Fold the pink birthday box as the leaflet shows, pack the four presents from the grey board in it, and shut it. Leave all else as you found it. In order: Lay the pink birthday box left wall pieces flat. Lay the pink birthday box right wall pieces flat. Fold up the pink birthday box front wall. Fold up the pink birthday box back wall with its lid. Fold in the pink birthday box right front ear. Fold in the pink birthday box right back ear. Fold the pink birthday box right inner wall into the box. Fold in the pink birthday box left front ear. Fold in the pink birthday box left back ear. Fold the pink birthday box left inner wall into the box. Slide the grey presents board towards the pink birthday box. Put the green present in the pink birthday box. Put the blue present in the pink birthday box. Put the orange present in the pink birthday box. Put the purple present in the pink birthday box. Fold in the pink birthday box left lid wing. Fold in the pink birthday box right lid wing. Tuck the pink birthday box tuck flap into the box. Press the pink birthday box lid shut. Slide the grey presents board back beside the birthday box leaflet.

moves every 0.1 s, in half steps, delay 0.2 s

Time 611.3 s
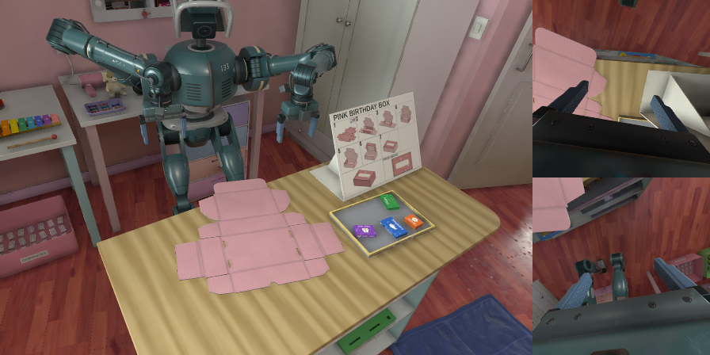C538 R432663500500600500409500459110e361593523 L539657507500600501591500541110e563613577

hold
B500499500
B501496501
B503493502
B505489503
B507485504
B508481504
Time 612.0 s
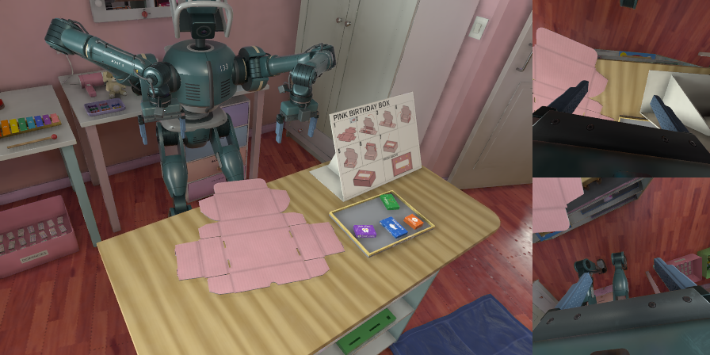C538 R431663499500600500409500459110e360593521 L538657506500600501591500542110e562613576

B509478505
B510475506
B511473507
B512470508
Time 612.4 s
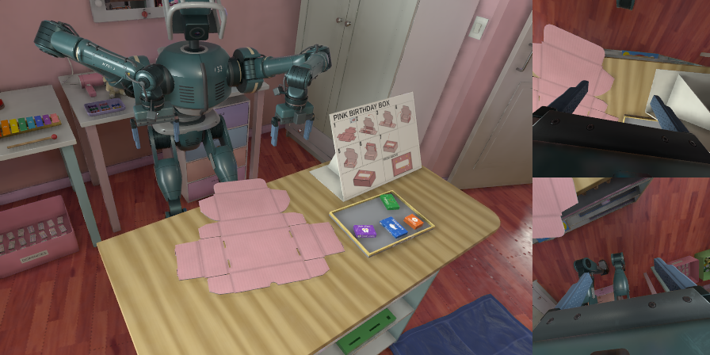C538 R426663493500600500410500457110e356593514 L533657501500600501590500543110e557613571

B513468508
B514466508
B515464509
B516463509
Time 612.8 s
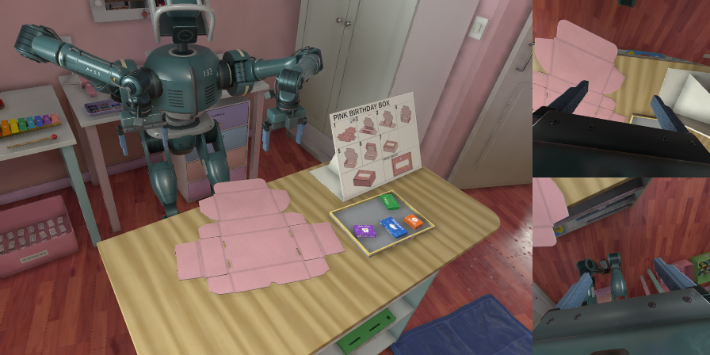C538 R420663482500600500411500455110e348593502 L526657493500600501589500545110e548613564

B516462509
B516462509
B516461510
B516461510
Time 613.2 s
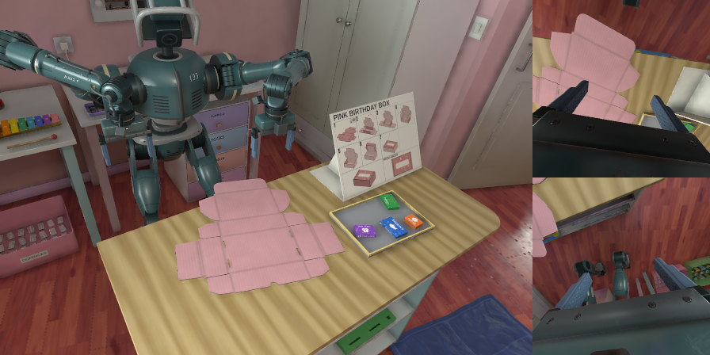C538 R411663469500600500412500453110e339593487 L518657482500600501588500547110e537613554

B516463509
B515464509
B514465509
B514467508
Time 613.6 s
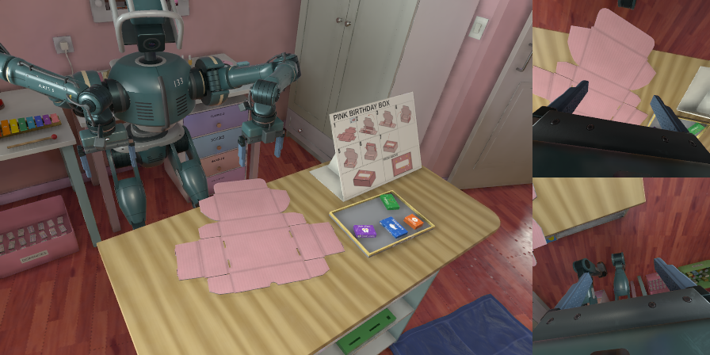C538 R403663454500600500413500450110e331593470 L509657471500600501587500550110e527613543

B513469508
B512471507
B511473507
B510476506
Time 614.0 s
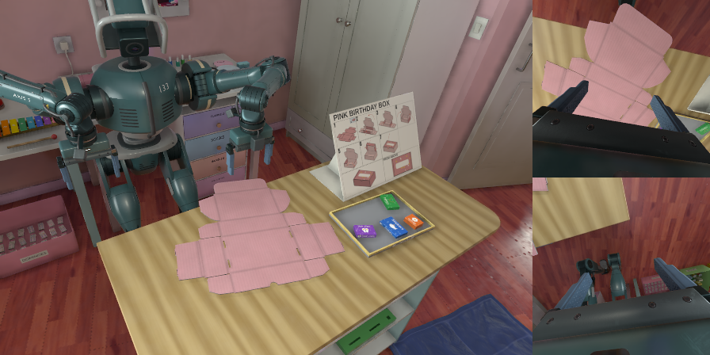C538 R396663442500600500414500448110e323593456 L501657461500600501585500552110e517613534

B509479505
B507482504
B506486503
B504490503
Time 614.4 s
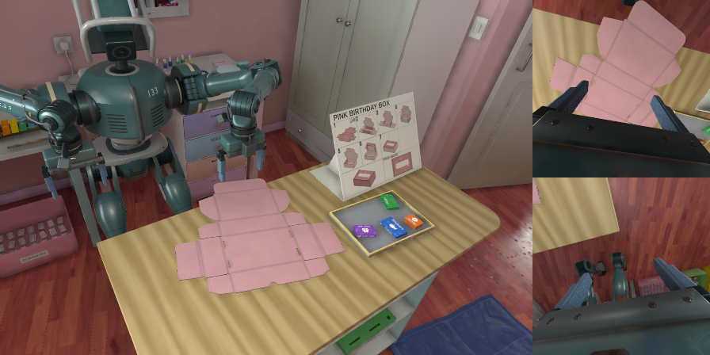C538 R391663432500600500415500447110e318593445 L496657453500600501584500554110e511613526

B503493502
hold
hold
hold
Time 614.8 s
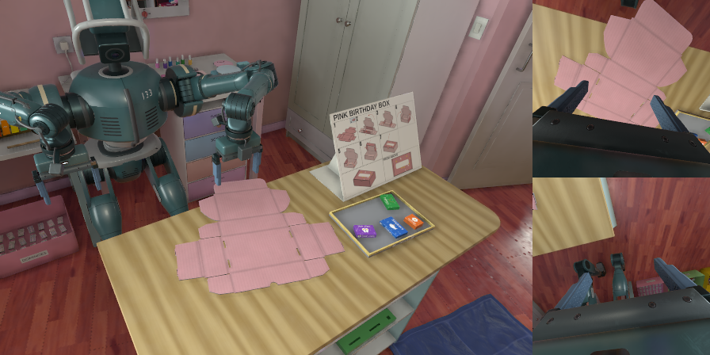C538 R389663428500600500416500446110e316593440 L494657450500600501584500554110e508613523

hold
hold
hold
R494498496
R485498487498498500500
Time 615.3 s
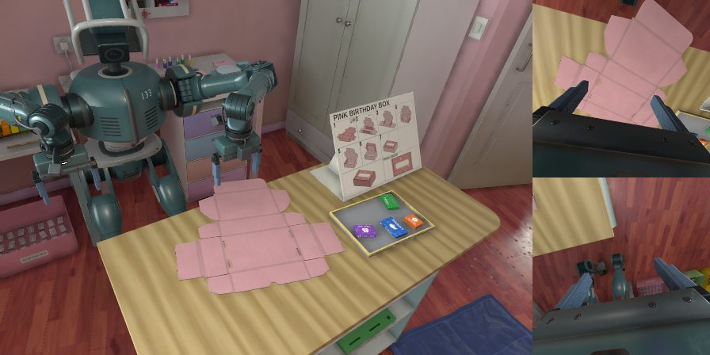C538 R389663428500600500416500446110e316593440 L494657450500600501584500554110e508613523

R473496477494498498500
R461494468492496498500e457514514
R450494462492494498500e449520520
R440498457490492498500e441532519
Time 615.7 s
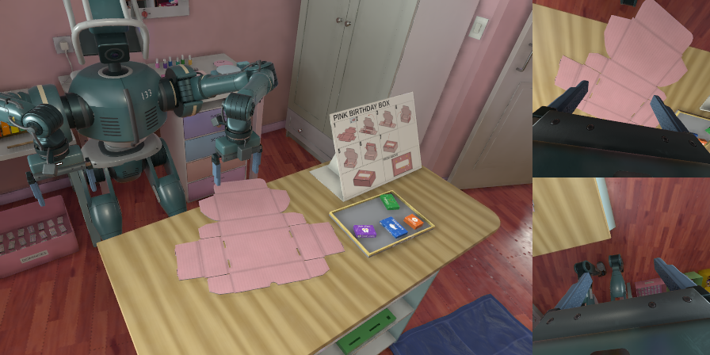C538 R385663425501600498416499445110e312595440 L494657450500600501584500554110e508613523

R434504457490490498500e435544519
R430510459490488498500e433554519
R432518463492484498500e433564519
R437528469494480496500e437580515
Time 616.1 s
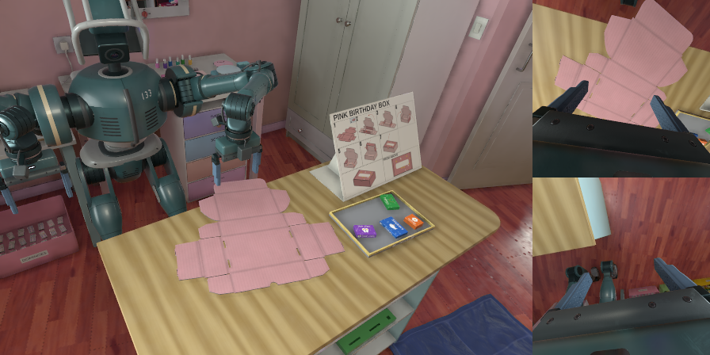C538 R373662416503600491420498440110e299602445 L494657450500600501584500554110e508613523

R447538476494474496500e448592510
R463546482494468498500e460604500
R481552487494462500500e474606493
R502554490492456500500e491608484
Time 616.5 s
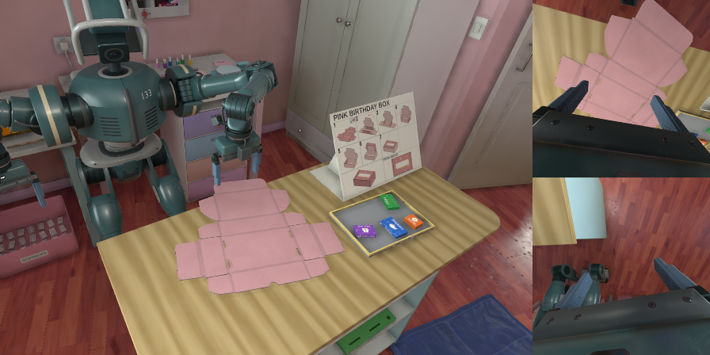C538 R359668410509599488430497429110e286619448 L494657450500600501584500554110e508613523

R524552495492452500500e509604476 Le500500500
R542548500490448500500
R560538503486446499500e542590462
R570530505486444501500e554582456
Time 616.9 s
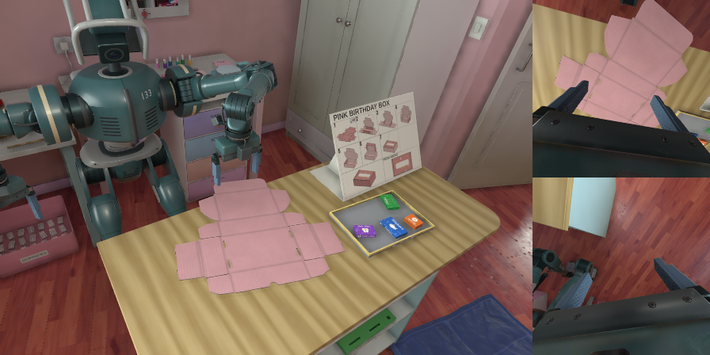C538 R359680408514598486456494410110e284643444 L494657450500600501584500554110e508613523

R578518507482444503500e562566455
R582508512480446505500e572552453
R579500513480450505500e570538457
R572494513480454505500e566522463
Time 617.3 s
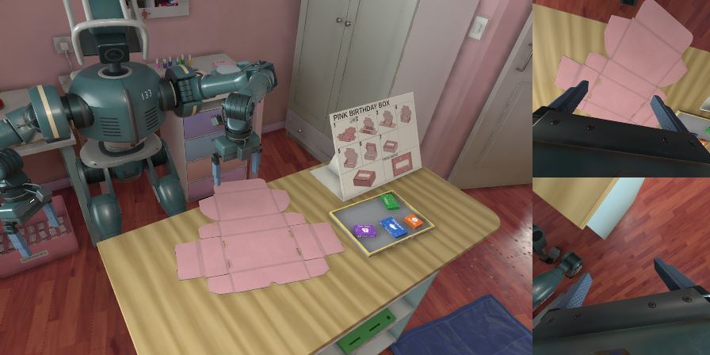C538 R374686409520596483497483401110e295660435 L494657450500600501584500554110e508613523

R564490513480458505500
R554488512482466503500
R546490512484474503500
R532492509488480503500
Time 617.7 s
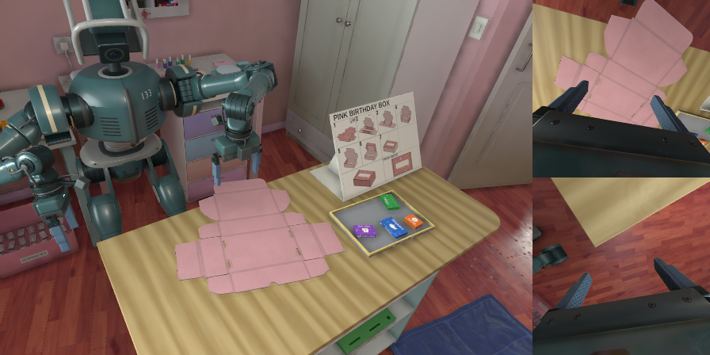C538 R390685412523594476532469410110e310666426 L494657450500600501584500554110e508613523

R520494505494488502500
R508498502498496500500
hold
hold
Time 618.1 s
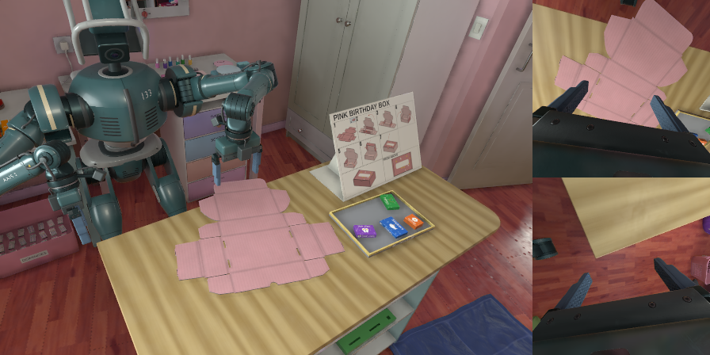C538 R397683413525592471546462420110e318667423 L494657450500600501584500554110e508613523

R498500500500500500500
R500500500500500500460 L500500500500498500496
R500500498498496502460e496490498 L496510492500468500500
R498502496498492506460e494484496 L493522480500426500500
R496502496498494506460 L489530472500402500500
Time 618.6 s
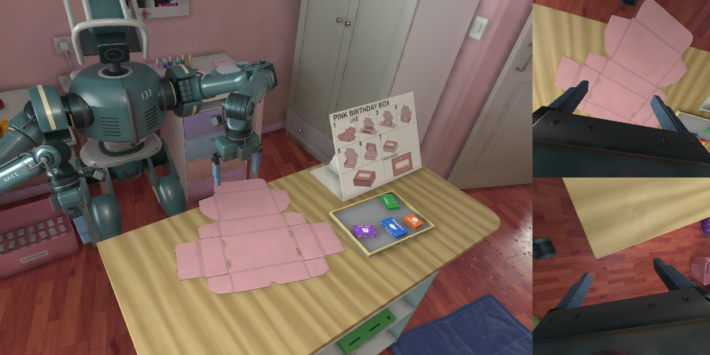C538 R398683414525592471547462420104e318668423 L494657450500600501584500555107e508613523

R498502498500498502460 L487530469500394500500
R500500500500500500460 L489530470498392500500e485496475
R500500500500500500460 L489530472498394500500e483492475
R500500500500500500460 L489530472500394500500
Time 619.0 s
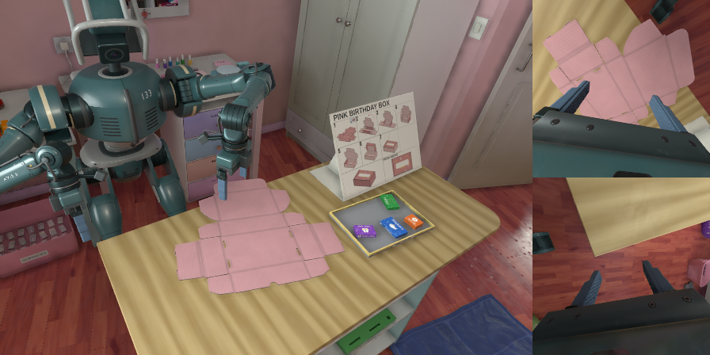C538 R397684413523593471551463422068e317665423 L491663444500600501533499594106e505613518

R500500500500500500460 L489530472500394500500
R500500500500500500460 L489532472500392500500
L489530472498394500500
L489530472498396500500e479498473
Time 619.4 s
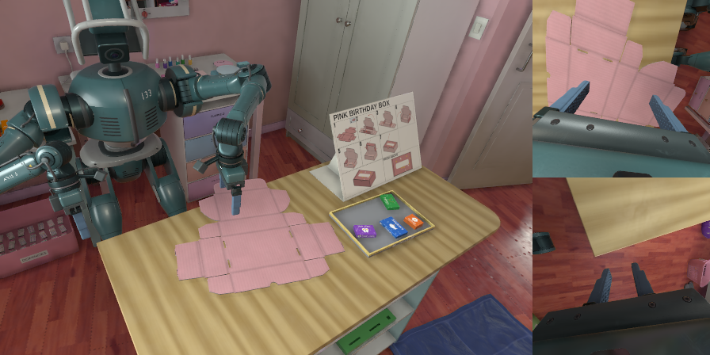C538 R397684413523593471551463422032e317665423 L489670438500600501455499589106e501612512

L489530472500394500500e475498471
L489528472500394500500e475502469
L489532470500392500500e475508469
L489530472500394500500e475508471
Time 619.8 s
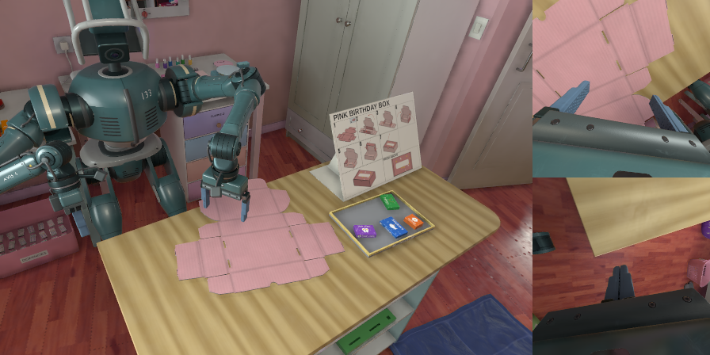C538 R397684413523593471551463422000e317665423 L487676432500600500405500530106e496612506

L489530472500392500500e473508471
L489530472500394500500e473510471
L489532470498394500500e475516471
L489530470498394500500e481526473
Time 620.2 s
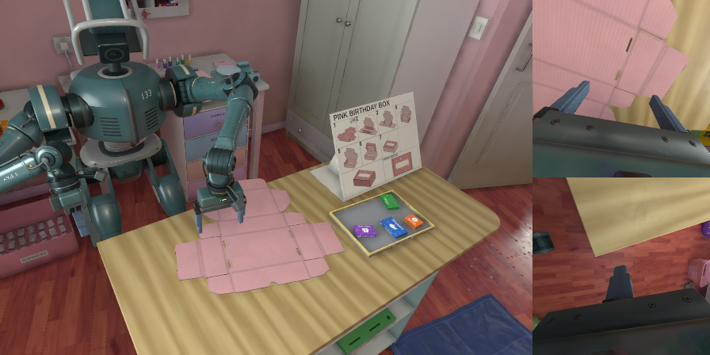C538 R397684413523593471551463422000e317665423 L484683425500600501412500452106e491614499

L489528472500396500500
L489530472500394500500e477530469
L489530472500394500500e477532471
L493522480500426500500e483524481
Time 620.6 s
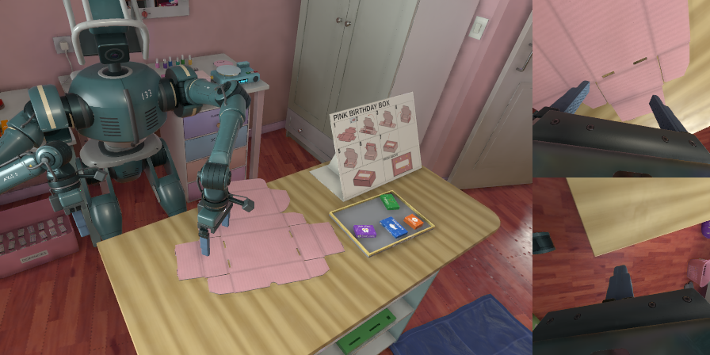C538 R397684413523593471551463422000e317665423 L482689419500600500473500404106e485619493

L496510492500468500500
hold
hold
L500518500
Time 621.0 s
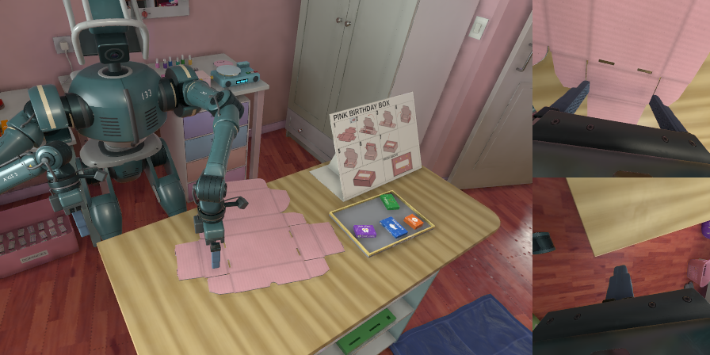C538 R397684413523593471551463422000e317665423 L480694415500600500526500404106e482624489

L500538500
L502538500500500500500
L502526500
L500518500
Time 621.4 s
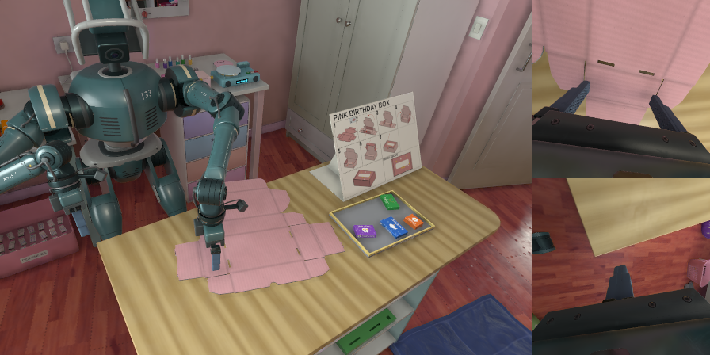C538 R397684413523593471551463422000e317665423 L480698415500600500526500404106e482626488

L498520500500504500500
L488522499500522500500
L478522501500544500500
L472522507500560500500
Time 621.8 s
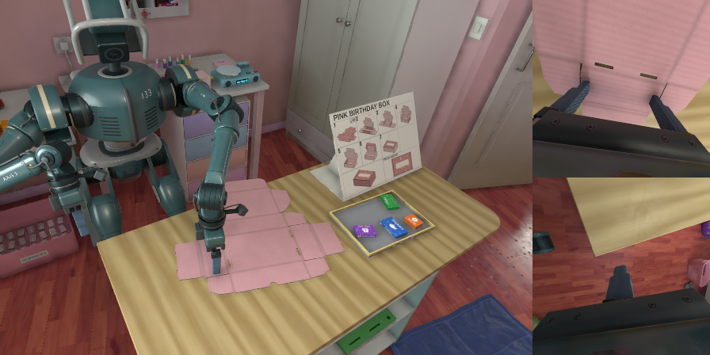C538 R397684413524593470551462423000e317665423 L480701415500600500526500403106e482628488

L473522515500568500500
L479522521500576500500
L483522523500582500500
L487522529500584500500
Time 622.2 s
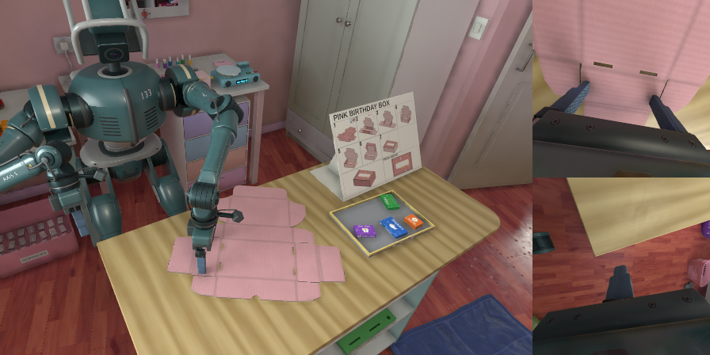C538 R397684413524593471551462423000e317665423 L475701416500600500488500401106e482627488

L493522534500588500500
L496522540500592500500
L498522544500592502500
L504522550500592502500e539496534
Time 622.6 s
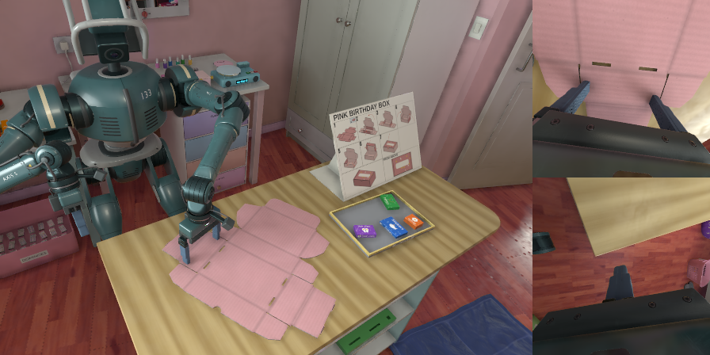C538 R397684413524593471551462423000e317665423 L472701421501600500433500426106e487625492

L510520548500586500500
L509520534502556500500
hold
hold
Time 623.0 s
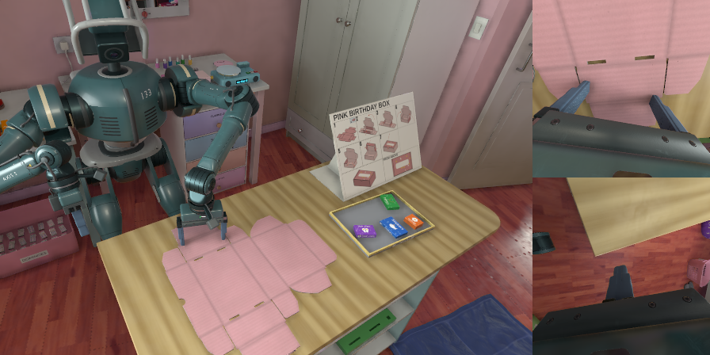C538 R397684413524593471551462423000e317665423 L472701429501600499402500482106e494623498

hold
R517504521e510486490 L507520516502522500500
R530508541e525480483 L513520529502540500500
R534510548e531476481 L519520535502552498500
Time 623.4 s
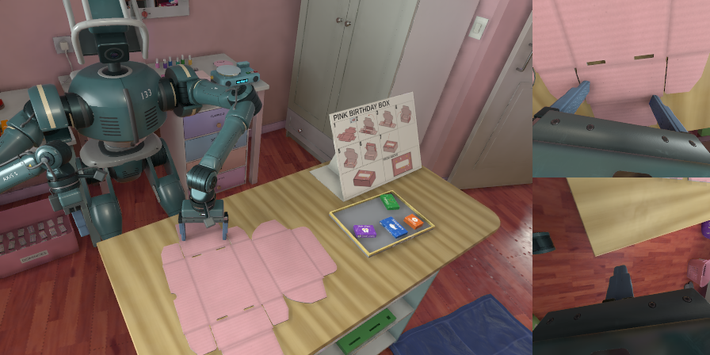C538 R397684413523593471551462423000e317665423 L472701431500600499400500490106e495623499

R534512549500500500500e539480484 L521520535502558498500
R536512550e545486484 L522520537502566498500
R536510550e549482484 L525520535502570498500
R534510549e551476484 L527520533502572496500
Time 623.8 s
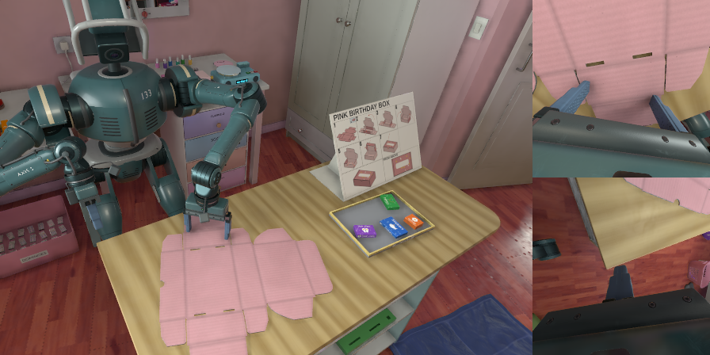C538 R404686423523593470551462422000e324661419 L475701436500600499403500524106e500623504

R534510549e555478486 L527520531502572496500
R536510550e555478486 L527520529502572496500
R534510548e560482493 L525520525500570496500
R534512548e562476495 L523520523500568496500
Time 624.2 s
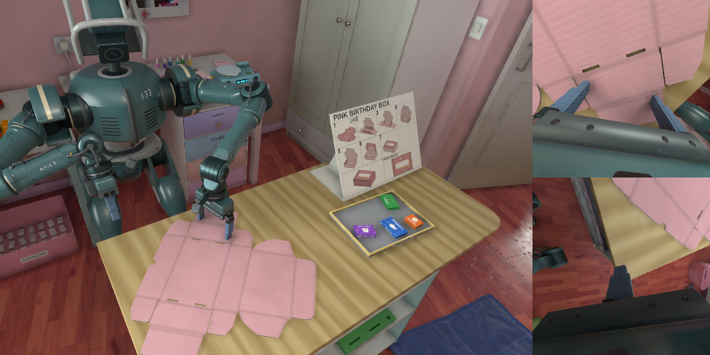C538 R411688434524592470551462423000e335656415 L479701442499600499427500568106e505624510

R536512550e566476497 L523520521500564496500
R536510548e566472501 L521520519498556496500
R532510545e560478503 L519520517498548498500
R521506527 L516520511498528498500
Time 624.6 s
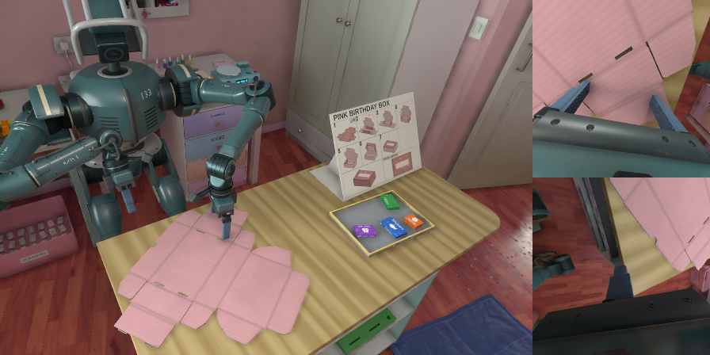C538 R419690445524592470551462423000e349651414 L483701446499600500467500594106e508625514

R508502508 L510520506498512498500
hold
hold
hold
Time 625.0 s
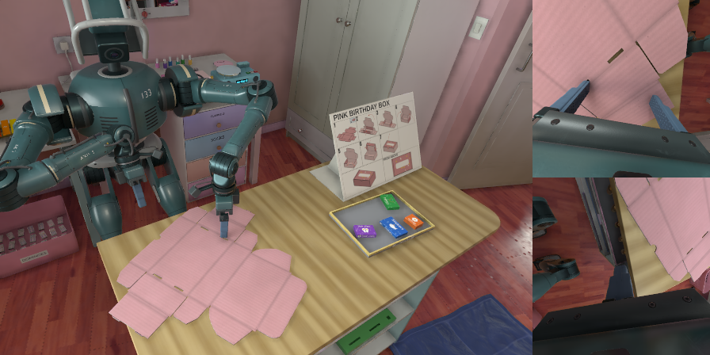C538 R423691451524592470551462423000e358649414 L485701448499600500487500599106e509626516

hold
hold
R504502498
hold
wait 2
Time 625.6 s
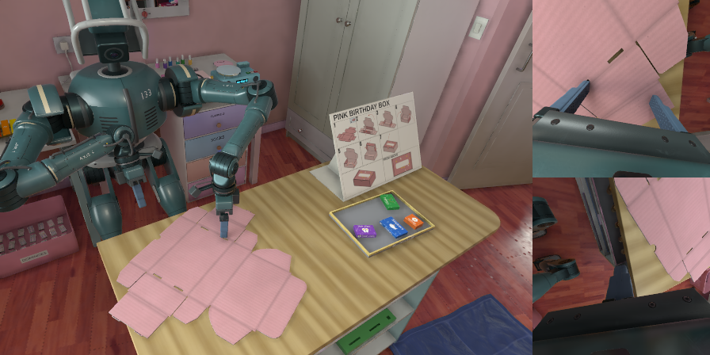C538 R423691451524593470551462422000e357649414 L485701448499600500487500599106e509626516

R524494451496494500500 L506480502498504498460
R546488402492488500500 L508446502496500498460
R553482380490484498500 L522436495486476495460
R551482382490484498500 L540458494478452493460
R551486382490484498500 L552474492474442491460
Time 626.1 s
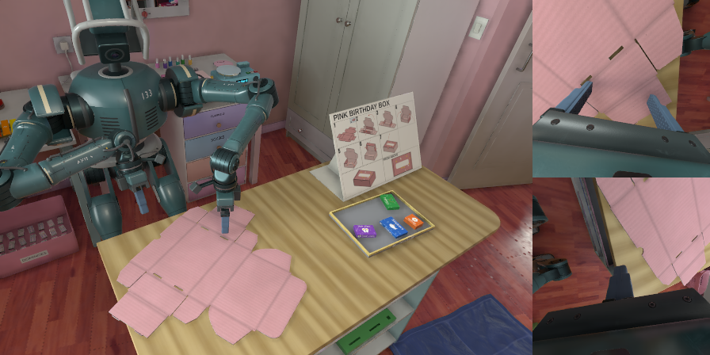C538 R428690440525592469554460426000e354648414 L486696448500600499487501599092e509624518

R553490380490484496500e492490500 L556480490472438489460e507478534
R553492380490484496500 L556486492475438485460
R553494380490484496500 L558492494479438483460
R555498380490482496500 L562502495481438479460
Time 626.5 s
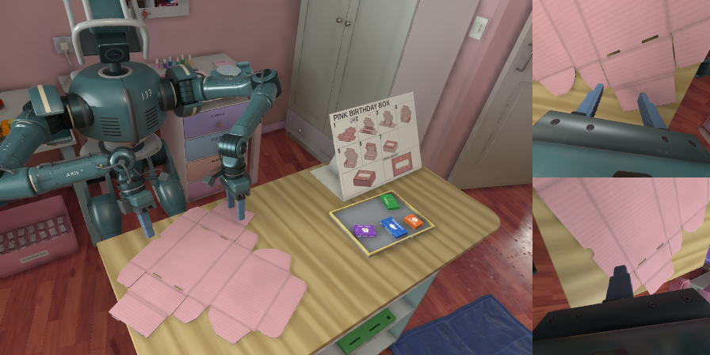C538 R439688415530589466562455436000e350646413 L496688446511598483449520584056e512619526

R555500382490482496500 L558506496483442479461
R555502382490484494500 L536504500489462487500
R553506384490484494500e552500508
R549506392490486494500 L502500500
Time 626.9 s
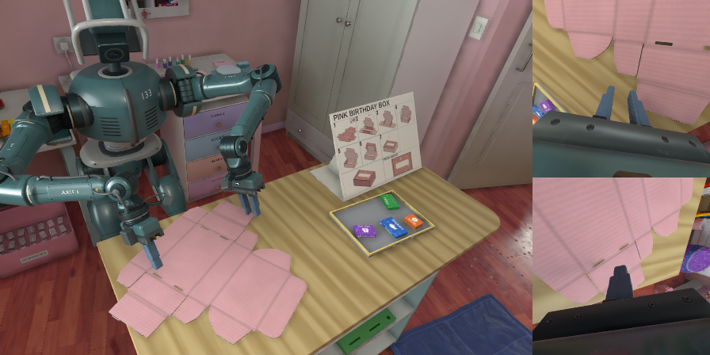C538 R450687389536586464568449447000e355646414 L509688445534592479423540550020e511617527

R546504400490486494500
R535506427494490496500
R518504465
hold
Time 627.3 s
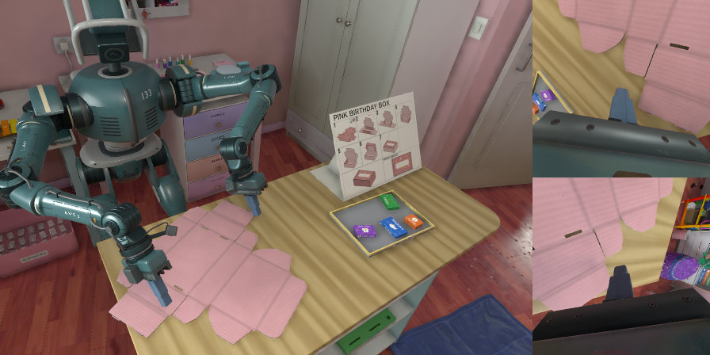C538 R460688365543582463571444458000e368647416 L511688445537591479421542544000e511617526

hold
R502500500498500500500
hold
hold
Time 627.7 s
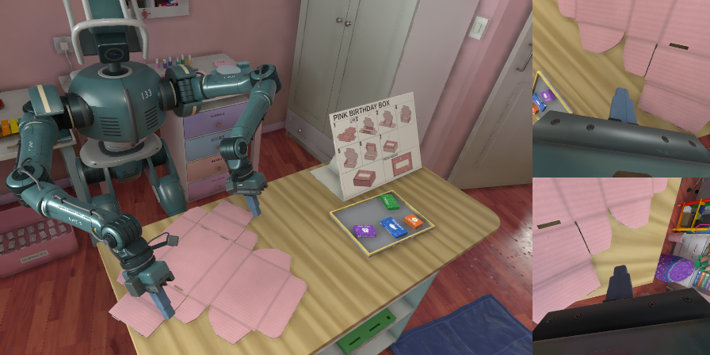C538 R462688360545582463571443460000e372647418 L511688445537591479421542544000e511617526

hold
R500500502
hold
R498500502
hold
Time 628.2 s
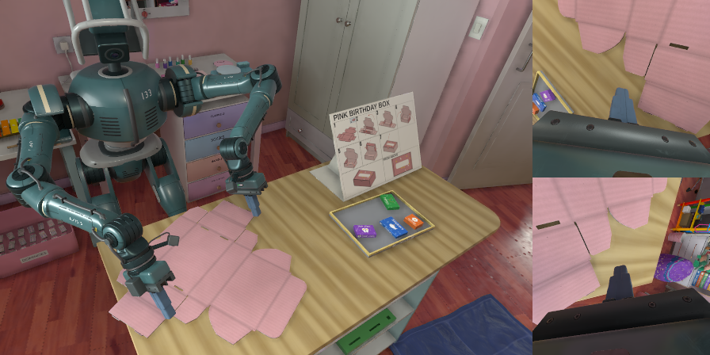C538 R462688360545581463571442460000e372647418 L511688445536591479421542544000e511617526

hold
hold
R500524498 L502544500
R498548498 L502582502
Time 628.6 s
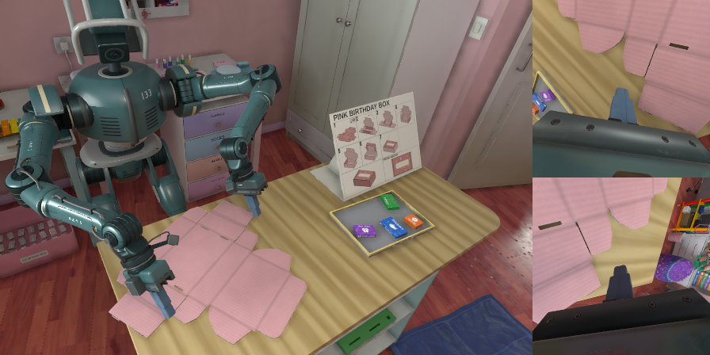C538 R462688361545581463571442460000e372647418 L511688445536591479421542544000e511617526

R498560496 L500574500
R498552498 L494536498e497510486
R500540502 L480512497
R500528504502500500500 L464510496
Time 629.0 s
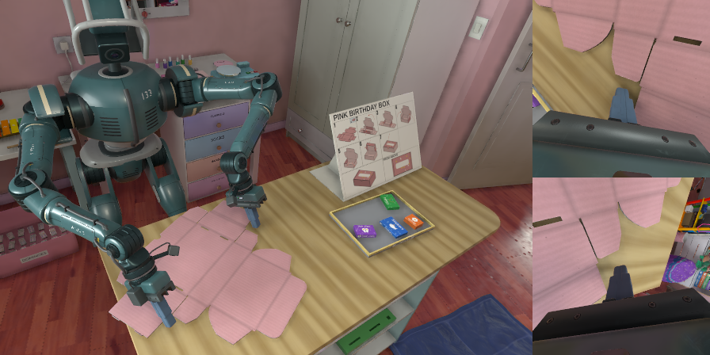C538 R462698360545581463572443460000e372651418 L511701445537591479421542544000e512622524

R491516518504498502500 L464510496502506502500
R483516533506498504500 L476510499502512504500
R472516539508502506500 L484510501500516504500
R462516534510508508500e464494488 L486510501500518504500
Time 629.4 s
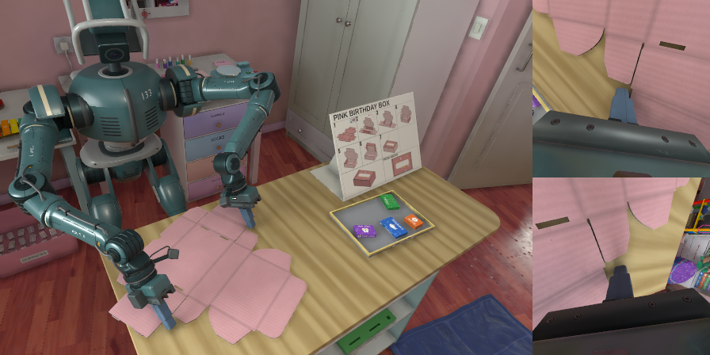C538 R461701362545581463571442460000e371654418 L507700445538590479423544546000e510621521

R452516534512512509500 L484510501502520504500
R445516534512514509500 L484510501502522504500
R436516537514516509500 L482510499502524504500
R432518541514518509500 L480510499502524504500
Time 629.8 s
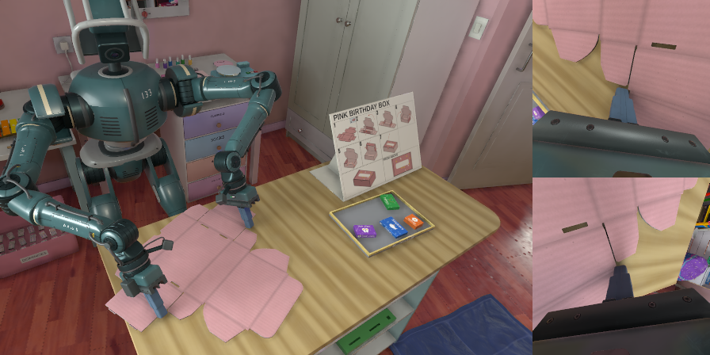C538 R453701369541584465570446453000e362653416 L506700445535590474430544556000e511621523

R430518545516520509500 L476508497502526506500
R430518547516520509500 L476508497502524506500
R430518549512522509500 L478508495500522504500
R432518551508522506500 L478508495500520502500
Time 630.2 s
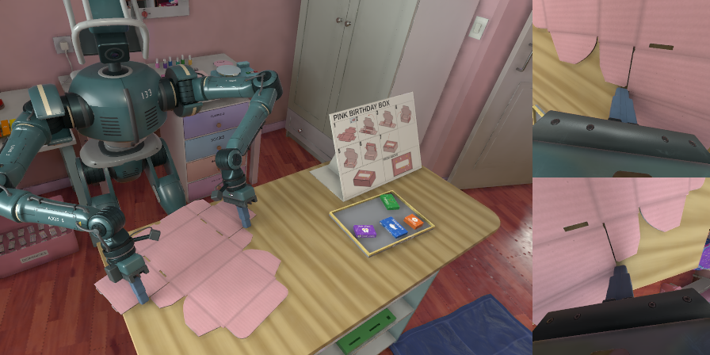C538 R440701378534588467564453439000e350653414 L503701445530590468440543567000e512622526

R438518547506520504500e452498502 L478508495502518504500
R444518544504518504500 L482508495502514504500
R452518538504516506500
R461518532504514504500 L490508498500504504500
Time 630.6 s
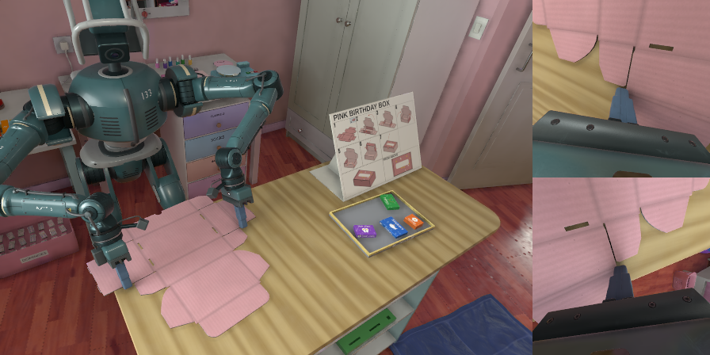C538 R428701388528589465554455429000e339652414 L501701444525590465449543575000e513622528

R475518519504508504500
hold
hold
hold
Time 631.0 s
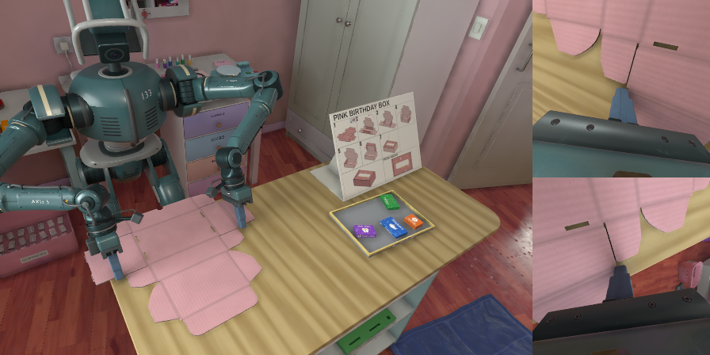C538 R422701393525590463549456425000e333652415 L500701444524590464451543575000e513623528

R502488498504498506500 L492486492
R512462503506496506500 L489466485502502506524e494480498
R518458539504498502500 L473468481501502516500
R514482583 L453488482501504528500
R514496601502500500500 L441500479501506534500
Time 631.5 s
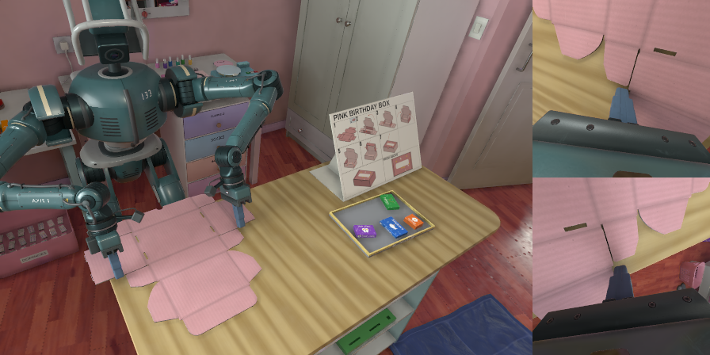C538 R423698393523591466551459424000e335650414 L499697442522591465450542576001e512621527

R512500603 L439500477501508534500
R514500605502498500500 L439498477500508536500
R514500603504498500500e550498500 L441498477500506536500
R514500603 L441498479500506536500
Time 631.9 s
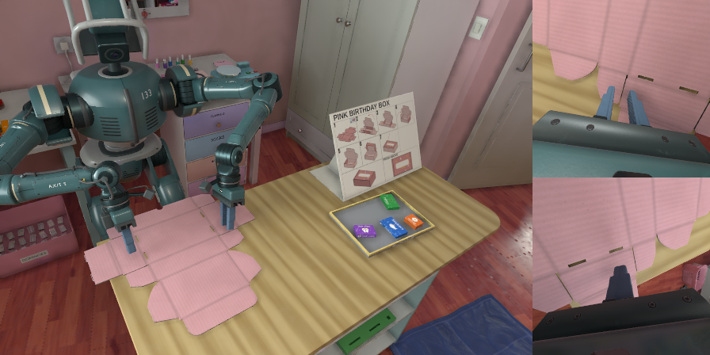C538 R427695413523591467551460424000e341650414 L487696438499594465445529579024e512624525

R512498603 L439498479500506536500
R514500605502500500500 L441498479500506536500e497530480
R514500603504500500500 L445500480501506534500
R514500603 L461510482501504528500
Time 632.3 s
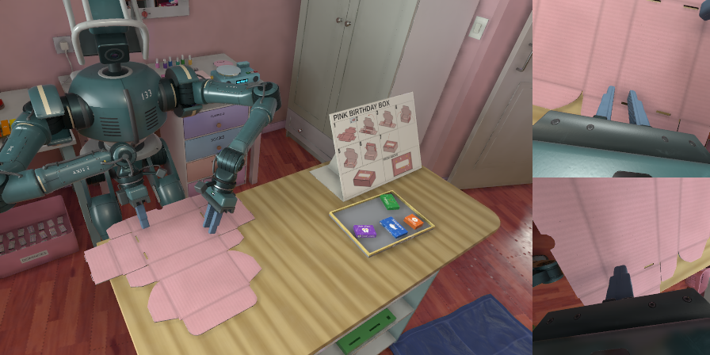C538 R430695436524592468551461424000e353650414 L474695433472590467443513581024e513631522

R512502599e587480524 L480524489499502518500
R506518590500498498500e577464525 L492526496500500510500
R501538574498498498500e563478525 L498522500
R502556540492500494500e543506520 L498518500
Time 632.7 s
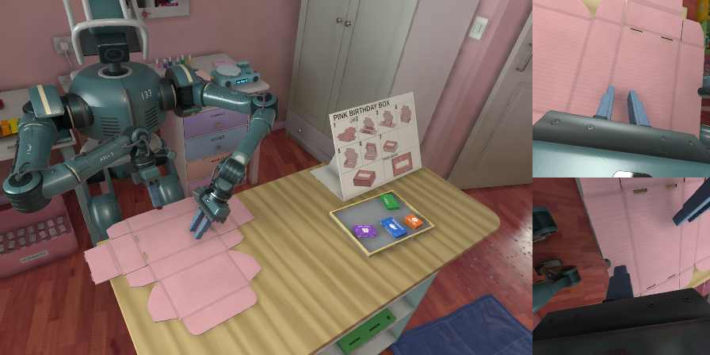C538 R433695458524592470551462423000e371650418 L465698430454583468444501583024e512638518

R508562508488500491500 L500522500
R515548483488500489500 L500524500
R521528467489498487500
R519500471492498490500 L500524500502500498500
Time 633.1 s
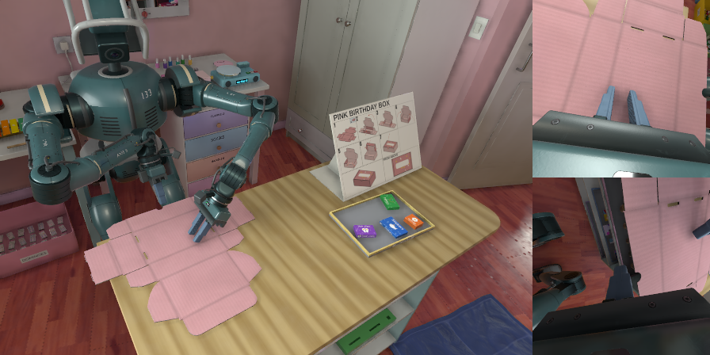C538 R434705468528589465550455426000e382649422 L465700429452581467444500583024e512640518

R513474483496498492500
R509456488500496494500
R509444486504494494500
R513444481508494492500
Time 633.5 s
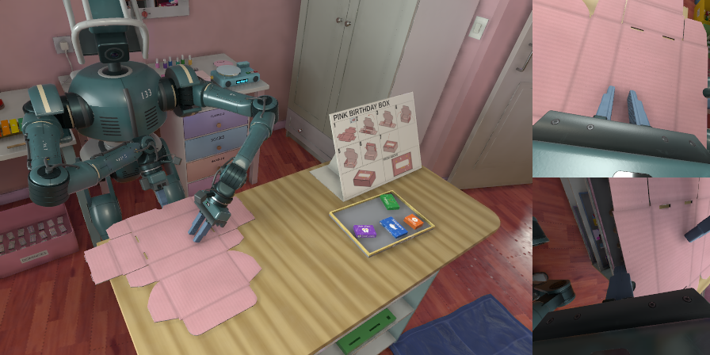C538 R437706463535585460547447429000e380649421 L465700429452581467444501583024e512640518

R519450473508494492500
R526458463510492492500
R530464457510492492500
R534474451510494490500
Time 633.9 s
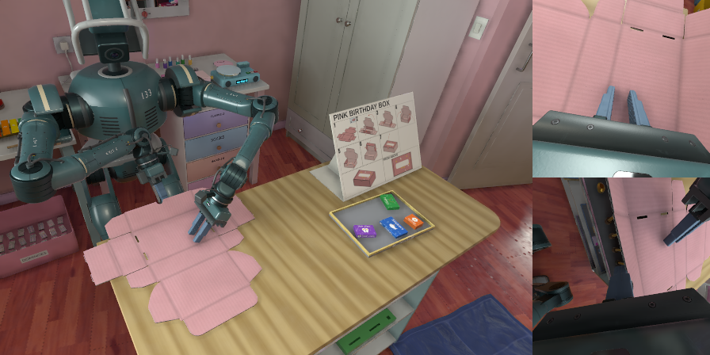C538 R439696460540585465548448429000e373644418 L465700429451581467444500583024e512640518

R536484448510494490500
R536498448510494490500
R534508449508494490500
R530520459506494490500
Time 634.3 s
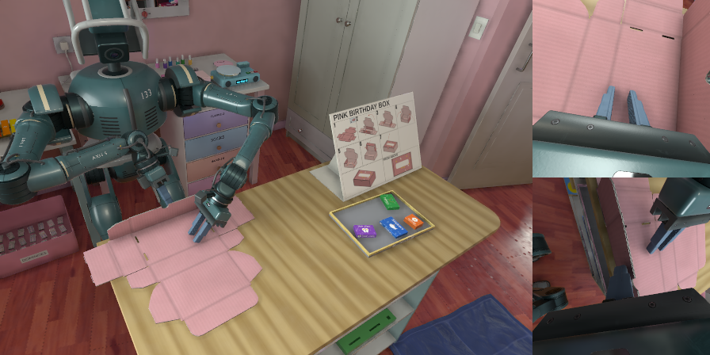C538 R445691451546585475549452427000e363644415 L465700429451581467444500583024e512640518

R523528467504496492500
R517534475
R513544479
R511550480
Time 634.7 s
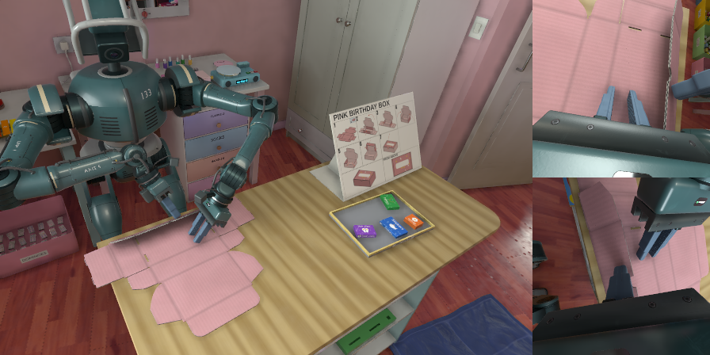C538 R451694443553583482549453427000e357648414 L465700429452581466444501583023e512640518

R511554482
R509556484
R509556484
R509556486
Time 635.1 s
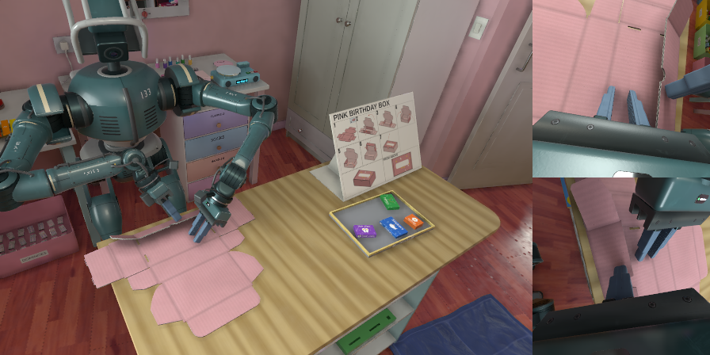C538 R451695442555581481549450428000e357650414 L465700429453581466444502583023e512640518

R507548488506502508500
R502510494509506518500
R494466506511510530530
R481432527509510534500
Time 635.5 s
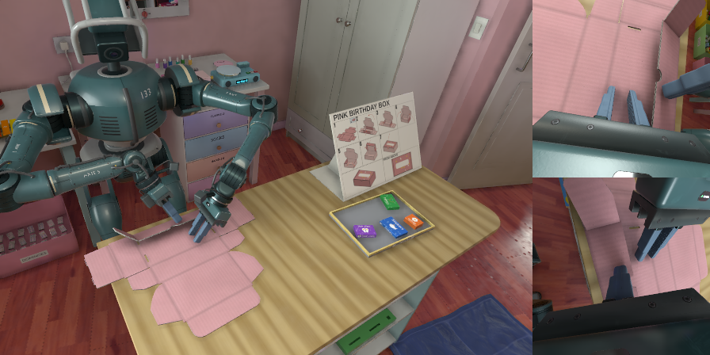C538 R452696442555581481548450428000e357650414 L465700429452581466444502583023e512640518

R472424543508508536500 L500518506504502500500
R474454537509506532500 L511490513502500510500
R483486523507504524500 L521460517501500520500
R487500519505504522500 L518458511497500516500
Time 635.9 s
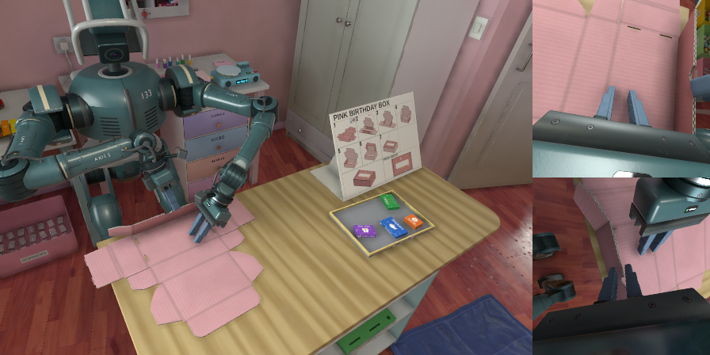C538 R448685447533593484553468421019e367639416 L465700429451581467444501583023e512640518

R487502517505504520500 L506484504
R494504510503502512500
R498502504
hold
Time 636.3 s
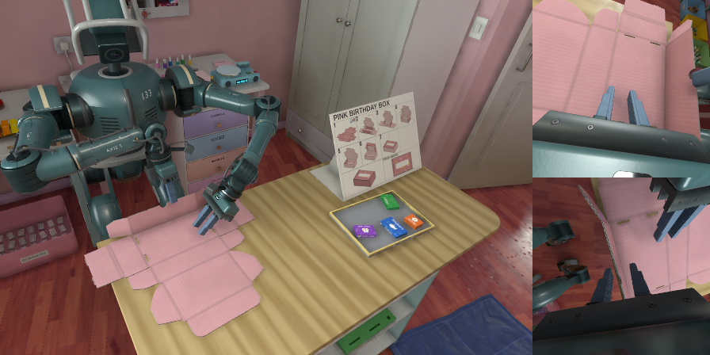C538 R445683451516598488555481419030e373636418 L468694432443575466444495583024e514642523

R500500500
hold
hold
L500502500
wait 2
R502544494500498506470 L523488517501498512536
R504582490499496512500 L546472536503496522500
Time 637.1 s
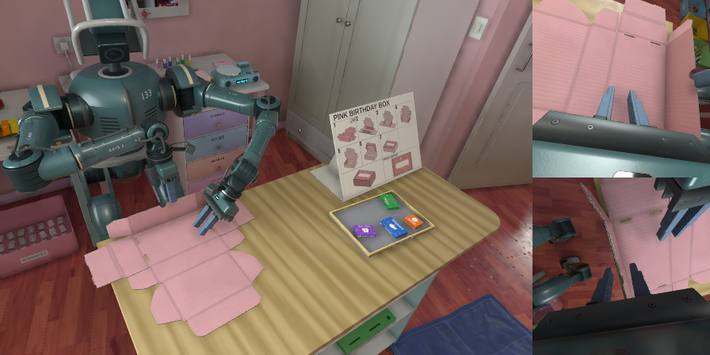C538 R445683452514598488555482418030e374636419 L468694431444575466444495583024e514641523

R506566494 L558466543505494526500
R504528498 L554468542505494526500
R500508498 L554470544505494526500
R498506502498500500500 L552474546505496526500e508508544
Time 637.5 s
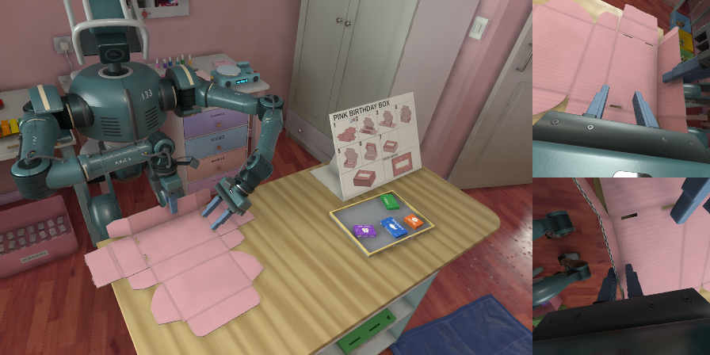C538 R446695450509599488557485419012e376642419 L476689437435568466443486581047e517644531

R487506519494502498500 L548476546505496526500e506506542
R474508541490504494500 L544478546507496526500e504508538
R466516555482504489500 L537480534509496526500e503506518
R466524557477504485500e524496511 L525480513509494526500e500508506
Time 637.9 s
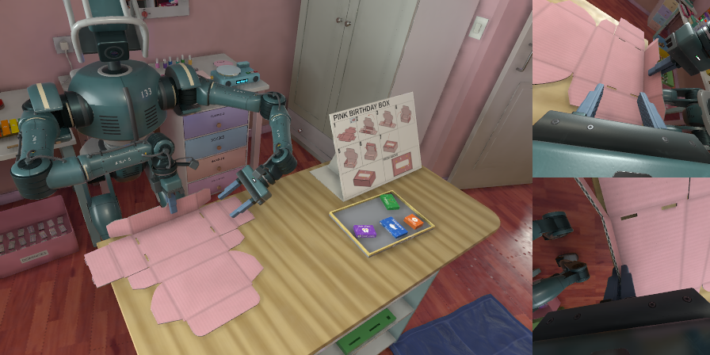C538 R445695452511598486556482419002e376641419 L488683447424555465444472578060e519646541

R468534547475504485500 L516482501509494526500e498512496
R481534531473504485500 L512486495509496524500
R487532519471502483500 L510486492511496524500
R494528508471502483500 L508484490511494524500
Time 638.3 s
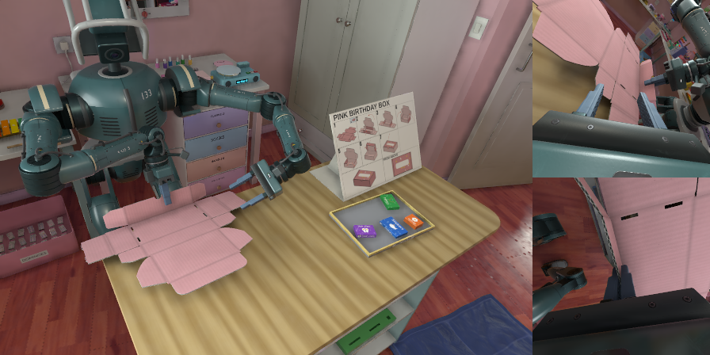C538 R438699463521593469551463422002e380640421 L494678452416541465448456573060e519648543

R498524502473502485500 L508482490509494526500
R500520500475500485500e541494528 L510484490509494524500
R502512498484500491500 L506492494505498514500
hold
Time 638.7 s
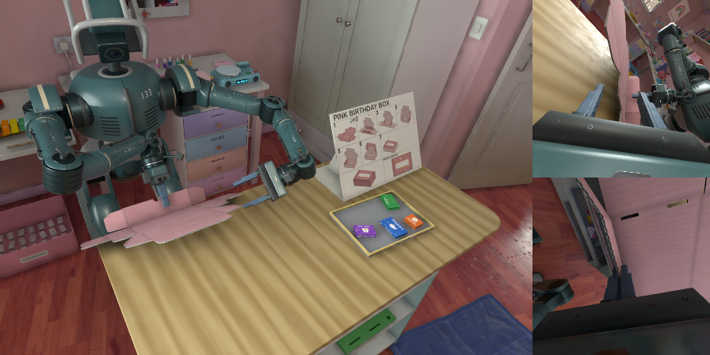C538 R437705466533580450543440432002e389643426 L496675450411527464455442568060e519650540

R500502498 L500500498500500500500
L500500500
L500500500
L496500500
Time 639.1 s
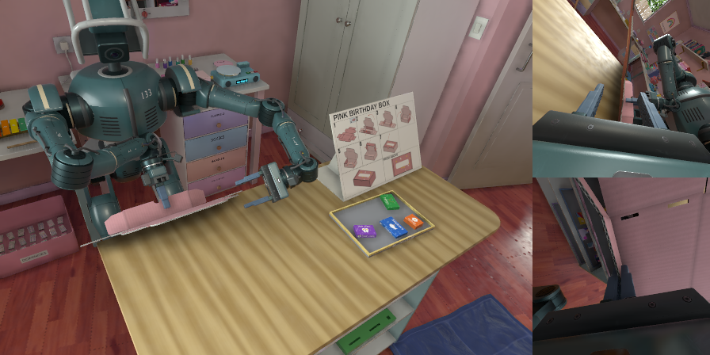C538 R437706466536575445541434437002e393641429 L497674449409523464458437566060e518651538

L472502493502500500500
L448506488
L439508483502498502500
L437508483504498504460
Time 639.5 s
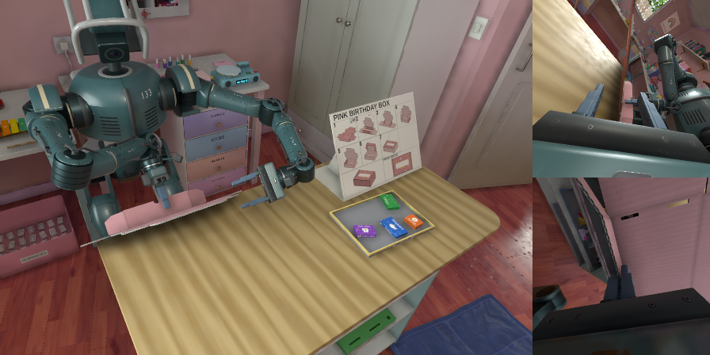C538 R437706466536575445541434437002e393641429 L492674448410523464458437565060e518651539

L441508481508500504460e499498488
L447510480512500507460
L451512480512500509460
L453514482512500509461
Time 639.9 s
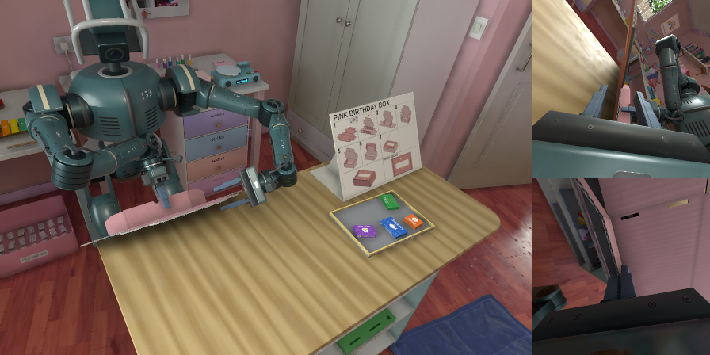C538 R437706466536575445540434437002e393642429 L479676444409522465460433562043e518652538

L470508489508500506500
hold
hold
hold
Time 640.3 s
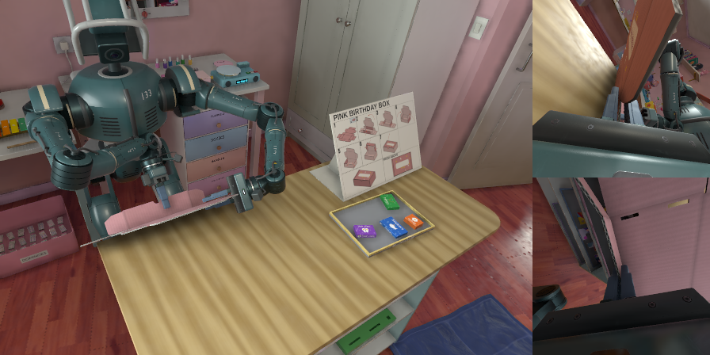C538 R437706466536575445541434437002e393642429 L471678441408520466463427557007e517653534

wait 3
L502498500
hold
hold
R500492498496500498524e508486508 L504500492496500496500
R502482494494500498500e510466510 L511502484490500494500
R504462490510500508500e480448491 L515504475483500487500
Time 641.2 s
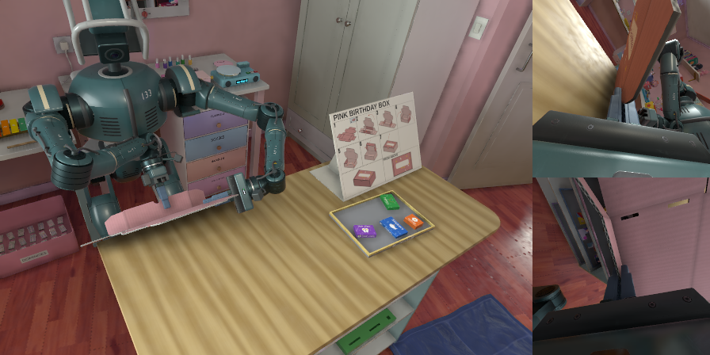C538 R437706466536575445541434437002e393642429 L471678441408519466463427557002e517653534

R505446488527500519500e449446472 L518506465475500483500
R503440488529500517500 L522508457471500481500
R504442490521500513500 L524514455469500481500
R504444490519500513500 L524526455467500479500
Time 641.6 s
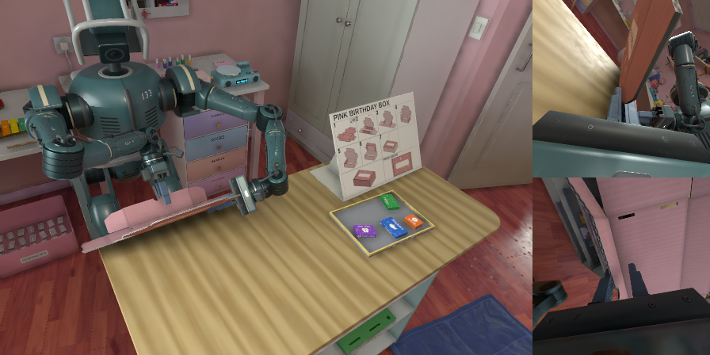C538 R438698464532581450544441432026e388632426 L474678436410523464458437565002e516654530

R500448490520504511474 L520532461467500479500
R485468481528520499500 L515532469467498479500
R467490475537540488500 L511528478469498479500
R457500472541548484500 L507520484469500479500
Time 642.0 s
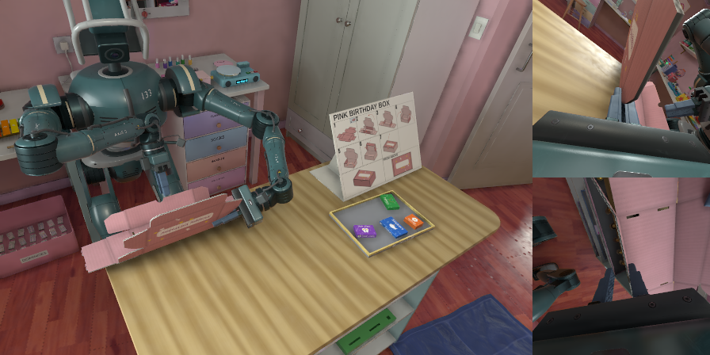C538 R438686461523590464548457423022e379627422 L479683427413527459451460577002e513656523

R457500470541550484500 L500518492469500481500
R459498470541550484500 L498514500469500479500
R461498472541550484500 L496512504473500479500e509500522
R463498470541550484500 L498514502485500485500
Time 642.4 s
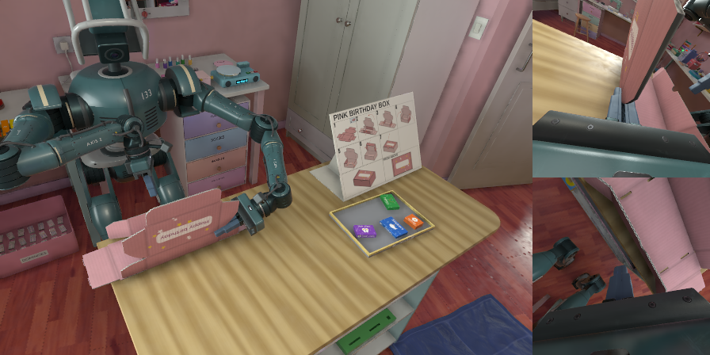C538 R430685456525595484515479403000e360634415 L480688424417529452447486583002e512660523

R463496468541550484500e386526503 L500514500
R461496468541548484500
R463496470541548484500
R465502468541550484500
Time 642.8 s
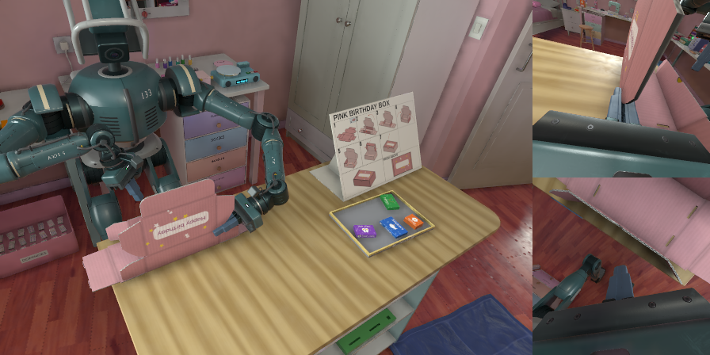C538 R421684449535594502477511403000e336641414 L480688424420529448446501584003e513659526

R467512467541550486500
R464536460544548490500
R462552458544542496500
R475538471528524499500
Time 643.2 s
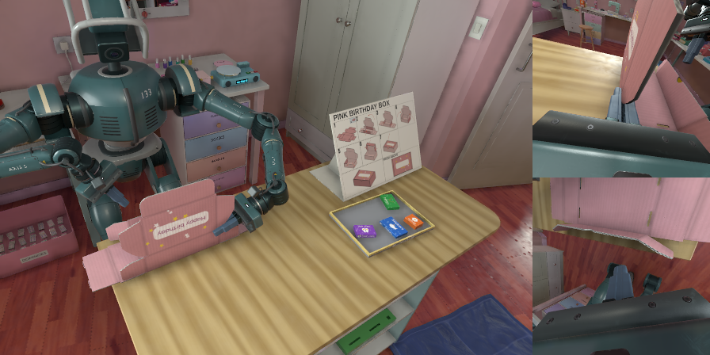C538 R413684443549586514447542426000e313646421 L480688424420529448446501584003e513659526

R493516488510508500500
hold
hold
hold
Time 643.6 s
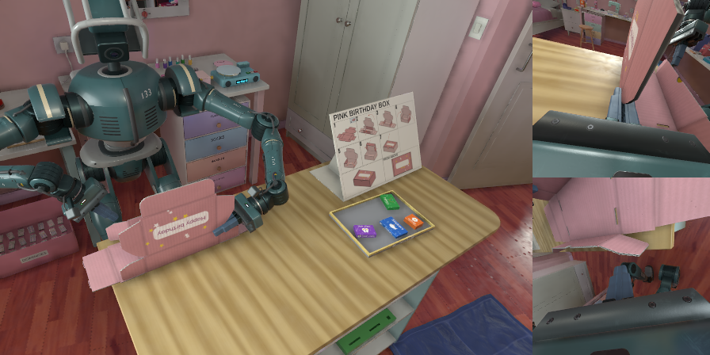C538 R408692437555581521436557449000e303649427 L480688424420529448446501584002e513659526

hold
R500524492 L502516498
R503544478 L502518496
R508532446504500502500
R516510419506500504500
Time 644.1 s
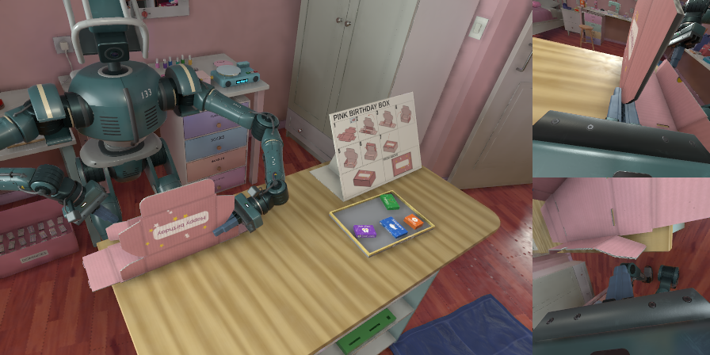C538 R407695436554581521435557449000e303649427 L480688424420529448446501584002e513659526

R532500417508500504500
R549500434508500504500e559506469
R564500463508502504500e571502467
R571500489508502506500
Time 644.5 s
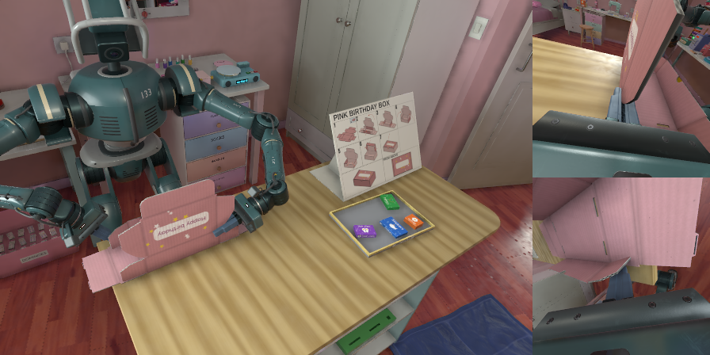C538 R412698421552581525434557452000e309652424 L480688424420530448446501584003e513659526

R570500513508500506500
R559502533506500504500
R538502554
R515496563
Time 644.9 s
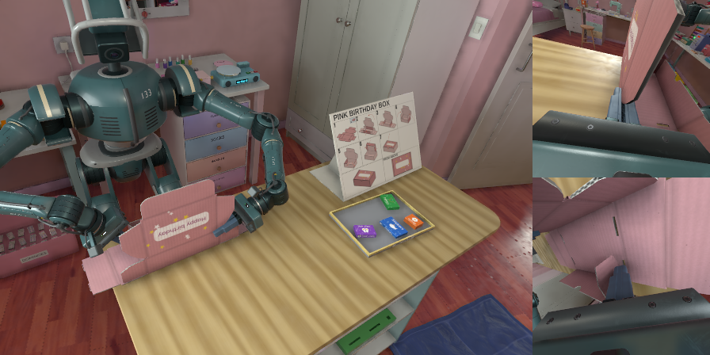C538 R426698420549582530431557455000e324653417 L480688424420530448446502584003e513659526

R499472532502500498500
R492446490504500496500
R484430459506500494500e482472501
R479426441506500490500
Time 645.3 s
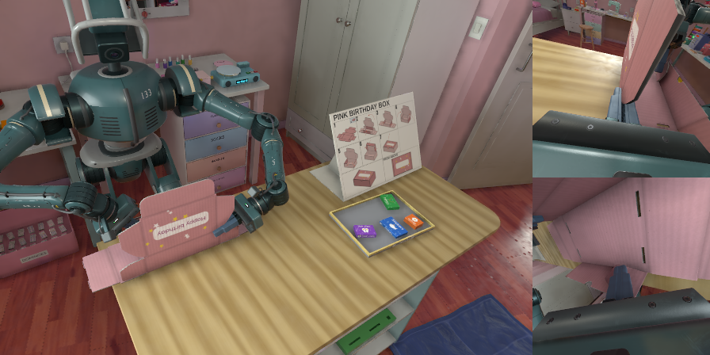C538 R429693428549581531432558456000e328653416 L480688424420530448447502584002e513659525

R475450419507500486500
R476482401507500482500
R479504393507498482500
R483514391505498486500
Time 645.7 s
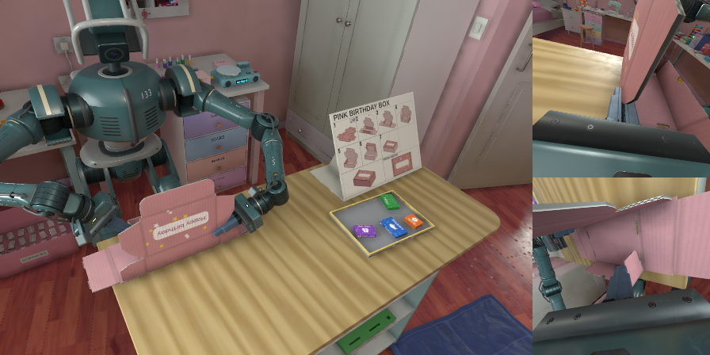C538 R424681414556575534437566459000e323649417 L480688424420530448446502584002e513660525

R499530394500500492500
R516546405496502496500
R539566440494500498500e558520492
R549572484490500500500e540522498
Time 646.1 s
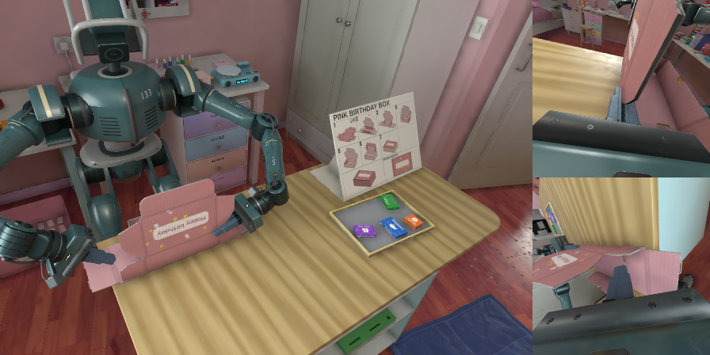C538 R422685391563569536443572460000e326653417 L480688424420530448446502584002e513660526

R529554531482502497500e480516507
R501528568474504495500
R496512584470504497500
R516506587468504501500
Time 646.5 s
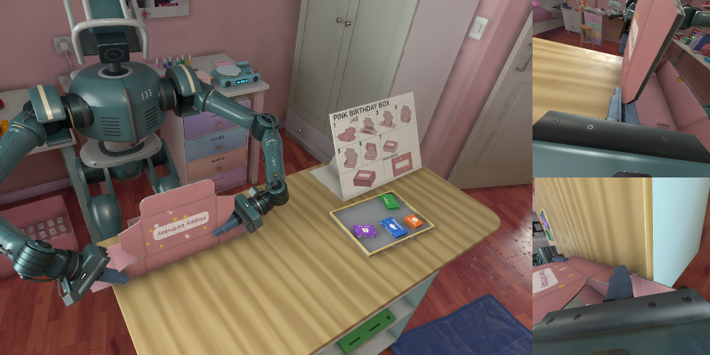C538 R428697391564571529445569453000e333657416 L480688424420530448446502584002e513659526

R537506572466506501500
R552504550466506497500
R563500523470502491500
R570498495475500487500
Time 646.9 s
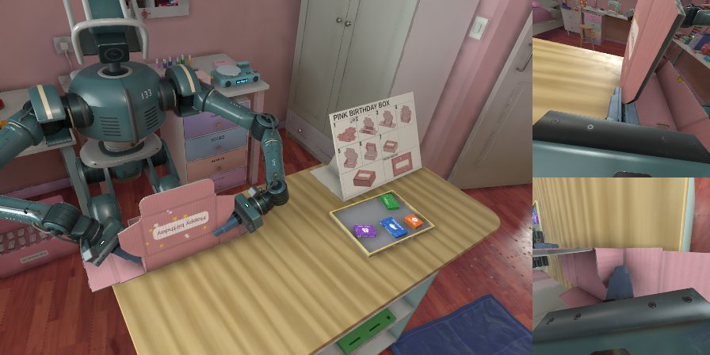C538 R433698407566575507443556439000e323655418 L480688424420530449447502585002e513660525

R545482484484500489500
R502458494496500494500e496478498
R464434502506498500500e468466503
R442424506514496505500e454466508
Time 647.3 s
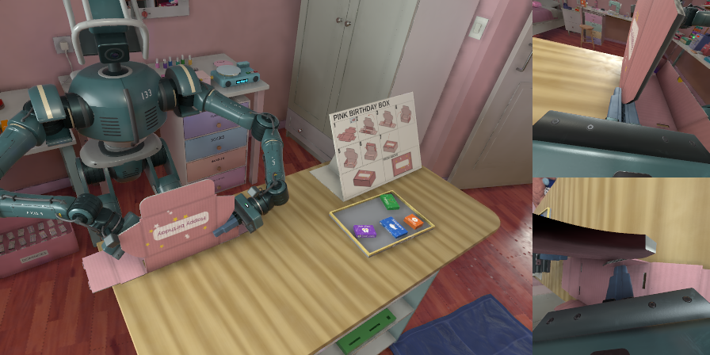C538 R443695407571570496447550431000e330656416 L480688424420530448446502584002e513660526

R422442499518496505500e435474517
R405476484516498505500
R395504471514498505500
R397522464512498503500
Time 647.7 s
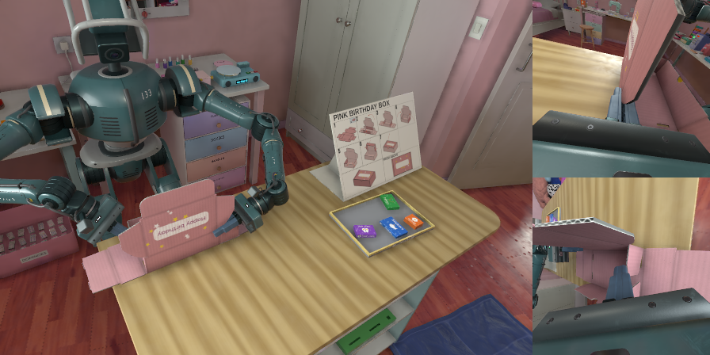C538 R429681407570572504447555435000e320649418 L480688424420530448446502584002e513660526

R402532454510498502500 L502516502500500500500
R410538448508496500500 L504512502498500504500
R426556451506498500500 L506508504496500508500
R446578462 L506506504496500510500
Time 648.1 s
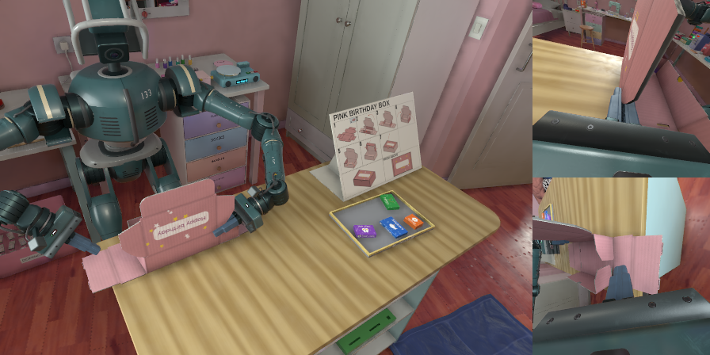C538 R407686399568572510447559439000e304649426 L480688424420529448446502584002e513660526

R469566477 L504506502496500508500
R486532489500500500500
L504508502
hold
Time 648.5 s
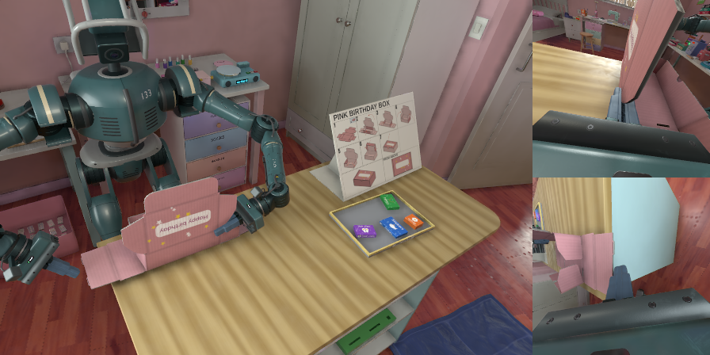C538 R396699392568572512447560440000e299652430 L480687424418524447446502584003e513662526

hold
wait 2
R504502498
hold
hold
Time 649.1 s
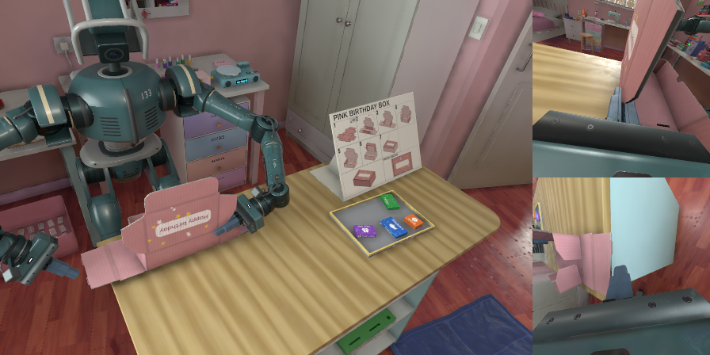C538 R396699392569572512447560440000e299652430 L480687424418523447446502584002e513662526

hold
R506514496500498500500
R514526497500496500500
R526520507e516504489
R533502517e512496491 L504508502500500500500
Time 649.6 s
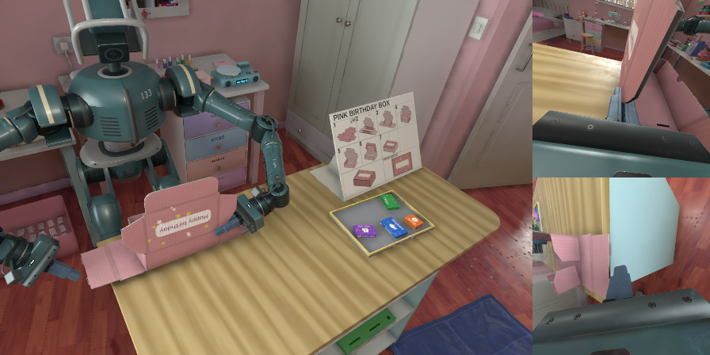C538 R397701392568572513448560440000e300653430 L480687424418523447446502584002e513662526

R531464519 L502512500502500498500
R525432519500500500540 L500514500504500494500
R531420523500500500540 L492516498506500492500
R535428526500500502540 L492518496506500492500
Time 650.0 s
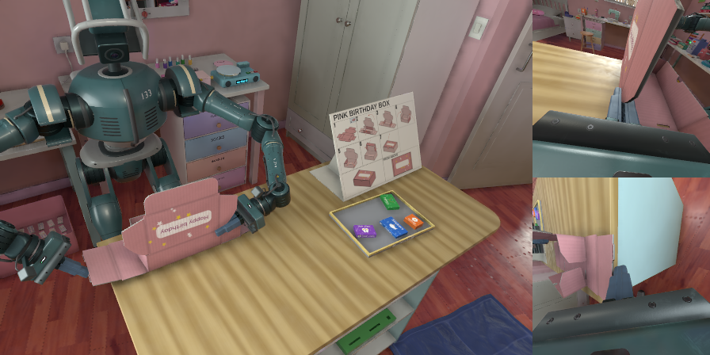C538 R403697395568572513448560439000e302652428 L481688424419525447446502584002e513662526

R541442526500500502540 L494518498506498494500
R541460524500500502540
R543472526498500504540
R549478528498502504536
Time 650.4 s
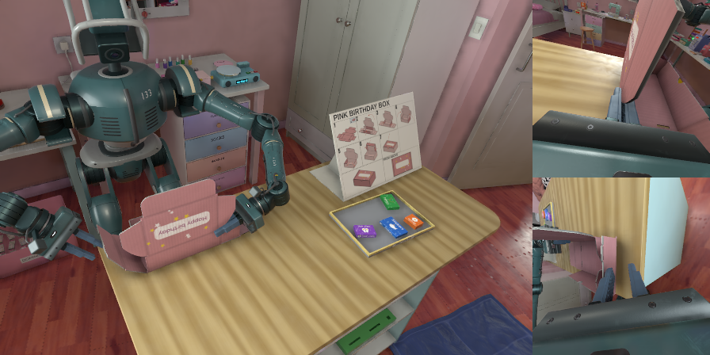C538 R411683400568573512447559439030e306649425 L480688424420529448446502584003e513660526

R549486528498502504500
R547494526e535492483
R545502526498500502500e533494485
R543514524498502504500e537500486
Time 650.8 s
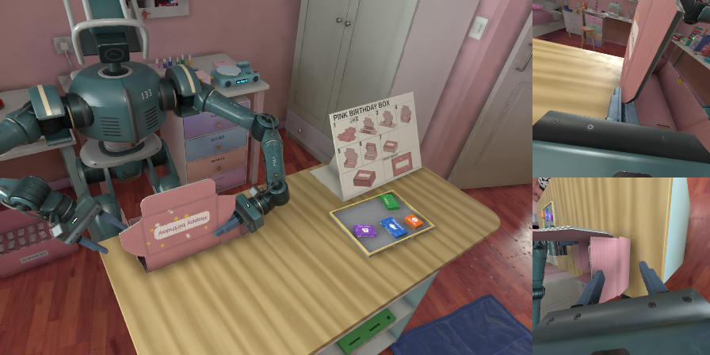C538 R421679406565575510445557439066e313648421 L480688424420529448446502584002e513660526

R535530520498502504500e530506489
R531544515498502504500e528510491
R525554513e520516495
R522554511498500504495e520514495 L496518498504500496500
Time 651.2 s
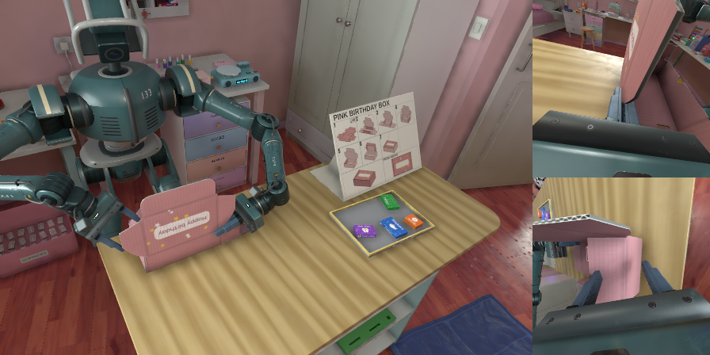C538 R430682411564576508443555438070e320648418 L480688424420529448446502584002e513660526

R518542507488504507500
R518528503477510515494
R512524497473512519500
R504524490475514521493
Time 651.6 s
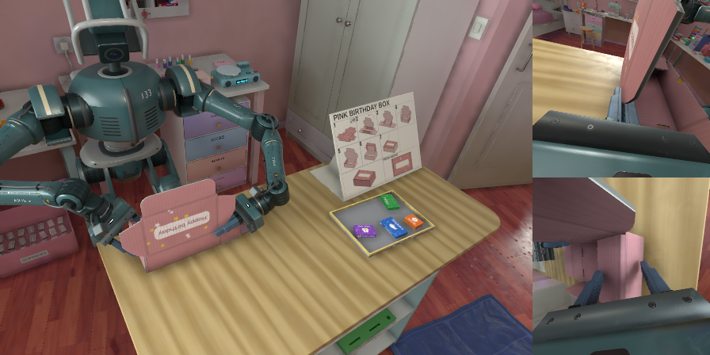C538 R435690413561579502440549437061e325650417 L480688424420529448446502584002e513660526

R499526486473516521500
R501528486473516519490
R499532484473516521492
R499536482475516523490
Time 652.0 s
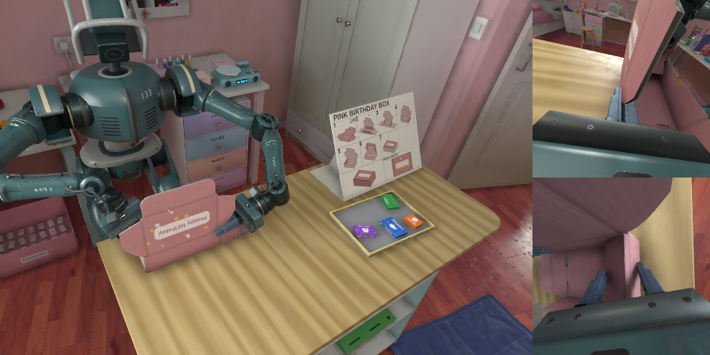C538 R436693413550585480428527436051e333647414 L480688424420529448446502584002e513660526

R495542482475518523500
R493544480477516523490
R489542480485510519490
R483540477493504514490
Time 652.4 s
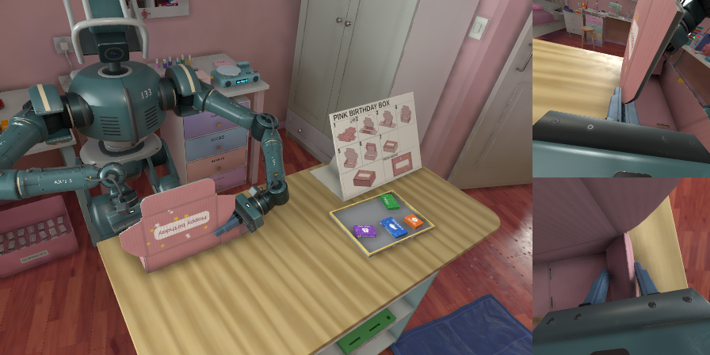C538 R436694411537584460419508442043e342645413 L480688424420529447446503584002e513660526

R477540473498502510490
R475538475500504510490
R477538479498504508490
R479538483496504508490
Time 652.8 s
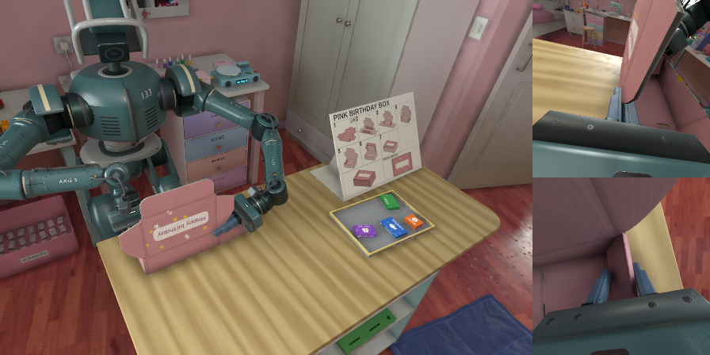C538 R435695409534583455418504443039e345645413 L479688424420529447445503584002e513660526

R481540481492504506490
R481542481490504504500
R483550481492504506500e494514500
R483558481494506508490e498516500
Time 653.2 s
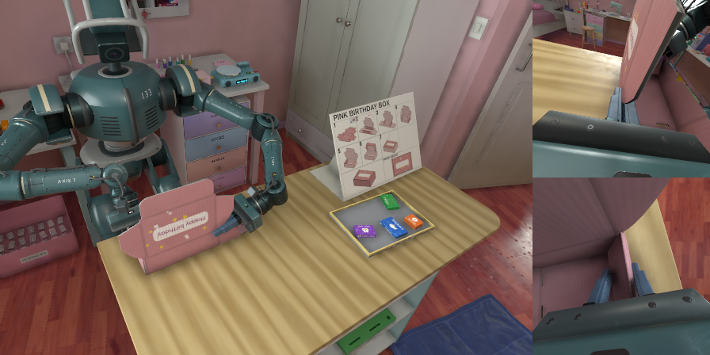C538 R435695409538579451418504443036e343646413 L479688424420529447445503584002e513660526

R483560481e500516500
R485558483503504512490
R485556483503504514490
R487554483503504514490
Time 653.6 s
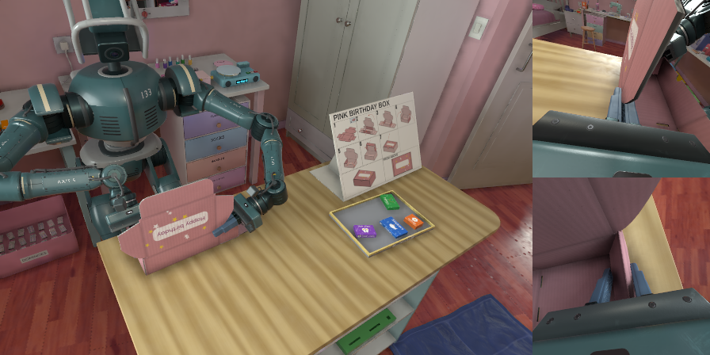C538 R434696409540574447418504443031e342647414 L479688424420529447445503584002e513660526

R489552485505504512490
R489550485505504512490
R491548486503504512490
R489548485503504512490
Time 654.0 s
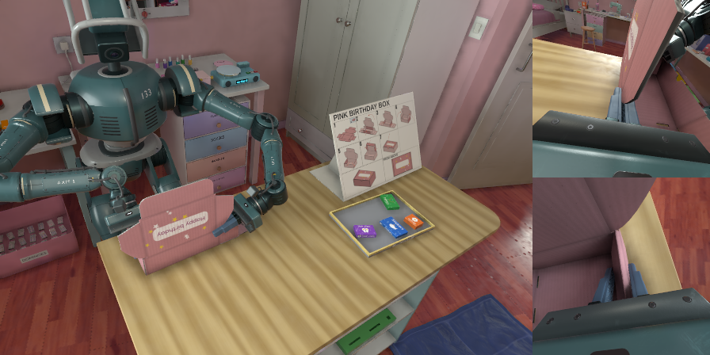C538 R434697409539575447417503444027e342647414 L479688424420529447445503584002e513660526

R489548485501502512490
R487548483501502514490
R487548483499502514490
R487548483499504514490
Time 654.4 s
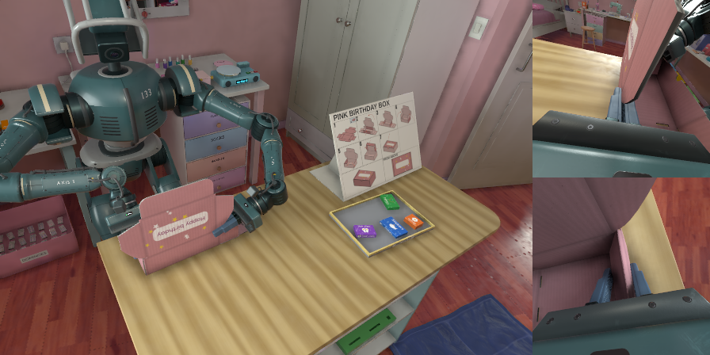C538 R434697409541575448418505444032e342647414 L479688424420529447445503584002e513660526

R487548483499504516490
hold
hold
R492536490507504518510
R498526494515502523500
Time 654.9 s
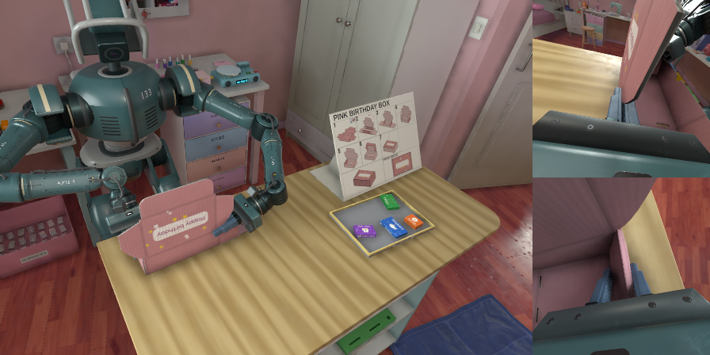C538 R434697409540575447418505444032e342647414 L479688424420529447445503584002e513660526

R502518498515502521503
R496508492511502515467
R492502490
R490500490
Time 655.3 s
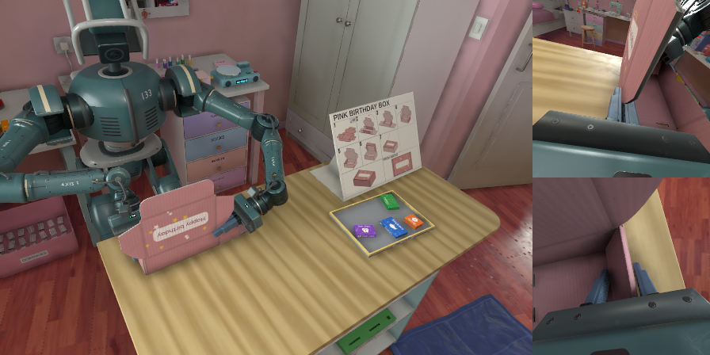C538 R435699409533582454417502444039e345646413 L480688423420529447445502584002e513660526

R488500489
R486500489
R488500489
hold
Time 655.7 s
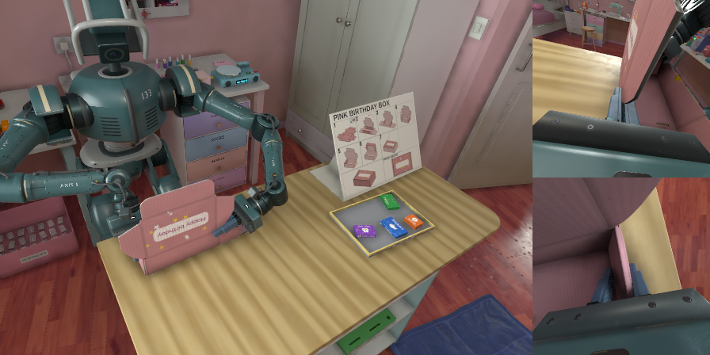C538 R434699408530584456417501444028e345646413 L479688423420529447445502584002e513660526

hold
hold
hold
hold
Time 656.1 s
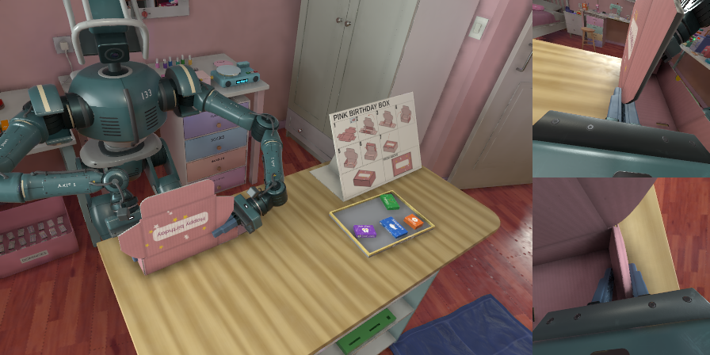C538 R433698408531584456417501444027e344646413 L479688423420528447445502584002e513660526

hold
hold
R500500498
hold
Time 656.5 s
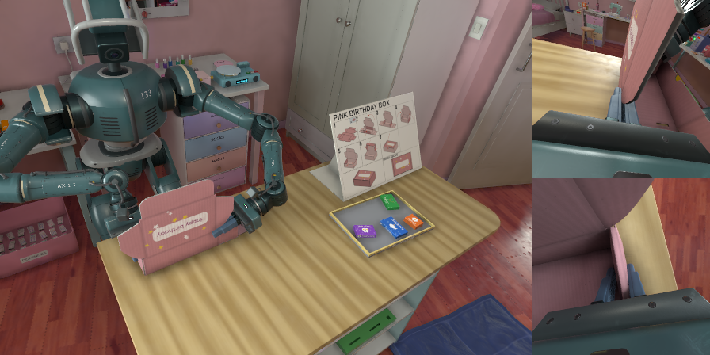C538 R432699407530584455417500444015e343646413 L479688423420529447445502584002e513660526

hold
R502500500500500500496
hold
hold
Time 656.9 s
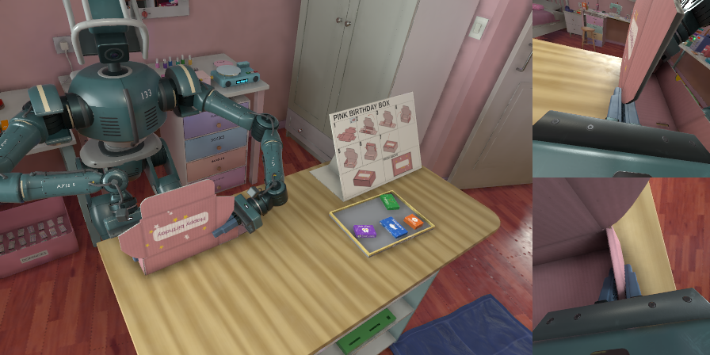C538 R432699407530584455417500445013e343646413 L479688423420529447445502584002e513660526

hold
hold
hold
hold
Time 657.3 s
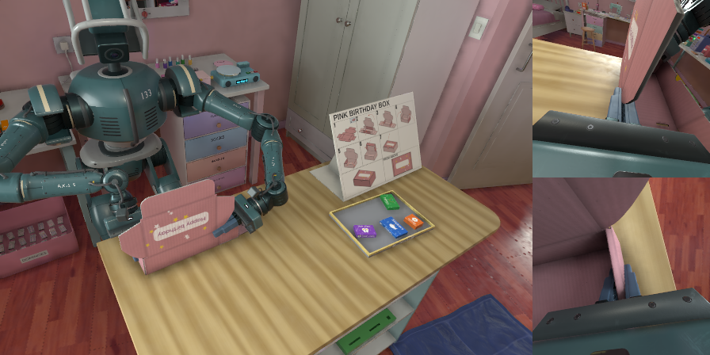C538 R432699407529585455417500445012e344646413 L480688423420529447445502584002e513660526

R504506494494500496500
R506510490488500491500
R504514492488500491500
R504516494488502493500
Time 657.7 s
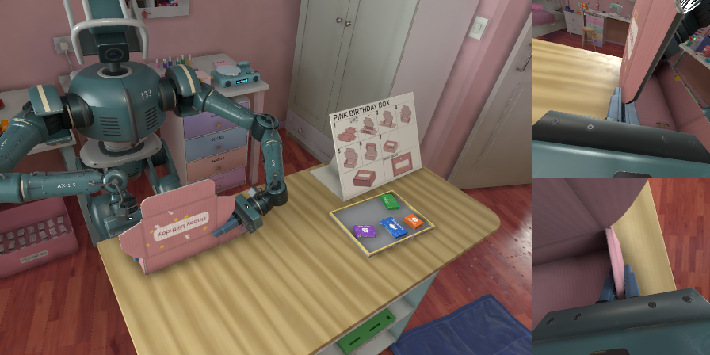C538 R432699407530584454417500445012e343646413 L480688423420529447445502584002e513660526

R502520494488502493500
R502526494488500493500
hold
hold
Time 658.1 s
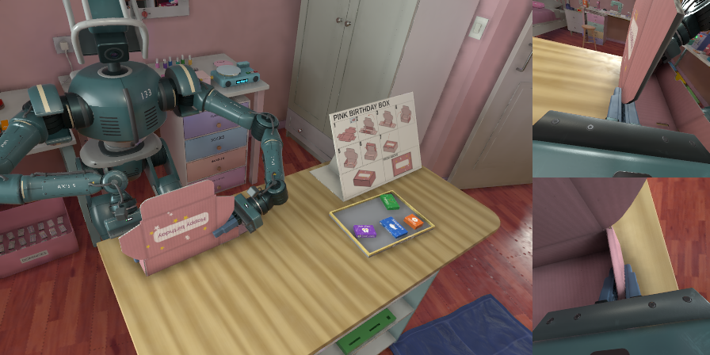C538 R433699407533581451417501445012e343647413 L480688423421530447445502583002e513660526

R502528496492500496500
hold
hold
hold
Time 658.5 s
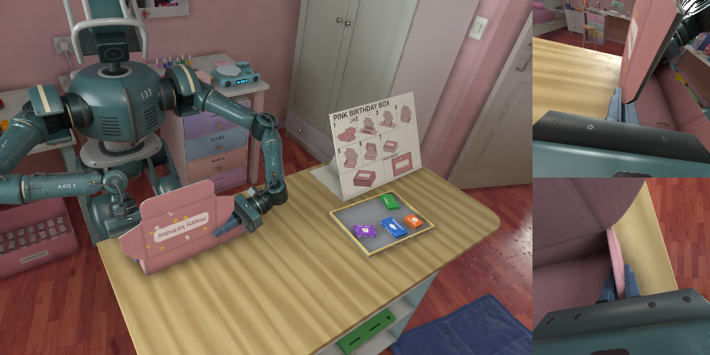C538 R433699407533580449416500445011e343648413 L480688423421530447445503583002e513660526

hold
hold
hold
hold
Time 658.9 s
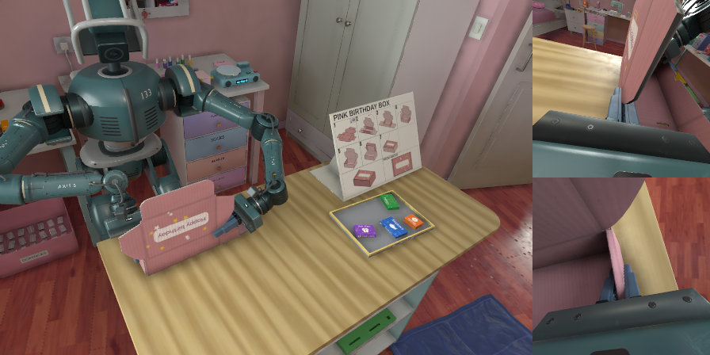C538 R433699406533579449416500445011e343648413 L480688423421530447445503583002e513660526

hold
hold
hold
hold
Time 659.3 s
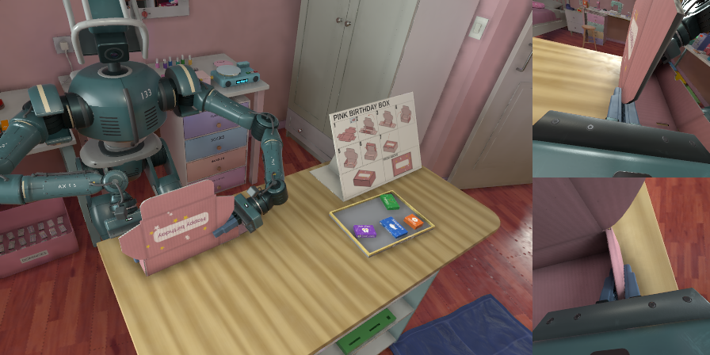C538 R433699406533579449416500446011e343648413 L480688423421530447445503583002e513660526

hold
hold
R502528498
hold
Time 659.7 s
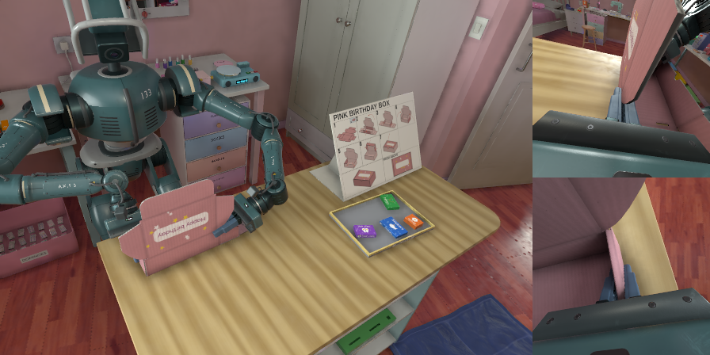C538 R433699406533579449416500446011e343648413 L480688423421530447445503583002e513660526

hold
hold
hold
hold
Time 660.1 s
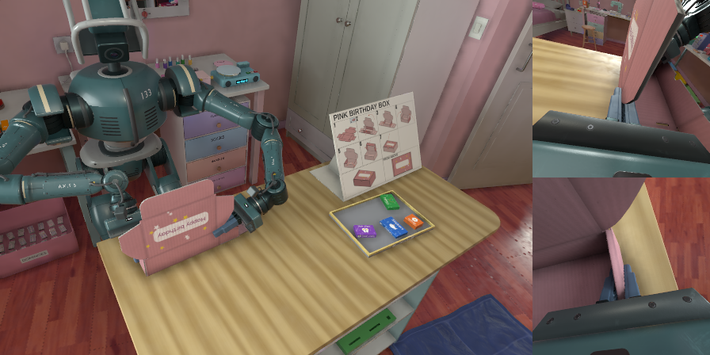C538 R433699406533579449416500446011e343648413 L480688423421530447445503583002e513660526

hold
hold
hold
R504534496e498508500
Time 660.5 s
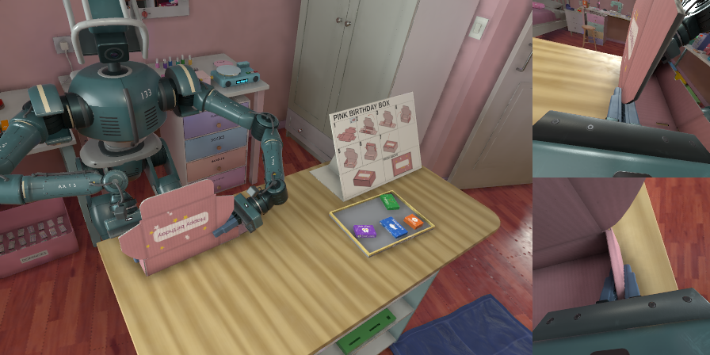C538 R433699406533579449416500446011e343648414 L480688423421530447445503583002e513660526

R504538494e498510500
R506544494
R506548492
R506548492
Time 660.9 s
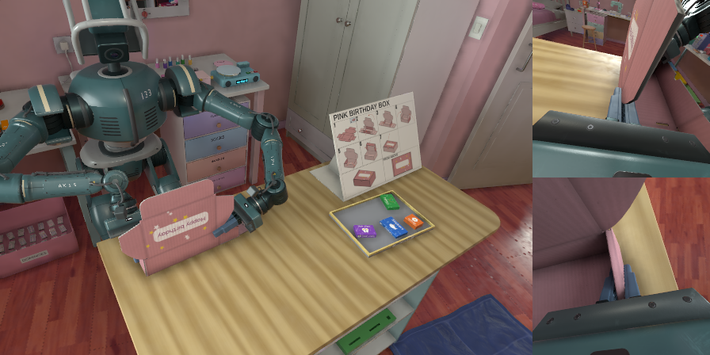C538 R433699406534579448416500446011e343647413 L480688423421530447445503583002e513660526

hold
hold
R502554494
R500560496
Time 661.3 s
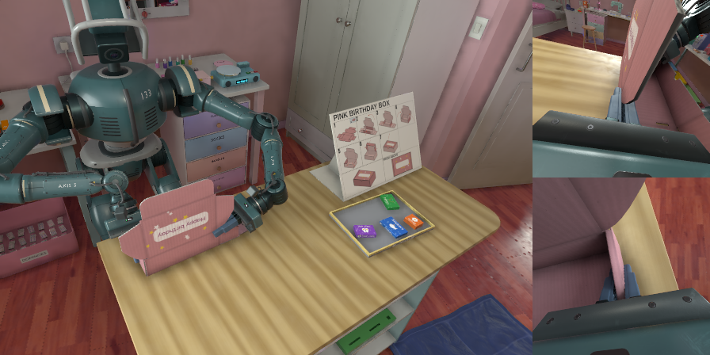C538 R433699406534578448416500446011e343647413 L480688423421530447445503583002e513660526

R500562498
hold
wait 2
R500548494494498498497
R500540492
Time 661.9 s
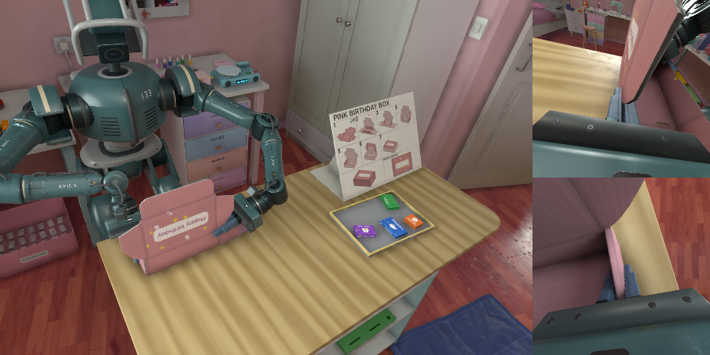C538 R433700406534579449416500446011e343647413 L480688423421530447445503583002e513660526

R500536490494498496496
hold
hold
R500520492492500498500
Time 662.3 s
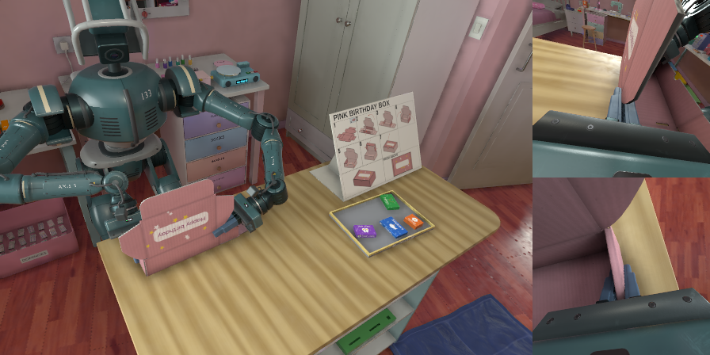C538 R433700406533580450416501446010e343647413 L480688423421530447445503583002e513660526

R500506492
R500498492
R500494492
hold
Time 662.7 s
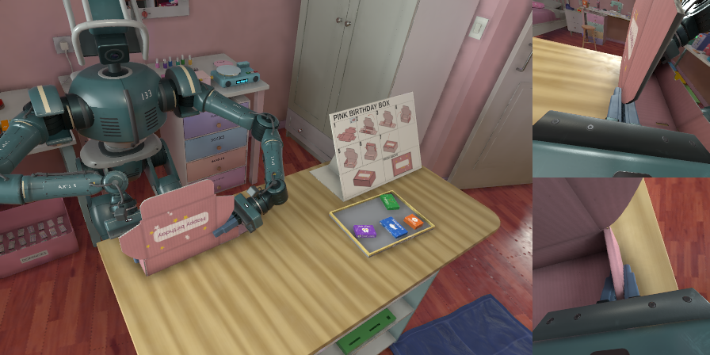C538 R433700406533580450416500446009e343647413 L480688423421530447445502583002e513660526

R500498494
R500510494
R500522494
R500530494
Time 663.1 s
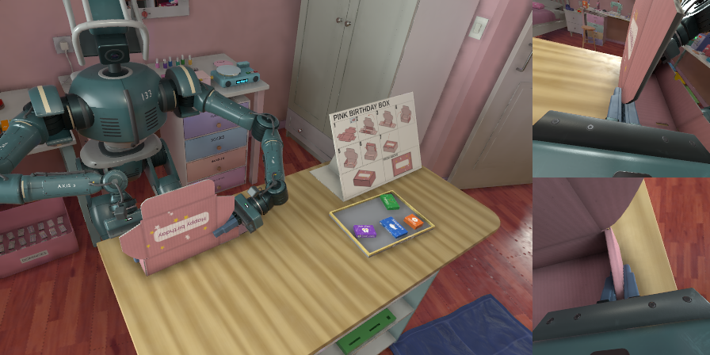C538 R433699406533579449416500445009e343647413 L480688423421530447445502583002e513660526

R498540494
hold
R498542494
hold
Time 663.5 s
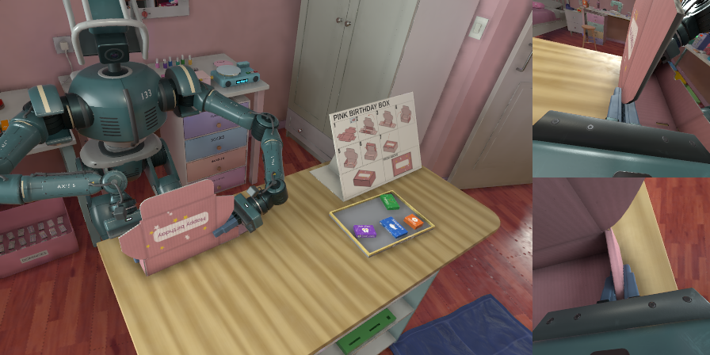C538 R433699406534579448416501445009e342648413 L480688423421530447445503583002e513660526

hold
hold
hold
hold
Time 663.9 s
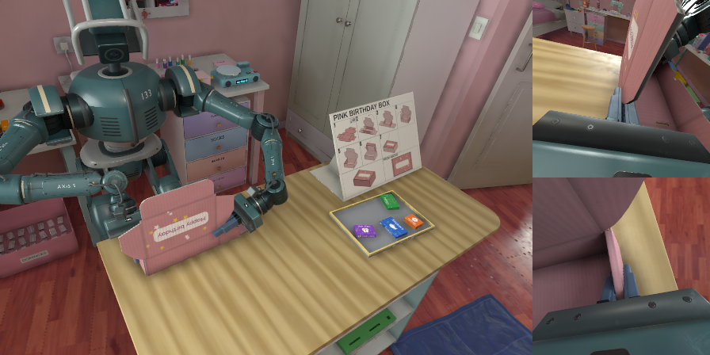C538 R433699406534578448416500445009e342648413 L480688423421530447445503583002e513660526

hold
hold
hold
hold
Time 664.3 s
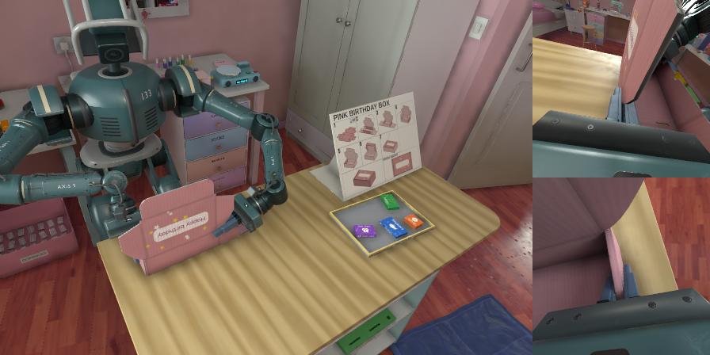C538 R433699406534578448416500445009e342648413 L480688423421530447445503583002e513660526

hold
hold
hold
hold
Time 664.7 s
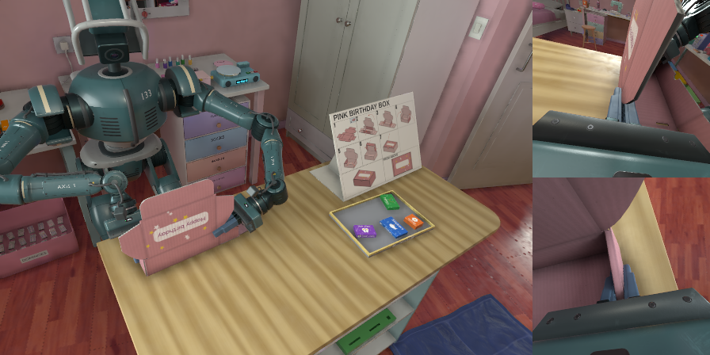C538 R433699406534578448416500445009e342648413 L480688423421530447445503583002e513660526

hold
R498542494496502500504
R498546494
R498546494
R498548494
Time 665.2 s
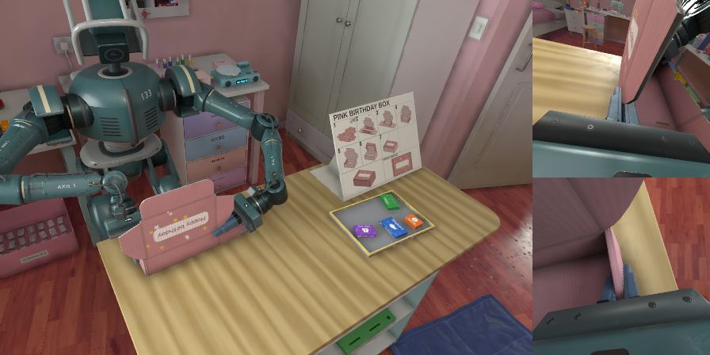C538 R433699406534578448416500445011e343648413 L480688423421530447445503583002e513660526

hold
R498546492494502498497
hold
hold
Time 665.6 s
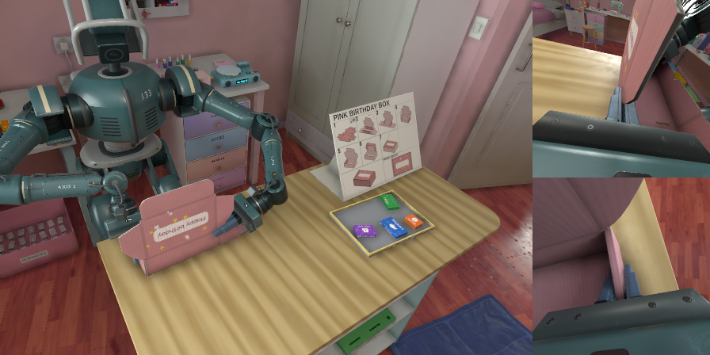C538 R433700406534579449416501445013e343648413 L480688423421530447445503583002e513660526

hold
hold
R500534496496500498500e502510502 L502514502504502500521
R500524498498500500489e500500500 L508508506
R502514498496500498500 L539492526
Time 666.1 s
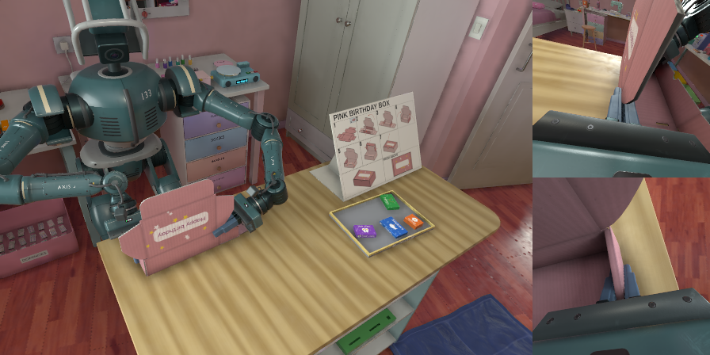C538 R433700406534579449416501445010e343648413 L480688423421530447445503583002e513660526

R502508498 L572470545
R502506498 L588466558
R500508498 L580468559498504496476
L535478560487512477500
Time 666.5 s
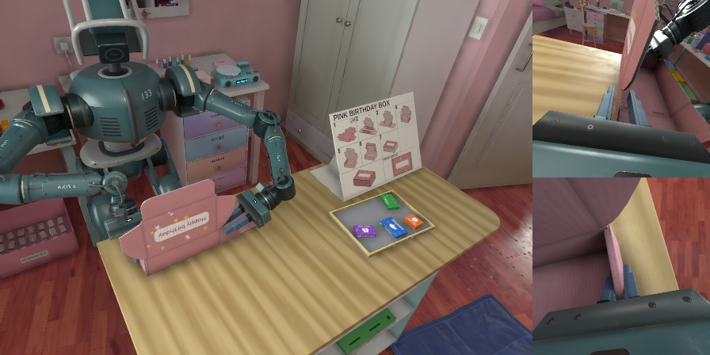C538 R433700407533580450417501445009e343647413 L488686429421531447445502584023e515658530

L489492560474520457500
L467498559468526449500e513468563
L468498557468526449500e509468560
L470498557468526447500e505476562
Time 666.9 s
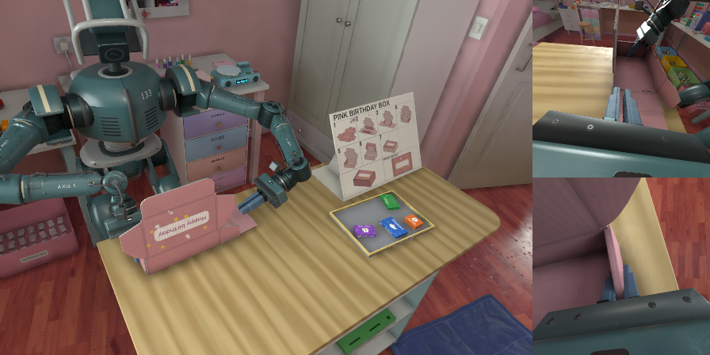C538 R433700407534580450417501445009e342647413 L496681444423541451457524587000e519652545

L467498559468526447500
L460498556470528449500
L450502554472532451500
L438506549472536453500
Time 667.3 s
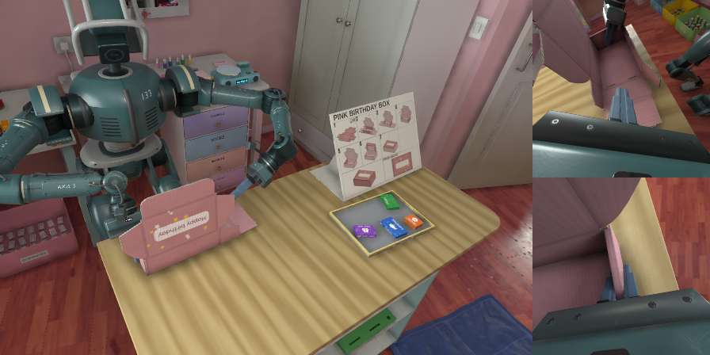C538 R433700407534580450416501445009e343647413 L490680455432557453486553584000e520648556

L428510547474538453500
L426514543476538453500
L430520535476540453500
L439544513478542453500
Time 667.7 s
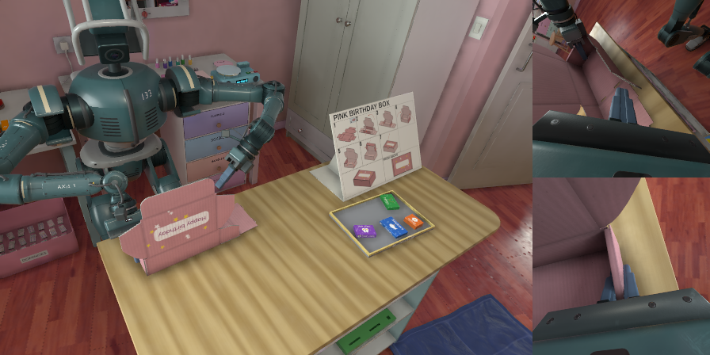C538 R433700407534580450416501445009e343647413 L477680466444570455529567568000e519646565

L452560490484540457500
L473544487491524474500
L492516496496508492500
hold
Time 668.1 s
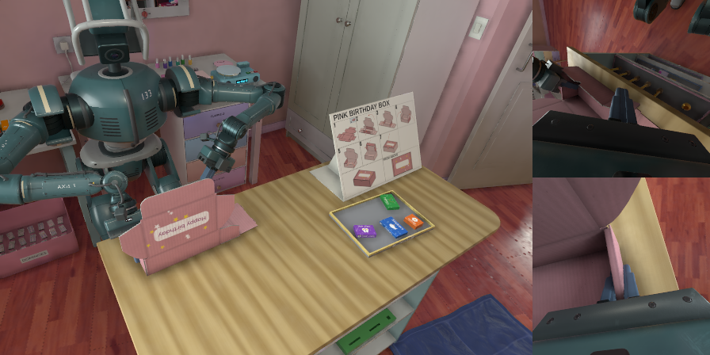C538 R433700407534580450416501445009e343647413 L463689469457580458569559542000e520646560

hold
hold
hold
L500502498
L500504498
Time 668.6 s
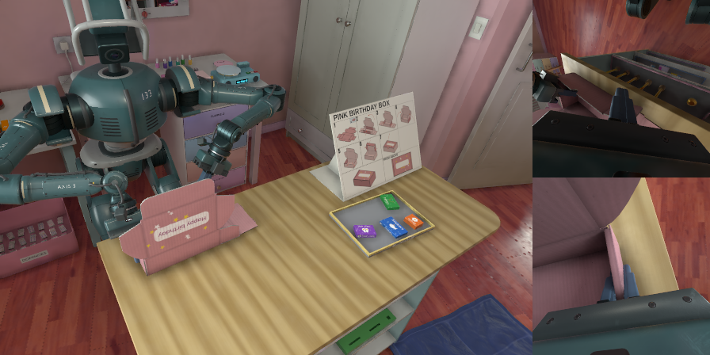C538 R433700406534580450416501445009e343647413 L462691469459581458572557539000e520647558

hold
hold
hold
L510526496e500498502
L522548491502500500500e500510502
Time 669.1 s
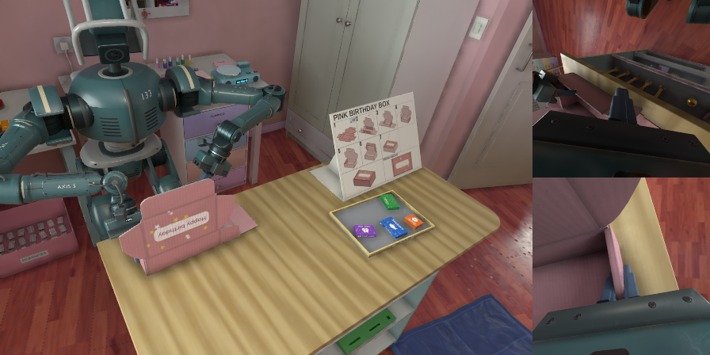C538 R433700406534580450416501445009e343647413 L462691469459581458572557539000e520647558

R502510498 L549536474506496504500e500508492
L570512453510492508500e501508476
L567500437510494506500e502504456
L543500432508500504500
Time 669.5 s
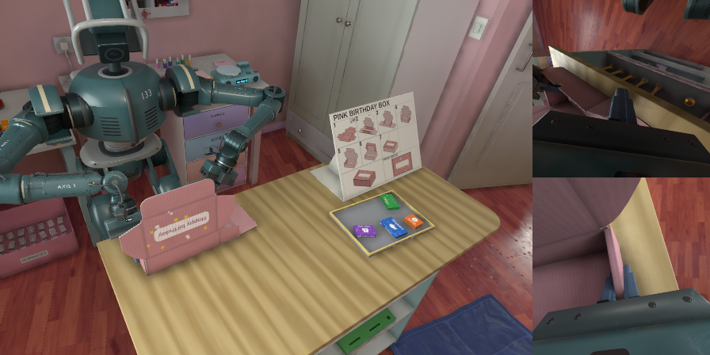C538 R433700406534580450416501445009e343647413 L470698465458581460570557542000e520648558

L511500426506506502500
L483500429504506502500
L460500444504504502500
R500508500498498498500 L448500462504500502500
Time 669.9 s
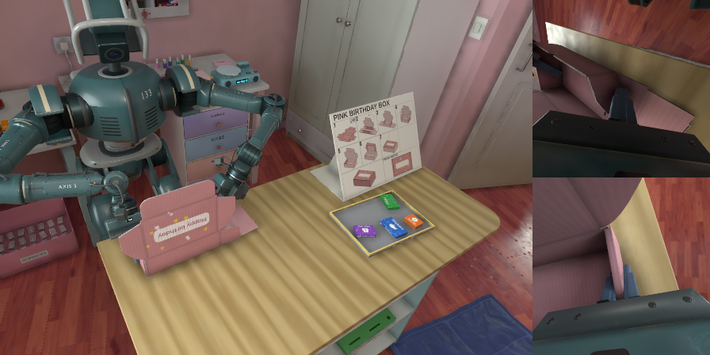C538 R433700406533580450416501446009e343647413 L476698450454582466569557544000e519650544

L436500487504500502500
L435496511
L467472513498500502500
L512446503496498504500e505478514
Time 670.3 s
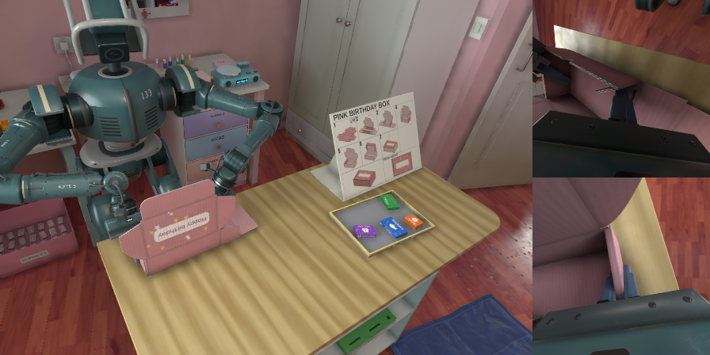C538 R433700406534580450416501445009e343647413 L464698444452582469568557545000e517650532

L546430500496500508500e507476522
L564428499494500510500e507482526
L584452492489500512500e507496530
L597482484489500514500
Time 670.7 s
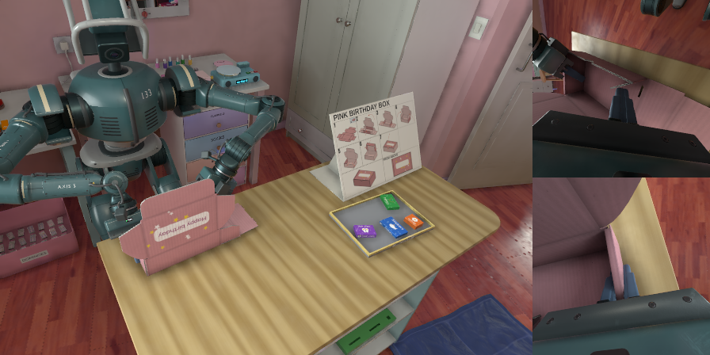C538 R433700406534580450416501445009e343647413 L468685445449579466566561544000e518647535

L585500484495494514500
L565506487503486514500
L555508486507484512500
L555512482507484512500
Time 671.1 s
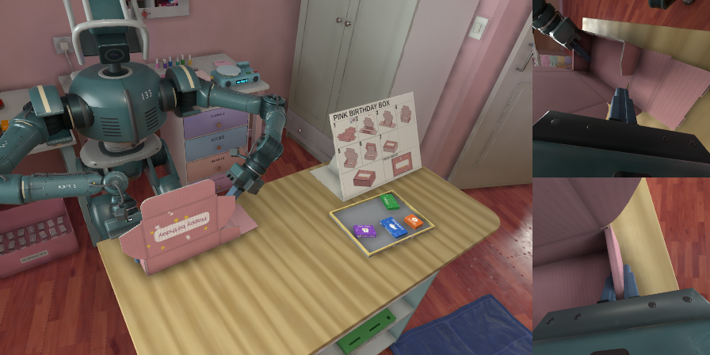C538 R433700406533580450416501445009e343647413 L486681442443572460558570543000e519648539

L565528467510482510500
L572542453510484508500
R500510500 L542546456500494500500
L507542466492504492500
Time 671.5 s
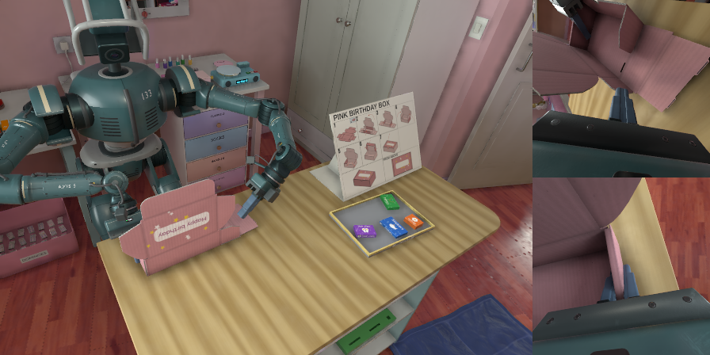C538 R433700406534580450416501445009e343647413 L500686437442569458545571554000e518650536

L491538472489510487500
L489538476489510485500
L476526497487510483500
L461512518483510481500
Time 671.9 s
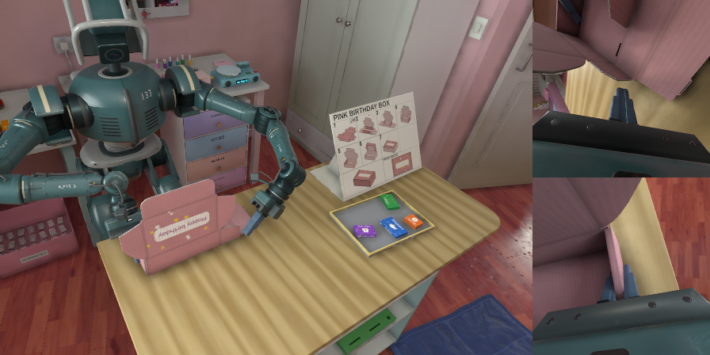C538 R433700406533580450416501445009e343647413 L502695430444570456551571548000e515654527

L457506530483508481500e516496557
L455506528483508481500e512494551
L453504520487506481500e509492534
L454504508491504482500e505490518
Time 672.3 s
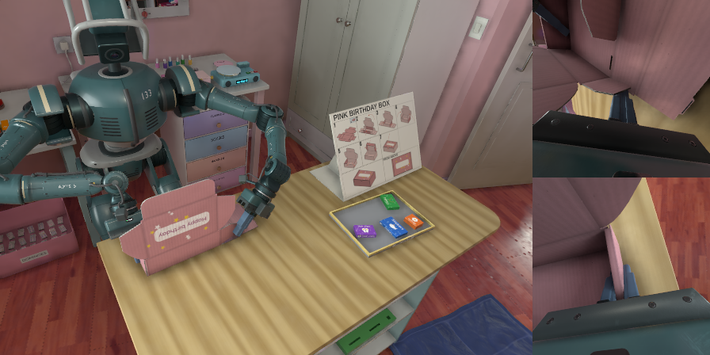C538 R433700406534580450417501445009e343647413 L494697433451572451564568536000e517655534

L454502502493502482500
L454500498491502480500
L451502484489500476500
L450500464483496475500
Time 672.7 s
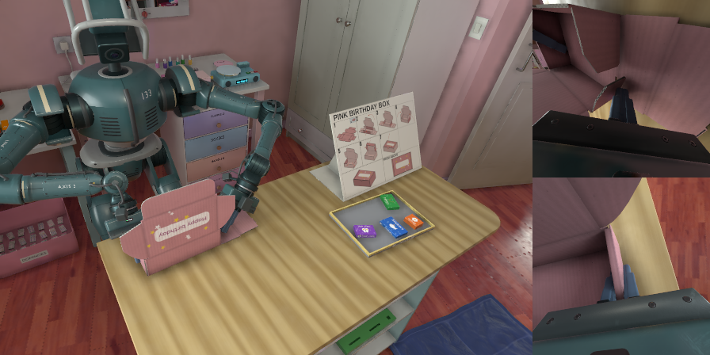C538 R433700406534580450417501445009e343647413 L484698435460574446574561529000e518653539

L464500442479498479500
L487494437479500485500
L501472468
L507446512498502502500
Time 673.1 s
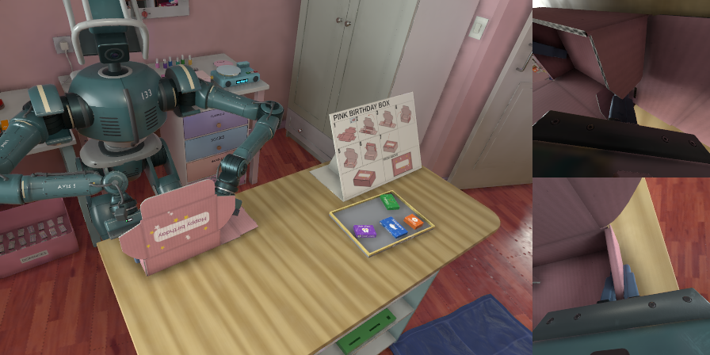C538 R433700406533580450416501446009e343647413 L476698426474572436583550523000e517651533

L514428545506502508500
L523428563509502512500
L541452578513498515500
L555486582513494519500e510488587
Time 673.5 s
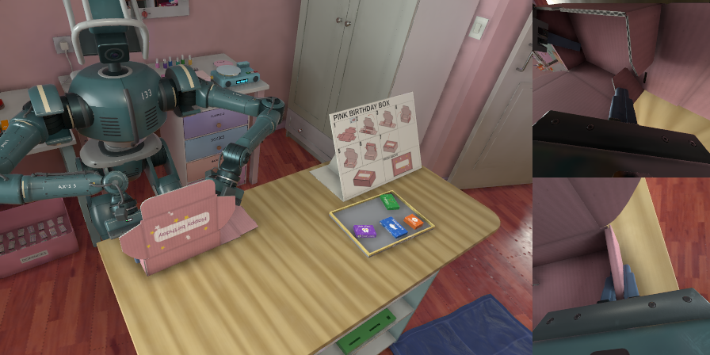C538 R433700406534580450416501445009e343647413 L478685430472571436582553522000e518648535

L555506568513488523500
L544512548515482523500
L538516540515480523500
L542518540513480521500
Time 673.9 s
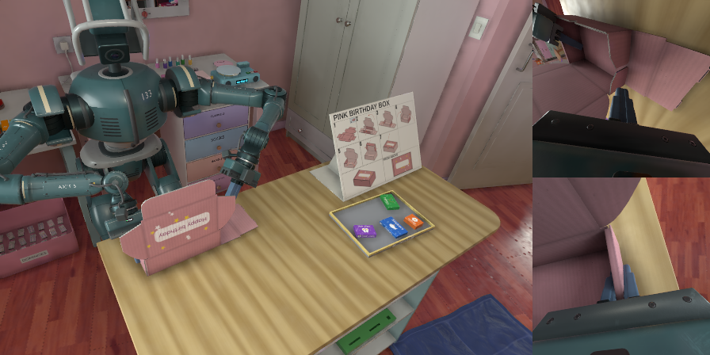C538 R433700406534580450416501445009e343647413 L488682446465572440572561532000e520645552

R498506500500500494500 L560528545509488516500
R498504498504500490500 L574540549
R498502498504500490500 L566562543502502504500
R500500500504500490500 L547576530
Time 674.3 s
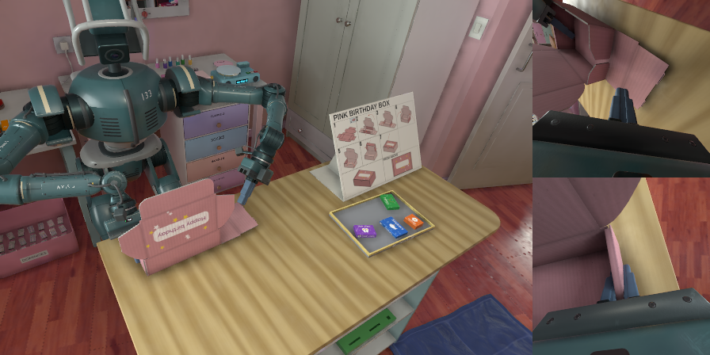C538 R433699406535579451416503445009e342647413 L500687455462572442559567545000e520647561

R500500500 L523552515500500500500
L508518506
hold
hold
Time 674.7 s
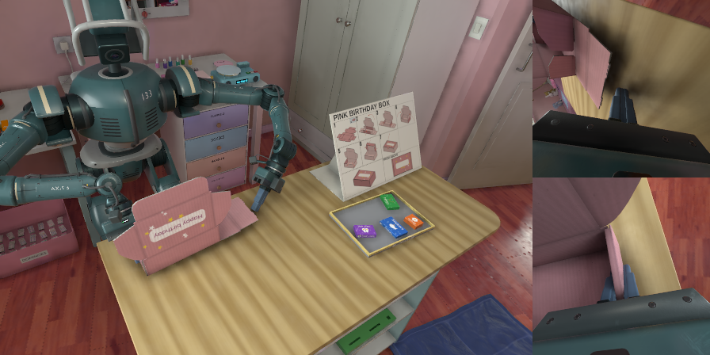C538 R433699406539579453417509445009e339648414 L508699461461572442558568545000e519651567

hold
hold
hold
R498502500 L498498498
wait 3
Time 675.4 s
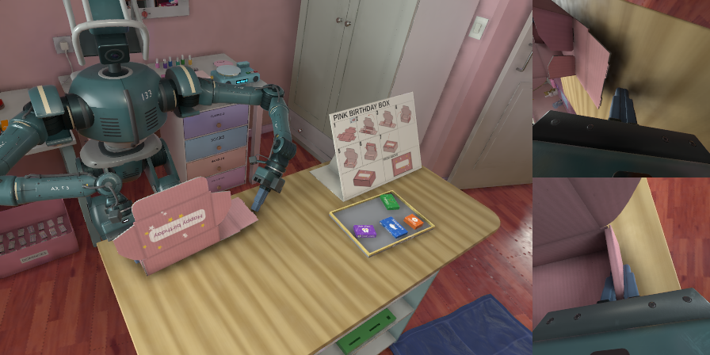C538 R433699406539579453417509445009e339648414 L508699461461572442559568545000e519651567

L477502485
R500502500500500498500 L455498470500502500500
L459474472e505486476
L473446481500500500540e503480484
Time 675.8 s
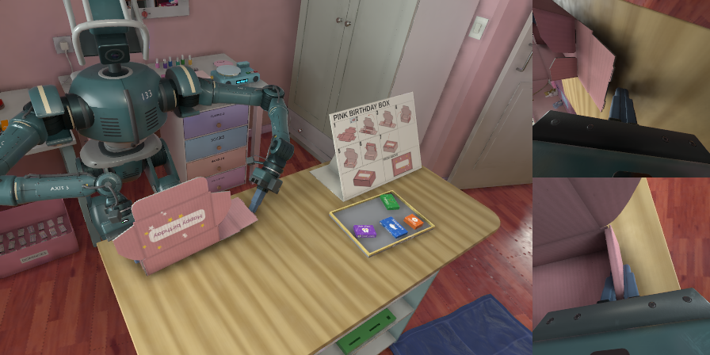C538 R433699406539579453417509445009e339648414 L505699459461572443559568545000e519651566

R502502500496500502500 L471434481500500500540e503484482
R504506500494500508500 L465440476500500498540e505482478
R504508500494500510500 L461452474498506494540
R504508500492500508500 L461460474495512488540
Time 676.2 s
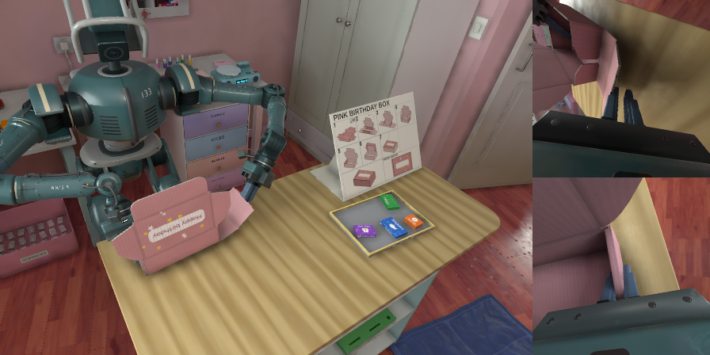C538 R432699406538579452416507446009e339647414 L498688454461572443559567544015e519648561

L467472477493514486540
L477484479493516486532
L481488481493516486500
L479490479493514486500
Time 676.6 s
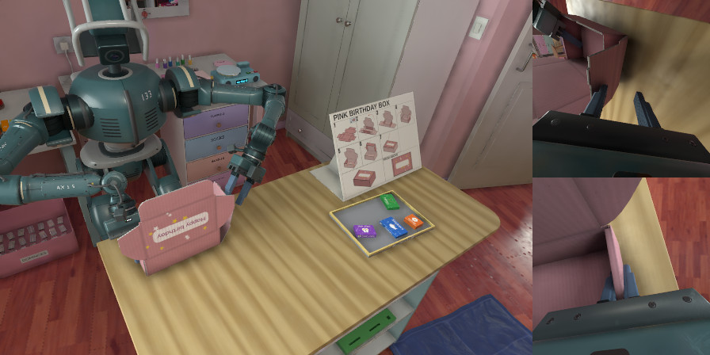C538 R433700406534580451417502445009e342648413 L490680449463573443568563536051e520645555

L469490475495510488500
L459494468498506492500
L459502468502502496500
L463512470502500496500
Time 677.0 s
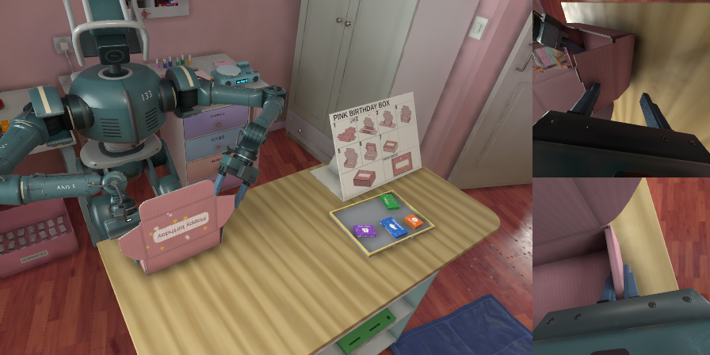C538 R433700406534580451417501445009e342648413 L484678444465574443577557527070e520644549

R502508500 L467528473502498496500
L471542477
L477550481
L479548485502500498496
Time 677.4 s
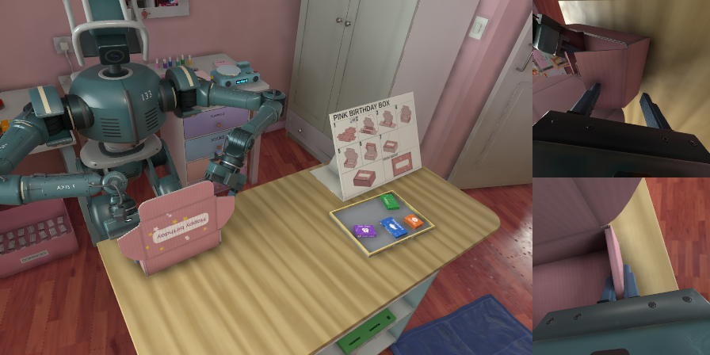C538 R433700406533580450416501446009e342648413 L476682438467577445579554528070e519644540

L483538485505494486500
L489524485505490474491
L497518488505488468500
L502520490507488468490
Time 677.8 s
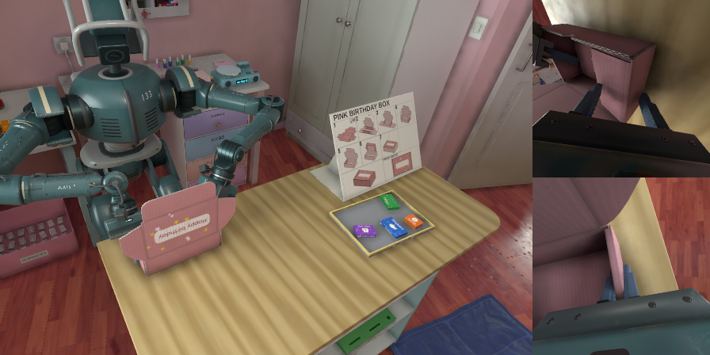C538 R433700406533580450416500446009e343647413 L472691434474580445582548531062e518646534

L506522492507486470490
L504524492505486472490
L508526494507486472500e480484453
L504524492507486472494
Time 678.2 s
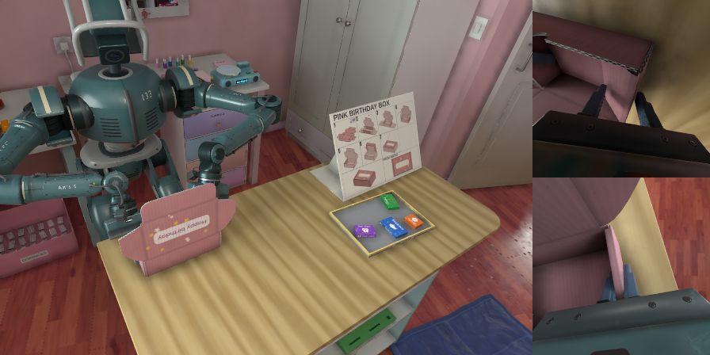C538 R432700406532581450415500447009e343647413 L473694433500585448587526542047e515642525

L506524494507484472500
L506522496507486476490
L510512500505492486490
L510504502500498498490
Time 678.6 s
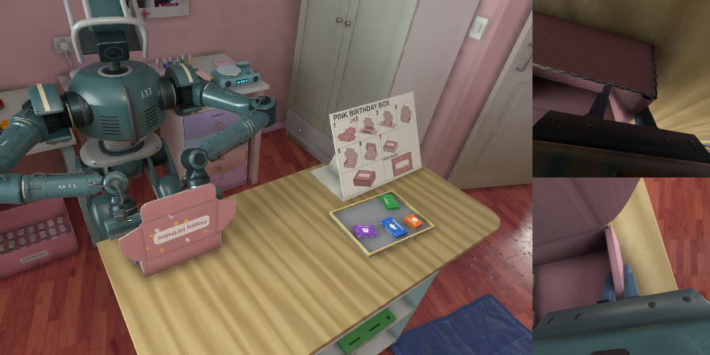C538 R432700406532581450415500447009e343646413 L475698432525585454585503553035e510639515

L516504507500498500490
L518504509500498500490
L514506507500500498490
L510508502500500496490
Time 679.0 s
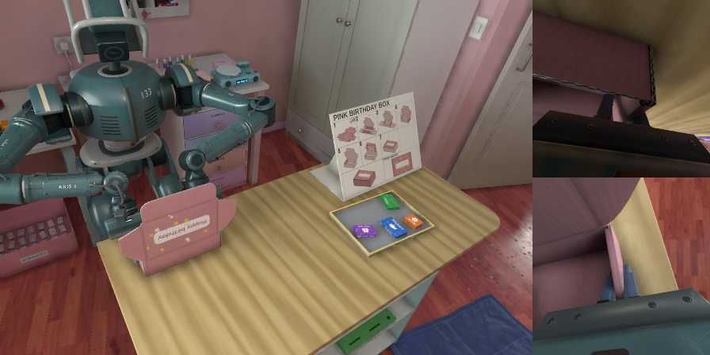C538 R433700406532581450415500447009e343646413 L477698433529584454584501555021e510638514

L508510500496498492500
L504514498490498490496
L504522498490498492500
L500530498492500496500
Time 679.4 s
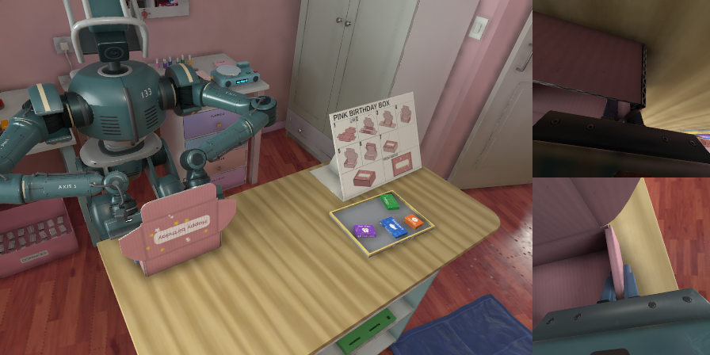C538 R433700406532581450415500447009e343646413 L478698434532581451584500555010e511639516

L500534500
L500536502500500500500
hold
L500536502500500500504
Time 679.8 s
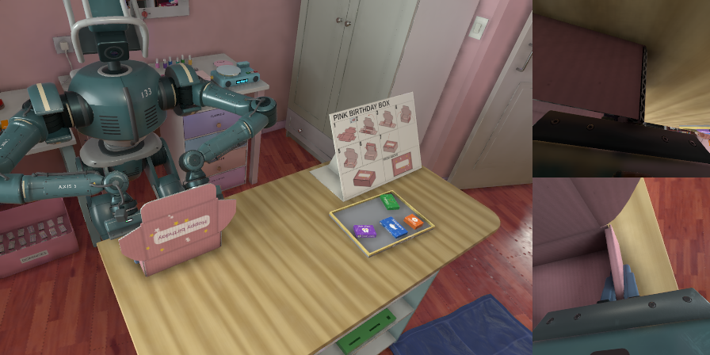C538 R432700406531581451415500447009e343646413 L479698433535578447584500555009e511640516

hold
L500536502
L502534502498498498497
hold
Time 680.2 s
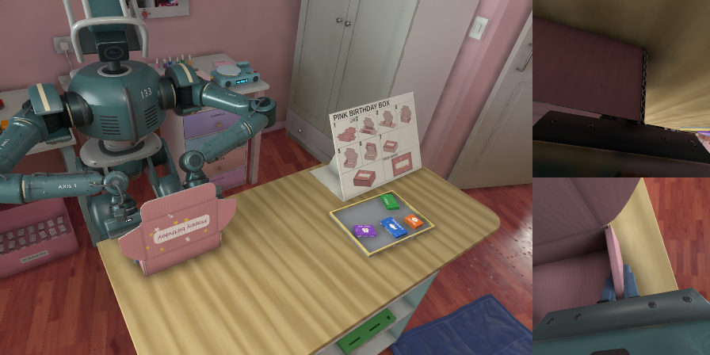C538 R432700406532581450415500447009e343647413 L478699433533579448584501554013e511640516

L502532500
hold
hold
R504498500496496496521 L502512500496500496519
R504486502 L502490502
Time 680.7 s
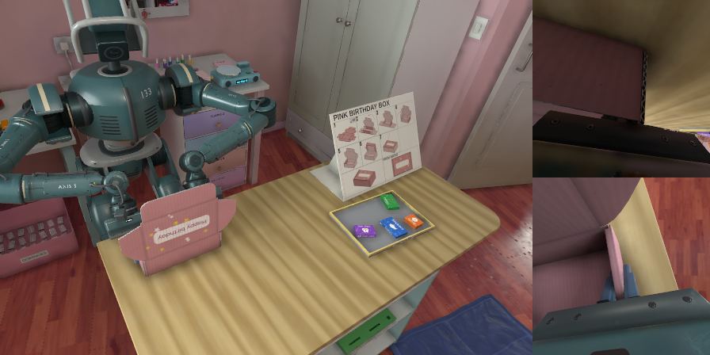C538 R432700406532581450415500447009e343647413 L478699434533579449584500555011e510640515

R498458508 L498460508
R487434519 L491434520
R472426541 L474424541
R464428550498494500510 L471430559500494500500
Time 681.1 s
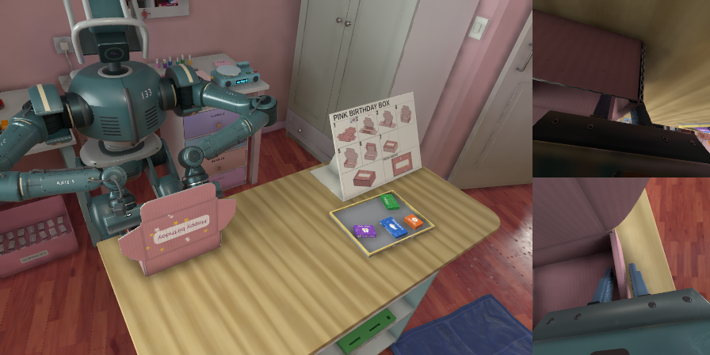C538 R432694408533580450416501446030e342645413 L478694435534578448584500555030e511638516

R473438517498470500500 L517452571508462510500
R489450474500442500500 L569474577515428521500
R498456450500430500500e409486520 L591486574519414527500e514486543
R498452450498428498500 L593488570517410529500
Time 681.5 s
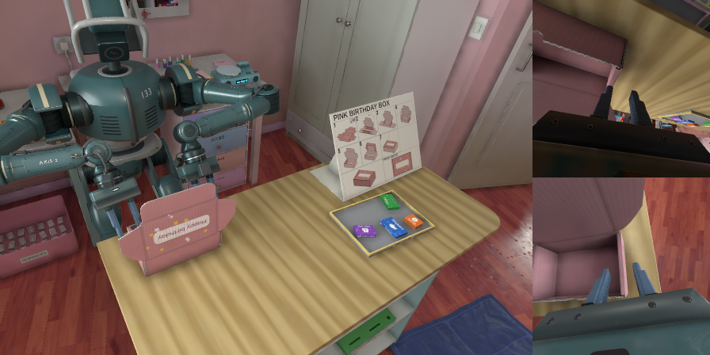C538 R426679413541579455426501433040e335639414 L478681448539582457572502570030e512631521

R496450452498428496500 L594492556511410530500
R496450452498428498500 L595498536503412530500
R494454454498428498500 L597506516497414532500
R492452456498428498500 L602508502491414532500
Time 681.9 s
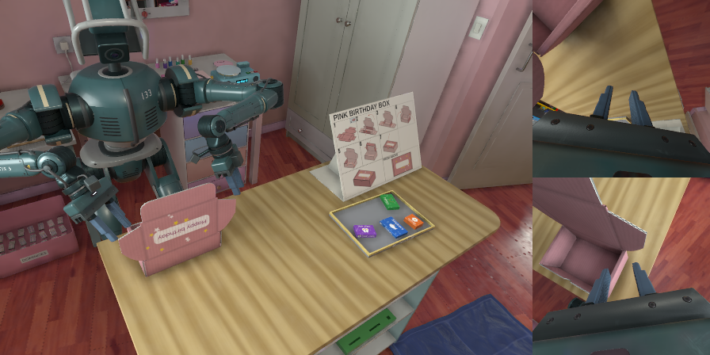C538 R425669402560578482470501405040e319637418 L498678461536593492513504599030e516630530

R492452456498428498500 L602510494489414532500
R492454458498428496500 L604510492489412532500
R493472474498454496500 L605514490485414525500
R496490490498482498500 L607516489477414519500
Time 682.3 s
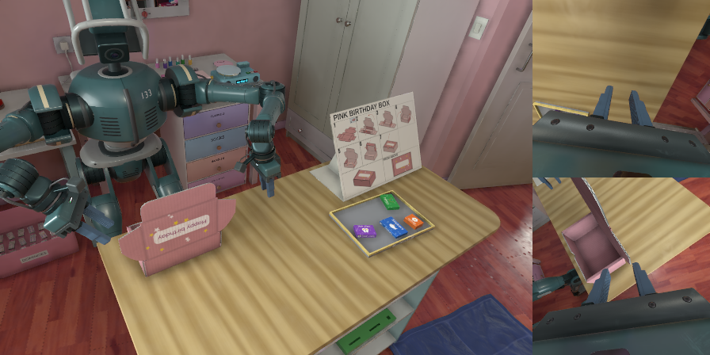C538 R424658392562577515523501403040e324638417 L520680462513599503448504585030e518634535

L609520487469412513500
L611522487468414507500
L613524487466412503500
L615526487466412501500
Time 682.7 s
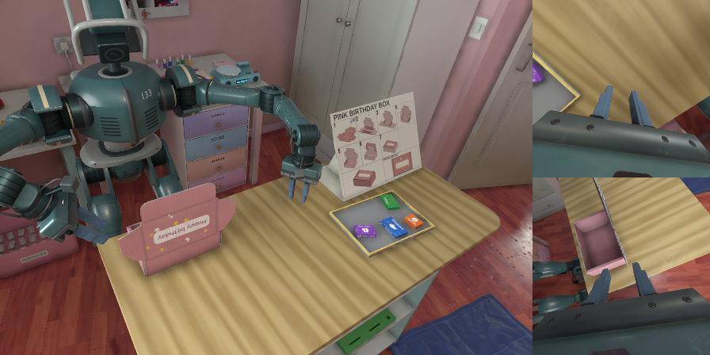C538 R423656389560576524537500407040e330637415 L543684460500599489406504534030e518638536

L617526487466412501500
L613524487466416501500
L572514491478446499500
L528504495490480498500
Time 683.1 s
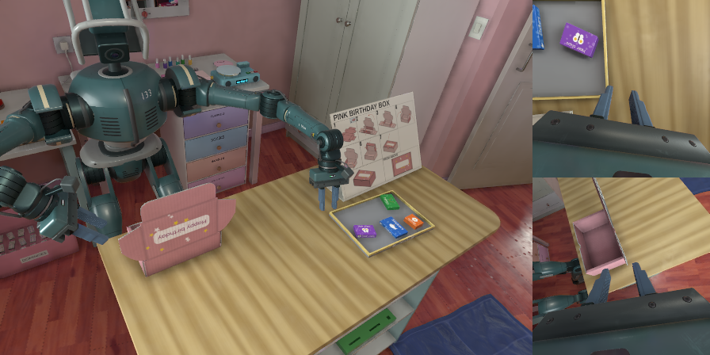C538 R423656389560576523537500407040e330637415 L571690457515593468408501460030e518643535

hold
L498500498500500498500
hold
L500500500
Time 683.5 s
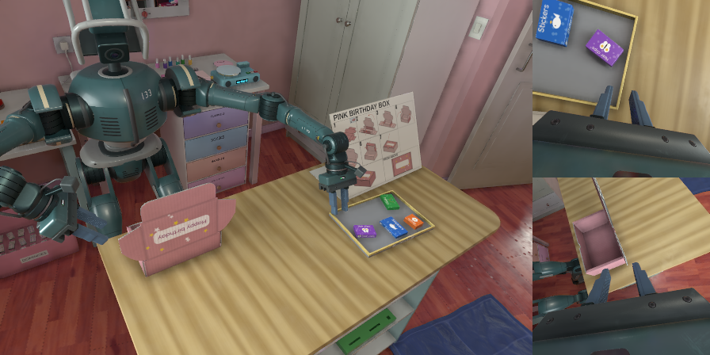C538 R423656389560576523537499407040e330637415 L574691457519592465412500452030e518644535

L500502500
L498520502504500502500
L494540504506500504470e498506492
L494540502
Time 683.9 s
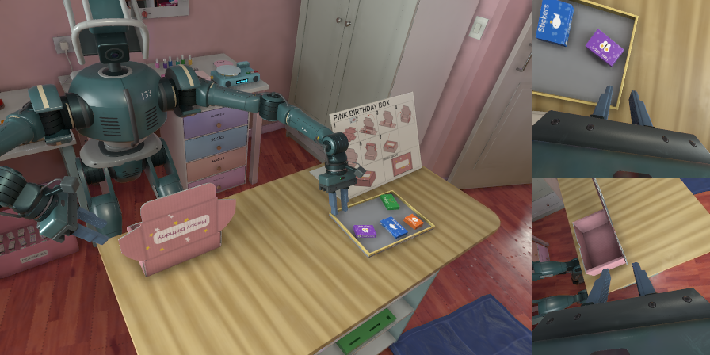C538 R423656389560576523536499407040e330637415 L574692457519592466412500452030e518644535

L498528500502500500500
L500518500
L500508500
L500506500
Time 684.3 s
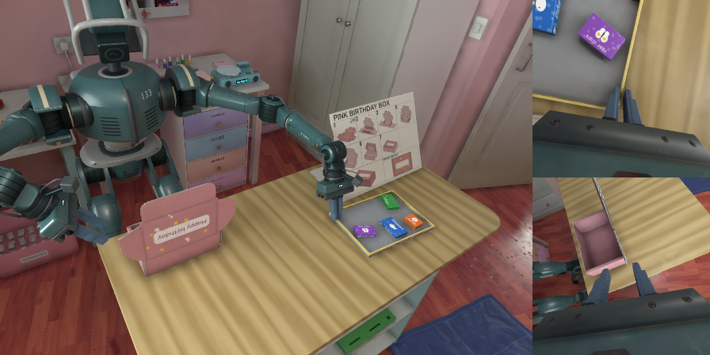C538 R423656389560576523537499407040e330637415 L574699457517593469412500452005e518646534

L496506498
L469506479
L436506457
L418506444
L414506442
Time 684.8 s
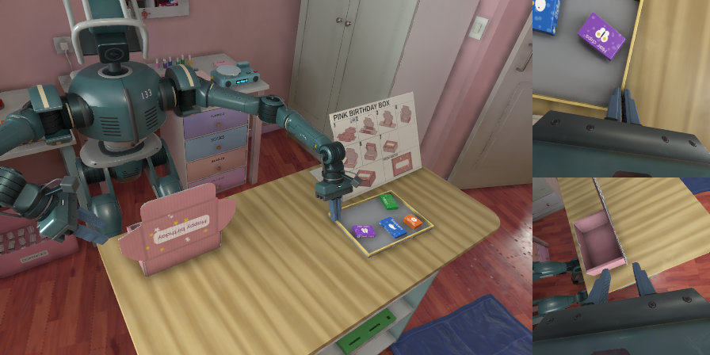C538 R423656389560576523537499407040e330637415 L572699456518593469413500451004e518646534

L414506442500500502500
L414506444
L414506444
L416506444
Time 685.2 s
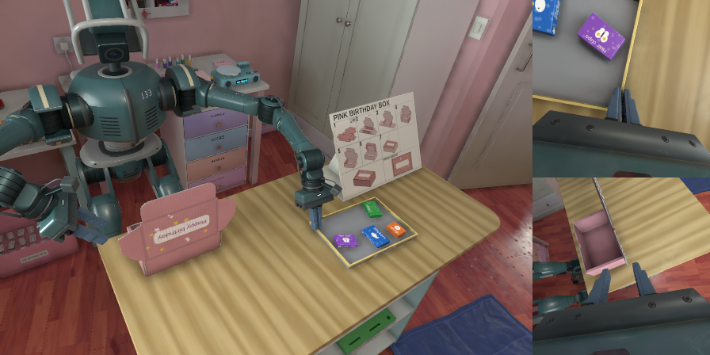C538 R423656389560576523536499407040e330637415 L554699444519593469413501450004e517645531

L412506450
L410506462
L408506490
Re500498500 L407506518500500502500e507492518
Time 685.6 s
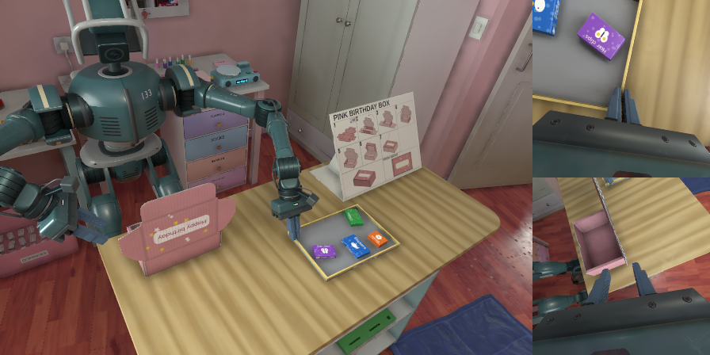C538 R423656389560576523536499407040e330637415 L537699433519593469413501450004e515645524

L416506546502498502500e514492541
L425508565502496504500e516492547
L431508573e516496555
L433508575502498502500
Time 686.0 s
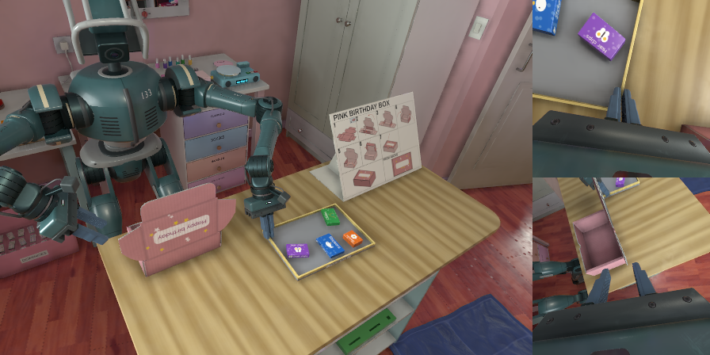C538 R423656389560576523537499407040e330637415 L518699435519593468413501450004e516644527

L435508573504498502500
L437508569504496502500
L443508562
L456508550
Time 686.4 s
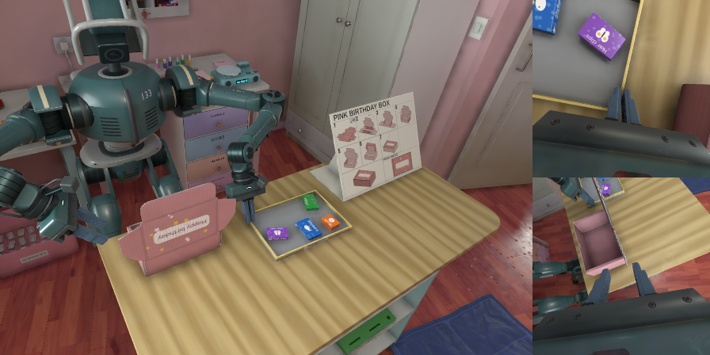C538 R423656389560576523537500407040e330637415 L504699450519593468414500448004e519643538

L473508531
hold
hold
hold
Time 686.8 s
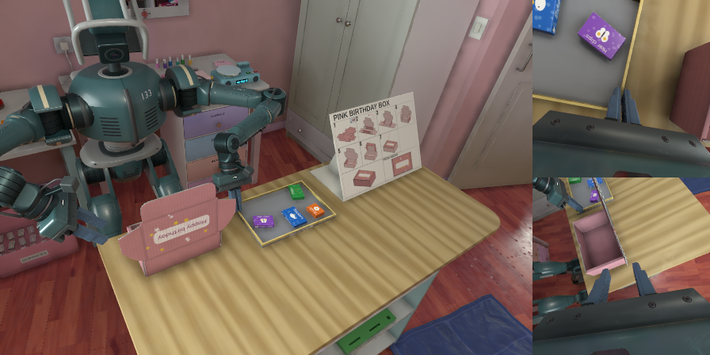C538 R423656389560576523537499407040e330637415 L495699460520593468415500447004e520643544

L500504504502498502518
L498498504
L500472500
L508452504500502500535
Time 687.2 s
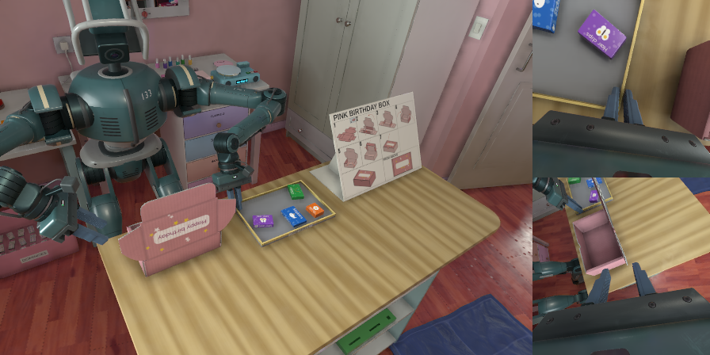C538 R423656389560576523537500407040e330637415 L495699461519593469415500447014e520644544

L547456524500510498500
L588470546500516498500
L608480557498520500500e495494608
L610482559498522500500
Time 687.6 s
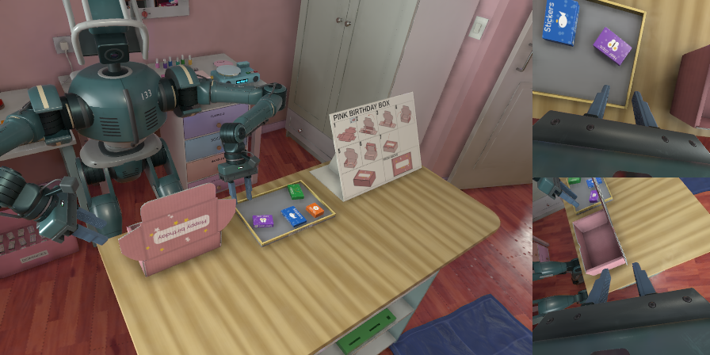C538 R423656389560576523536500407040e330637415 L501691464518593469413500451045e520641548

L610486559500522498500
L612494559500522498500
L612498557498522498500
L604500555498520498500
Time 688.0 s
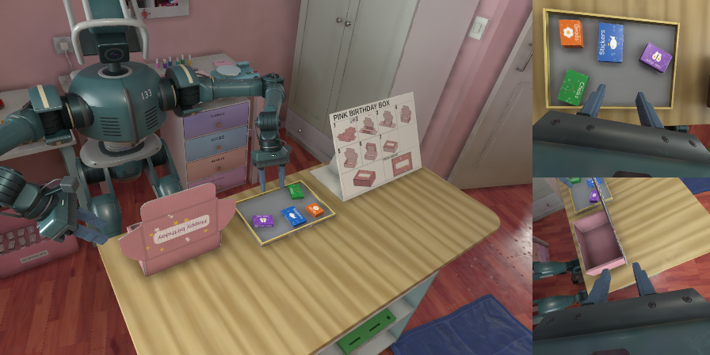C538 R423656389560576523536499407040e330637415 L525687477512593465406500466054e518641569

L563500535500512498500
L522500511
hold
hold
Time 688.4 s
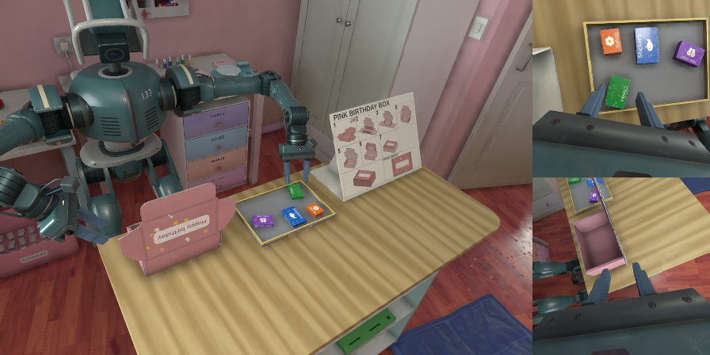C538 R423656389560576523536499407040e330637415 L543687486509593463403500477054e516642578

L500532500500502500500
L502558500500502500497
L504554500
L502534500
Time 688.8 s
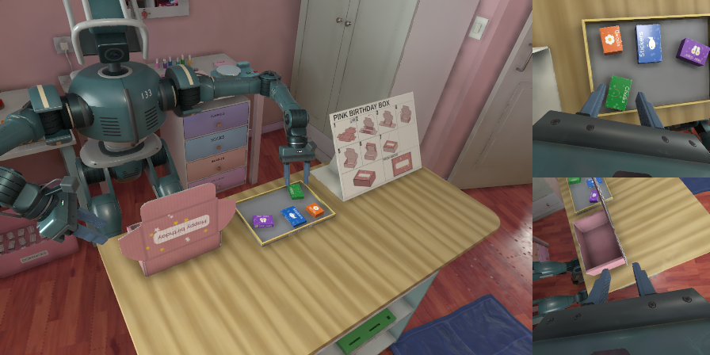C538 R423656389560576523536499407040e330637415 L543692486509593463403500477054e516642578

L500518500500500500497
hold
L500502500500500500497
hold
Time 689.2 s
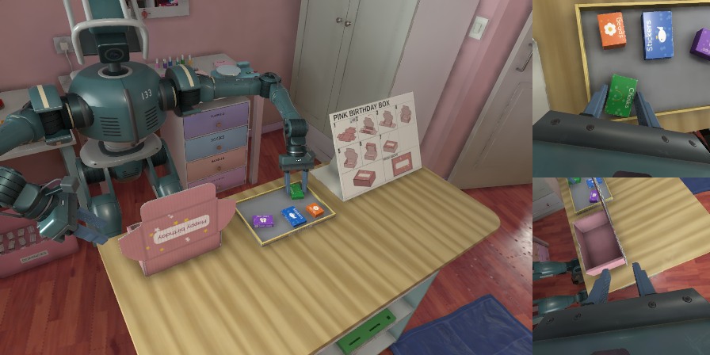C538 R423656389560576523536500407040e330637415 L544698486509593463403500477048e516644578

L500500500500500500497
hold
L500500500500500500497
hold
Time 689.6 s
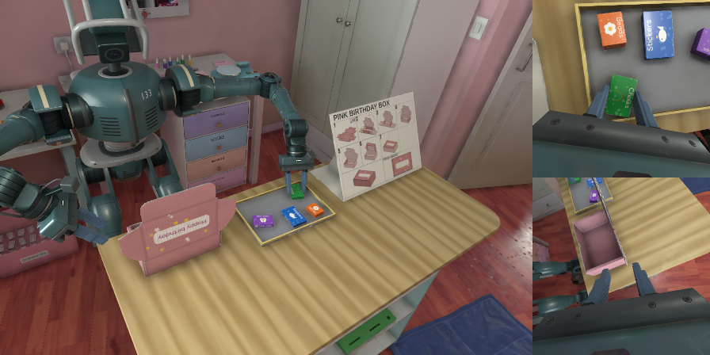C538 R423656389560576523537500407040e330637415 L544699486509593463403500477042e516644578

L500494500
L500460500
L492426496
L453430472500496500500
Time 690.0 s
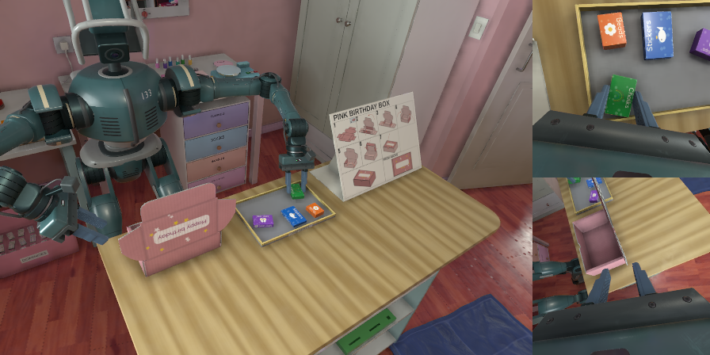C538 R423656389560576523536500407040e330637415 L544697486508593464403500477041e516644578

L414454446500492500500e510484462
L395468433500490500500e514484445
L393472433500490500500e515484435
L393480433500490502500e513484423
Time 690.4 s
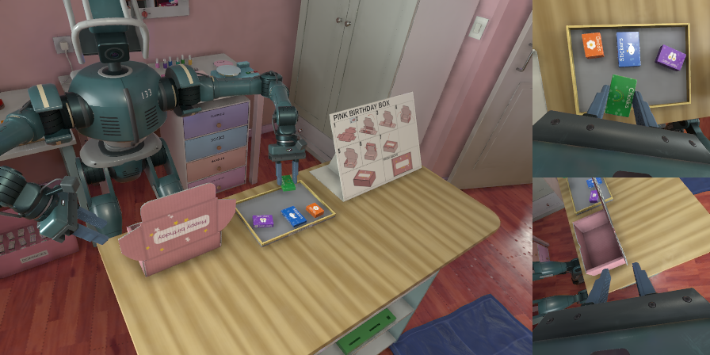C538 R423656389560576523537500407040e330637415 L531684478510593463404500474041e517641575

L393486433500490502500
L393492433500490502500
L391494429500488502500
L393496427500488500500
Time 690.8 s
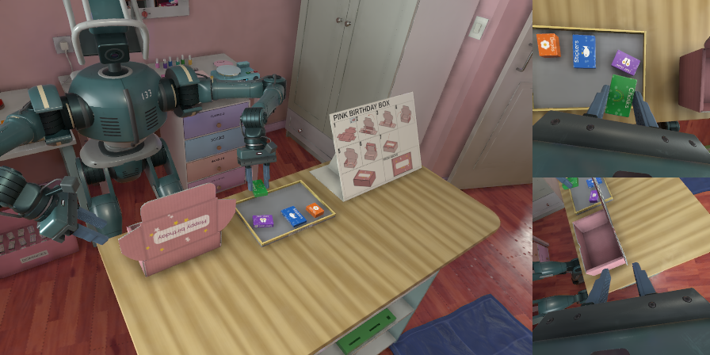C538 R423656389560576523536499407040e330637415 L508680464513593465406500466041e520638558

L395500425500490500500e477482379
L397502426500490502500e463482376
L395504423500490502500e453488378
L395504423498490500500e443490383
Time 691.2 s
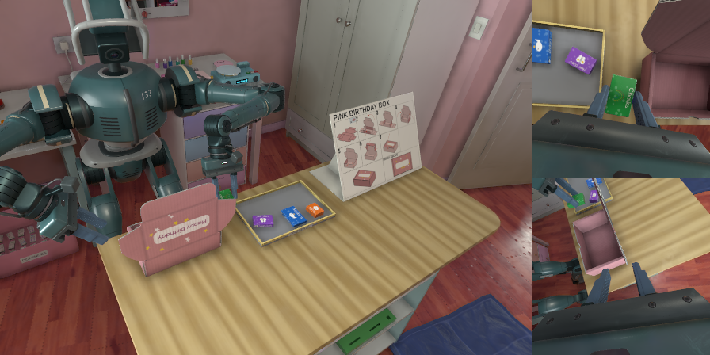C538 R423656389560577523536499407040e330637415 L484679448516593466409500459041e517634533

L395506425498490500500e431492387
L395506423500490500500e420492394
L399512426500490502500
L419536436500492502500
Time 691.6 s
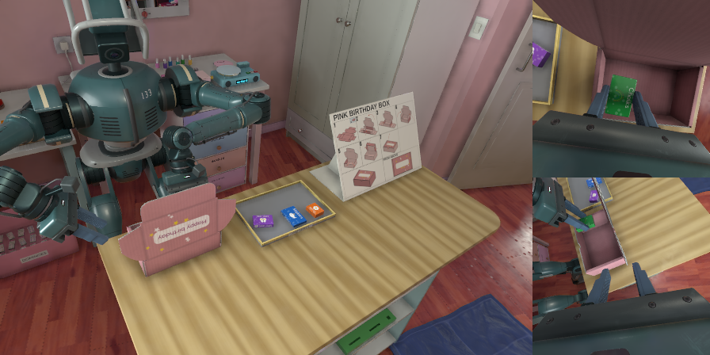C538 R423656389560577523536499407040e330637415 L461680431519593467413500451041e505632507

L442562451498494500500
L471574471
L493570486
L504550494
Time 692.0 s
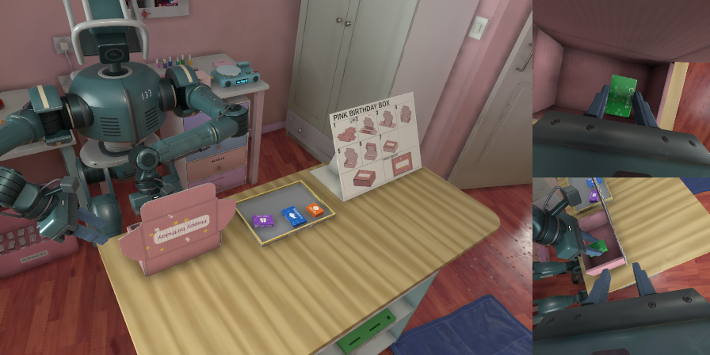C538 R423656389560576523536500407040e330637415 L445690419520593468416500446041e488635490

L504528498500500500510
L502512500
hold
hold
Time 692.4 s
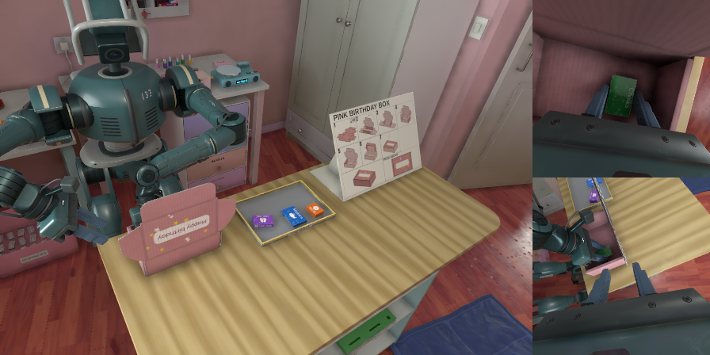C538 R423656389560576523537499407040e330637415 L445699418521593468416500446049e486641489

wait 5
L502500500
hold
hold
hold
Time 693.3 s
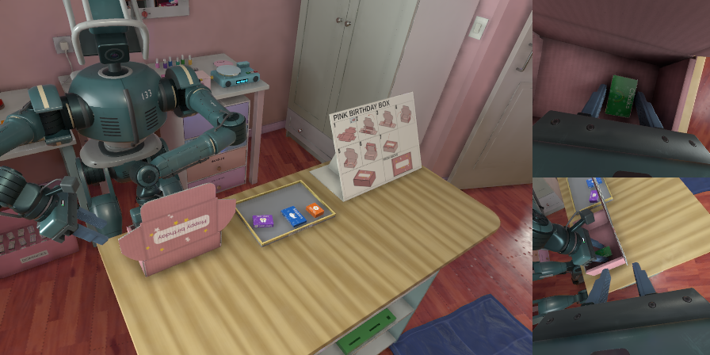C538 R423656389560576523536500407040e330637415 L445699418521593468416500446051e487641489

L500462500
L500426502
L504410508
L515418519500500500508
L548446542
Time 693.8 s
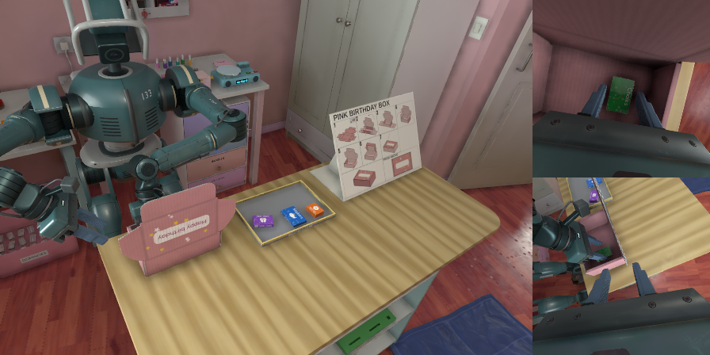C538 R423656389560576523536500407040e330637415 L445692418521593468416500446051e487637489

L581478564
L597494572
L599494574
L595496574
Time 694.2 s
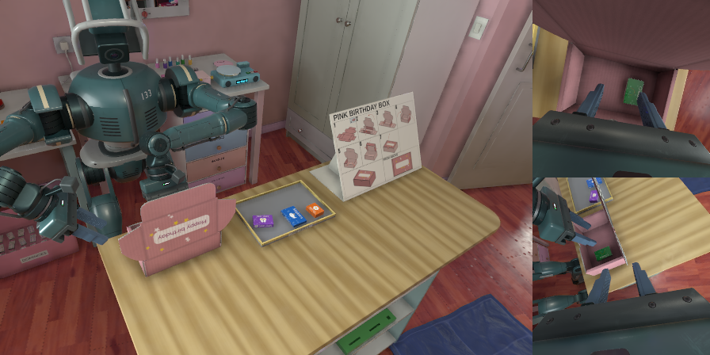C538 R423656389560576523537500407040e330637415 L455680426520593468416500446059e496631498

L597496574502502500500e560502605
L599496574e549502608
L601496572e539504610
L601500562
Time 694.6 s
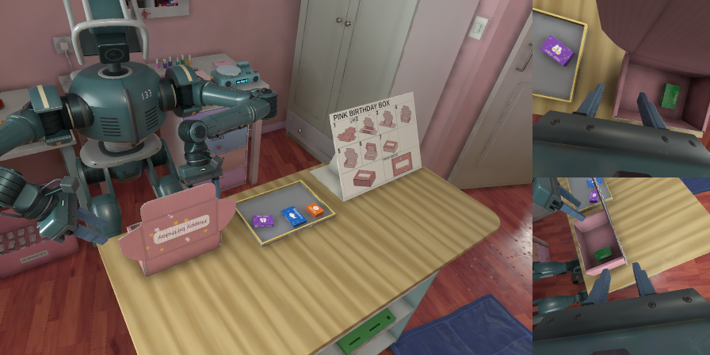C538 R423656389560576523537500407040e330637415 L477678442520593468415500447059e512632519

L608502551
L613508531
L618512511
L620520499500500498500
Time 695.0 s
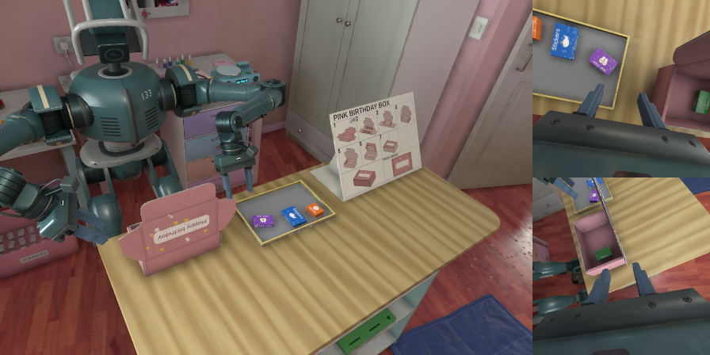C538 R423656389560576523537500407040e330637415 L500678456519593468415500447059e519635542

L618528495
L618534495
L608534495
L566522497e500504494
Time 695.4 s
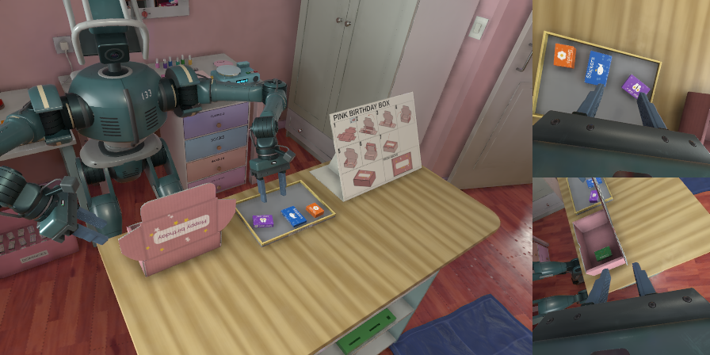C538 R423656389560576523536499407040e330637415 L526682457520593468415500447059e520638550

L524508497e500498496
Le500498498
hold
L498500498500502500500
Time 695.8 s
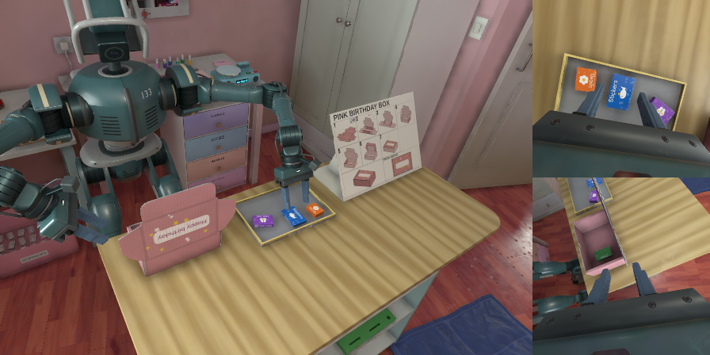C538 R423656389560576523537499407040e330637415 L541687457520593468415500447059e520640549

hold
L498516500
L500546498
L500556498500502500497
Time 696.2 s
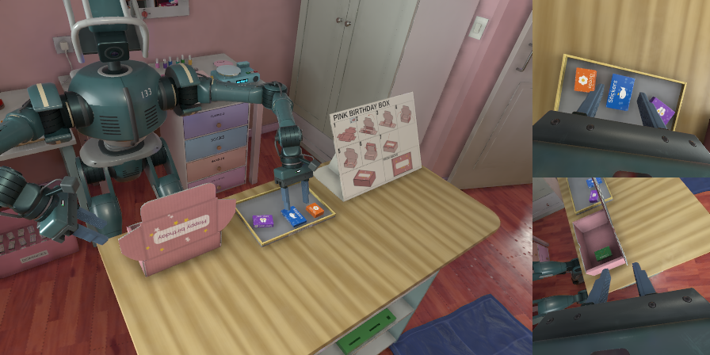C538 R423656389560576523536500407040e330637415 L541687457519593468415500448059e520640549

L500542498
R500500500 L500522500498500500497
L500510500
L500506500500500500497
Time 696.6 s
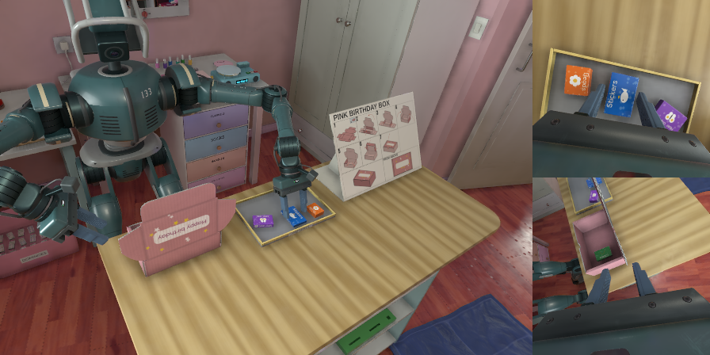C538 R423656389560576523536500407040e330637415 L541697457519593468414500449056e520643549

hold
L500502500500500500497
hold
hold
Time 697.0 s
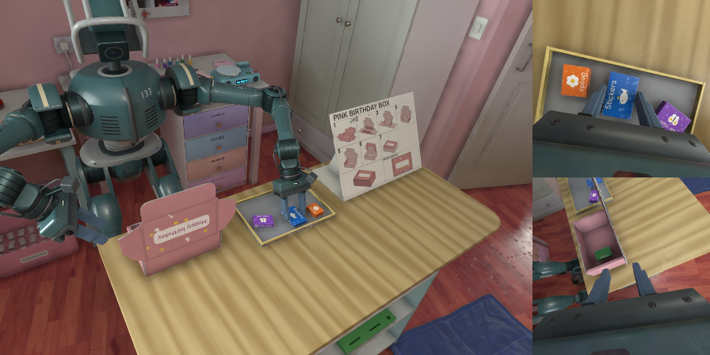C538 R423656389560576523537499407040e330637415 L541698456519593468414500449050e520644549

L500460500
L492424502
L450424504
L404450504
L384466505502498500500
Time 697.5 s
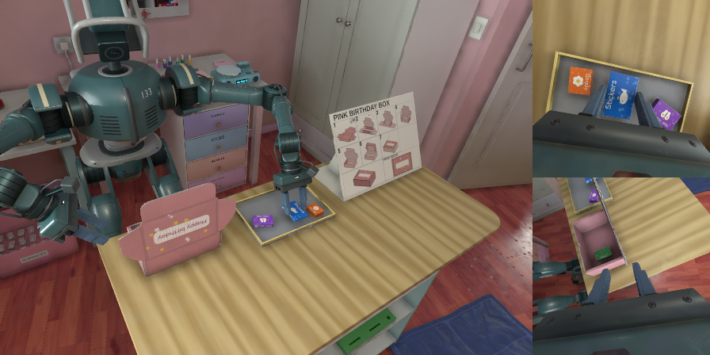C538 R423656389560576523537500407040e330637415 L539688457519593467414500448049e520640550

L380472505e499480486
L378480505e497480476
L376488499
L383494477500498502500
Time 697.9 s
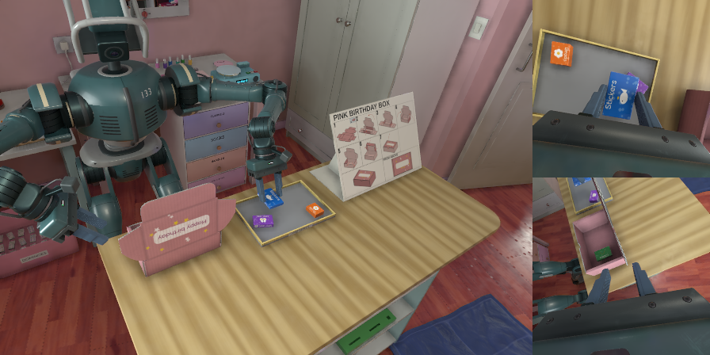C538 R423656389560576523537500407040e330637415 L517681458520593468415500448049e520638549

L392498453
L395502435
L399504428
L401506426500498500500e451488386
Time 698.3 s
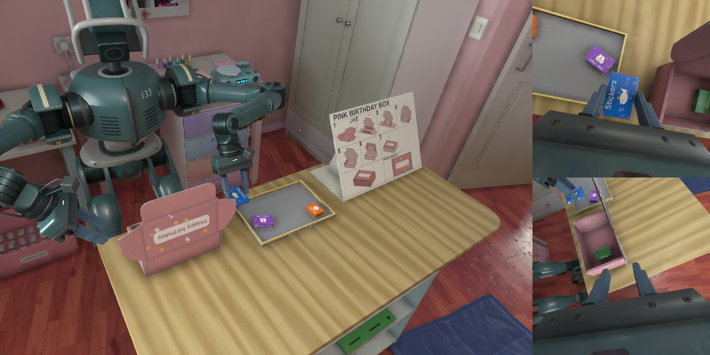C538 R423656389560576523537499407040e330637415 L492679453520593468415500447049e518635536

L405514426e445494394
L425540437e451514418
L450568452e462528444
L477576469e479538469
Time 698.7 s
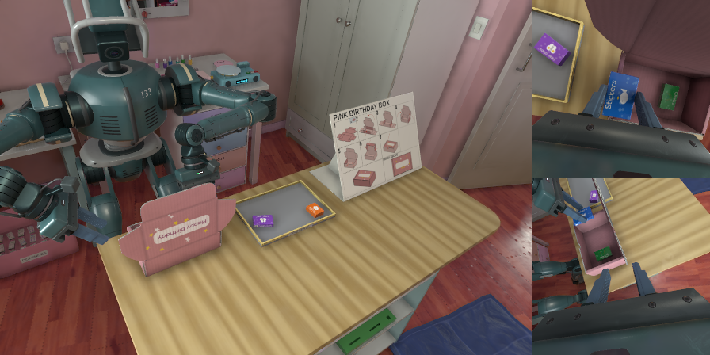C538 R423656389560576523536499407040e330636415 L470681437521593469416500446049e508634511

L497570488500500502500e496538492
L502550496
L504528498500500500507
L502508498
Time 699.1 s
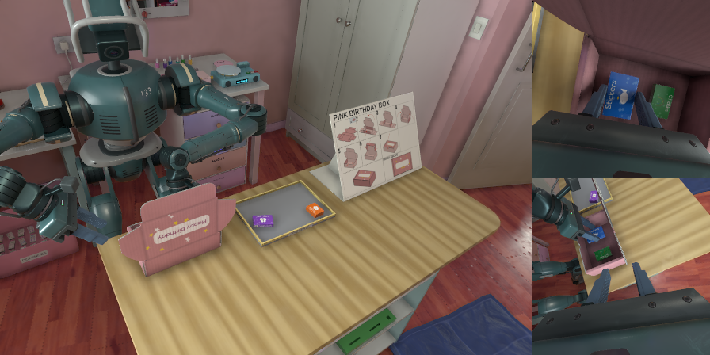C538 R423656389560576523536499407040e330636415 L463696430520593469416500446049e502641503

L500504502
hold
L500500500
hold
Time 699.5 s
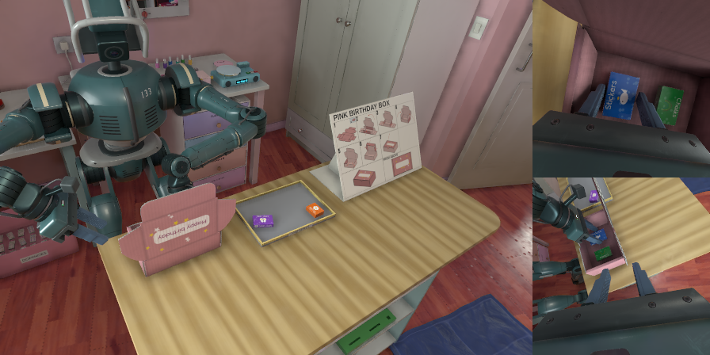C538 R423656389560576523536500407040e330637415 L463700430521593469416500446056e502643503

hold
L500462500
L502426502
L506410508
L515418521500500500497
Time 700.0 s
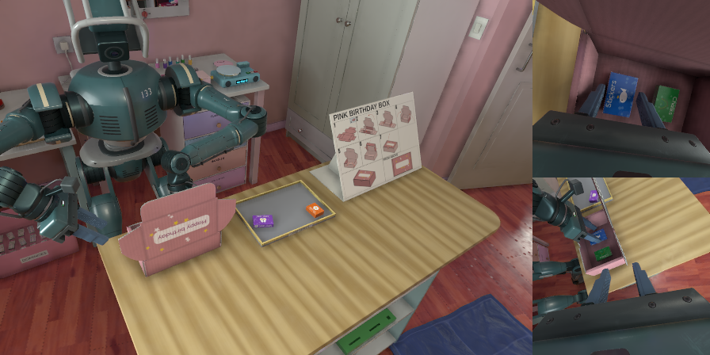C538 R423656389560576523537500407040e330637415 L463694429520593469416500446056e502641503

L548442546
L583472574500498500500
L602490586
L607494583500498500500e549502618
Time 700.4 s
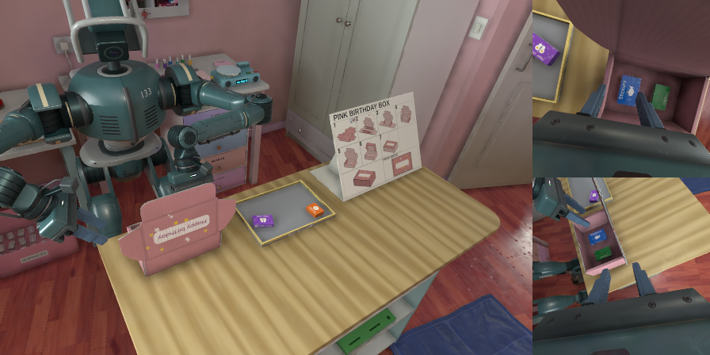C538 R423656389560576523537500407040e330637415 L471679437520593468416500446053e506634509

L609498575e537502618
L613500567500498500500
L620504549
L627508531502498498500
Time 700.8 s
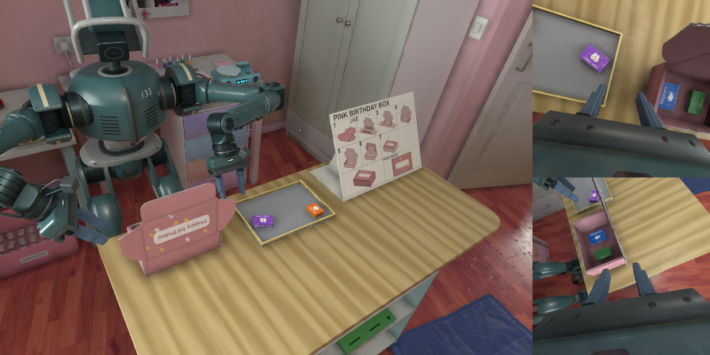C538 R423656389560576523537500407040e330637415 L495678454520593468417499445053e518634535

L631510520502496498500
L636514514
L634520512
L634526514500498500500
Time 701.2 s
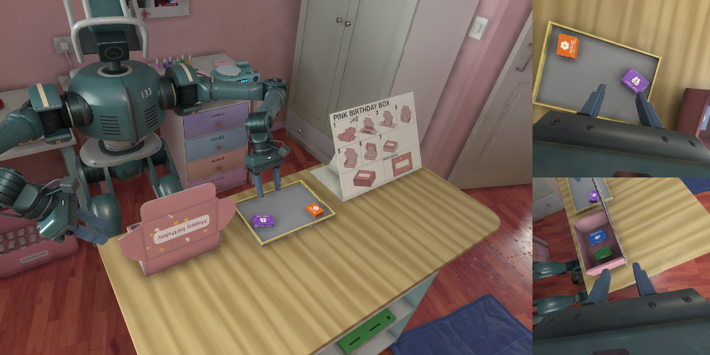C538 R423656389560576523536500407040e330637415 L523680461521593469418500443053e520637551

Re500498500 L630528512e500506498
L620528511498498498500e501504488
L576518505
L526508501500498498500
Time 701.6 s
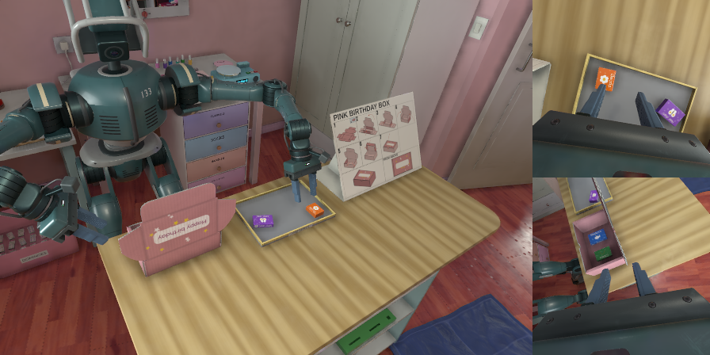C538 R423656389560576523536499407040e330636415 L551686464521593470418499442053e520640554

hold
hold
hold
hold
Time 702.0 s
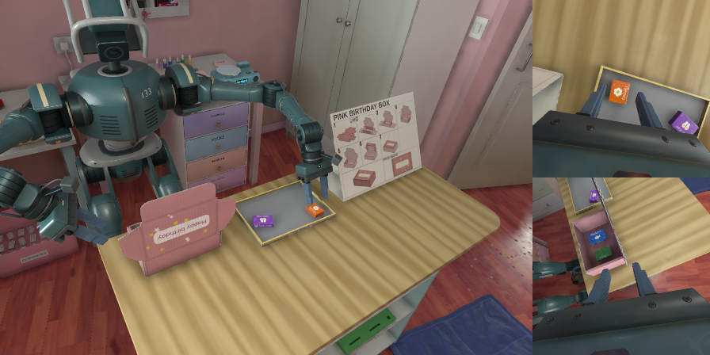C538 R423656389560576523536499407040e330636415 L558687465522593470419500442053e520640552

L498498498
L498500498
L498500498
hold
hold
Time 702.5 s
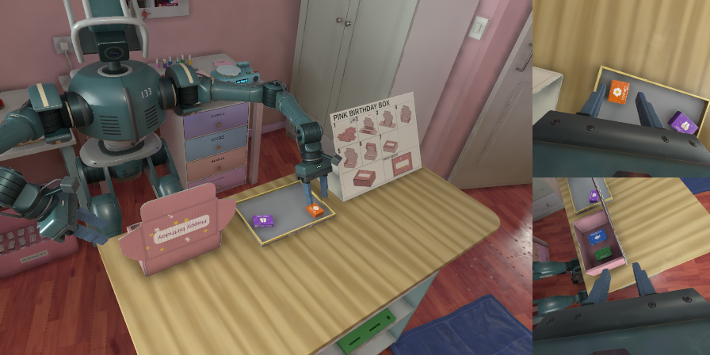C538 R423656389560576523536500407040e330636415 L558687464522593470419500441053e520640552

hold
L504530500
L506558500500500500497
L506556500
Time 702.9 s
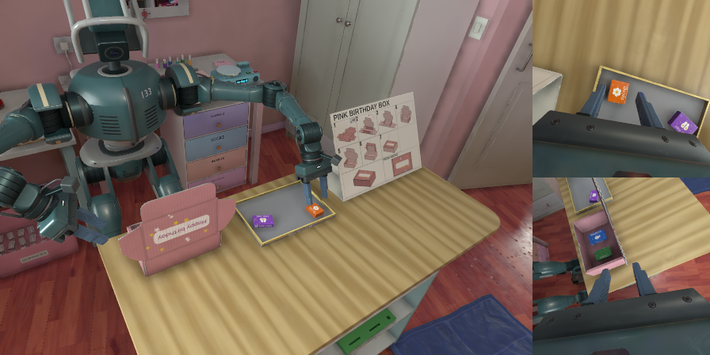C538 R423656389560576523537500407040e330636415 L557688464522593469419500441053e520640552

L502534500500500500497
L500516500
L500508500500500500497
hold
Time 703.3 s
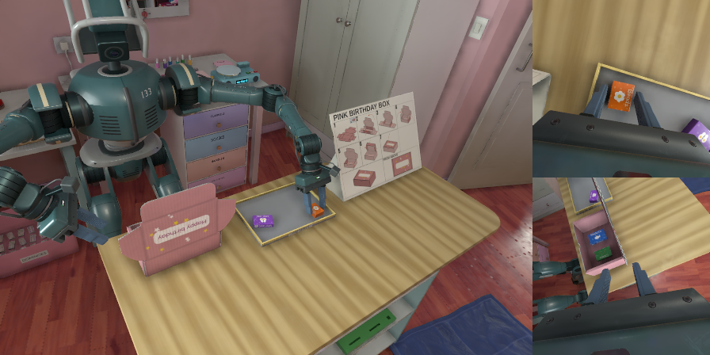C538 R423656389560576523537500407040e330636415 L558698464522593470419500442047e520644552

L500502500500500500497
hold
L500500500500500500497
hold
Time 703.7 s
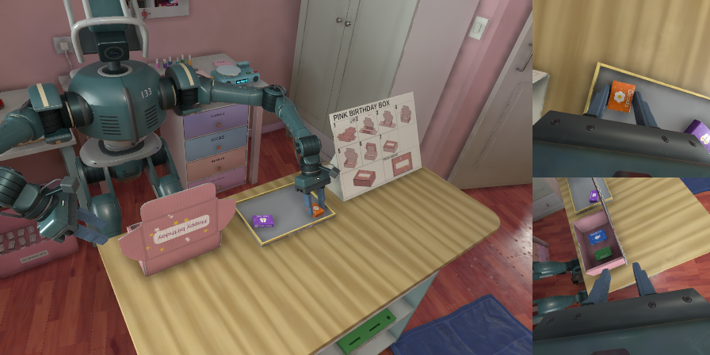C538 R423656389560576523537500407040e330636415 L558699464522593470419500442041e520644552

L500500500500500500497
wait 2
L500500502
L502500502
hold
L500500500
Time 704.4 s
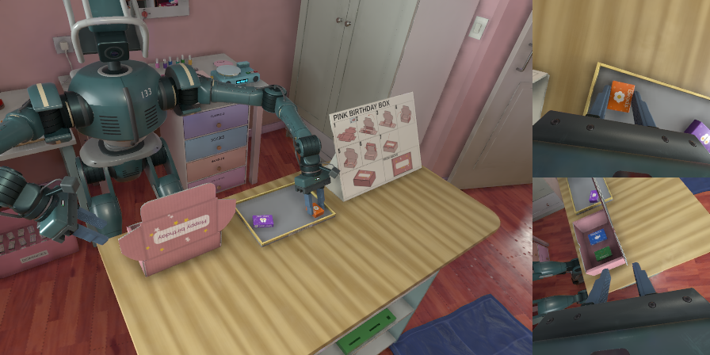C538 R423656389560576523537500407040e330636415 L558699464522593470419500442037e520644552

hold
hold
L500460500
L492424500
L444426496
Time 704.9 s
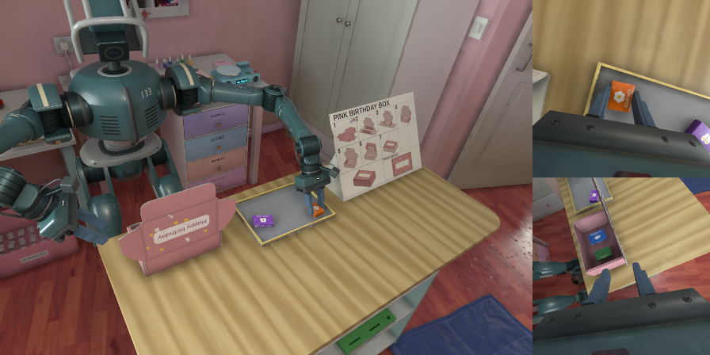C538 R423656389560576523536500407040e330636415 L558698465522593470419500442037e520644552

L394456489
L374470487500502500500
L370474486e500486500
L368480486e499480484
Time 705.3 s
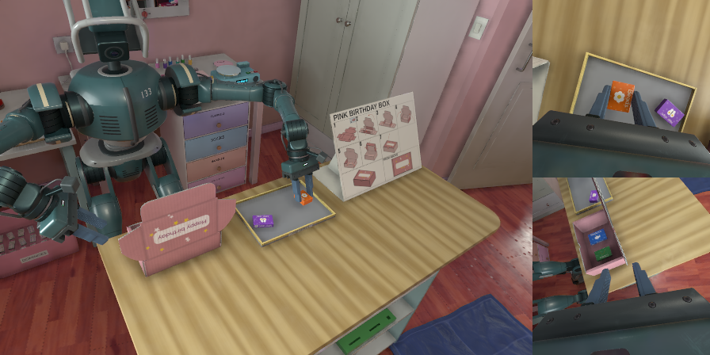C538 R423656389560576523537500407040e330636415 L543684463522593469419500442037e520640554

L366488486500502502500
L366492486
L369490480500502502500
L375496463
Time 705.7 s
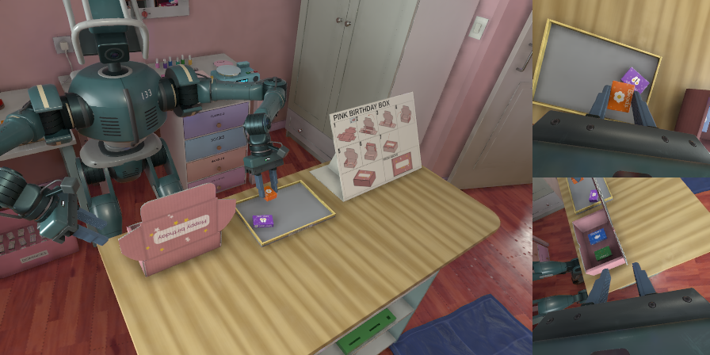C538 R423656389560576523537500407040e330637415 L515680460522592469418500443037e520637551

L380500441502504500500
L389502429
L393504423500502502500
L393504421e449488388
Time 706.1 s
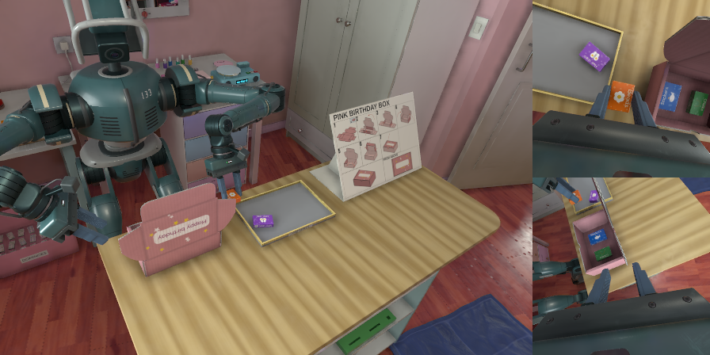C538 R423656389560576523537500407040e330637415 L488679450522593469417501444037e517635534

L393506421
L393506421500502500500
L397510424500504500500
L405522428
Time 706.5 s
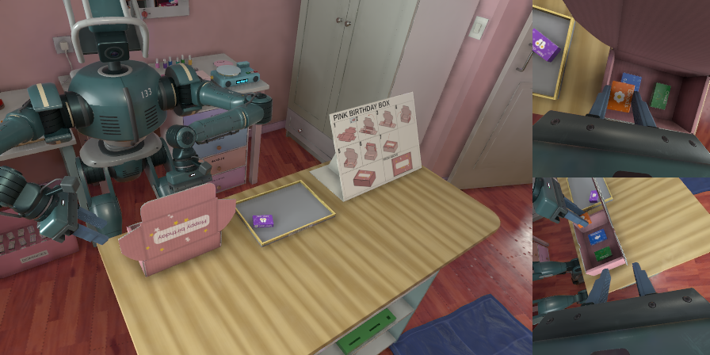C538 R423656389560576523536499407040e330636415 L464680434521593469417500445037e506633509

L419538436
L456556460
L491564482
L504552494
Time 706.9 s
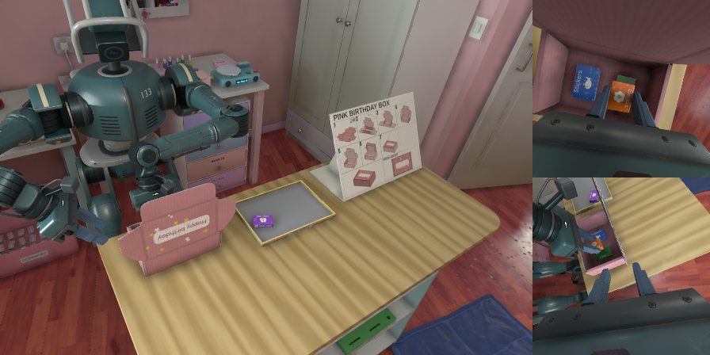C538 R423656389560576523536500407040e330637415 L445686419521593469416501446037e488635491

L502528498498502502513
L502510500
L502504500500500500500
hold
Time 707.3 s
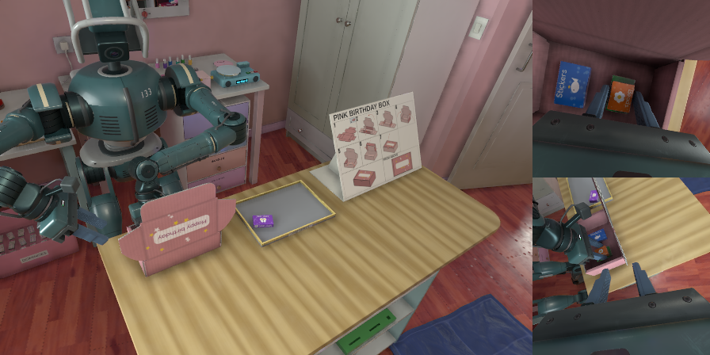C538 R423656389560576523537499407040e330637415 L445696418520593468416500446048e487641489

hold
hold
L500470502
L502440502
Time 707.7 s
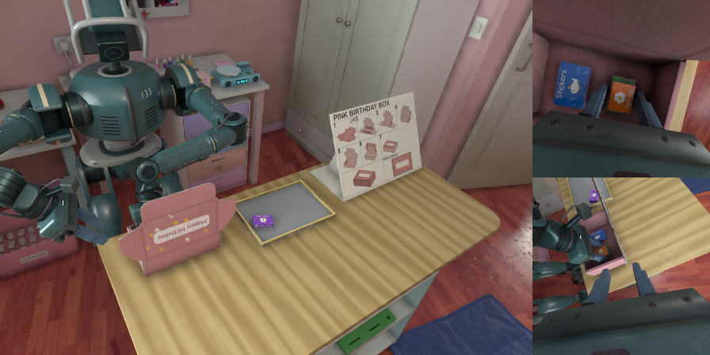C538 R423656389560576523536500407040e330637415 L445696418520593468416500446050e487641489

L506428508
L515434519500496500506
L552456544500480500500
L589482568500462500500
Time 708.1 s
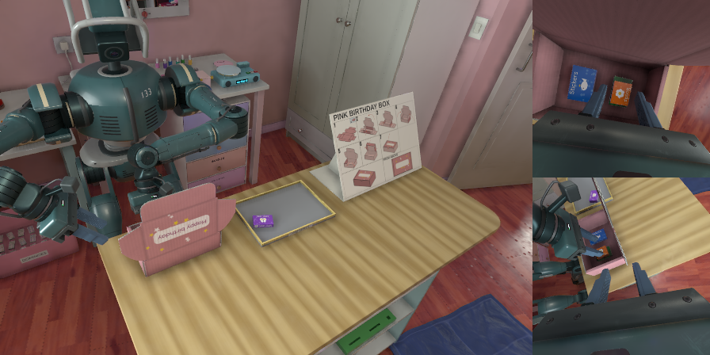C538 R423656389560576523537500407040e330637415 L446684419520593468416500446051e487636490

L609494581500452500500
L610494585502450500500e565490575
L610494585502448500500
L609496583500450500500
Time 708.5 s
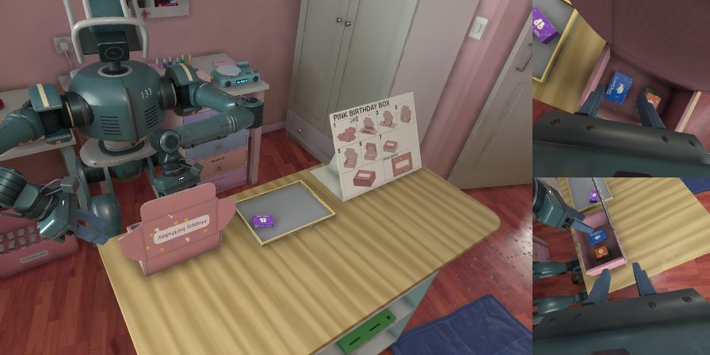C538 R423656389560576523537500407040e330637415 L465679434528593475434499425056e499633500

L607498583500450500500
L609500579502450500500
L612506551502448500500
L611516517502448500500
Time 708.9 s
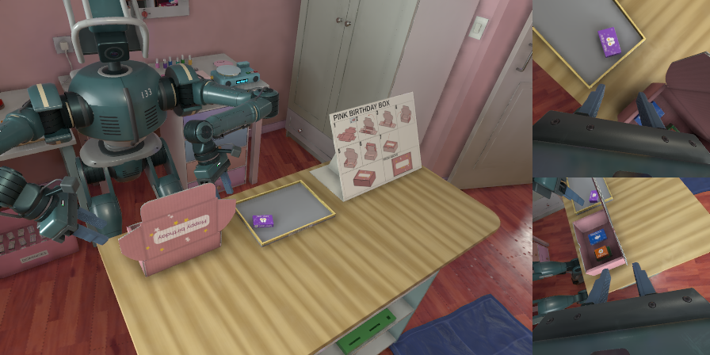C538 R423656389560576523537500407040e330637415 L489678452535593487467499406056e511632518

L605538480502448500500
L590554458500454500500
L553540466500472498500
L517514487500490498500
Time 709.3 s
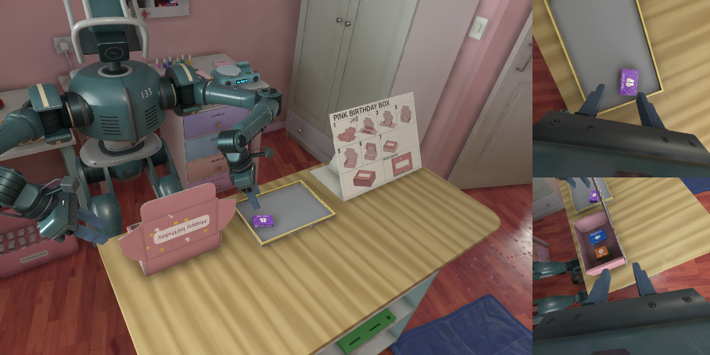C538 R423656389560576523536499407040e330637415 L512684453537593502505500400056e515635525

hold
L498500498
hold
hold
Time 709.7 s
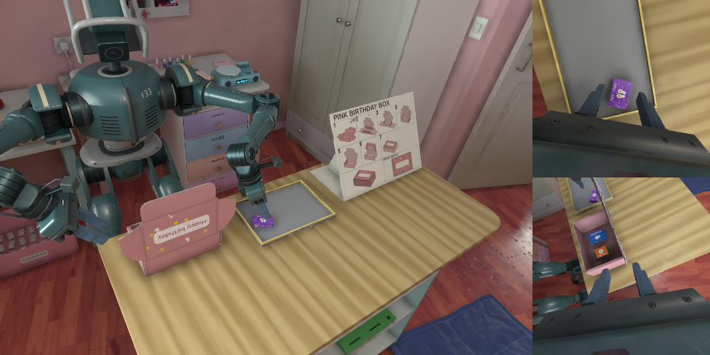C538 R423656389560576523536499407040e330637415 L516687450537593506514501401056e513638521

hold
L498500498
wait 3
L500530500e502508504
L500558500500500500497e500518498
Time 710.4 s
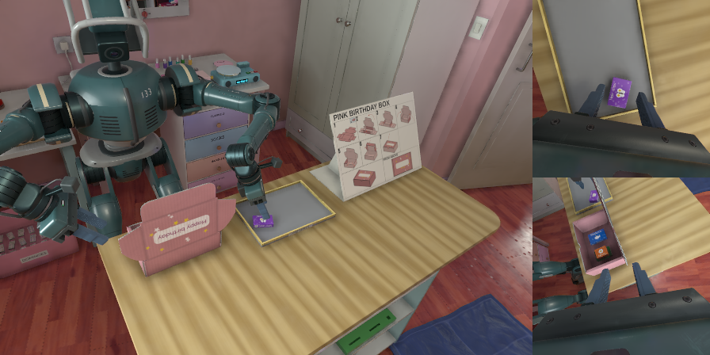C538 R423656389560576523537500407040e330637415 L516687450537593505513500401056e513638520

L502556500500498500500
L500534500498498500497
L500514500498500500497
L500508500500500500497
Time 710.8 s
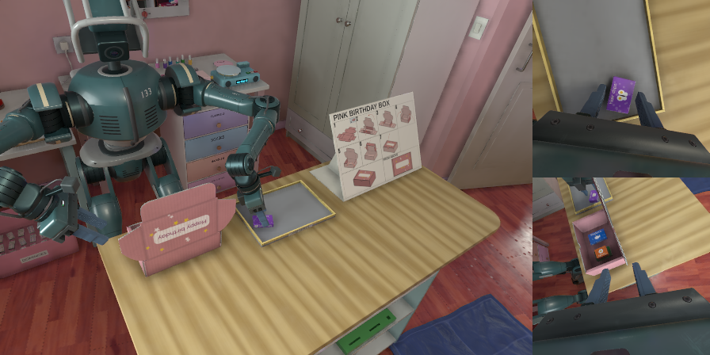C538 R423656389560577523536500407040e330637415 L516696450537593506514500401053e513641520

L500504500500500500497
L500502500500500500497
L500500500500500500497
L500500500500500500497
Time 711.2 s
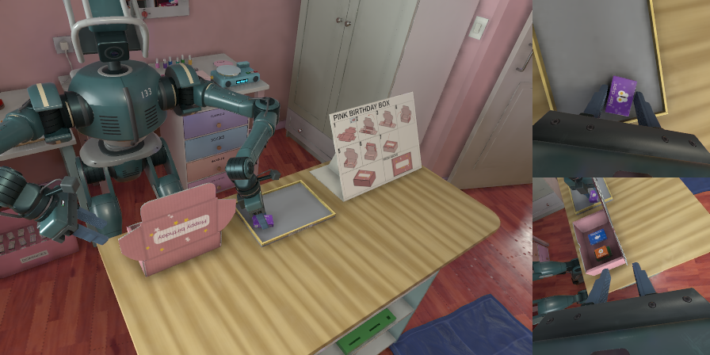C538 R423656389560576523536500407040e330636415 L516699450537593505514500401047e513642520

L500500500500500500497
L500500500500500500497
hold
L500500500500500500497
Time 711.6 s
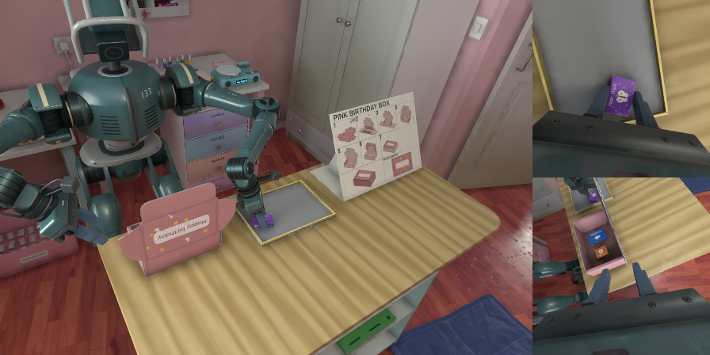C538 R423656389560576523537500407040e330636415 L516699450537593505514500401041e513642520

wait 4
L502500500
hold
hold
hold
L500458502
L494420506500506500500
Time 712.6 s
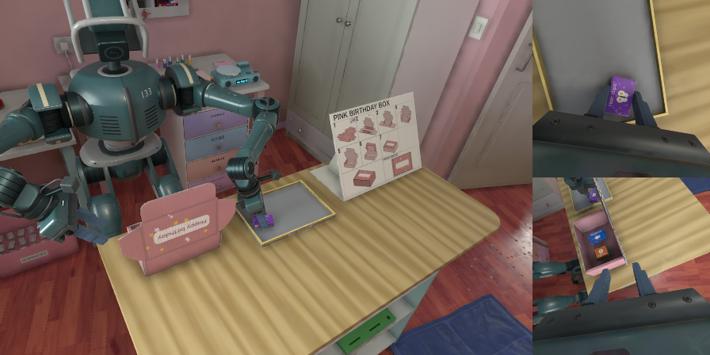C538 R423656389560576523537500407040e330636415 L517699450537593505514500401040e513642520

L461416524500528500500
L424430541502550500500
L403456530502562500500
L390476503500568500500
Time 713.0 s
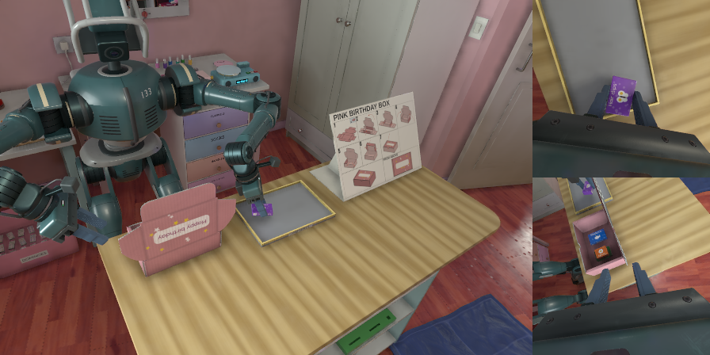C538 R423656389560576523537500407040e330636415 L513686452538593501505499400040e514636524

L387494463500566500500
L389502431502564500500e471488433
L389508417502564500500e461496420
L396512415500562500500e457502424
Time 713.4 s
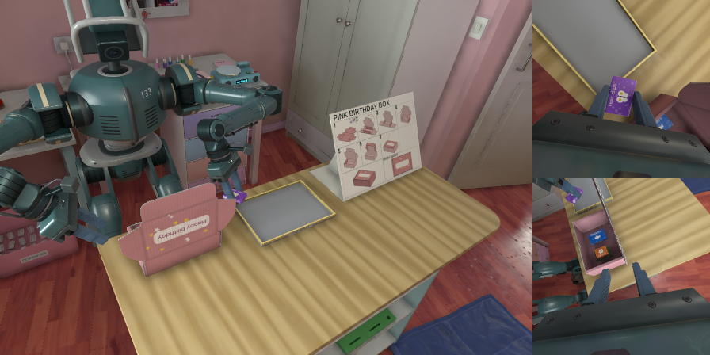C538 R423656389560576523537500407040e330636415 L491679453534593484459500409040e514634524

L409528422500554500500
L427544435498546500500
L460560460498526502500
L489568482
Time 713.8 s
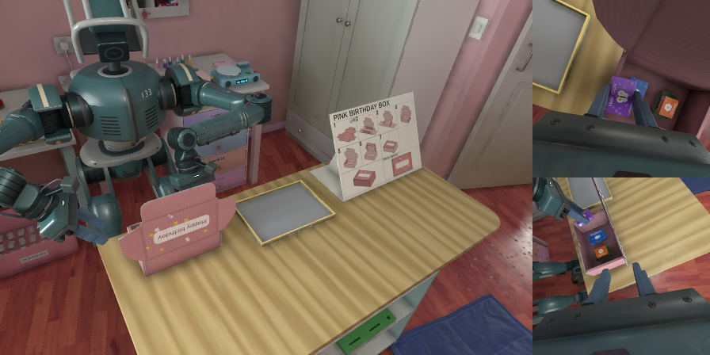C538 R423656389560576523537499407040e330637415 L468682435524593472423501436040e505634507

L502552494
L504528498500500500513
L502512498
hold
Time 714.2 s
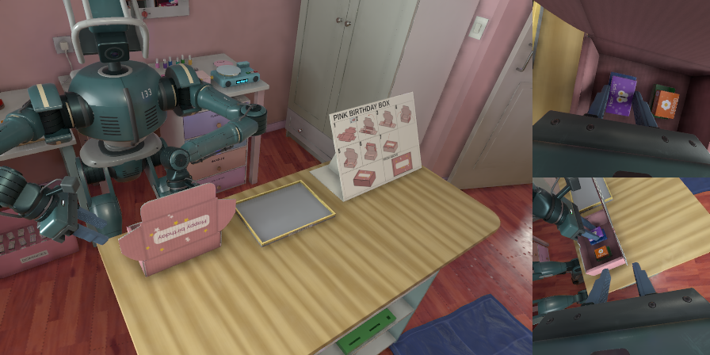C538 R423656389560576523537500407040e330637415 L463695430520593469416500446040e502640503

hold
hold
hold
R500502496500502500500 L500460502
R500502492 L502418504
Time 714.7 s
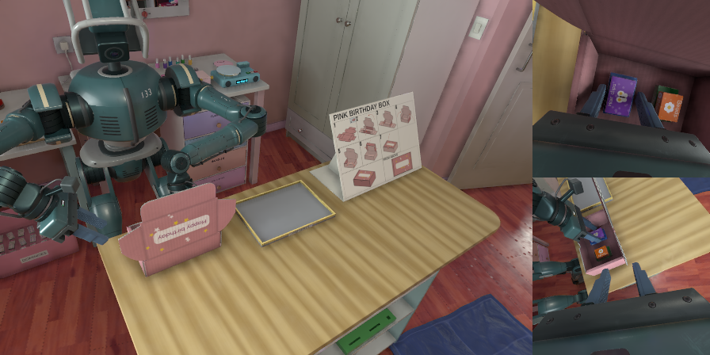C538 R423656389560576523537500407040e330637415 L463696429520593469416500446053e502641503

R498500494500502500500 L501400516
R500500498 L501408532500504500487
L500434548494526498500
L504462554490548496500
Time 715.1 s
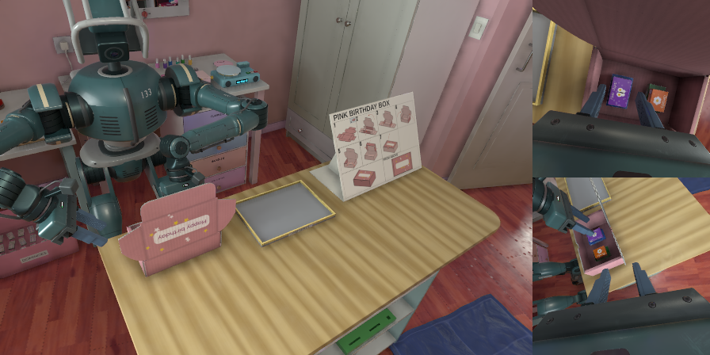C538 R423656388560576523535500406040e330637415 L464682431520593468416500446053e503635504

L530474541486558495500
L555470524486560497500e550508602
L569468519486560499500
L569468517486560499500
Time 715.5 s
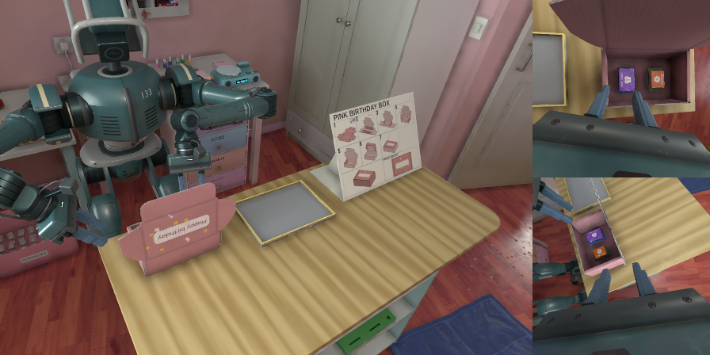C538 R423656388560576522535500406040e330637415 L466671441511590457404499473040e511632518

L570468511486560499500
L566466501486560497500
L565468487488560499500
L563468473488560503500
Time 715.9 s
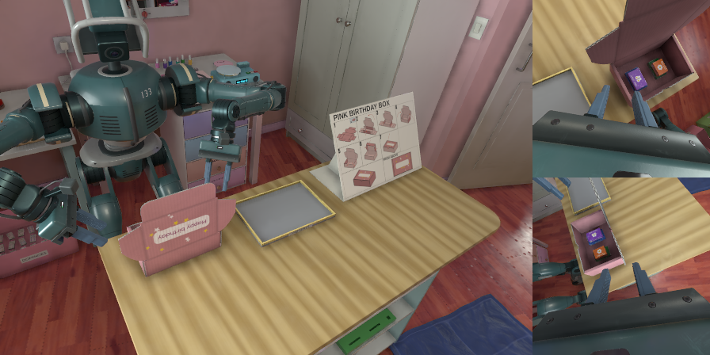C538 R423656388560576522535500406040e330637415 L481664444489585448402498518040e519636539

L558470462488560505500
L554472458490558506500
L531484473494536504500
L510496490496512500500
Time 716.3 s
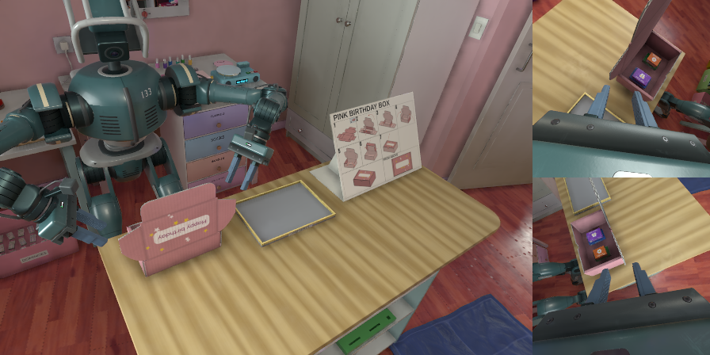C538 R423656388560576522535499406040e330637415 L495657439463579451419499559040e518639537

hold
R500500500
R504506500 L496506496
R524532507502500502500 L481532479502500500500
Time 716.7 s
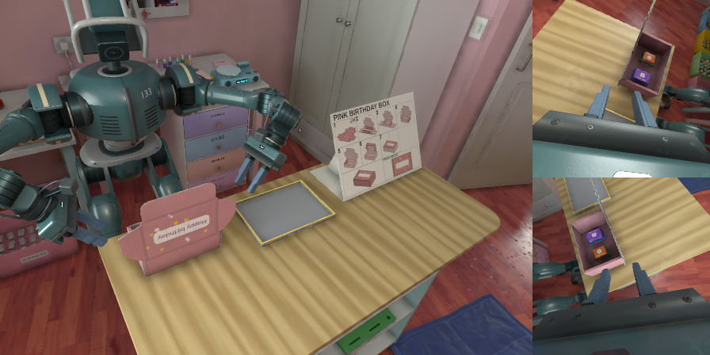C538 R423656388560576522535499406040e330637415 L499655436454576455430500572040e517639531

R545558516502500502478 L466560462502500502478
R549562516 L464566460502500502500
R539550516500502500460 L469552471500500500465
R517526513500504500500 L478526489498496498500
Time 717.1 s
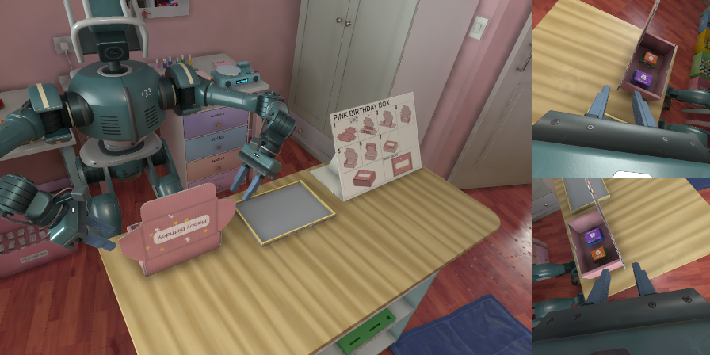C538 R428663390560577523535501406040e333639414 L495662432454577456430499571035e516642528

R501510514498510498500 L486508503498490498500
R493500516498526498500 L487498511498476500500
R493500520500542500500e452484510 L485500515498458500500
R495502522500556502500e456478510 L483500515500444500500
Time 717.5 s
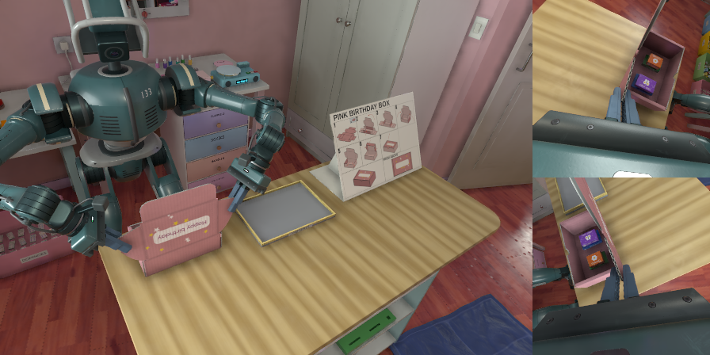C538 R433670393561577520532500405004e333642414 L490669428456577454428500569003e516644527

R497502524500564502500 L481500513500436502500
R501502524500568502500 L480500511500432502500
R505504524502570502500 L480502509502432502500
R509504524502570502500 L482502505502432502500e493476472
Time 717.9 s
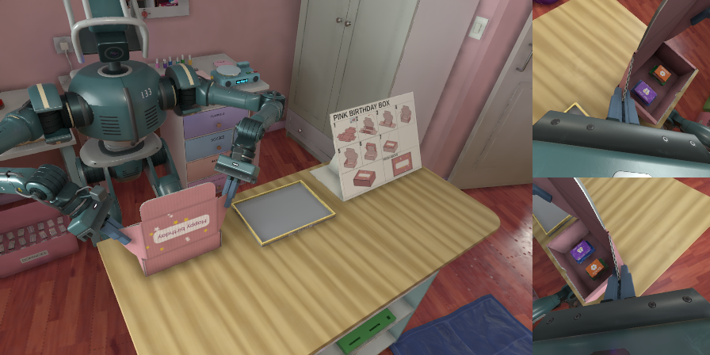C538 R432669398565576495493499400002e324639417 L486669431477577440407501536002e518642536

R511504522502570502500 L482502501500430502500e486476451
R513504519502568502500 L482502499500432502500e481478439
R515504519502568500500 L482502497500432502500e473482427
R513506519498566496500 L484504499494434502500e467488425
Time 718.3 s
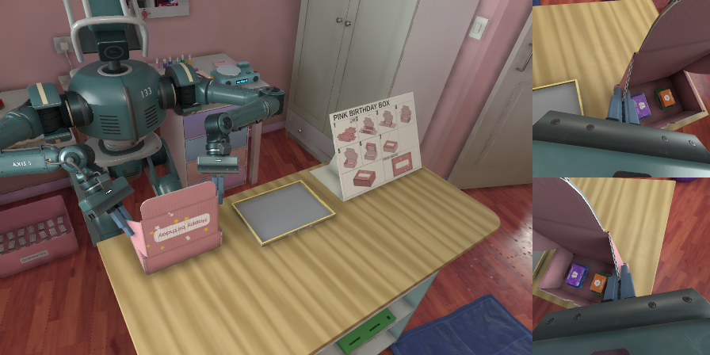C538 R434669403554576463444500417002e330634415 L482669433511576436401501485002e517637531

R509510520490558490500 L484508503486442497500e469498435
R499518524475538481500 L483516513471462487500e482508463
R489524524463516474500 L485524523459484478500
R485530521455506470500 L487528525455494474500
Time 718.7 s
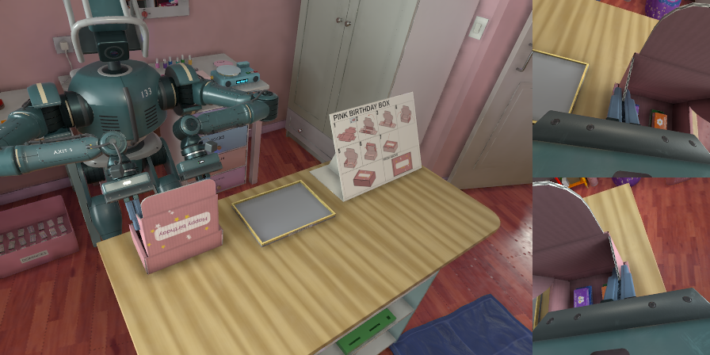C538 R436670408534571439412501452002e348630414 L478669433541572444419500441002e510635515

R485532517455504470500 L487530521455498474500e489508482
R487530511463502474500 L487528517463500478500e473450465
R490524508471500481500 L489526514473502483500e444396444
R492518504479500487500 L498520510482502489500e434396447
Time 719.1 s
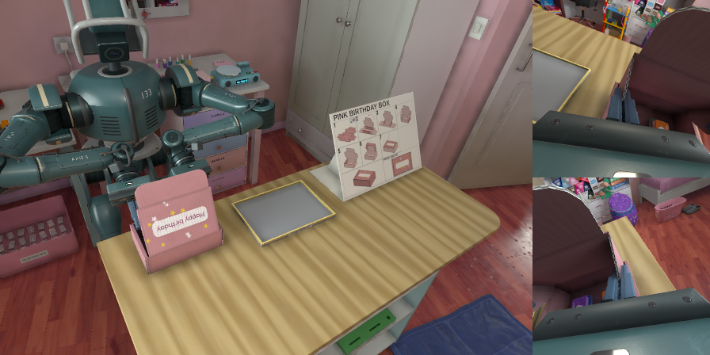C538 R434675413542539418410506457002e353638414 L475674438557539428423495436002e508638512

R496512502490500496500 L504512506492502496500e461442474
hold
hold
hold
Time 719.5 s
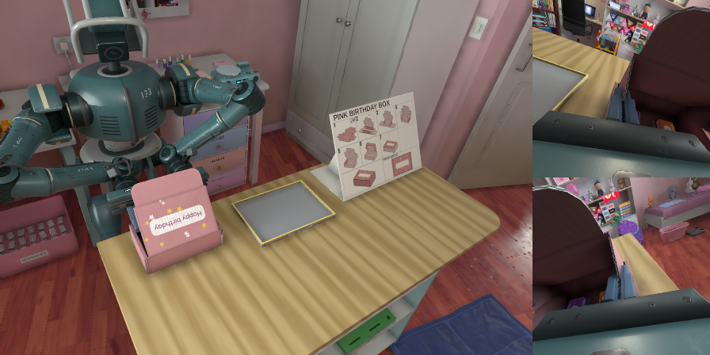C538 R433678415546520414411507454002e356643414 L473677439559519421421494439002e497620502

L500504504513498513518
L495506512529498521500
L485504531549506534500
R500504496 L476500551560516541504e544450596
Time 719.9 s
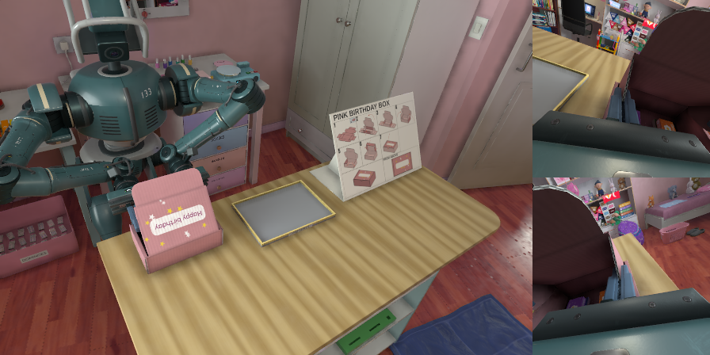C538 R433678415546521414411507454002e356643414 L473678440559524422421494439005e498619503

L498482558555532524500
L524464553544548504500
L528450539538556494500e522458637
L519436525536556492500e501456608
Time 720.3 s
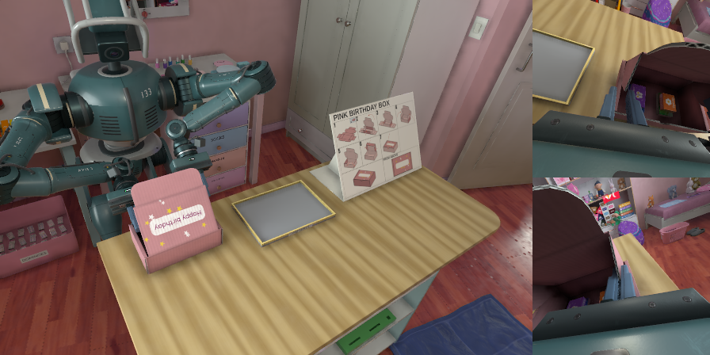C538 R433678415546520414411508454002e355643414 L471677449540563434415499447018e507610523

L508428510534556489500
L502426498536556490500
L497424488538558490540e490486492
L483424473543566488540
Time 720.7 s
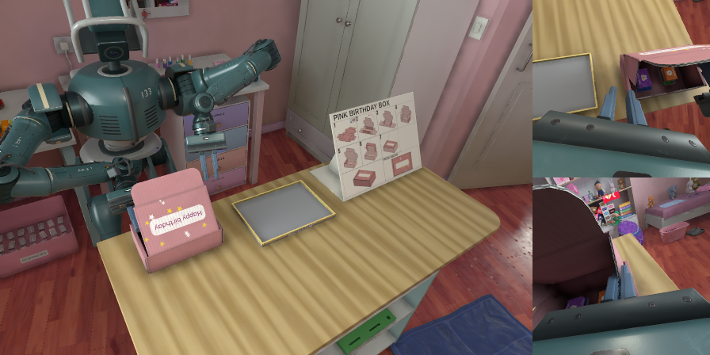C538 R433678415546520414411507454002e355643414 L476663455518579442402513487018e509602547

L474432461545570488539
L468454455536558492500
L468480457528544493500
L472490457524538493500
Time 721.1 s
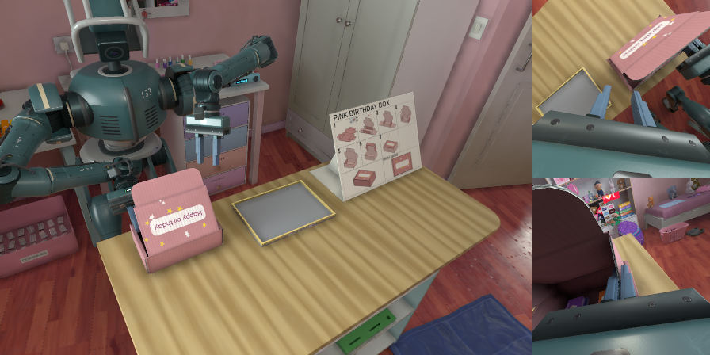C538 R433678415546520414411507454002e356643414 L473646450502593464409517539041e505598537

L470492451524536493500
L467500435526540493500
L461512426524540493500
L463528438520532495500
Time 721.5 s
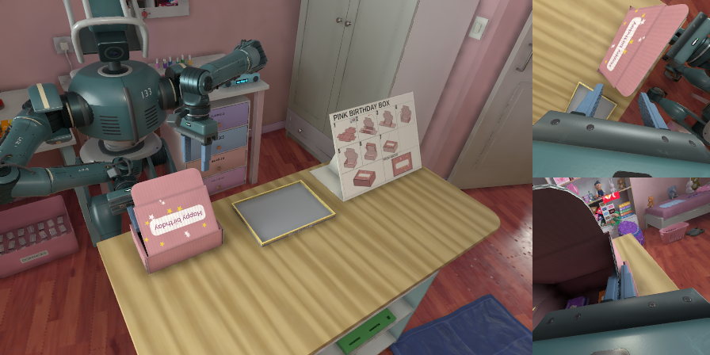C538 R433678415546520414411507454002e356643414 L466643440498599483426510567062e496597519

L470538459514522497500
L483544481506512498500
L494544500
L493548514
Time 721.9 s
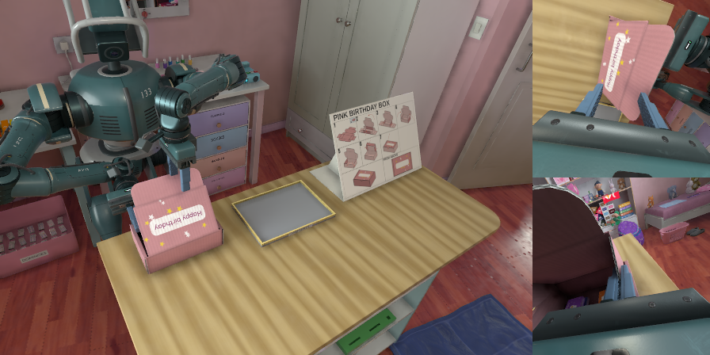C538 R433678415546520414411507454002e356643414 L458648428499600500445500584062e482602499

L491552518e518504511
L496556510
L502548498
L504532496
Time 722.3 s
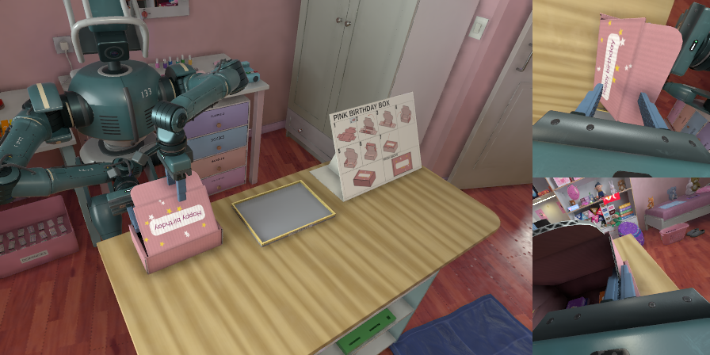C538 R433678415546519413411507454002e356643414 L455657430499600500447499585062e484604499

hold
hold
R500502498506500502518
R498500502516500511500
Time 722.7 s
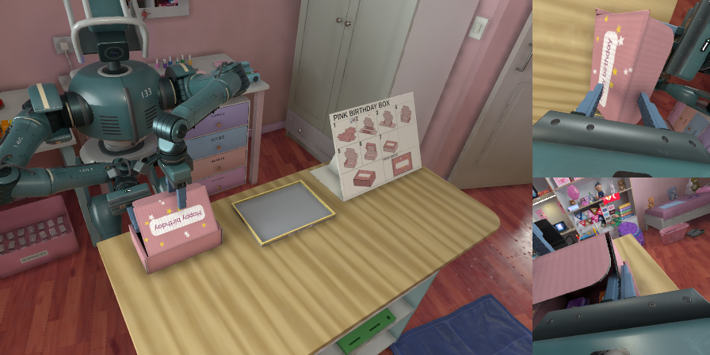C538 R433678415546519413411507454002e356643414 L455663430499600501447499585062e485606499

R493500512531500519500
R472500545549494528500e464470496 L498504504e504500502
R449502566562484539500e438462497 L494502510e506496506
R435500529560470547500 L493502514
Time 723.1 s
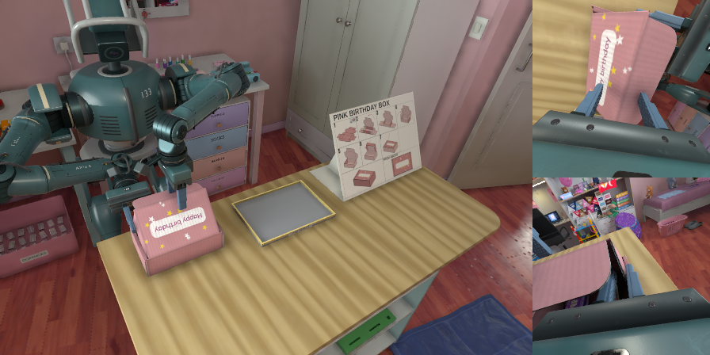C538 R432679416544532416411506455020e353641414 L455663430500600501447499585062e486606499

R435498477550456546480 L493500514
R464498444539448530500
R497498432533442513500 L498502502
R515498427528440505500
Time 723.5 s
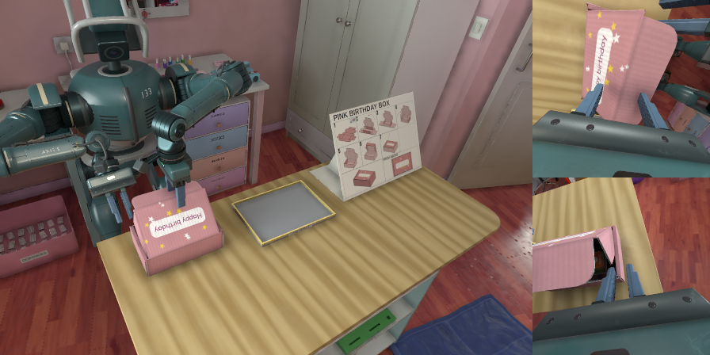C538 R420678421541575448420501439014e331634415 L454664432500600500447500585062e487605500

R521498427526440501500
R533502429524442499500
R549504434520444495500
R559510442518448493500
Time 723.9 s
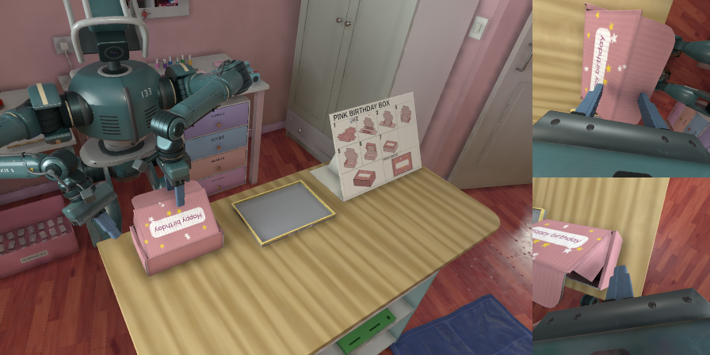C538 R421678405550585486453514413000e319636418 L454664433500600500447500585062e487605500

R564512453518452491500
R569516471516460495500
R578522499514474501500e612508497
R585526526512486505500e606502505
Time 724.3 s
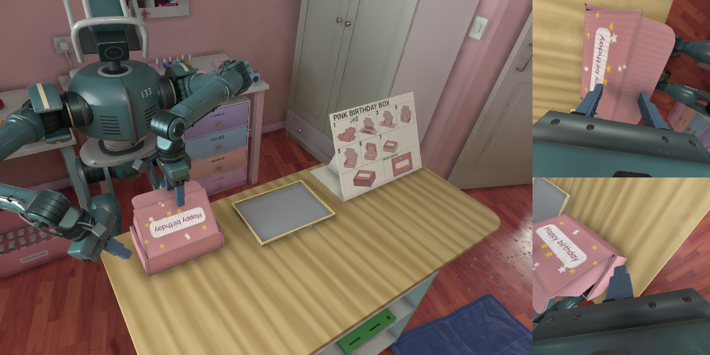C538 R433679392553582520490530405000e336641414 L454664433500600500447500585062e487605500

R582528538510492506500
R582530548510494508500
R578532551512498509500
R562524547510500508500
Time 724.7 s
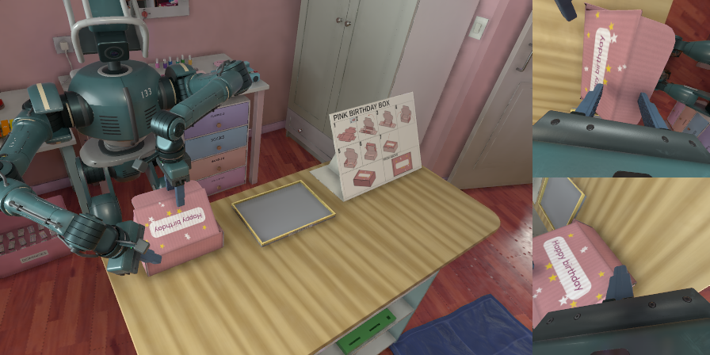C538 R450685396548580536503540408000e360643414 L454664433500600500447500585062e487605500

R533514527506502504500
hold
R500500498
hold
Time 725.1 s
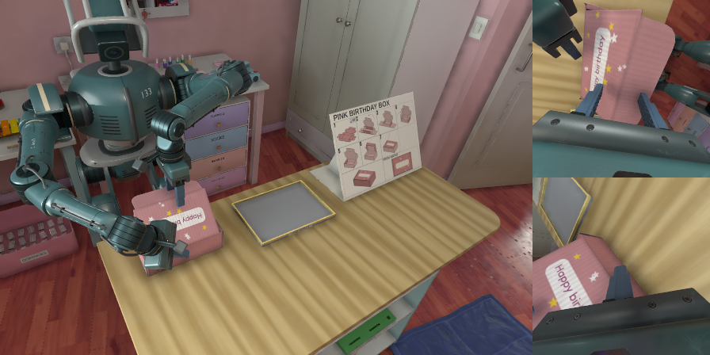C538 R463690405543580542501546411000e374646419 L454664433500600500447500585062e487605500

hold
hold
R499502512508500506500 L500510496502502502500
R501504524516502511500 L502520492506502504500
R503504520 L504534490
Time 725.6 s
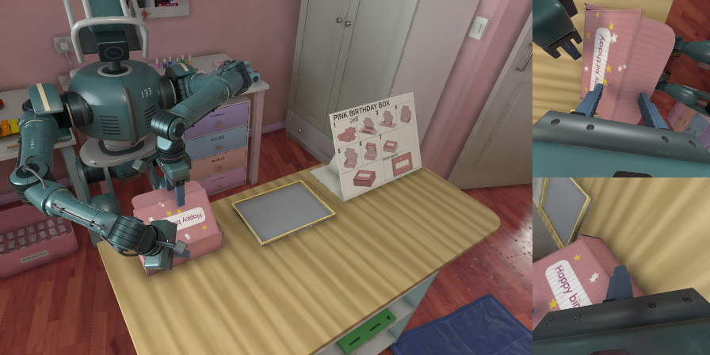C538 R463690405543580542501546411000e374646419 L454664433500600500447500585062e487605500

R502502510504500502500 L507546488
L511548480496502498500
L515544475492502496500
L507538484488500493500
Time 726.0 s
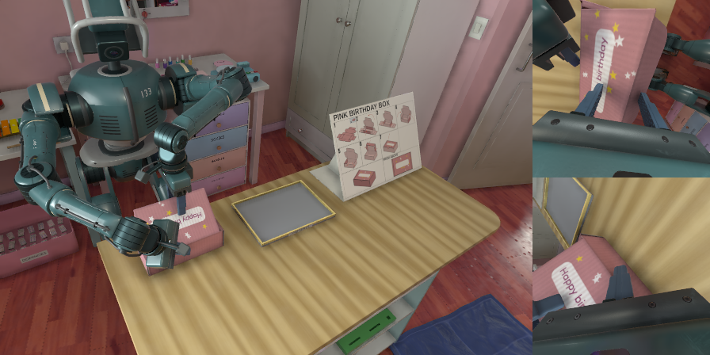C538 R463690407540579546497552414000e376646419 L454671431498600503448496585063e487609498

L500538498484498491500
R500502506 L496534510479500487497
L491534516477500485523
L489526520496502498500
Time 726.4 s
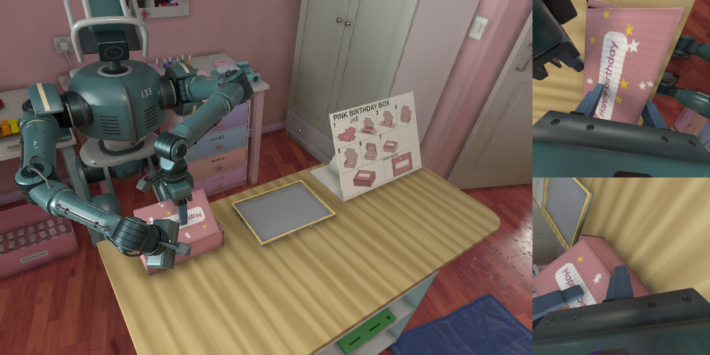C538 R463690407540579546497552414000e376646419 L455678429504600493447507585062e488611498

L489518518518502511500
L491516516529500517500
L491518516531500517500
L493520514525500515500e493524482
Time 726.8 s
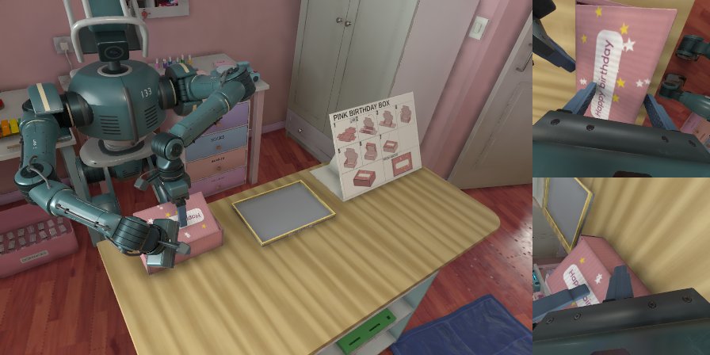C538 R463690408540579547498552415000e376647419 L453681432504600492448509585086e490610500

L496520508518500511500
L498520506512500507500
L498520504
L498516504
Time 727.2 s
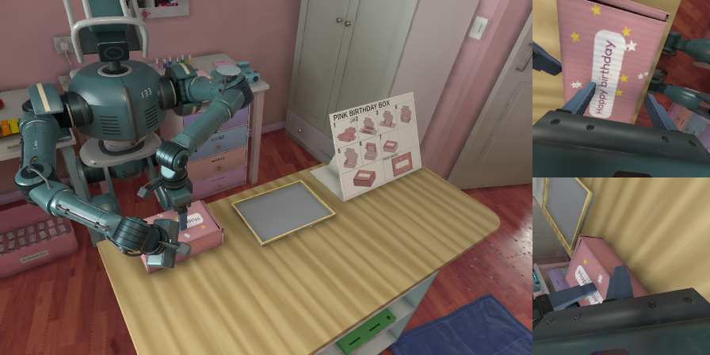C538 R463690408540579547498552415000e376647419 L453684434495600507448492585086e489615496

hold
hold
hold
R491470484494500496540 L496480508
R477438469488500493540e467462485 L499452512504496502460
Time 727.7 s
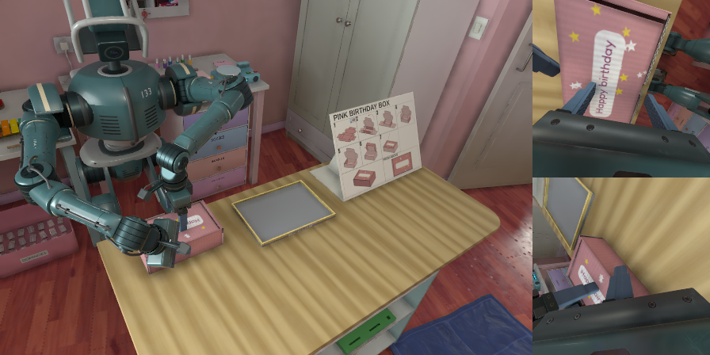C538 R463690408540579547498552415000e376647419 L453685434496600507448492585086e489616496

R457430466486500491540e443460480 L527452523496472506460
R445442470486500491540e429470479 L558476539490444508460
R439450469486500491540e425474481 L574490545486430507460
R435450471486500491534 L572492545484430507463
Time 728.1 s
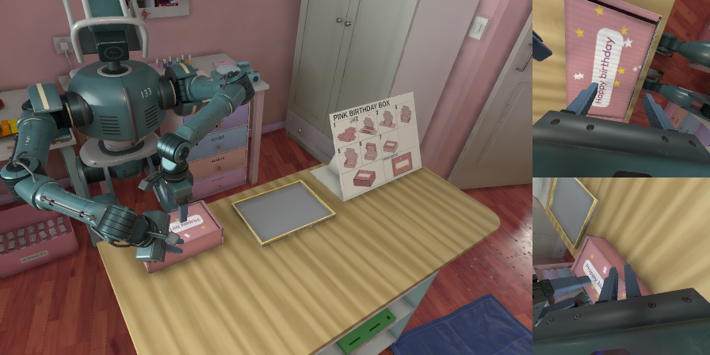C538 R458680403544580541500546411017e369641417 L454677436493600506441492580074e491612500

R431450471486500491500 L574496545484430505500
R437454473488500491500 L576500545486430505500
R461474484 L576508543484430501500e530490589
R486492495498498500500 L576516543484430497500e522490585
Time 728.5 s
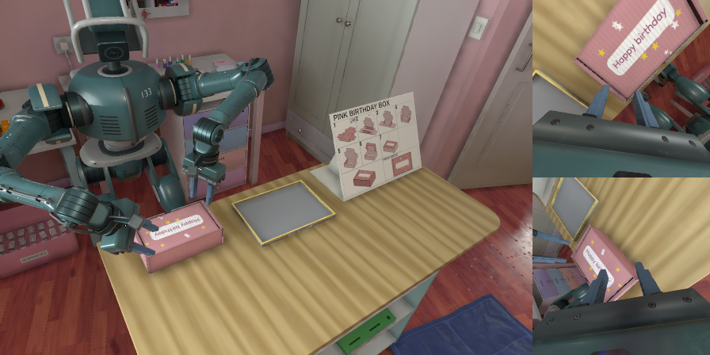C538 R444669397549581532502536407053e352636414 L471676446490599489409495540038e505609521

L570526543484430495500e521508571
L564536541484428495500e523526559
L545554532486430493500e523538533
L529566523488434491500e518542505
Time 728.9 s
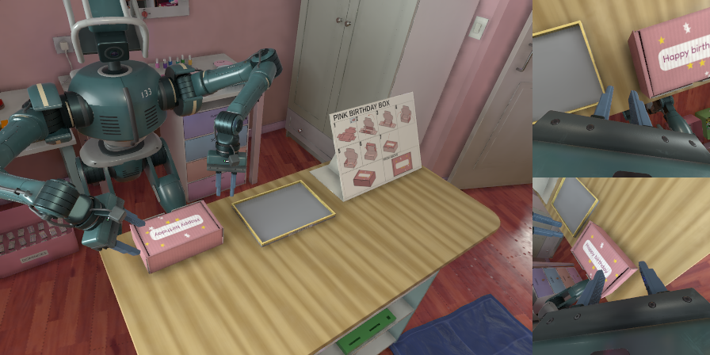C538 R439665395550581530503533406060e347635414 L489680456503596472402498483028e513610542

L514546511492460494500e508528490
L504516504496484498500
hold
L500500500
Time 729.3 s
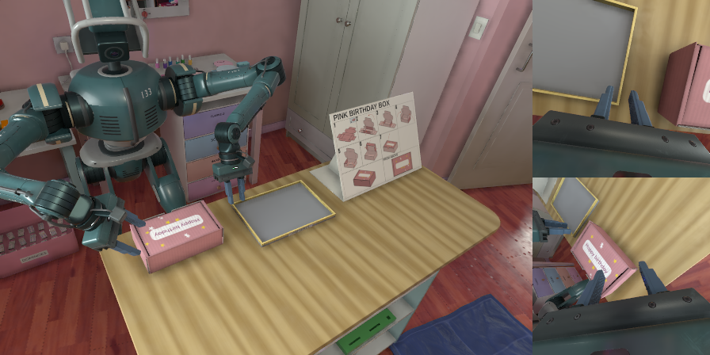C538 R439666395550581531503533406060e347635414 L495691461518593469414500448028e515616543

hold
hold
L500518498
L502536498502500500472
L502536498
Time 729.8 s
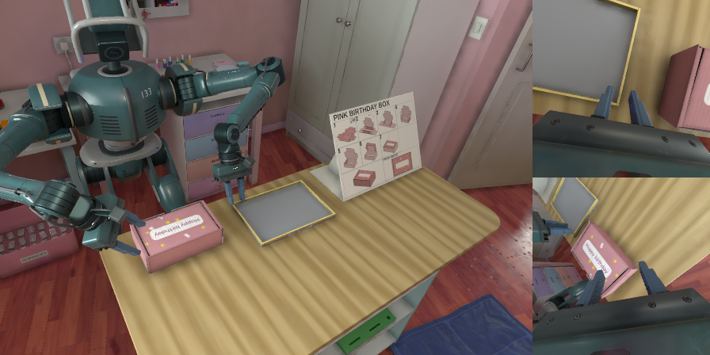C538 R439666395550581531503533406060e347635414 L495691461519593469415500447028e515616543

L500526500e506520496
L500516500e506524498
L500508500e506518502
hold
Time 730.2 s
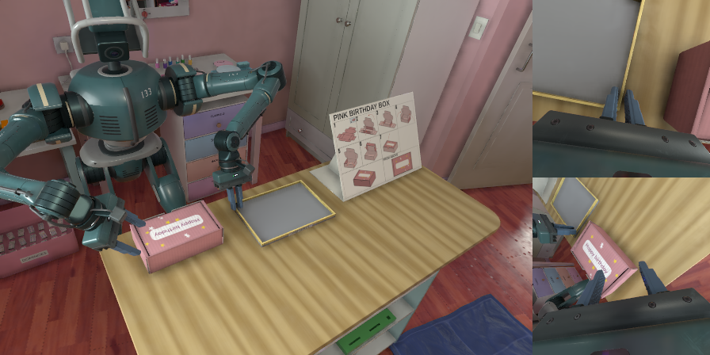C538 R439666395550581531503533406060e347635413 L495697460519593470415500447009e516620540

L506504496
L529504471500500500500
L555504442500502500500
L567502427
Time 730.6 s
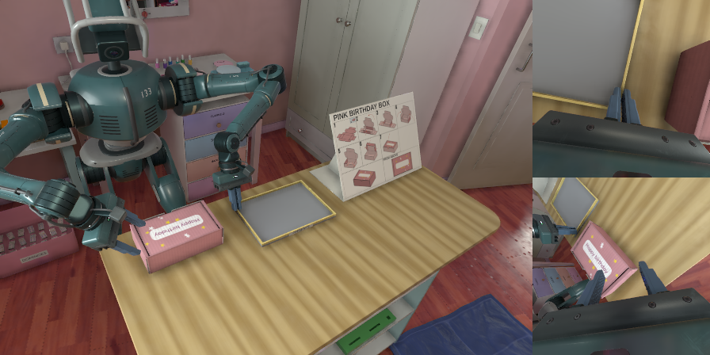C538 R439665395550581530503533406060e347635413 L495698460519593470415500447004e517622540

L567500427498504498500
L569498427e490508456
L569498429498504500500e488512453
L569498433498506500500e488518455
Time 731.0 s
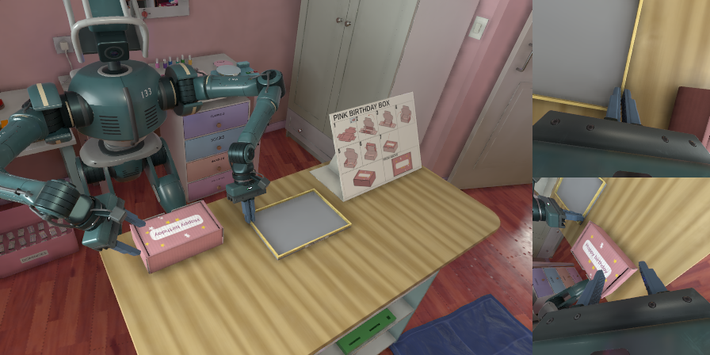C538 R439666395550581530503533406060e347635413 L508699447518594470415500448005e515624533

L575498443e488522457
L584498466498502498500e493522474
L592498494e500518492
L591498524
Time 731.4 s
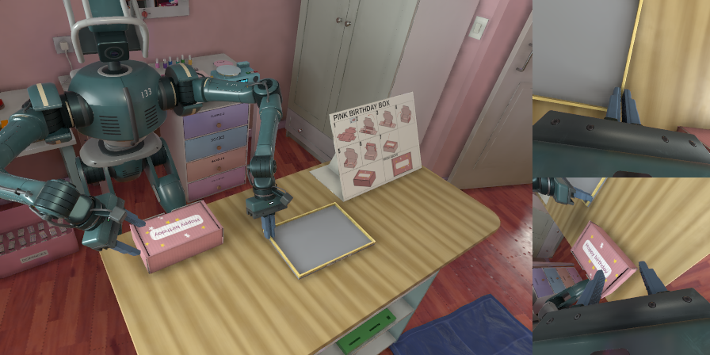C538 R439666395550581530503533406060e347635414 L523699432517594470413499450005e513628522

L588498544498500498500
L582498552
L582498556
L580498555
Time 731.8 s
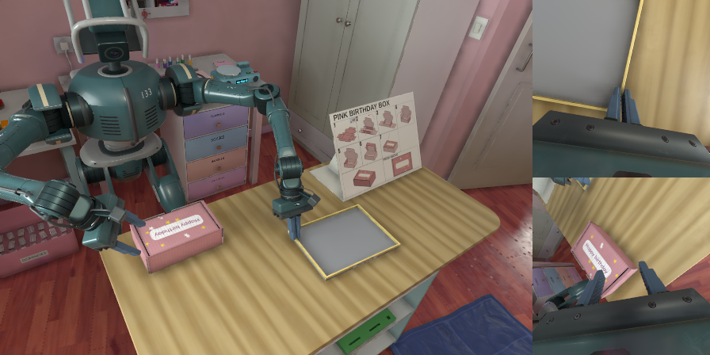C538 R439666395550581531503533406060e347635414 L542699436517593469413500452005e514632524

L580498555
L578498551
L574498549
L562500543
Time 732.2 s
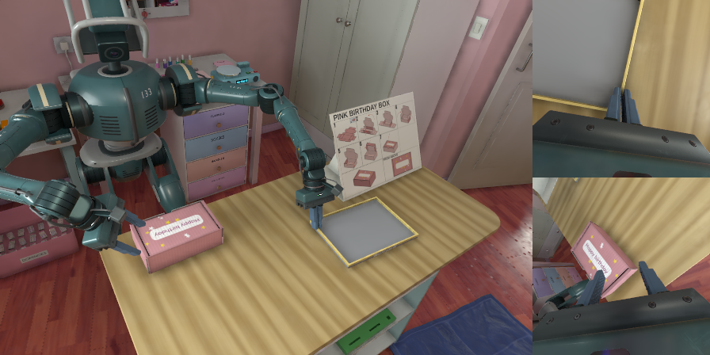C538 R439666395550581531503533406060e347635414 L559699448517593469412500452005e517635532

L549500534
L527500517
L510500504
hold
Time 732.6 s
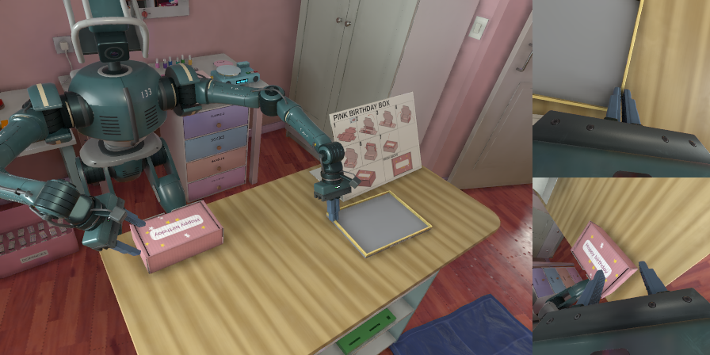C538 R439666395550581531503533406060e347635414 L573699457517593468412500452005e518637533

L500500500500500500500
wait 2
L500496500500500500521
L498486500500500500536
L490452500
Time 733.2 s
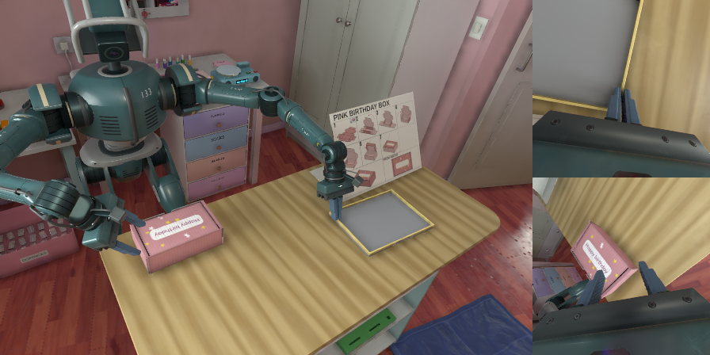C538 R439666395550581531503533406060e347635414 L574699458517593468413500451004e517638533

L476420501
L448418500
L420432499e502454548
L410442500e498454546
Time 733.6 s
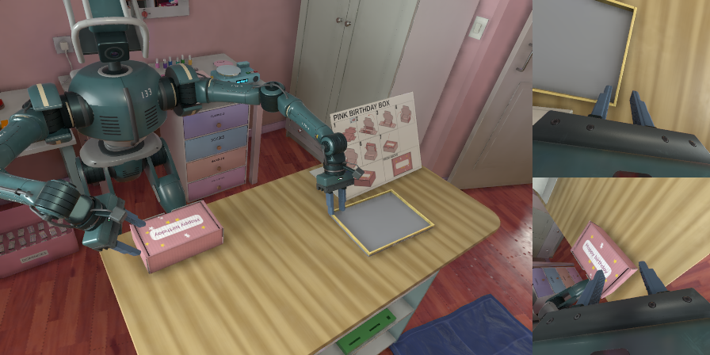C538 R439666395550581531503533406060e347635414 L572689458517593468413500451038e518633536

L406444500e496462538
L406446500
L412448500
L446468500
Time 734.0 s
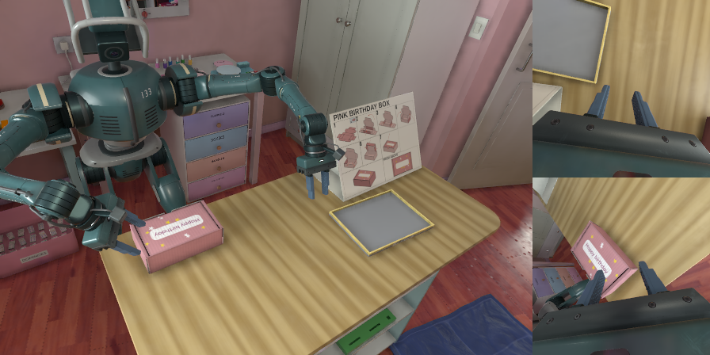C538 R439666395550581531503533406060e347635414 L553675457518593468413500451040e518624546

L482490499
hold
hold
hold
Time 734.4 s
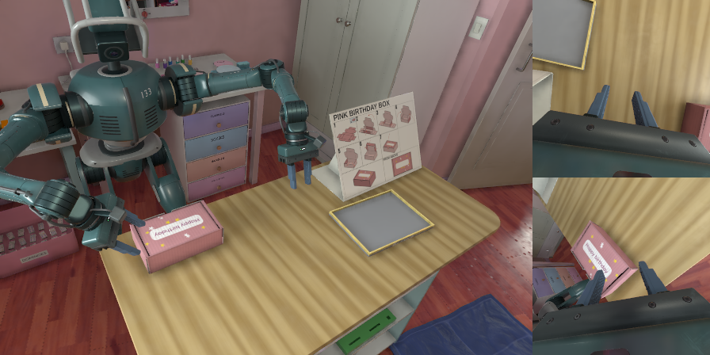C538 R439666395550581531503533406060e347635414 L541668457518593468413500451040e517620549

hold
hold
hold
hold
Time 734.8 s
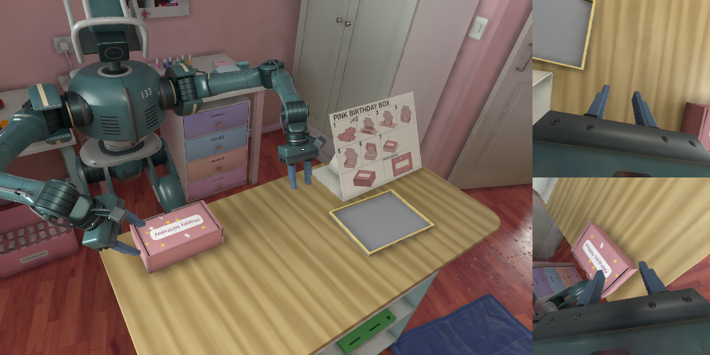C538 R439666395550581531503533406060e347635414 L541668457517593468413500451040e517620549

hold
hold
hold
hold
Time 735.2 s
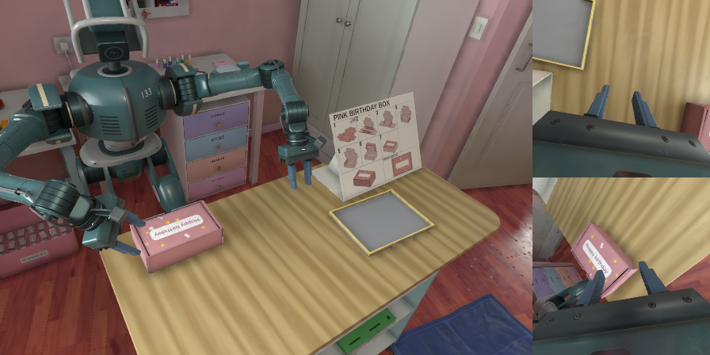C538 R439666395550581531503533406060e347635414 L542668457517593468413500451040e517620549

done
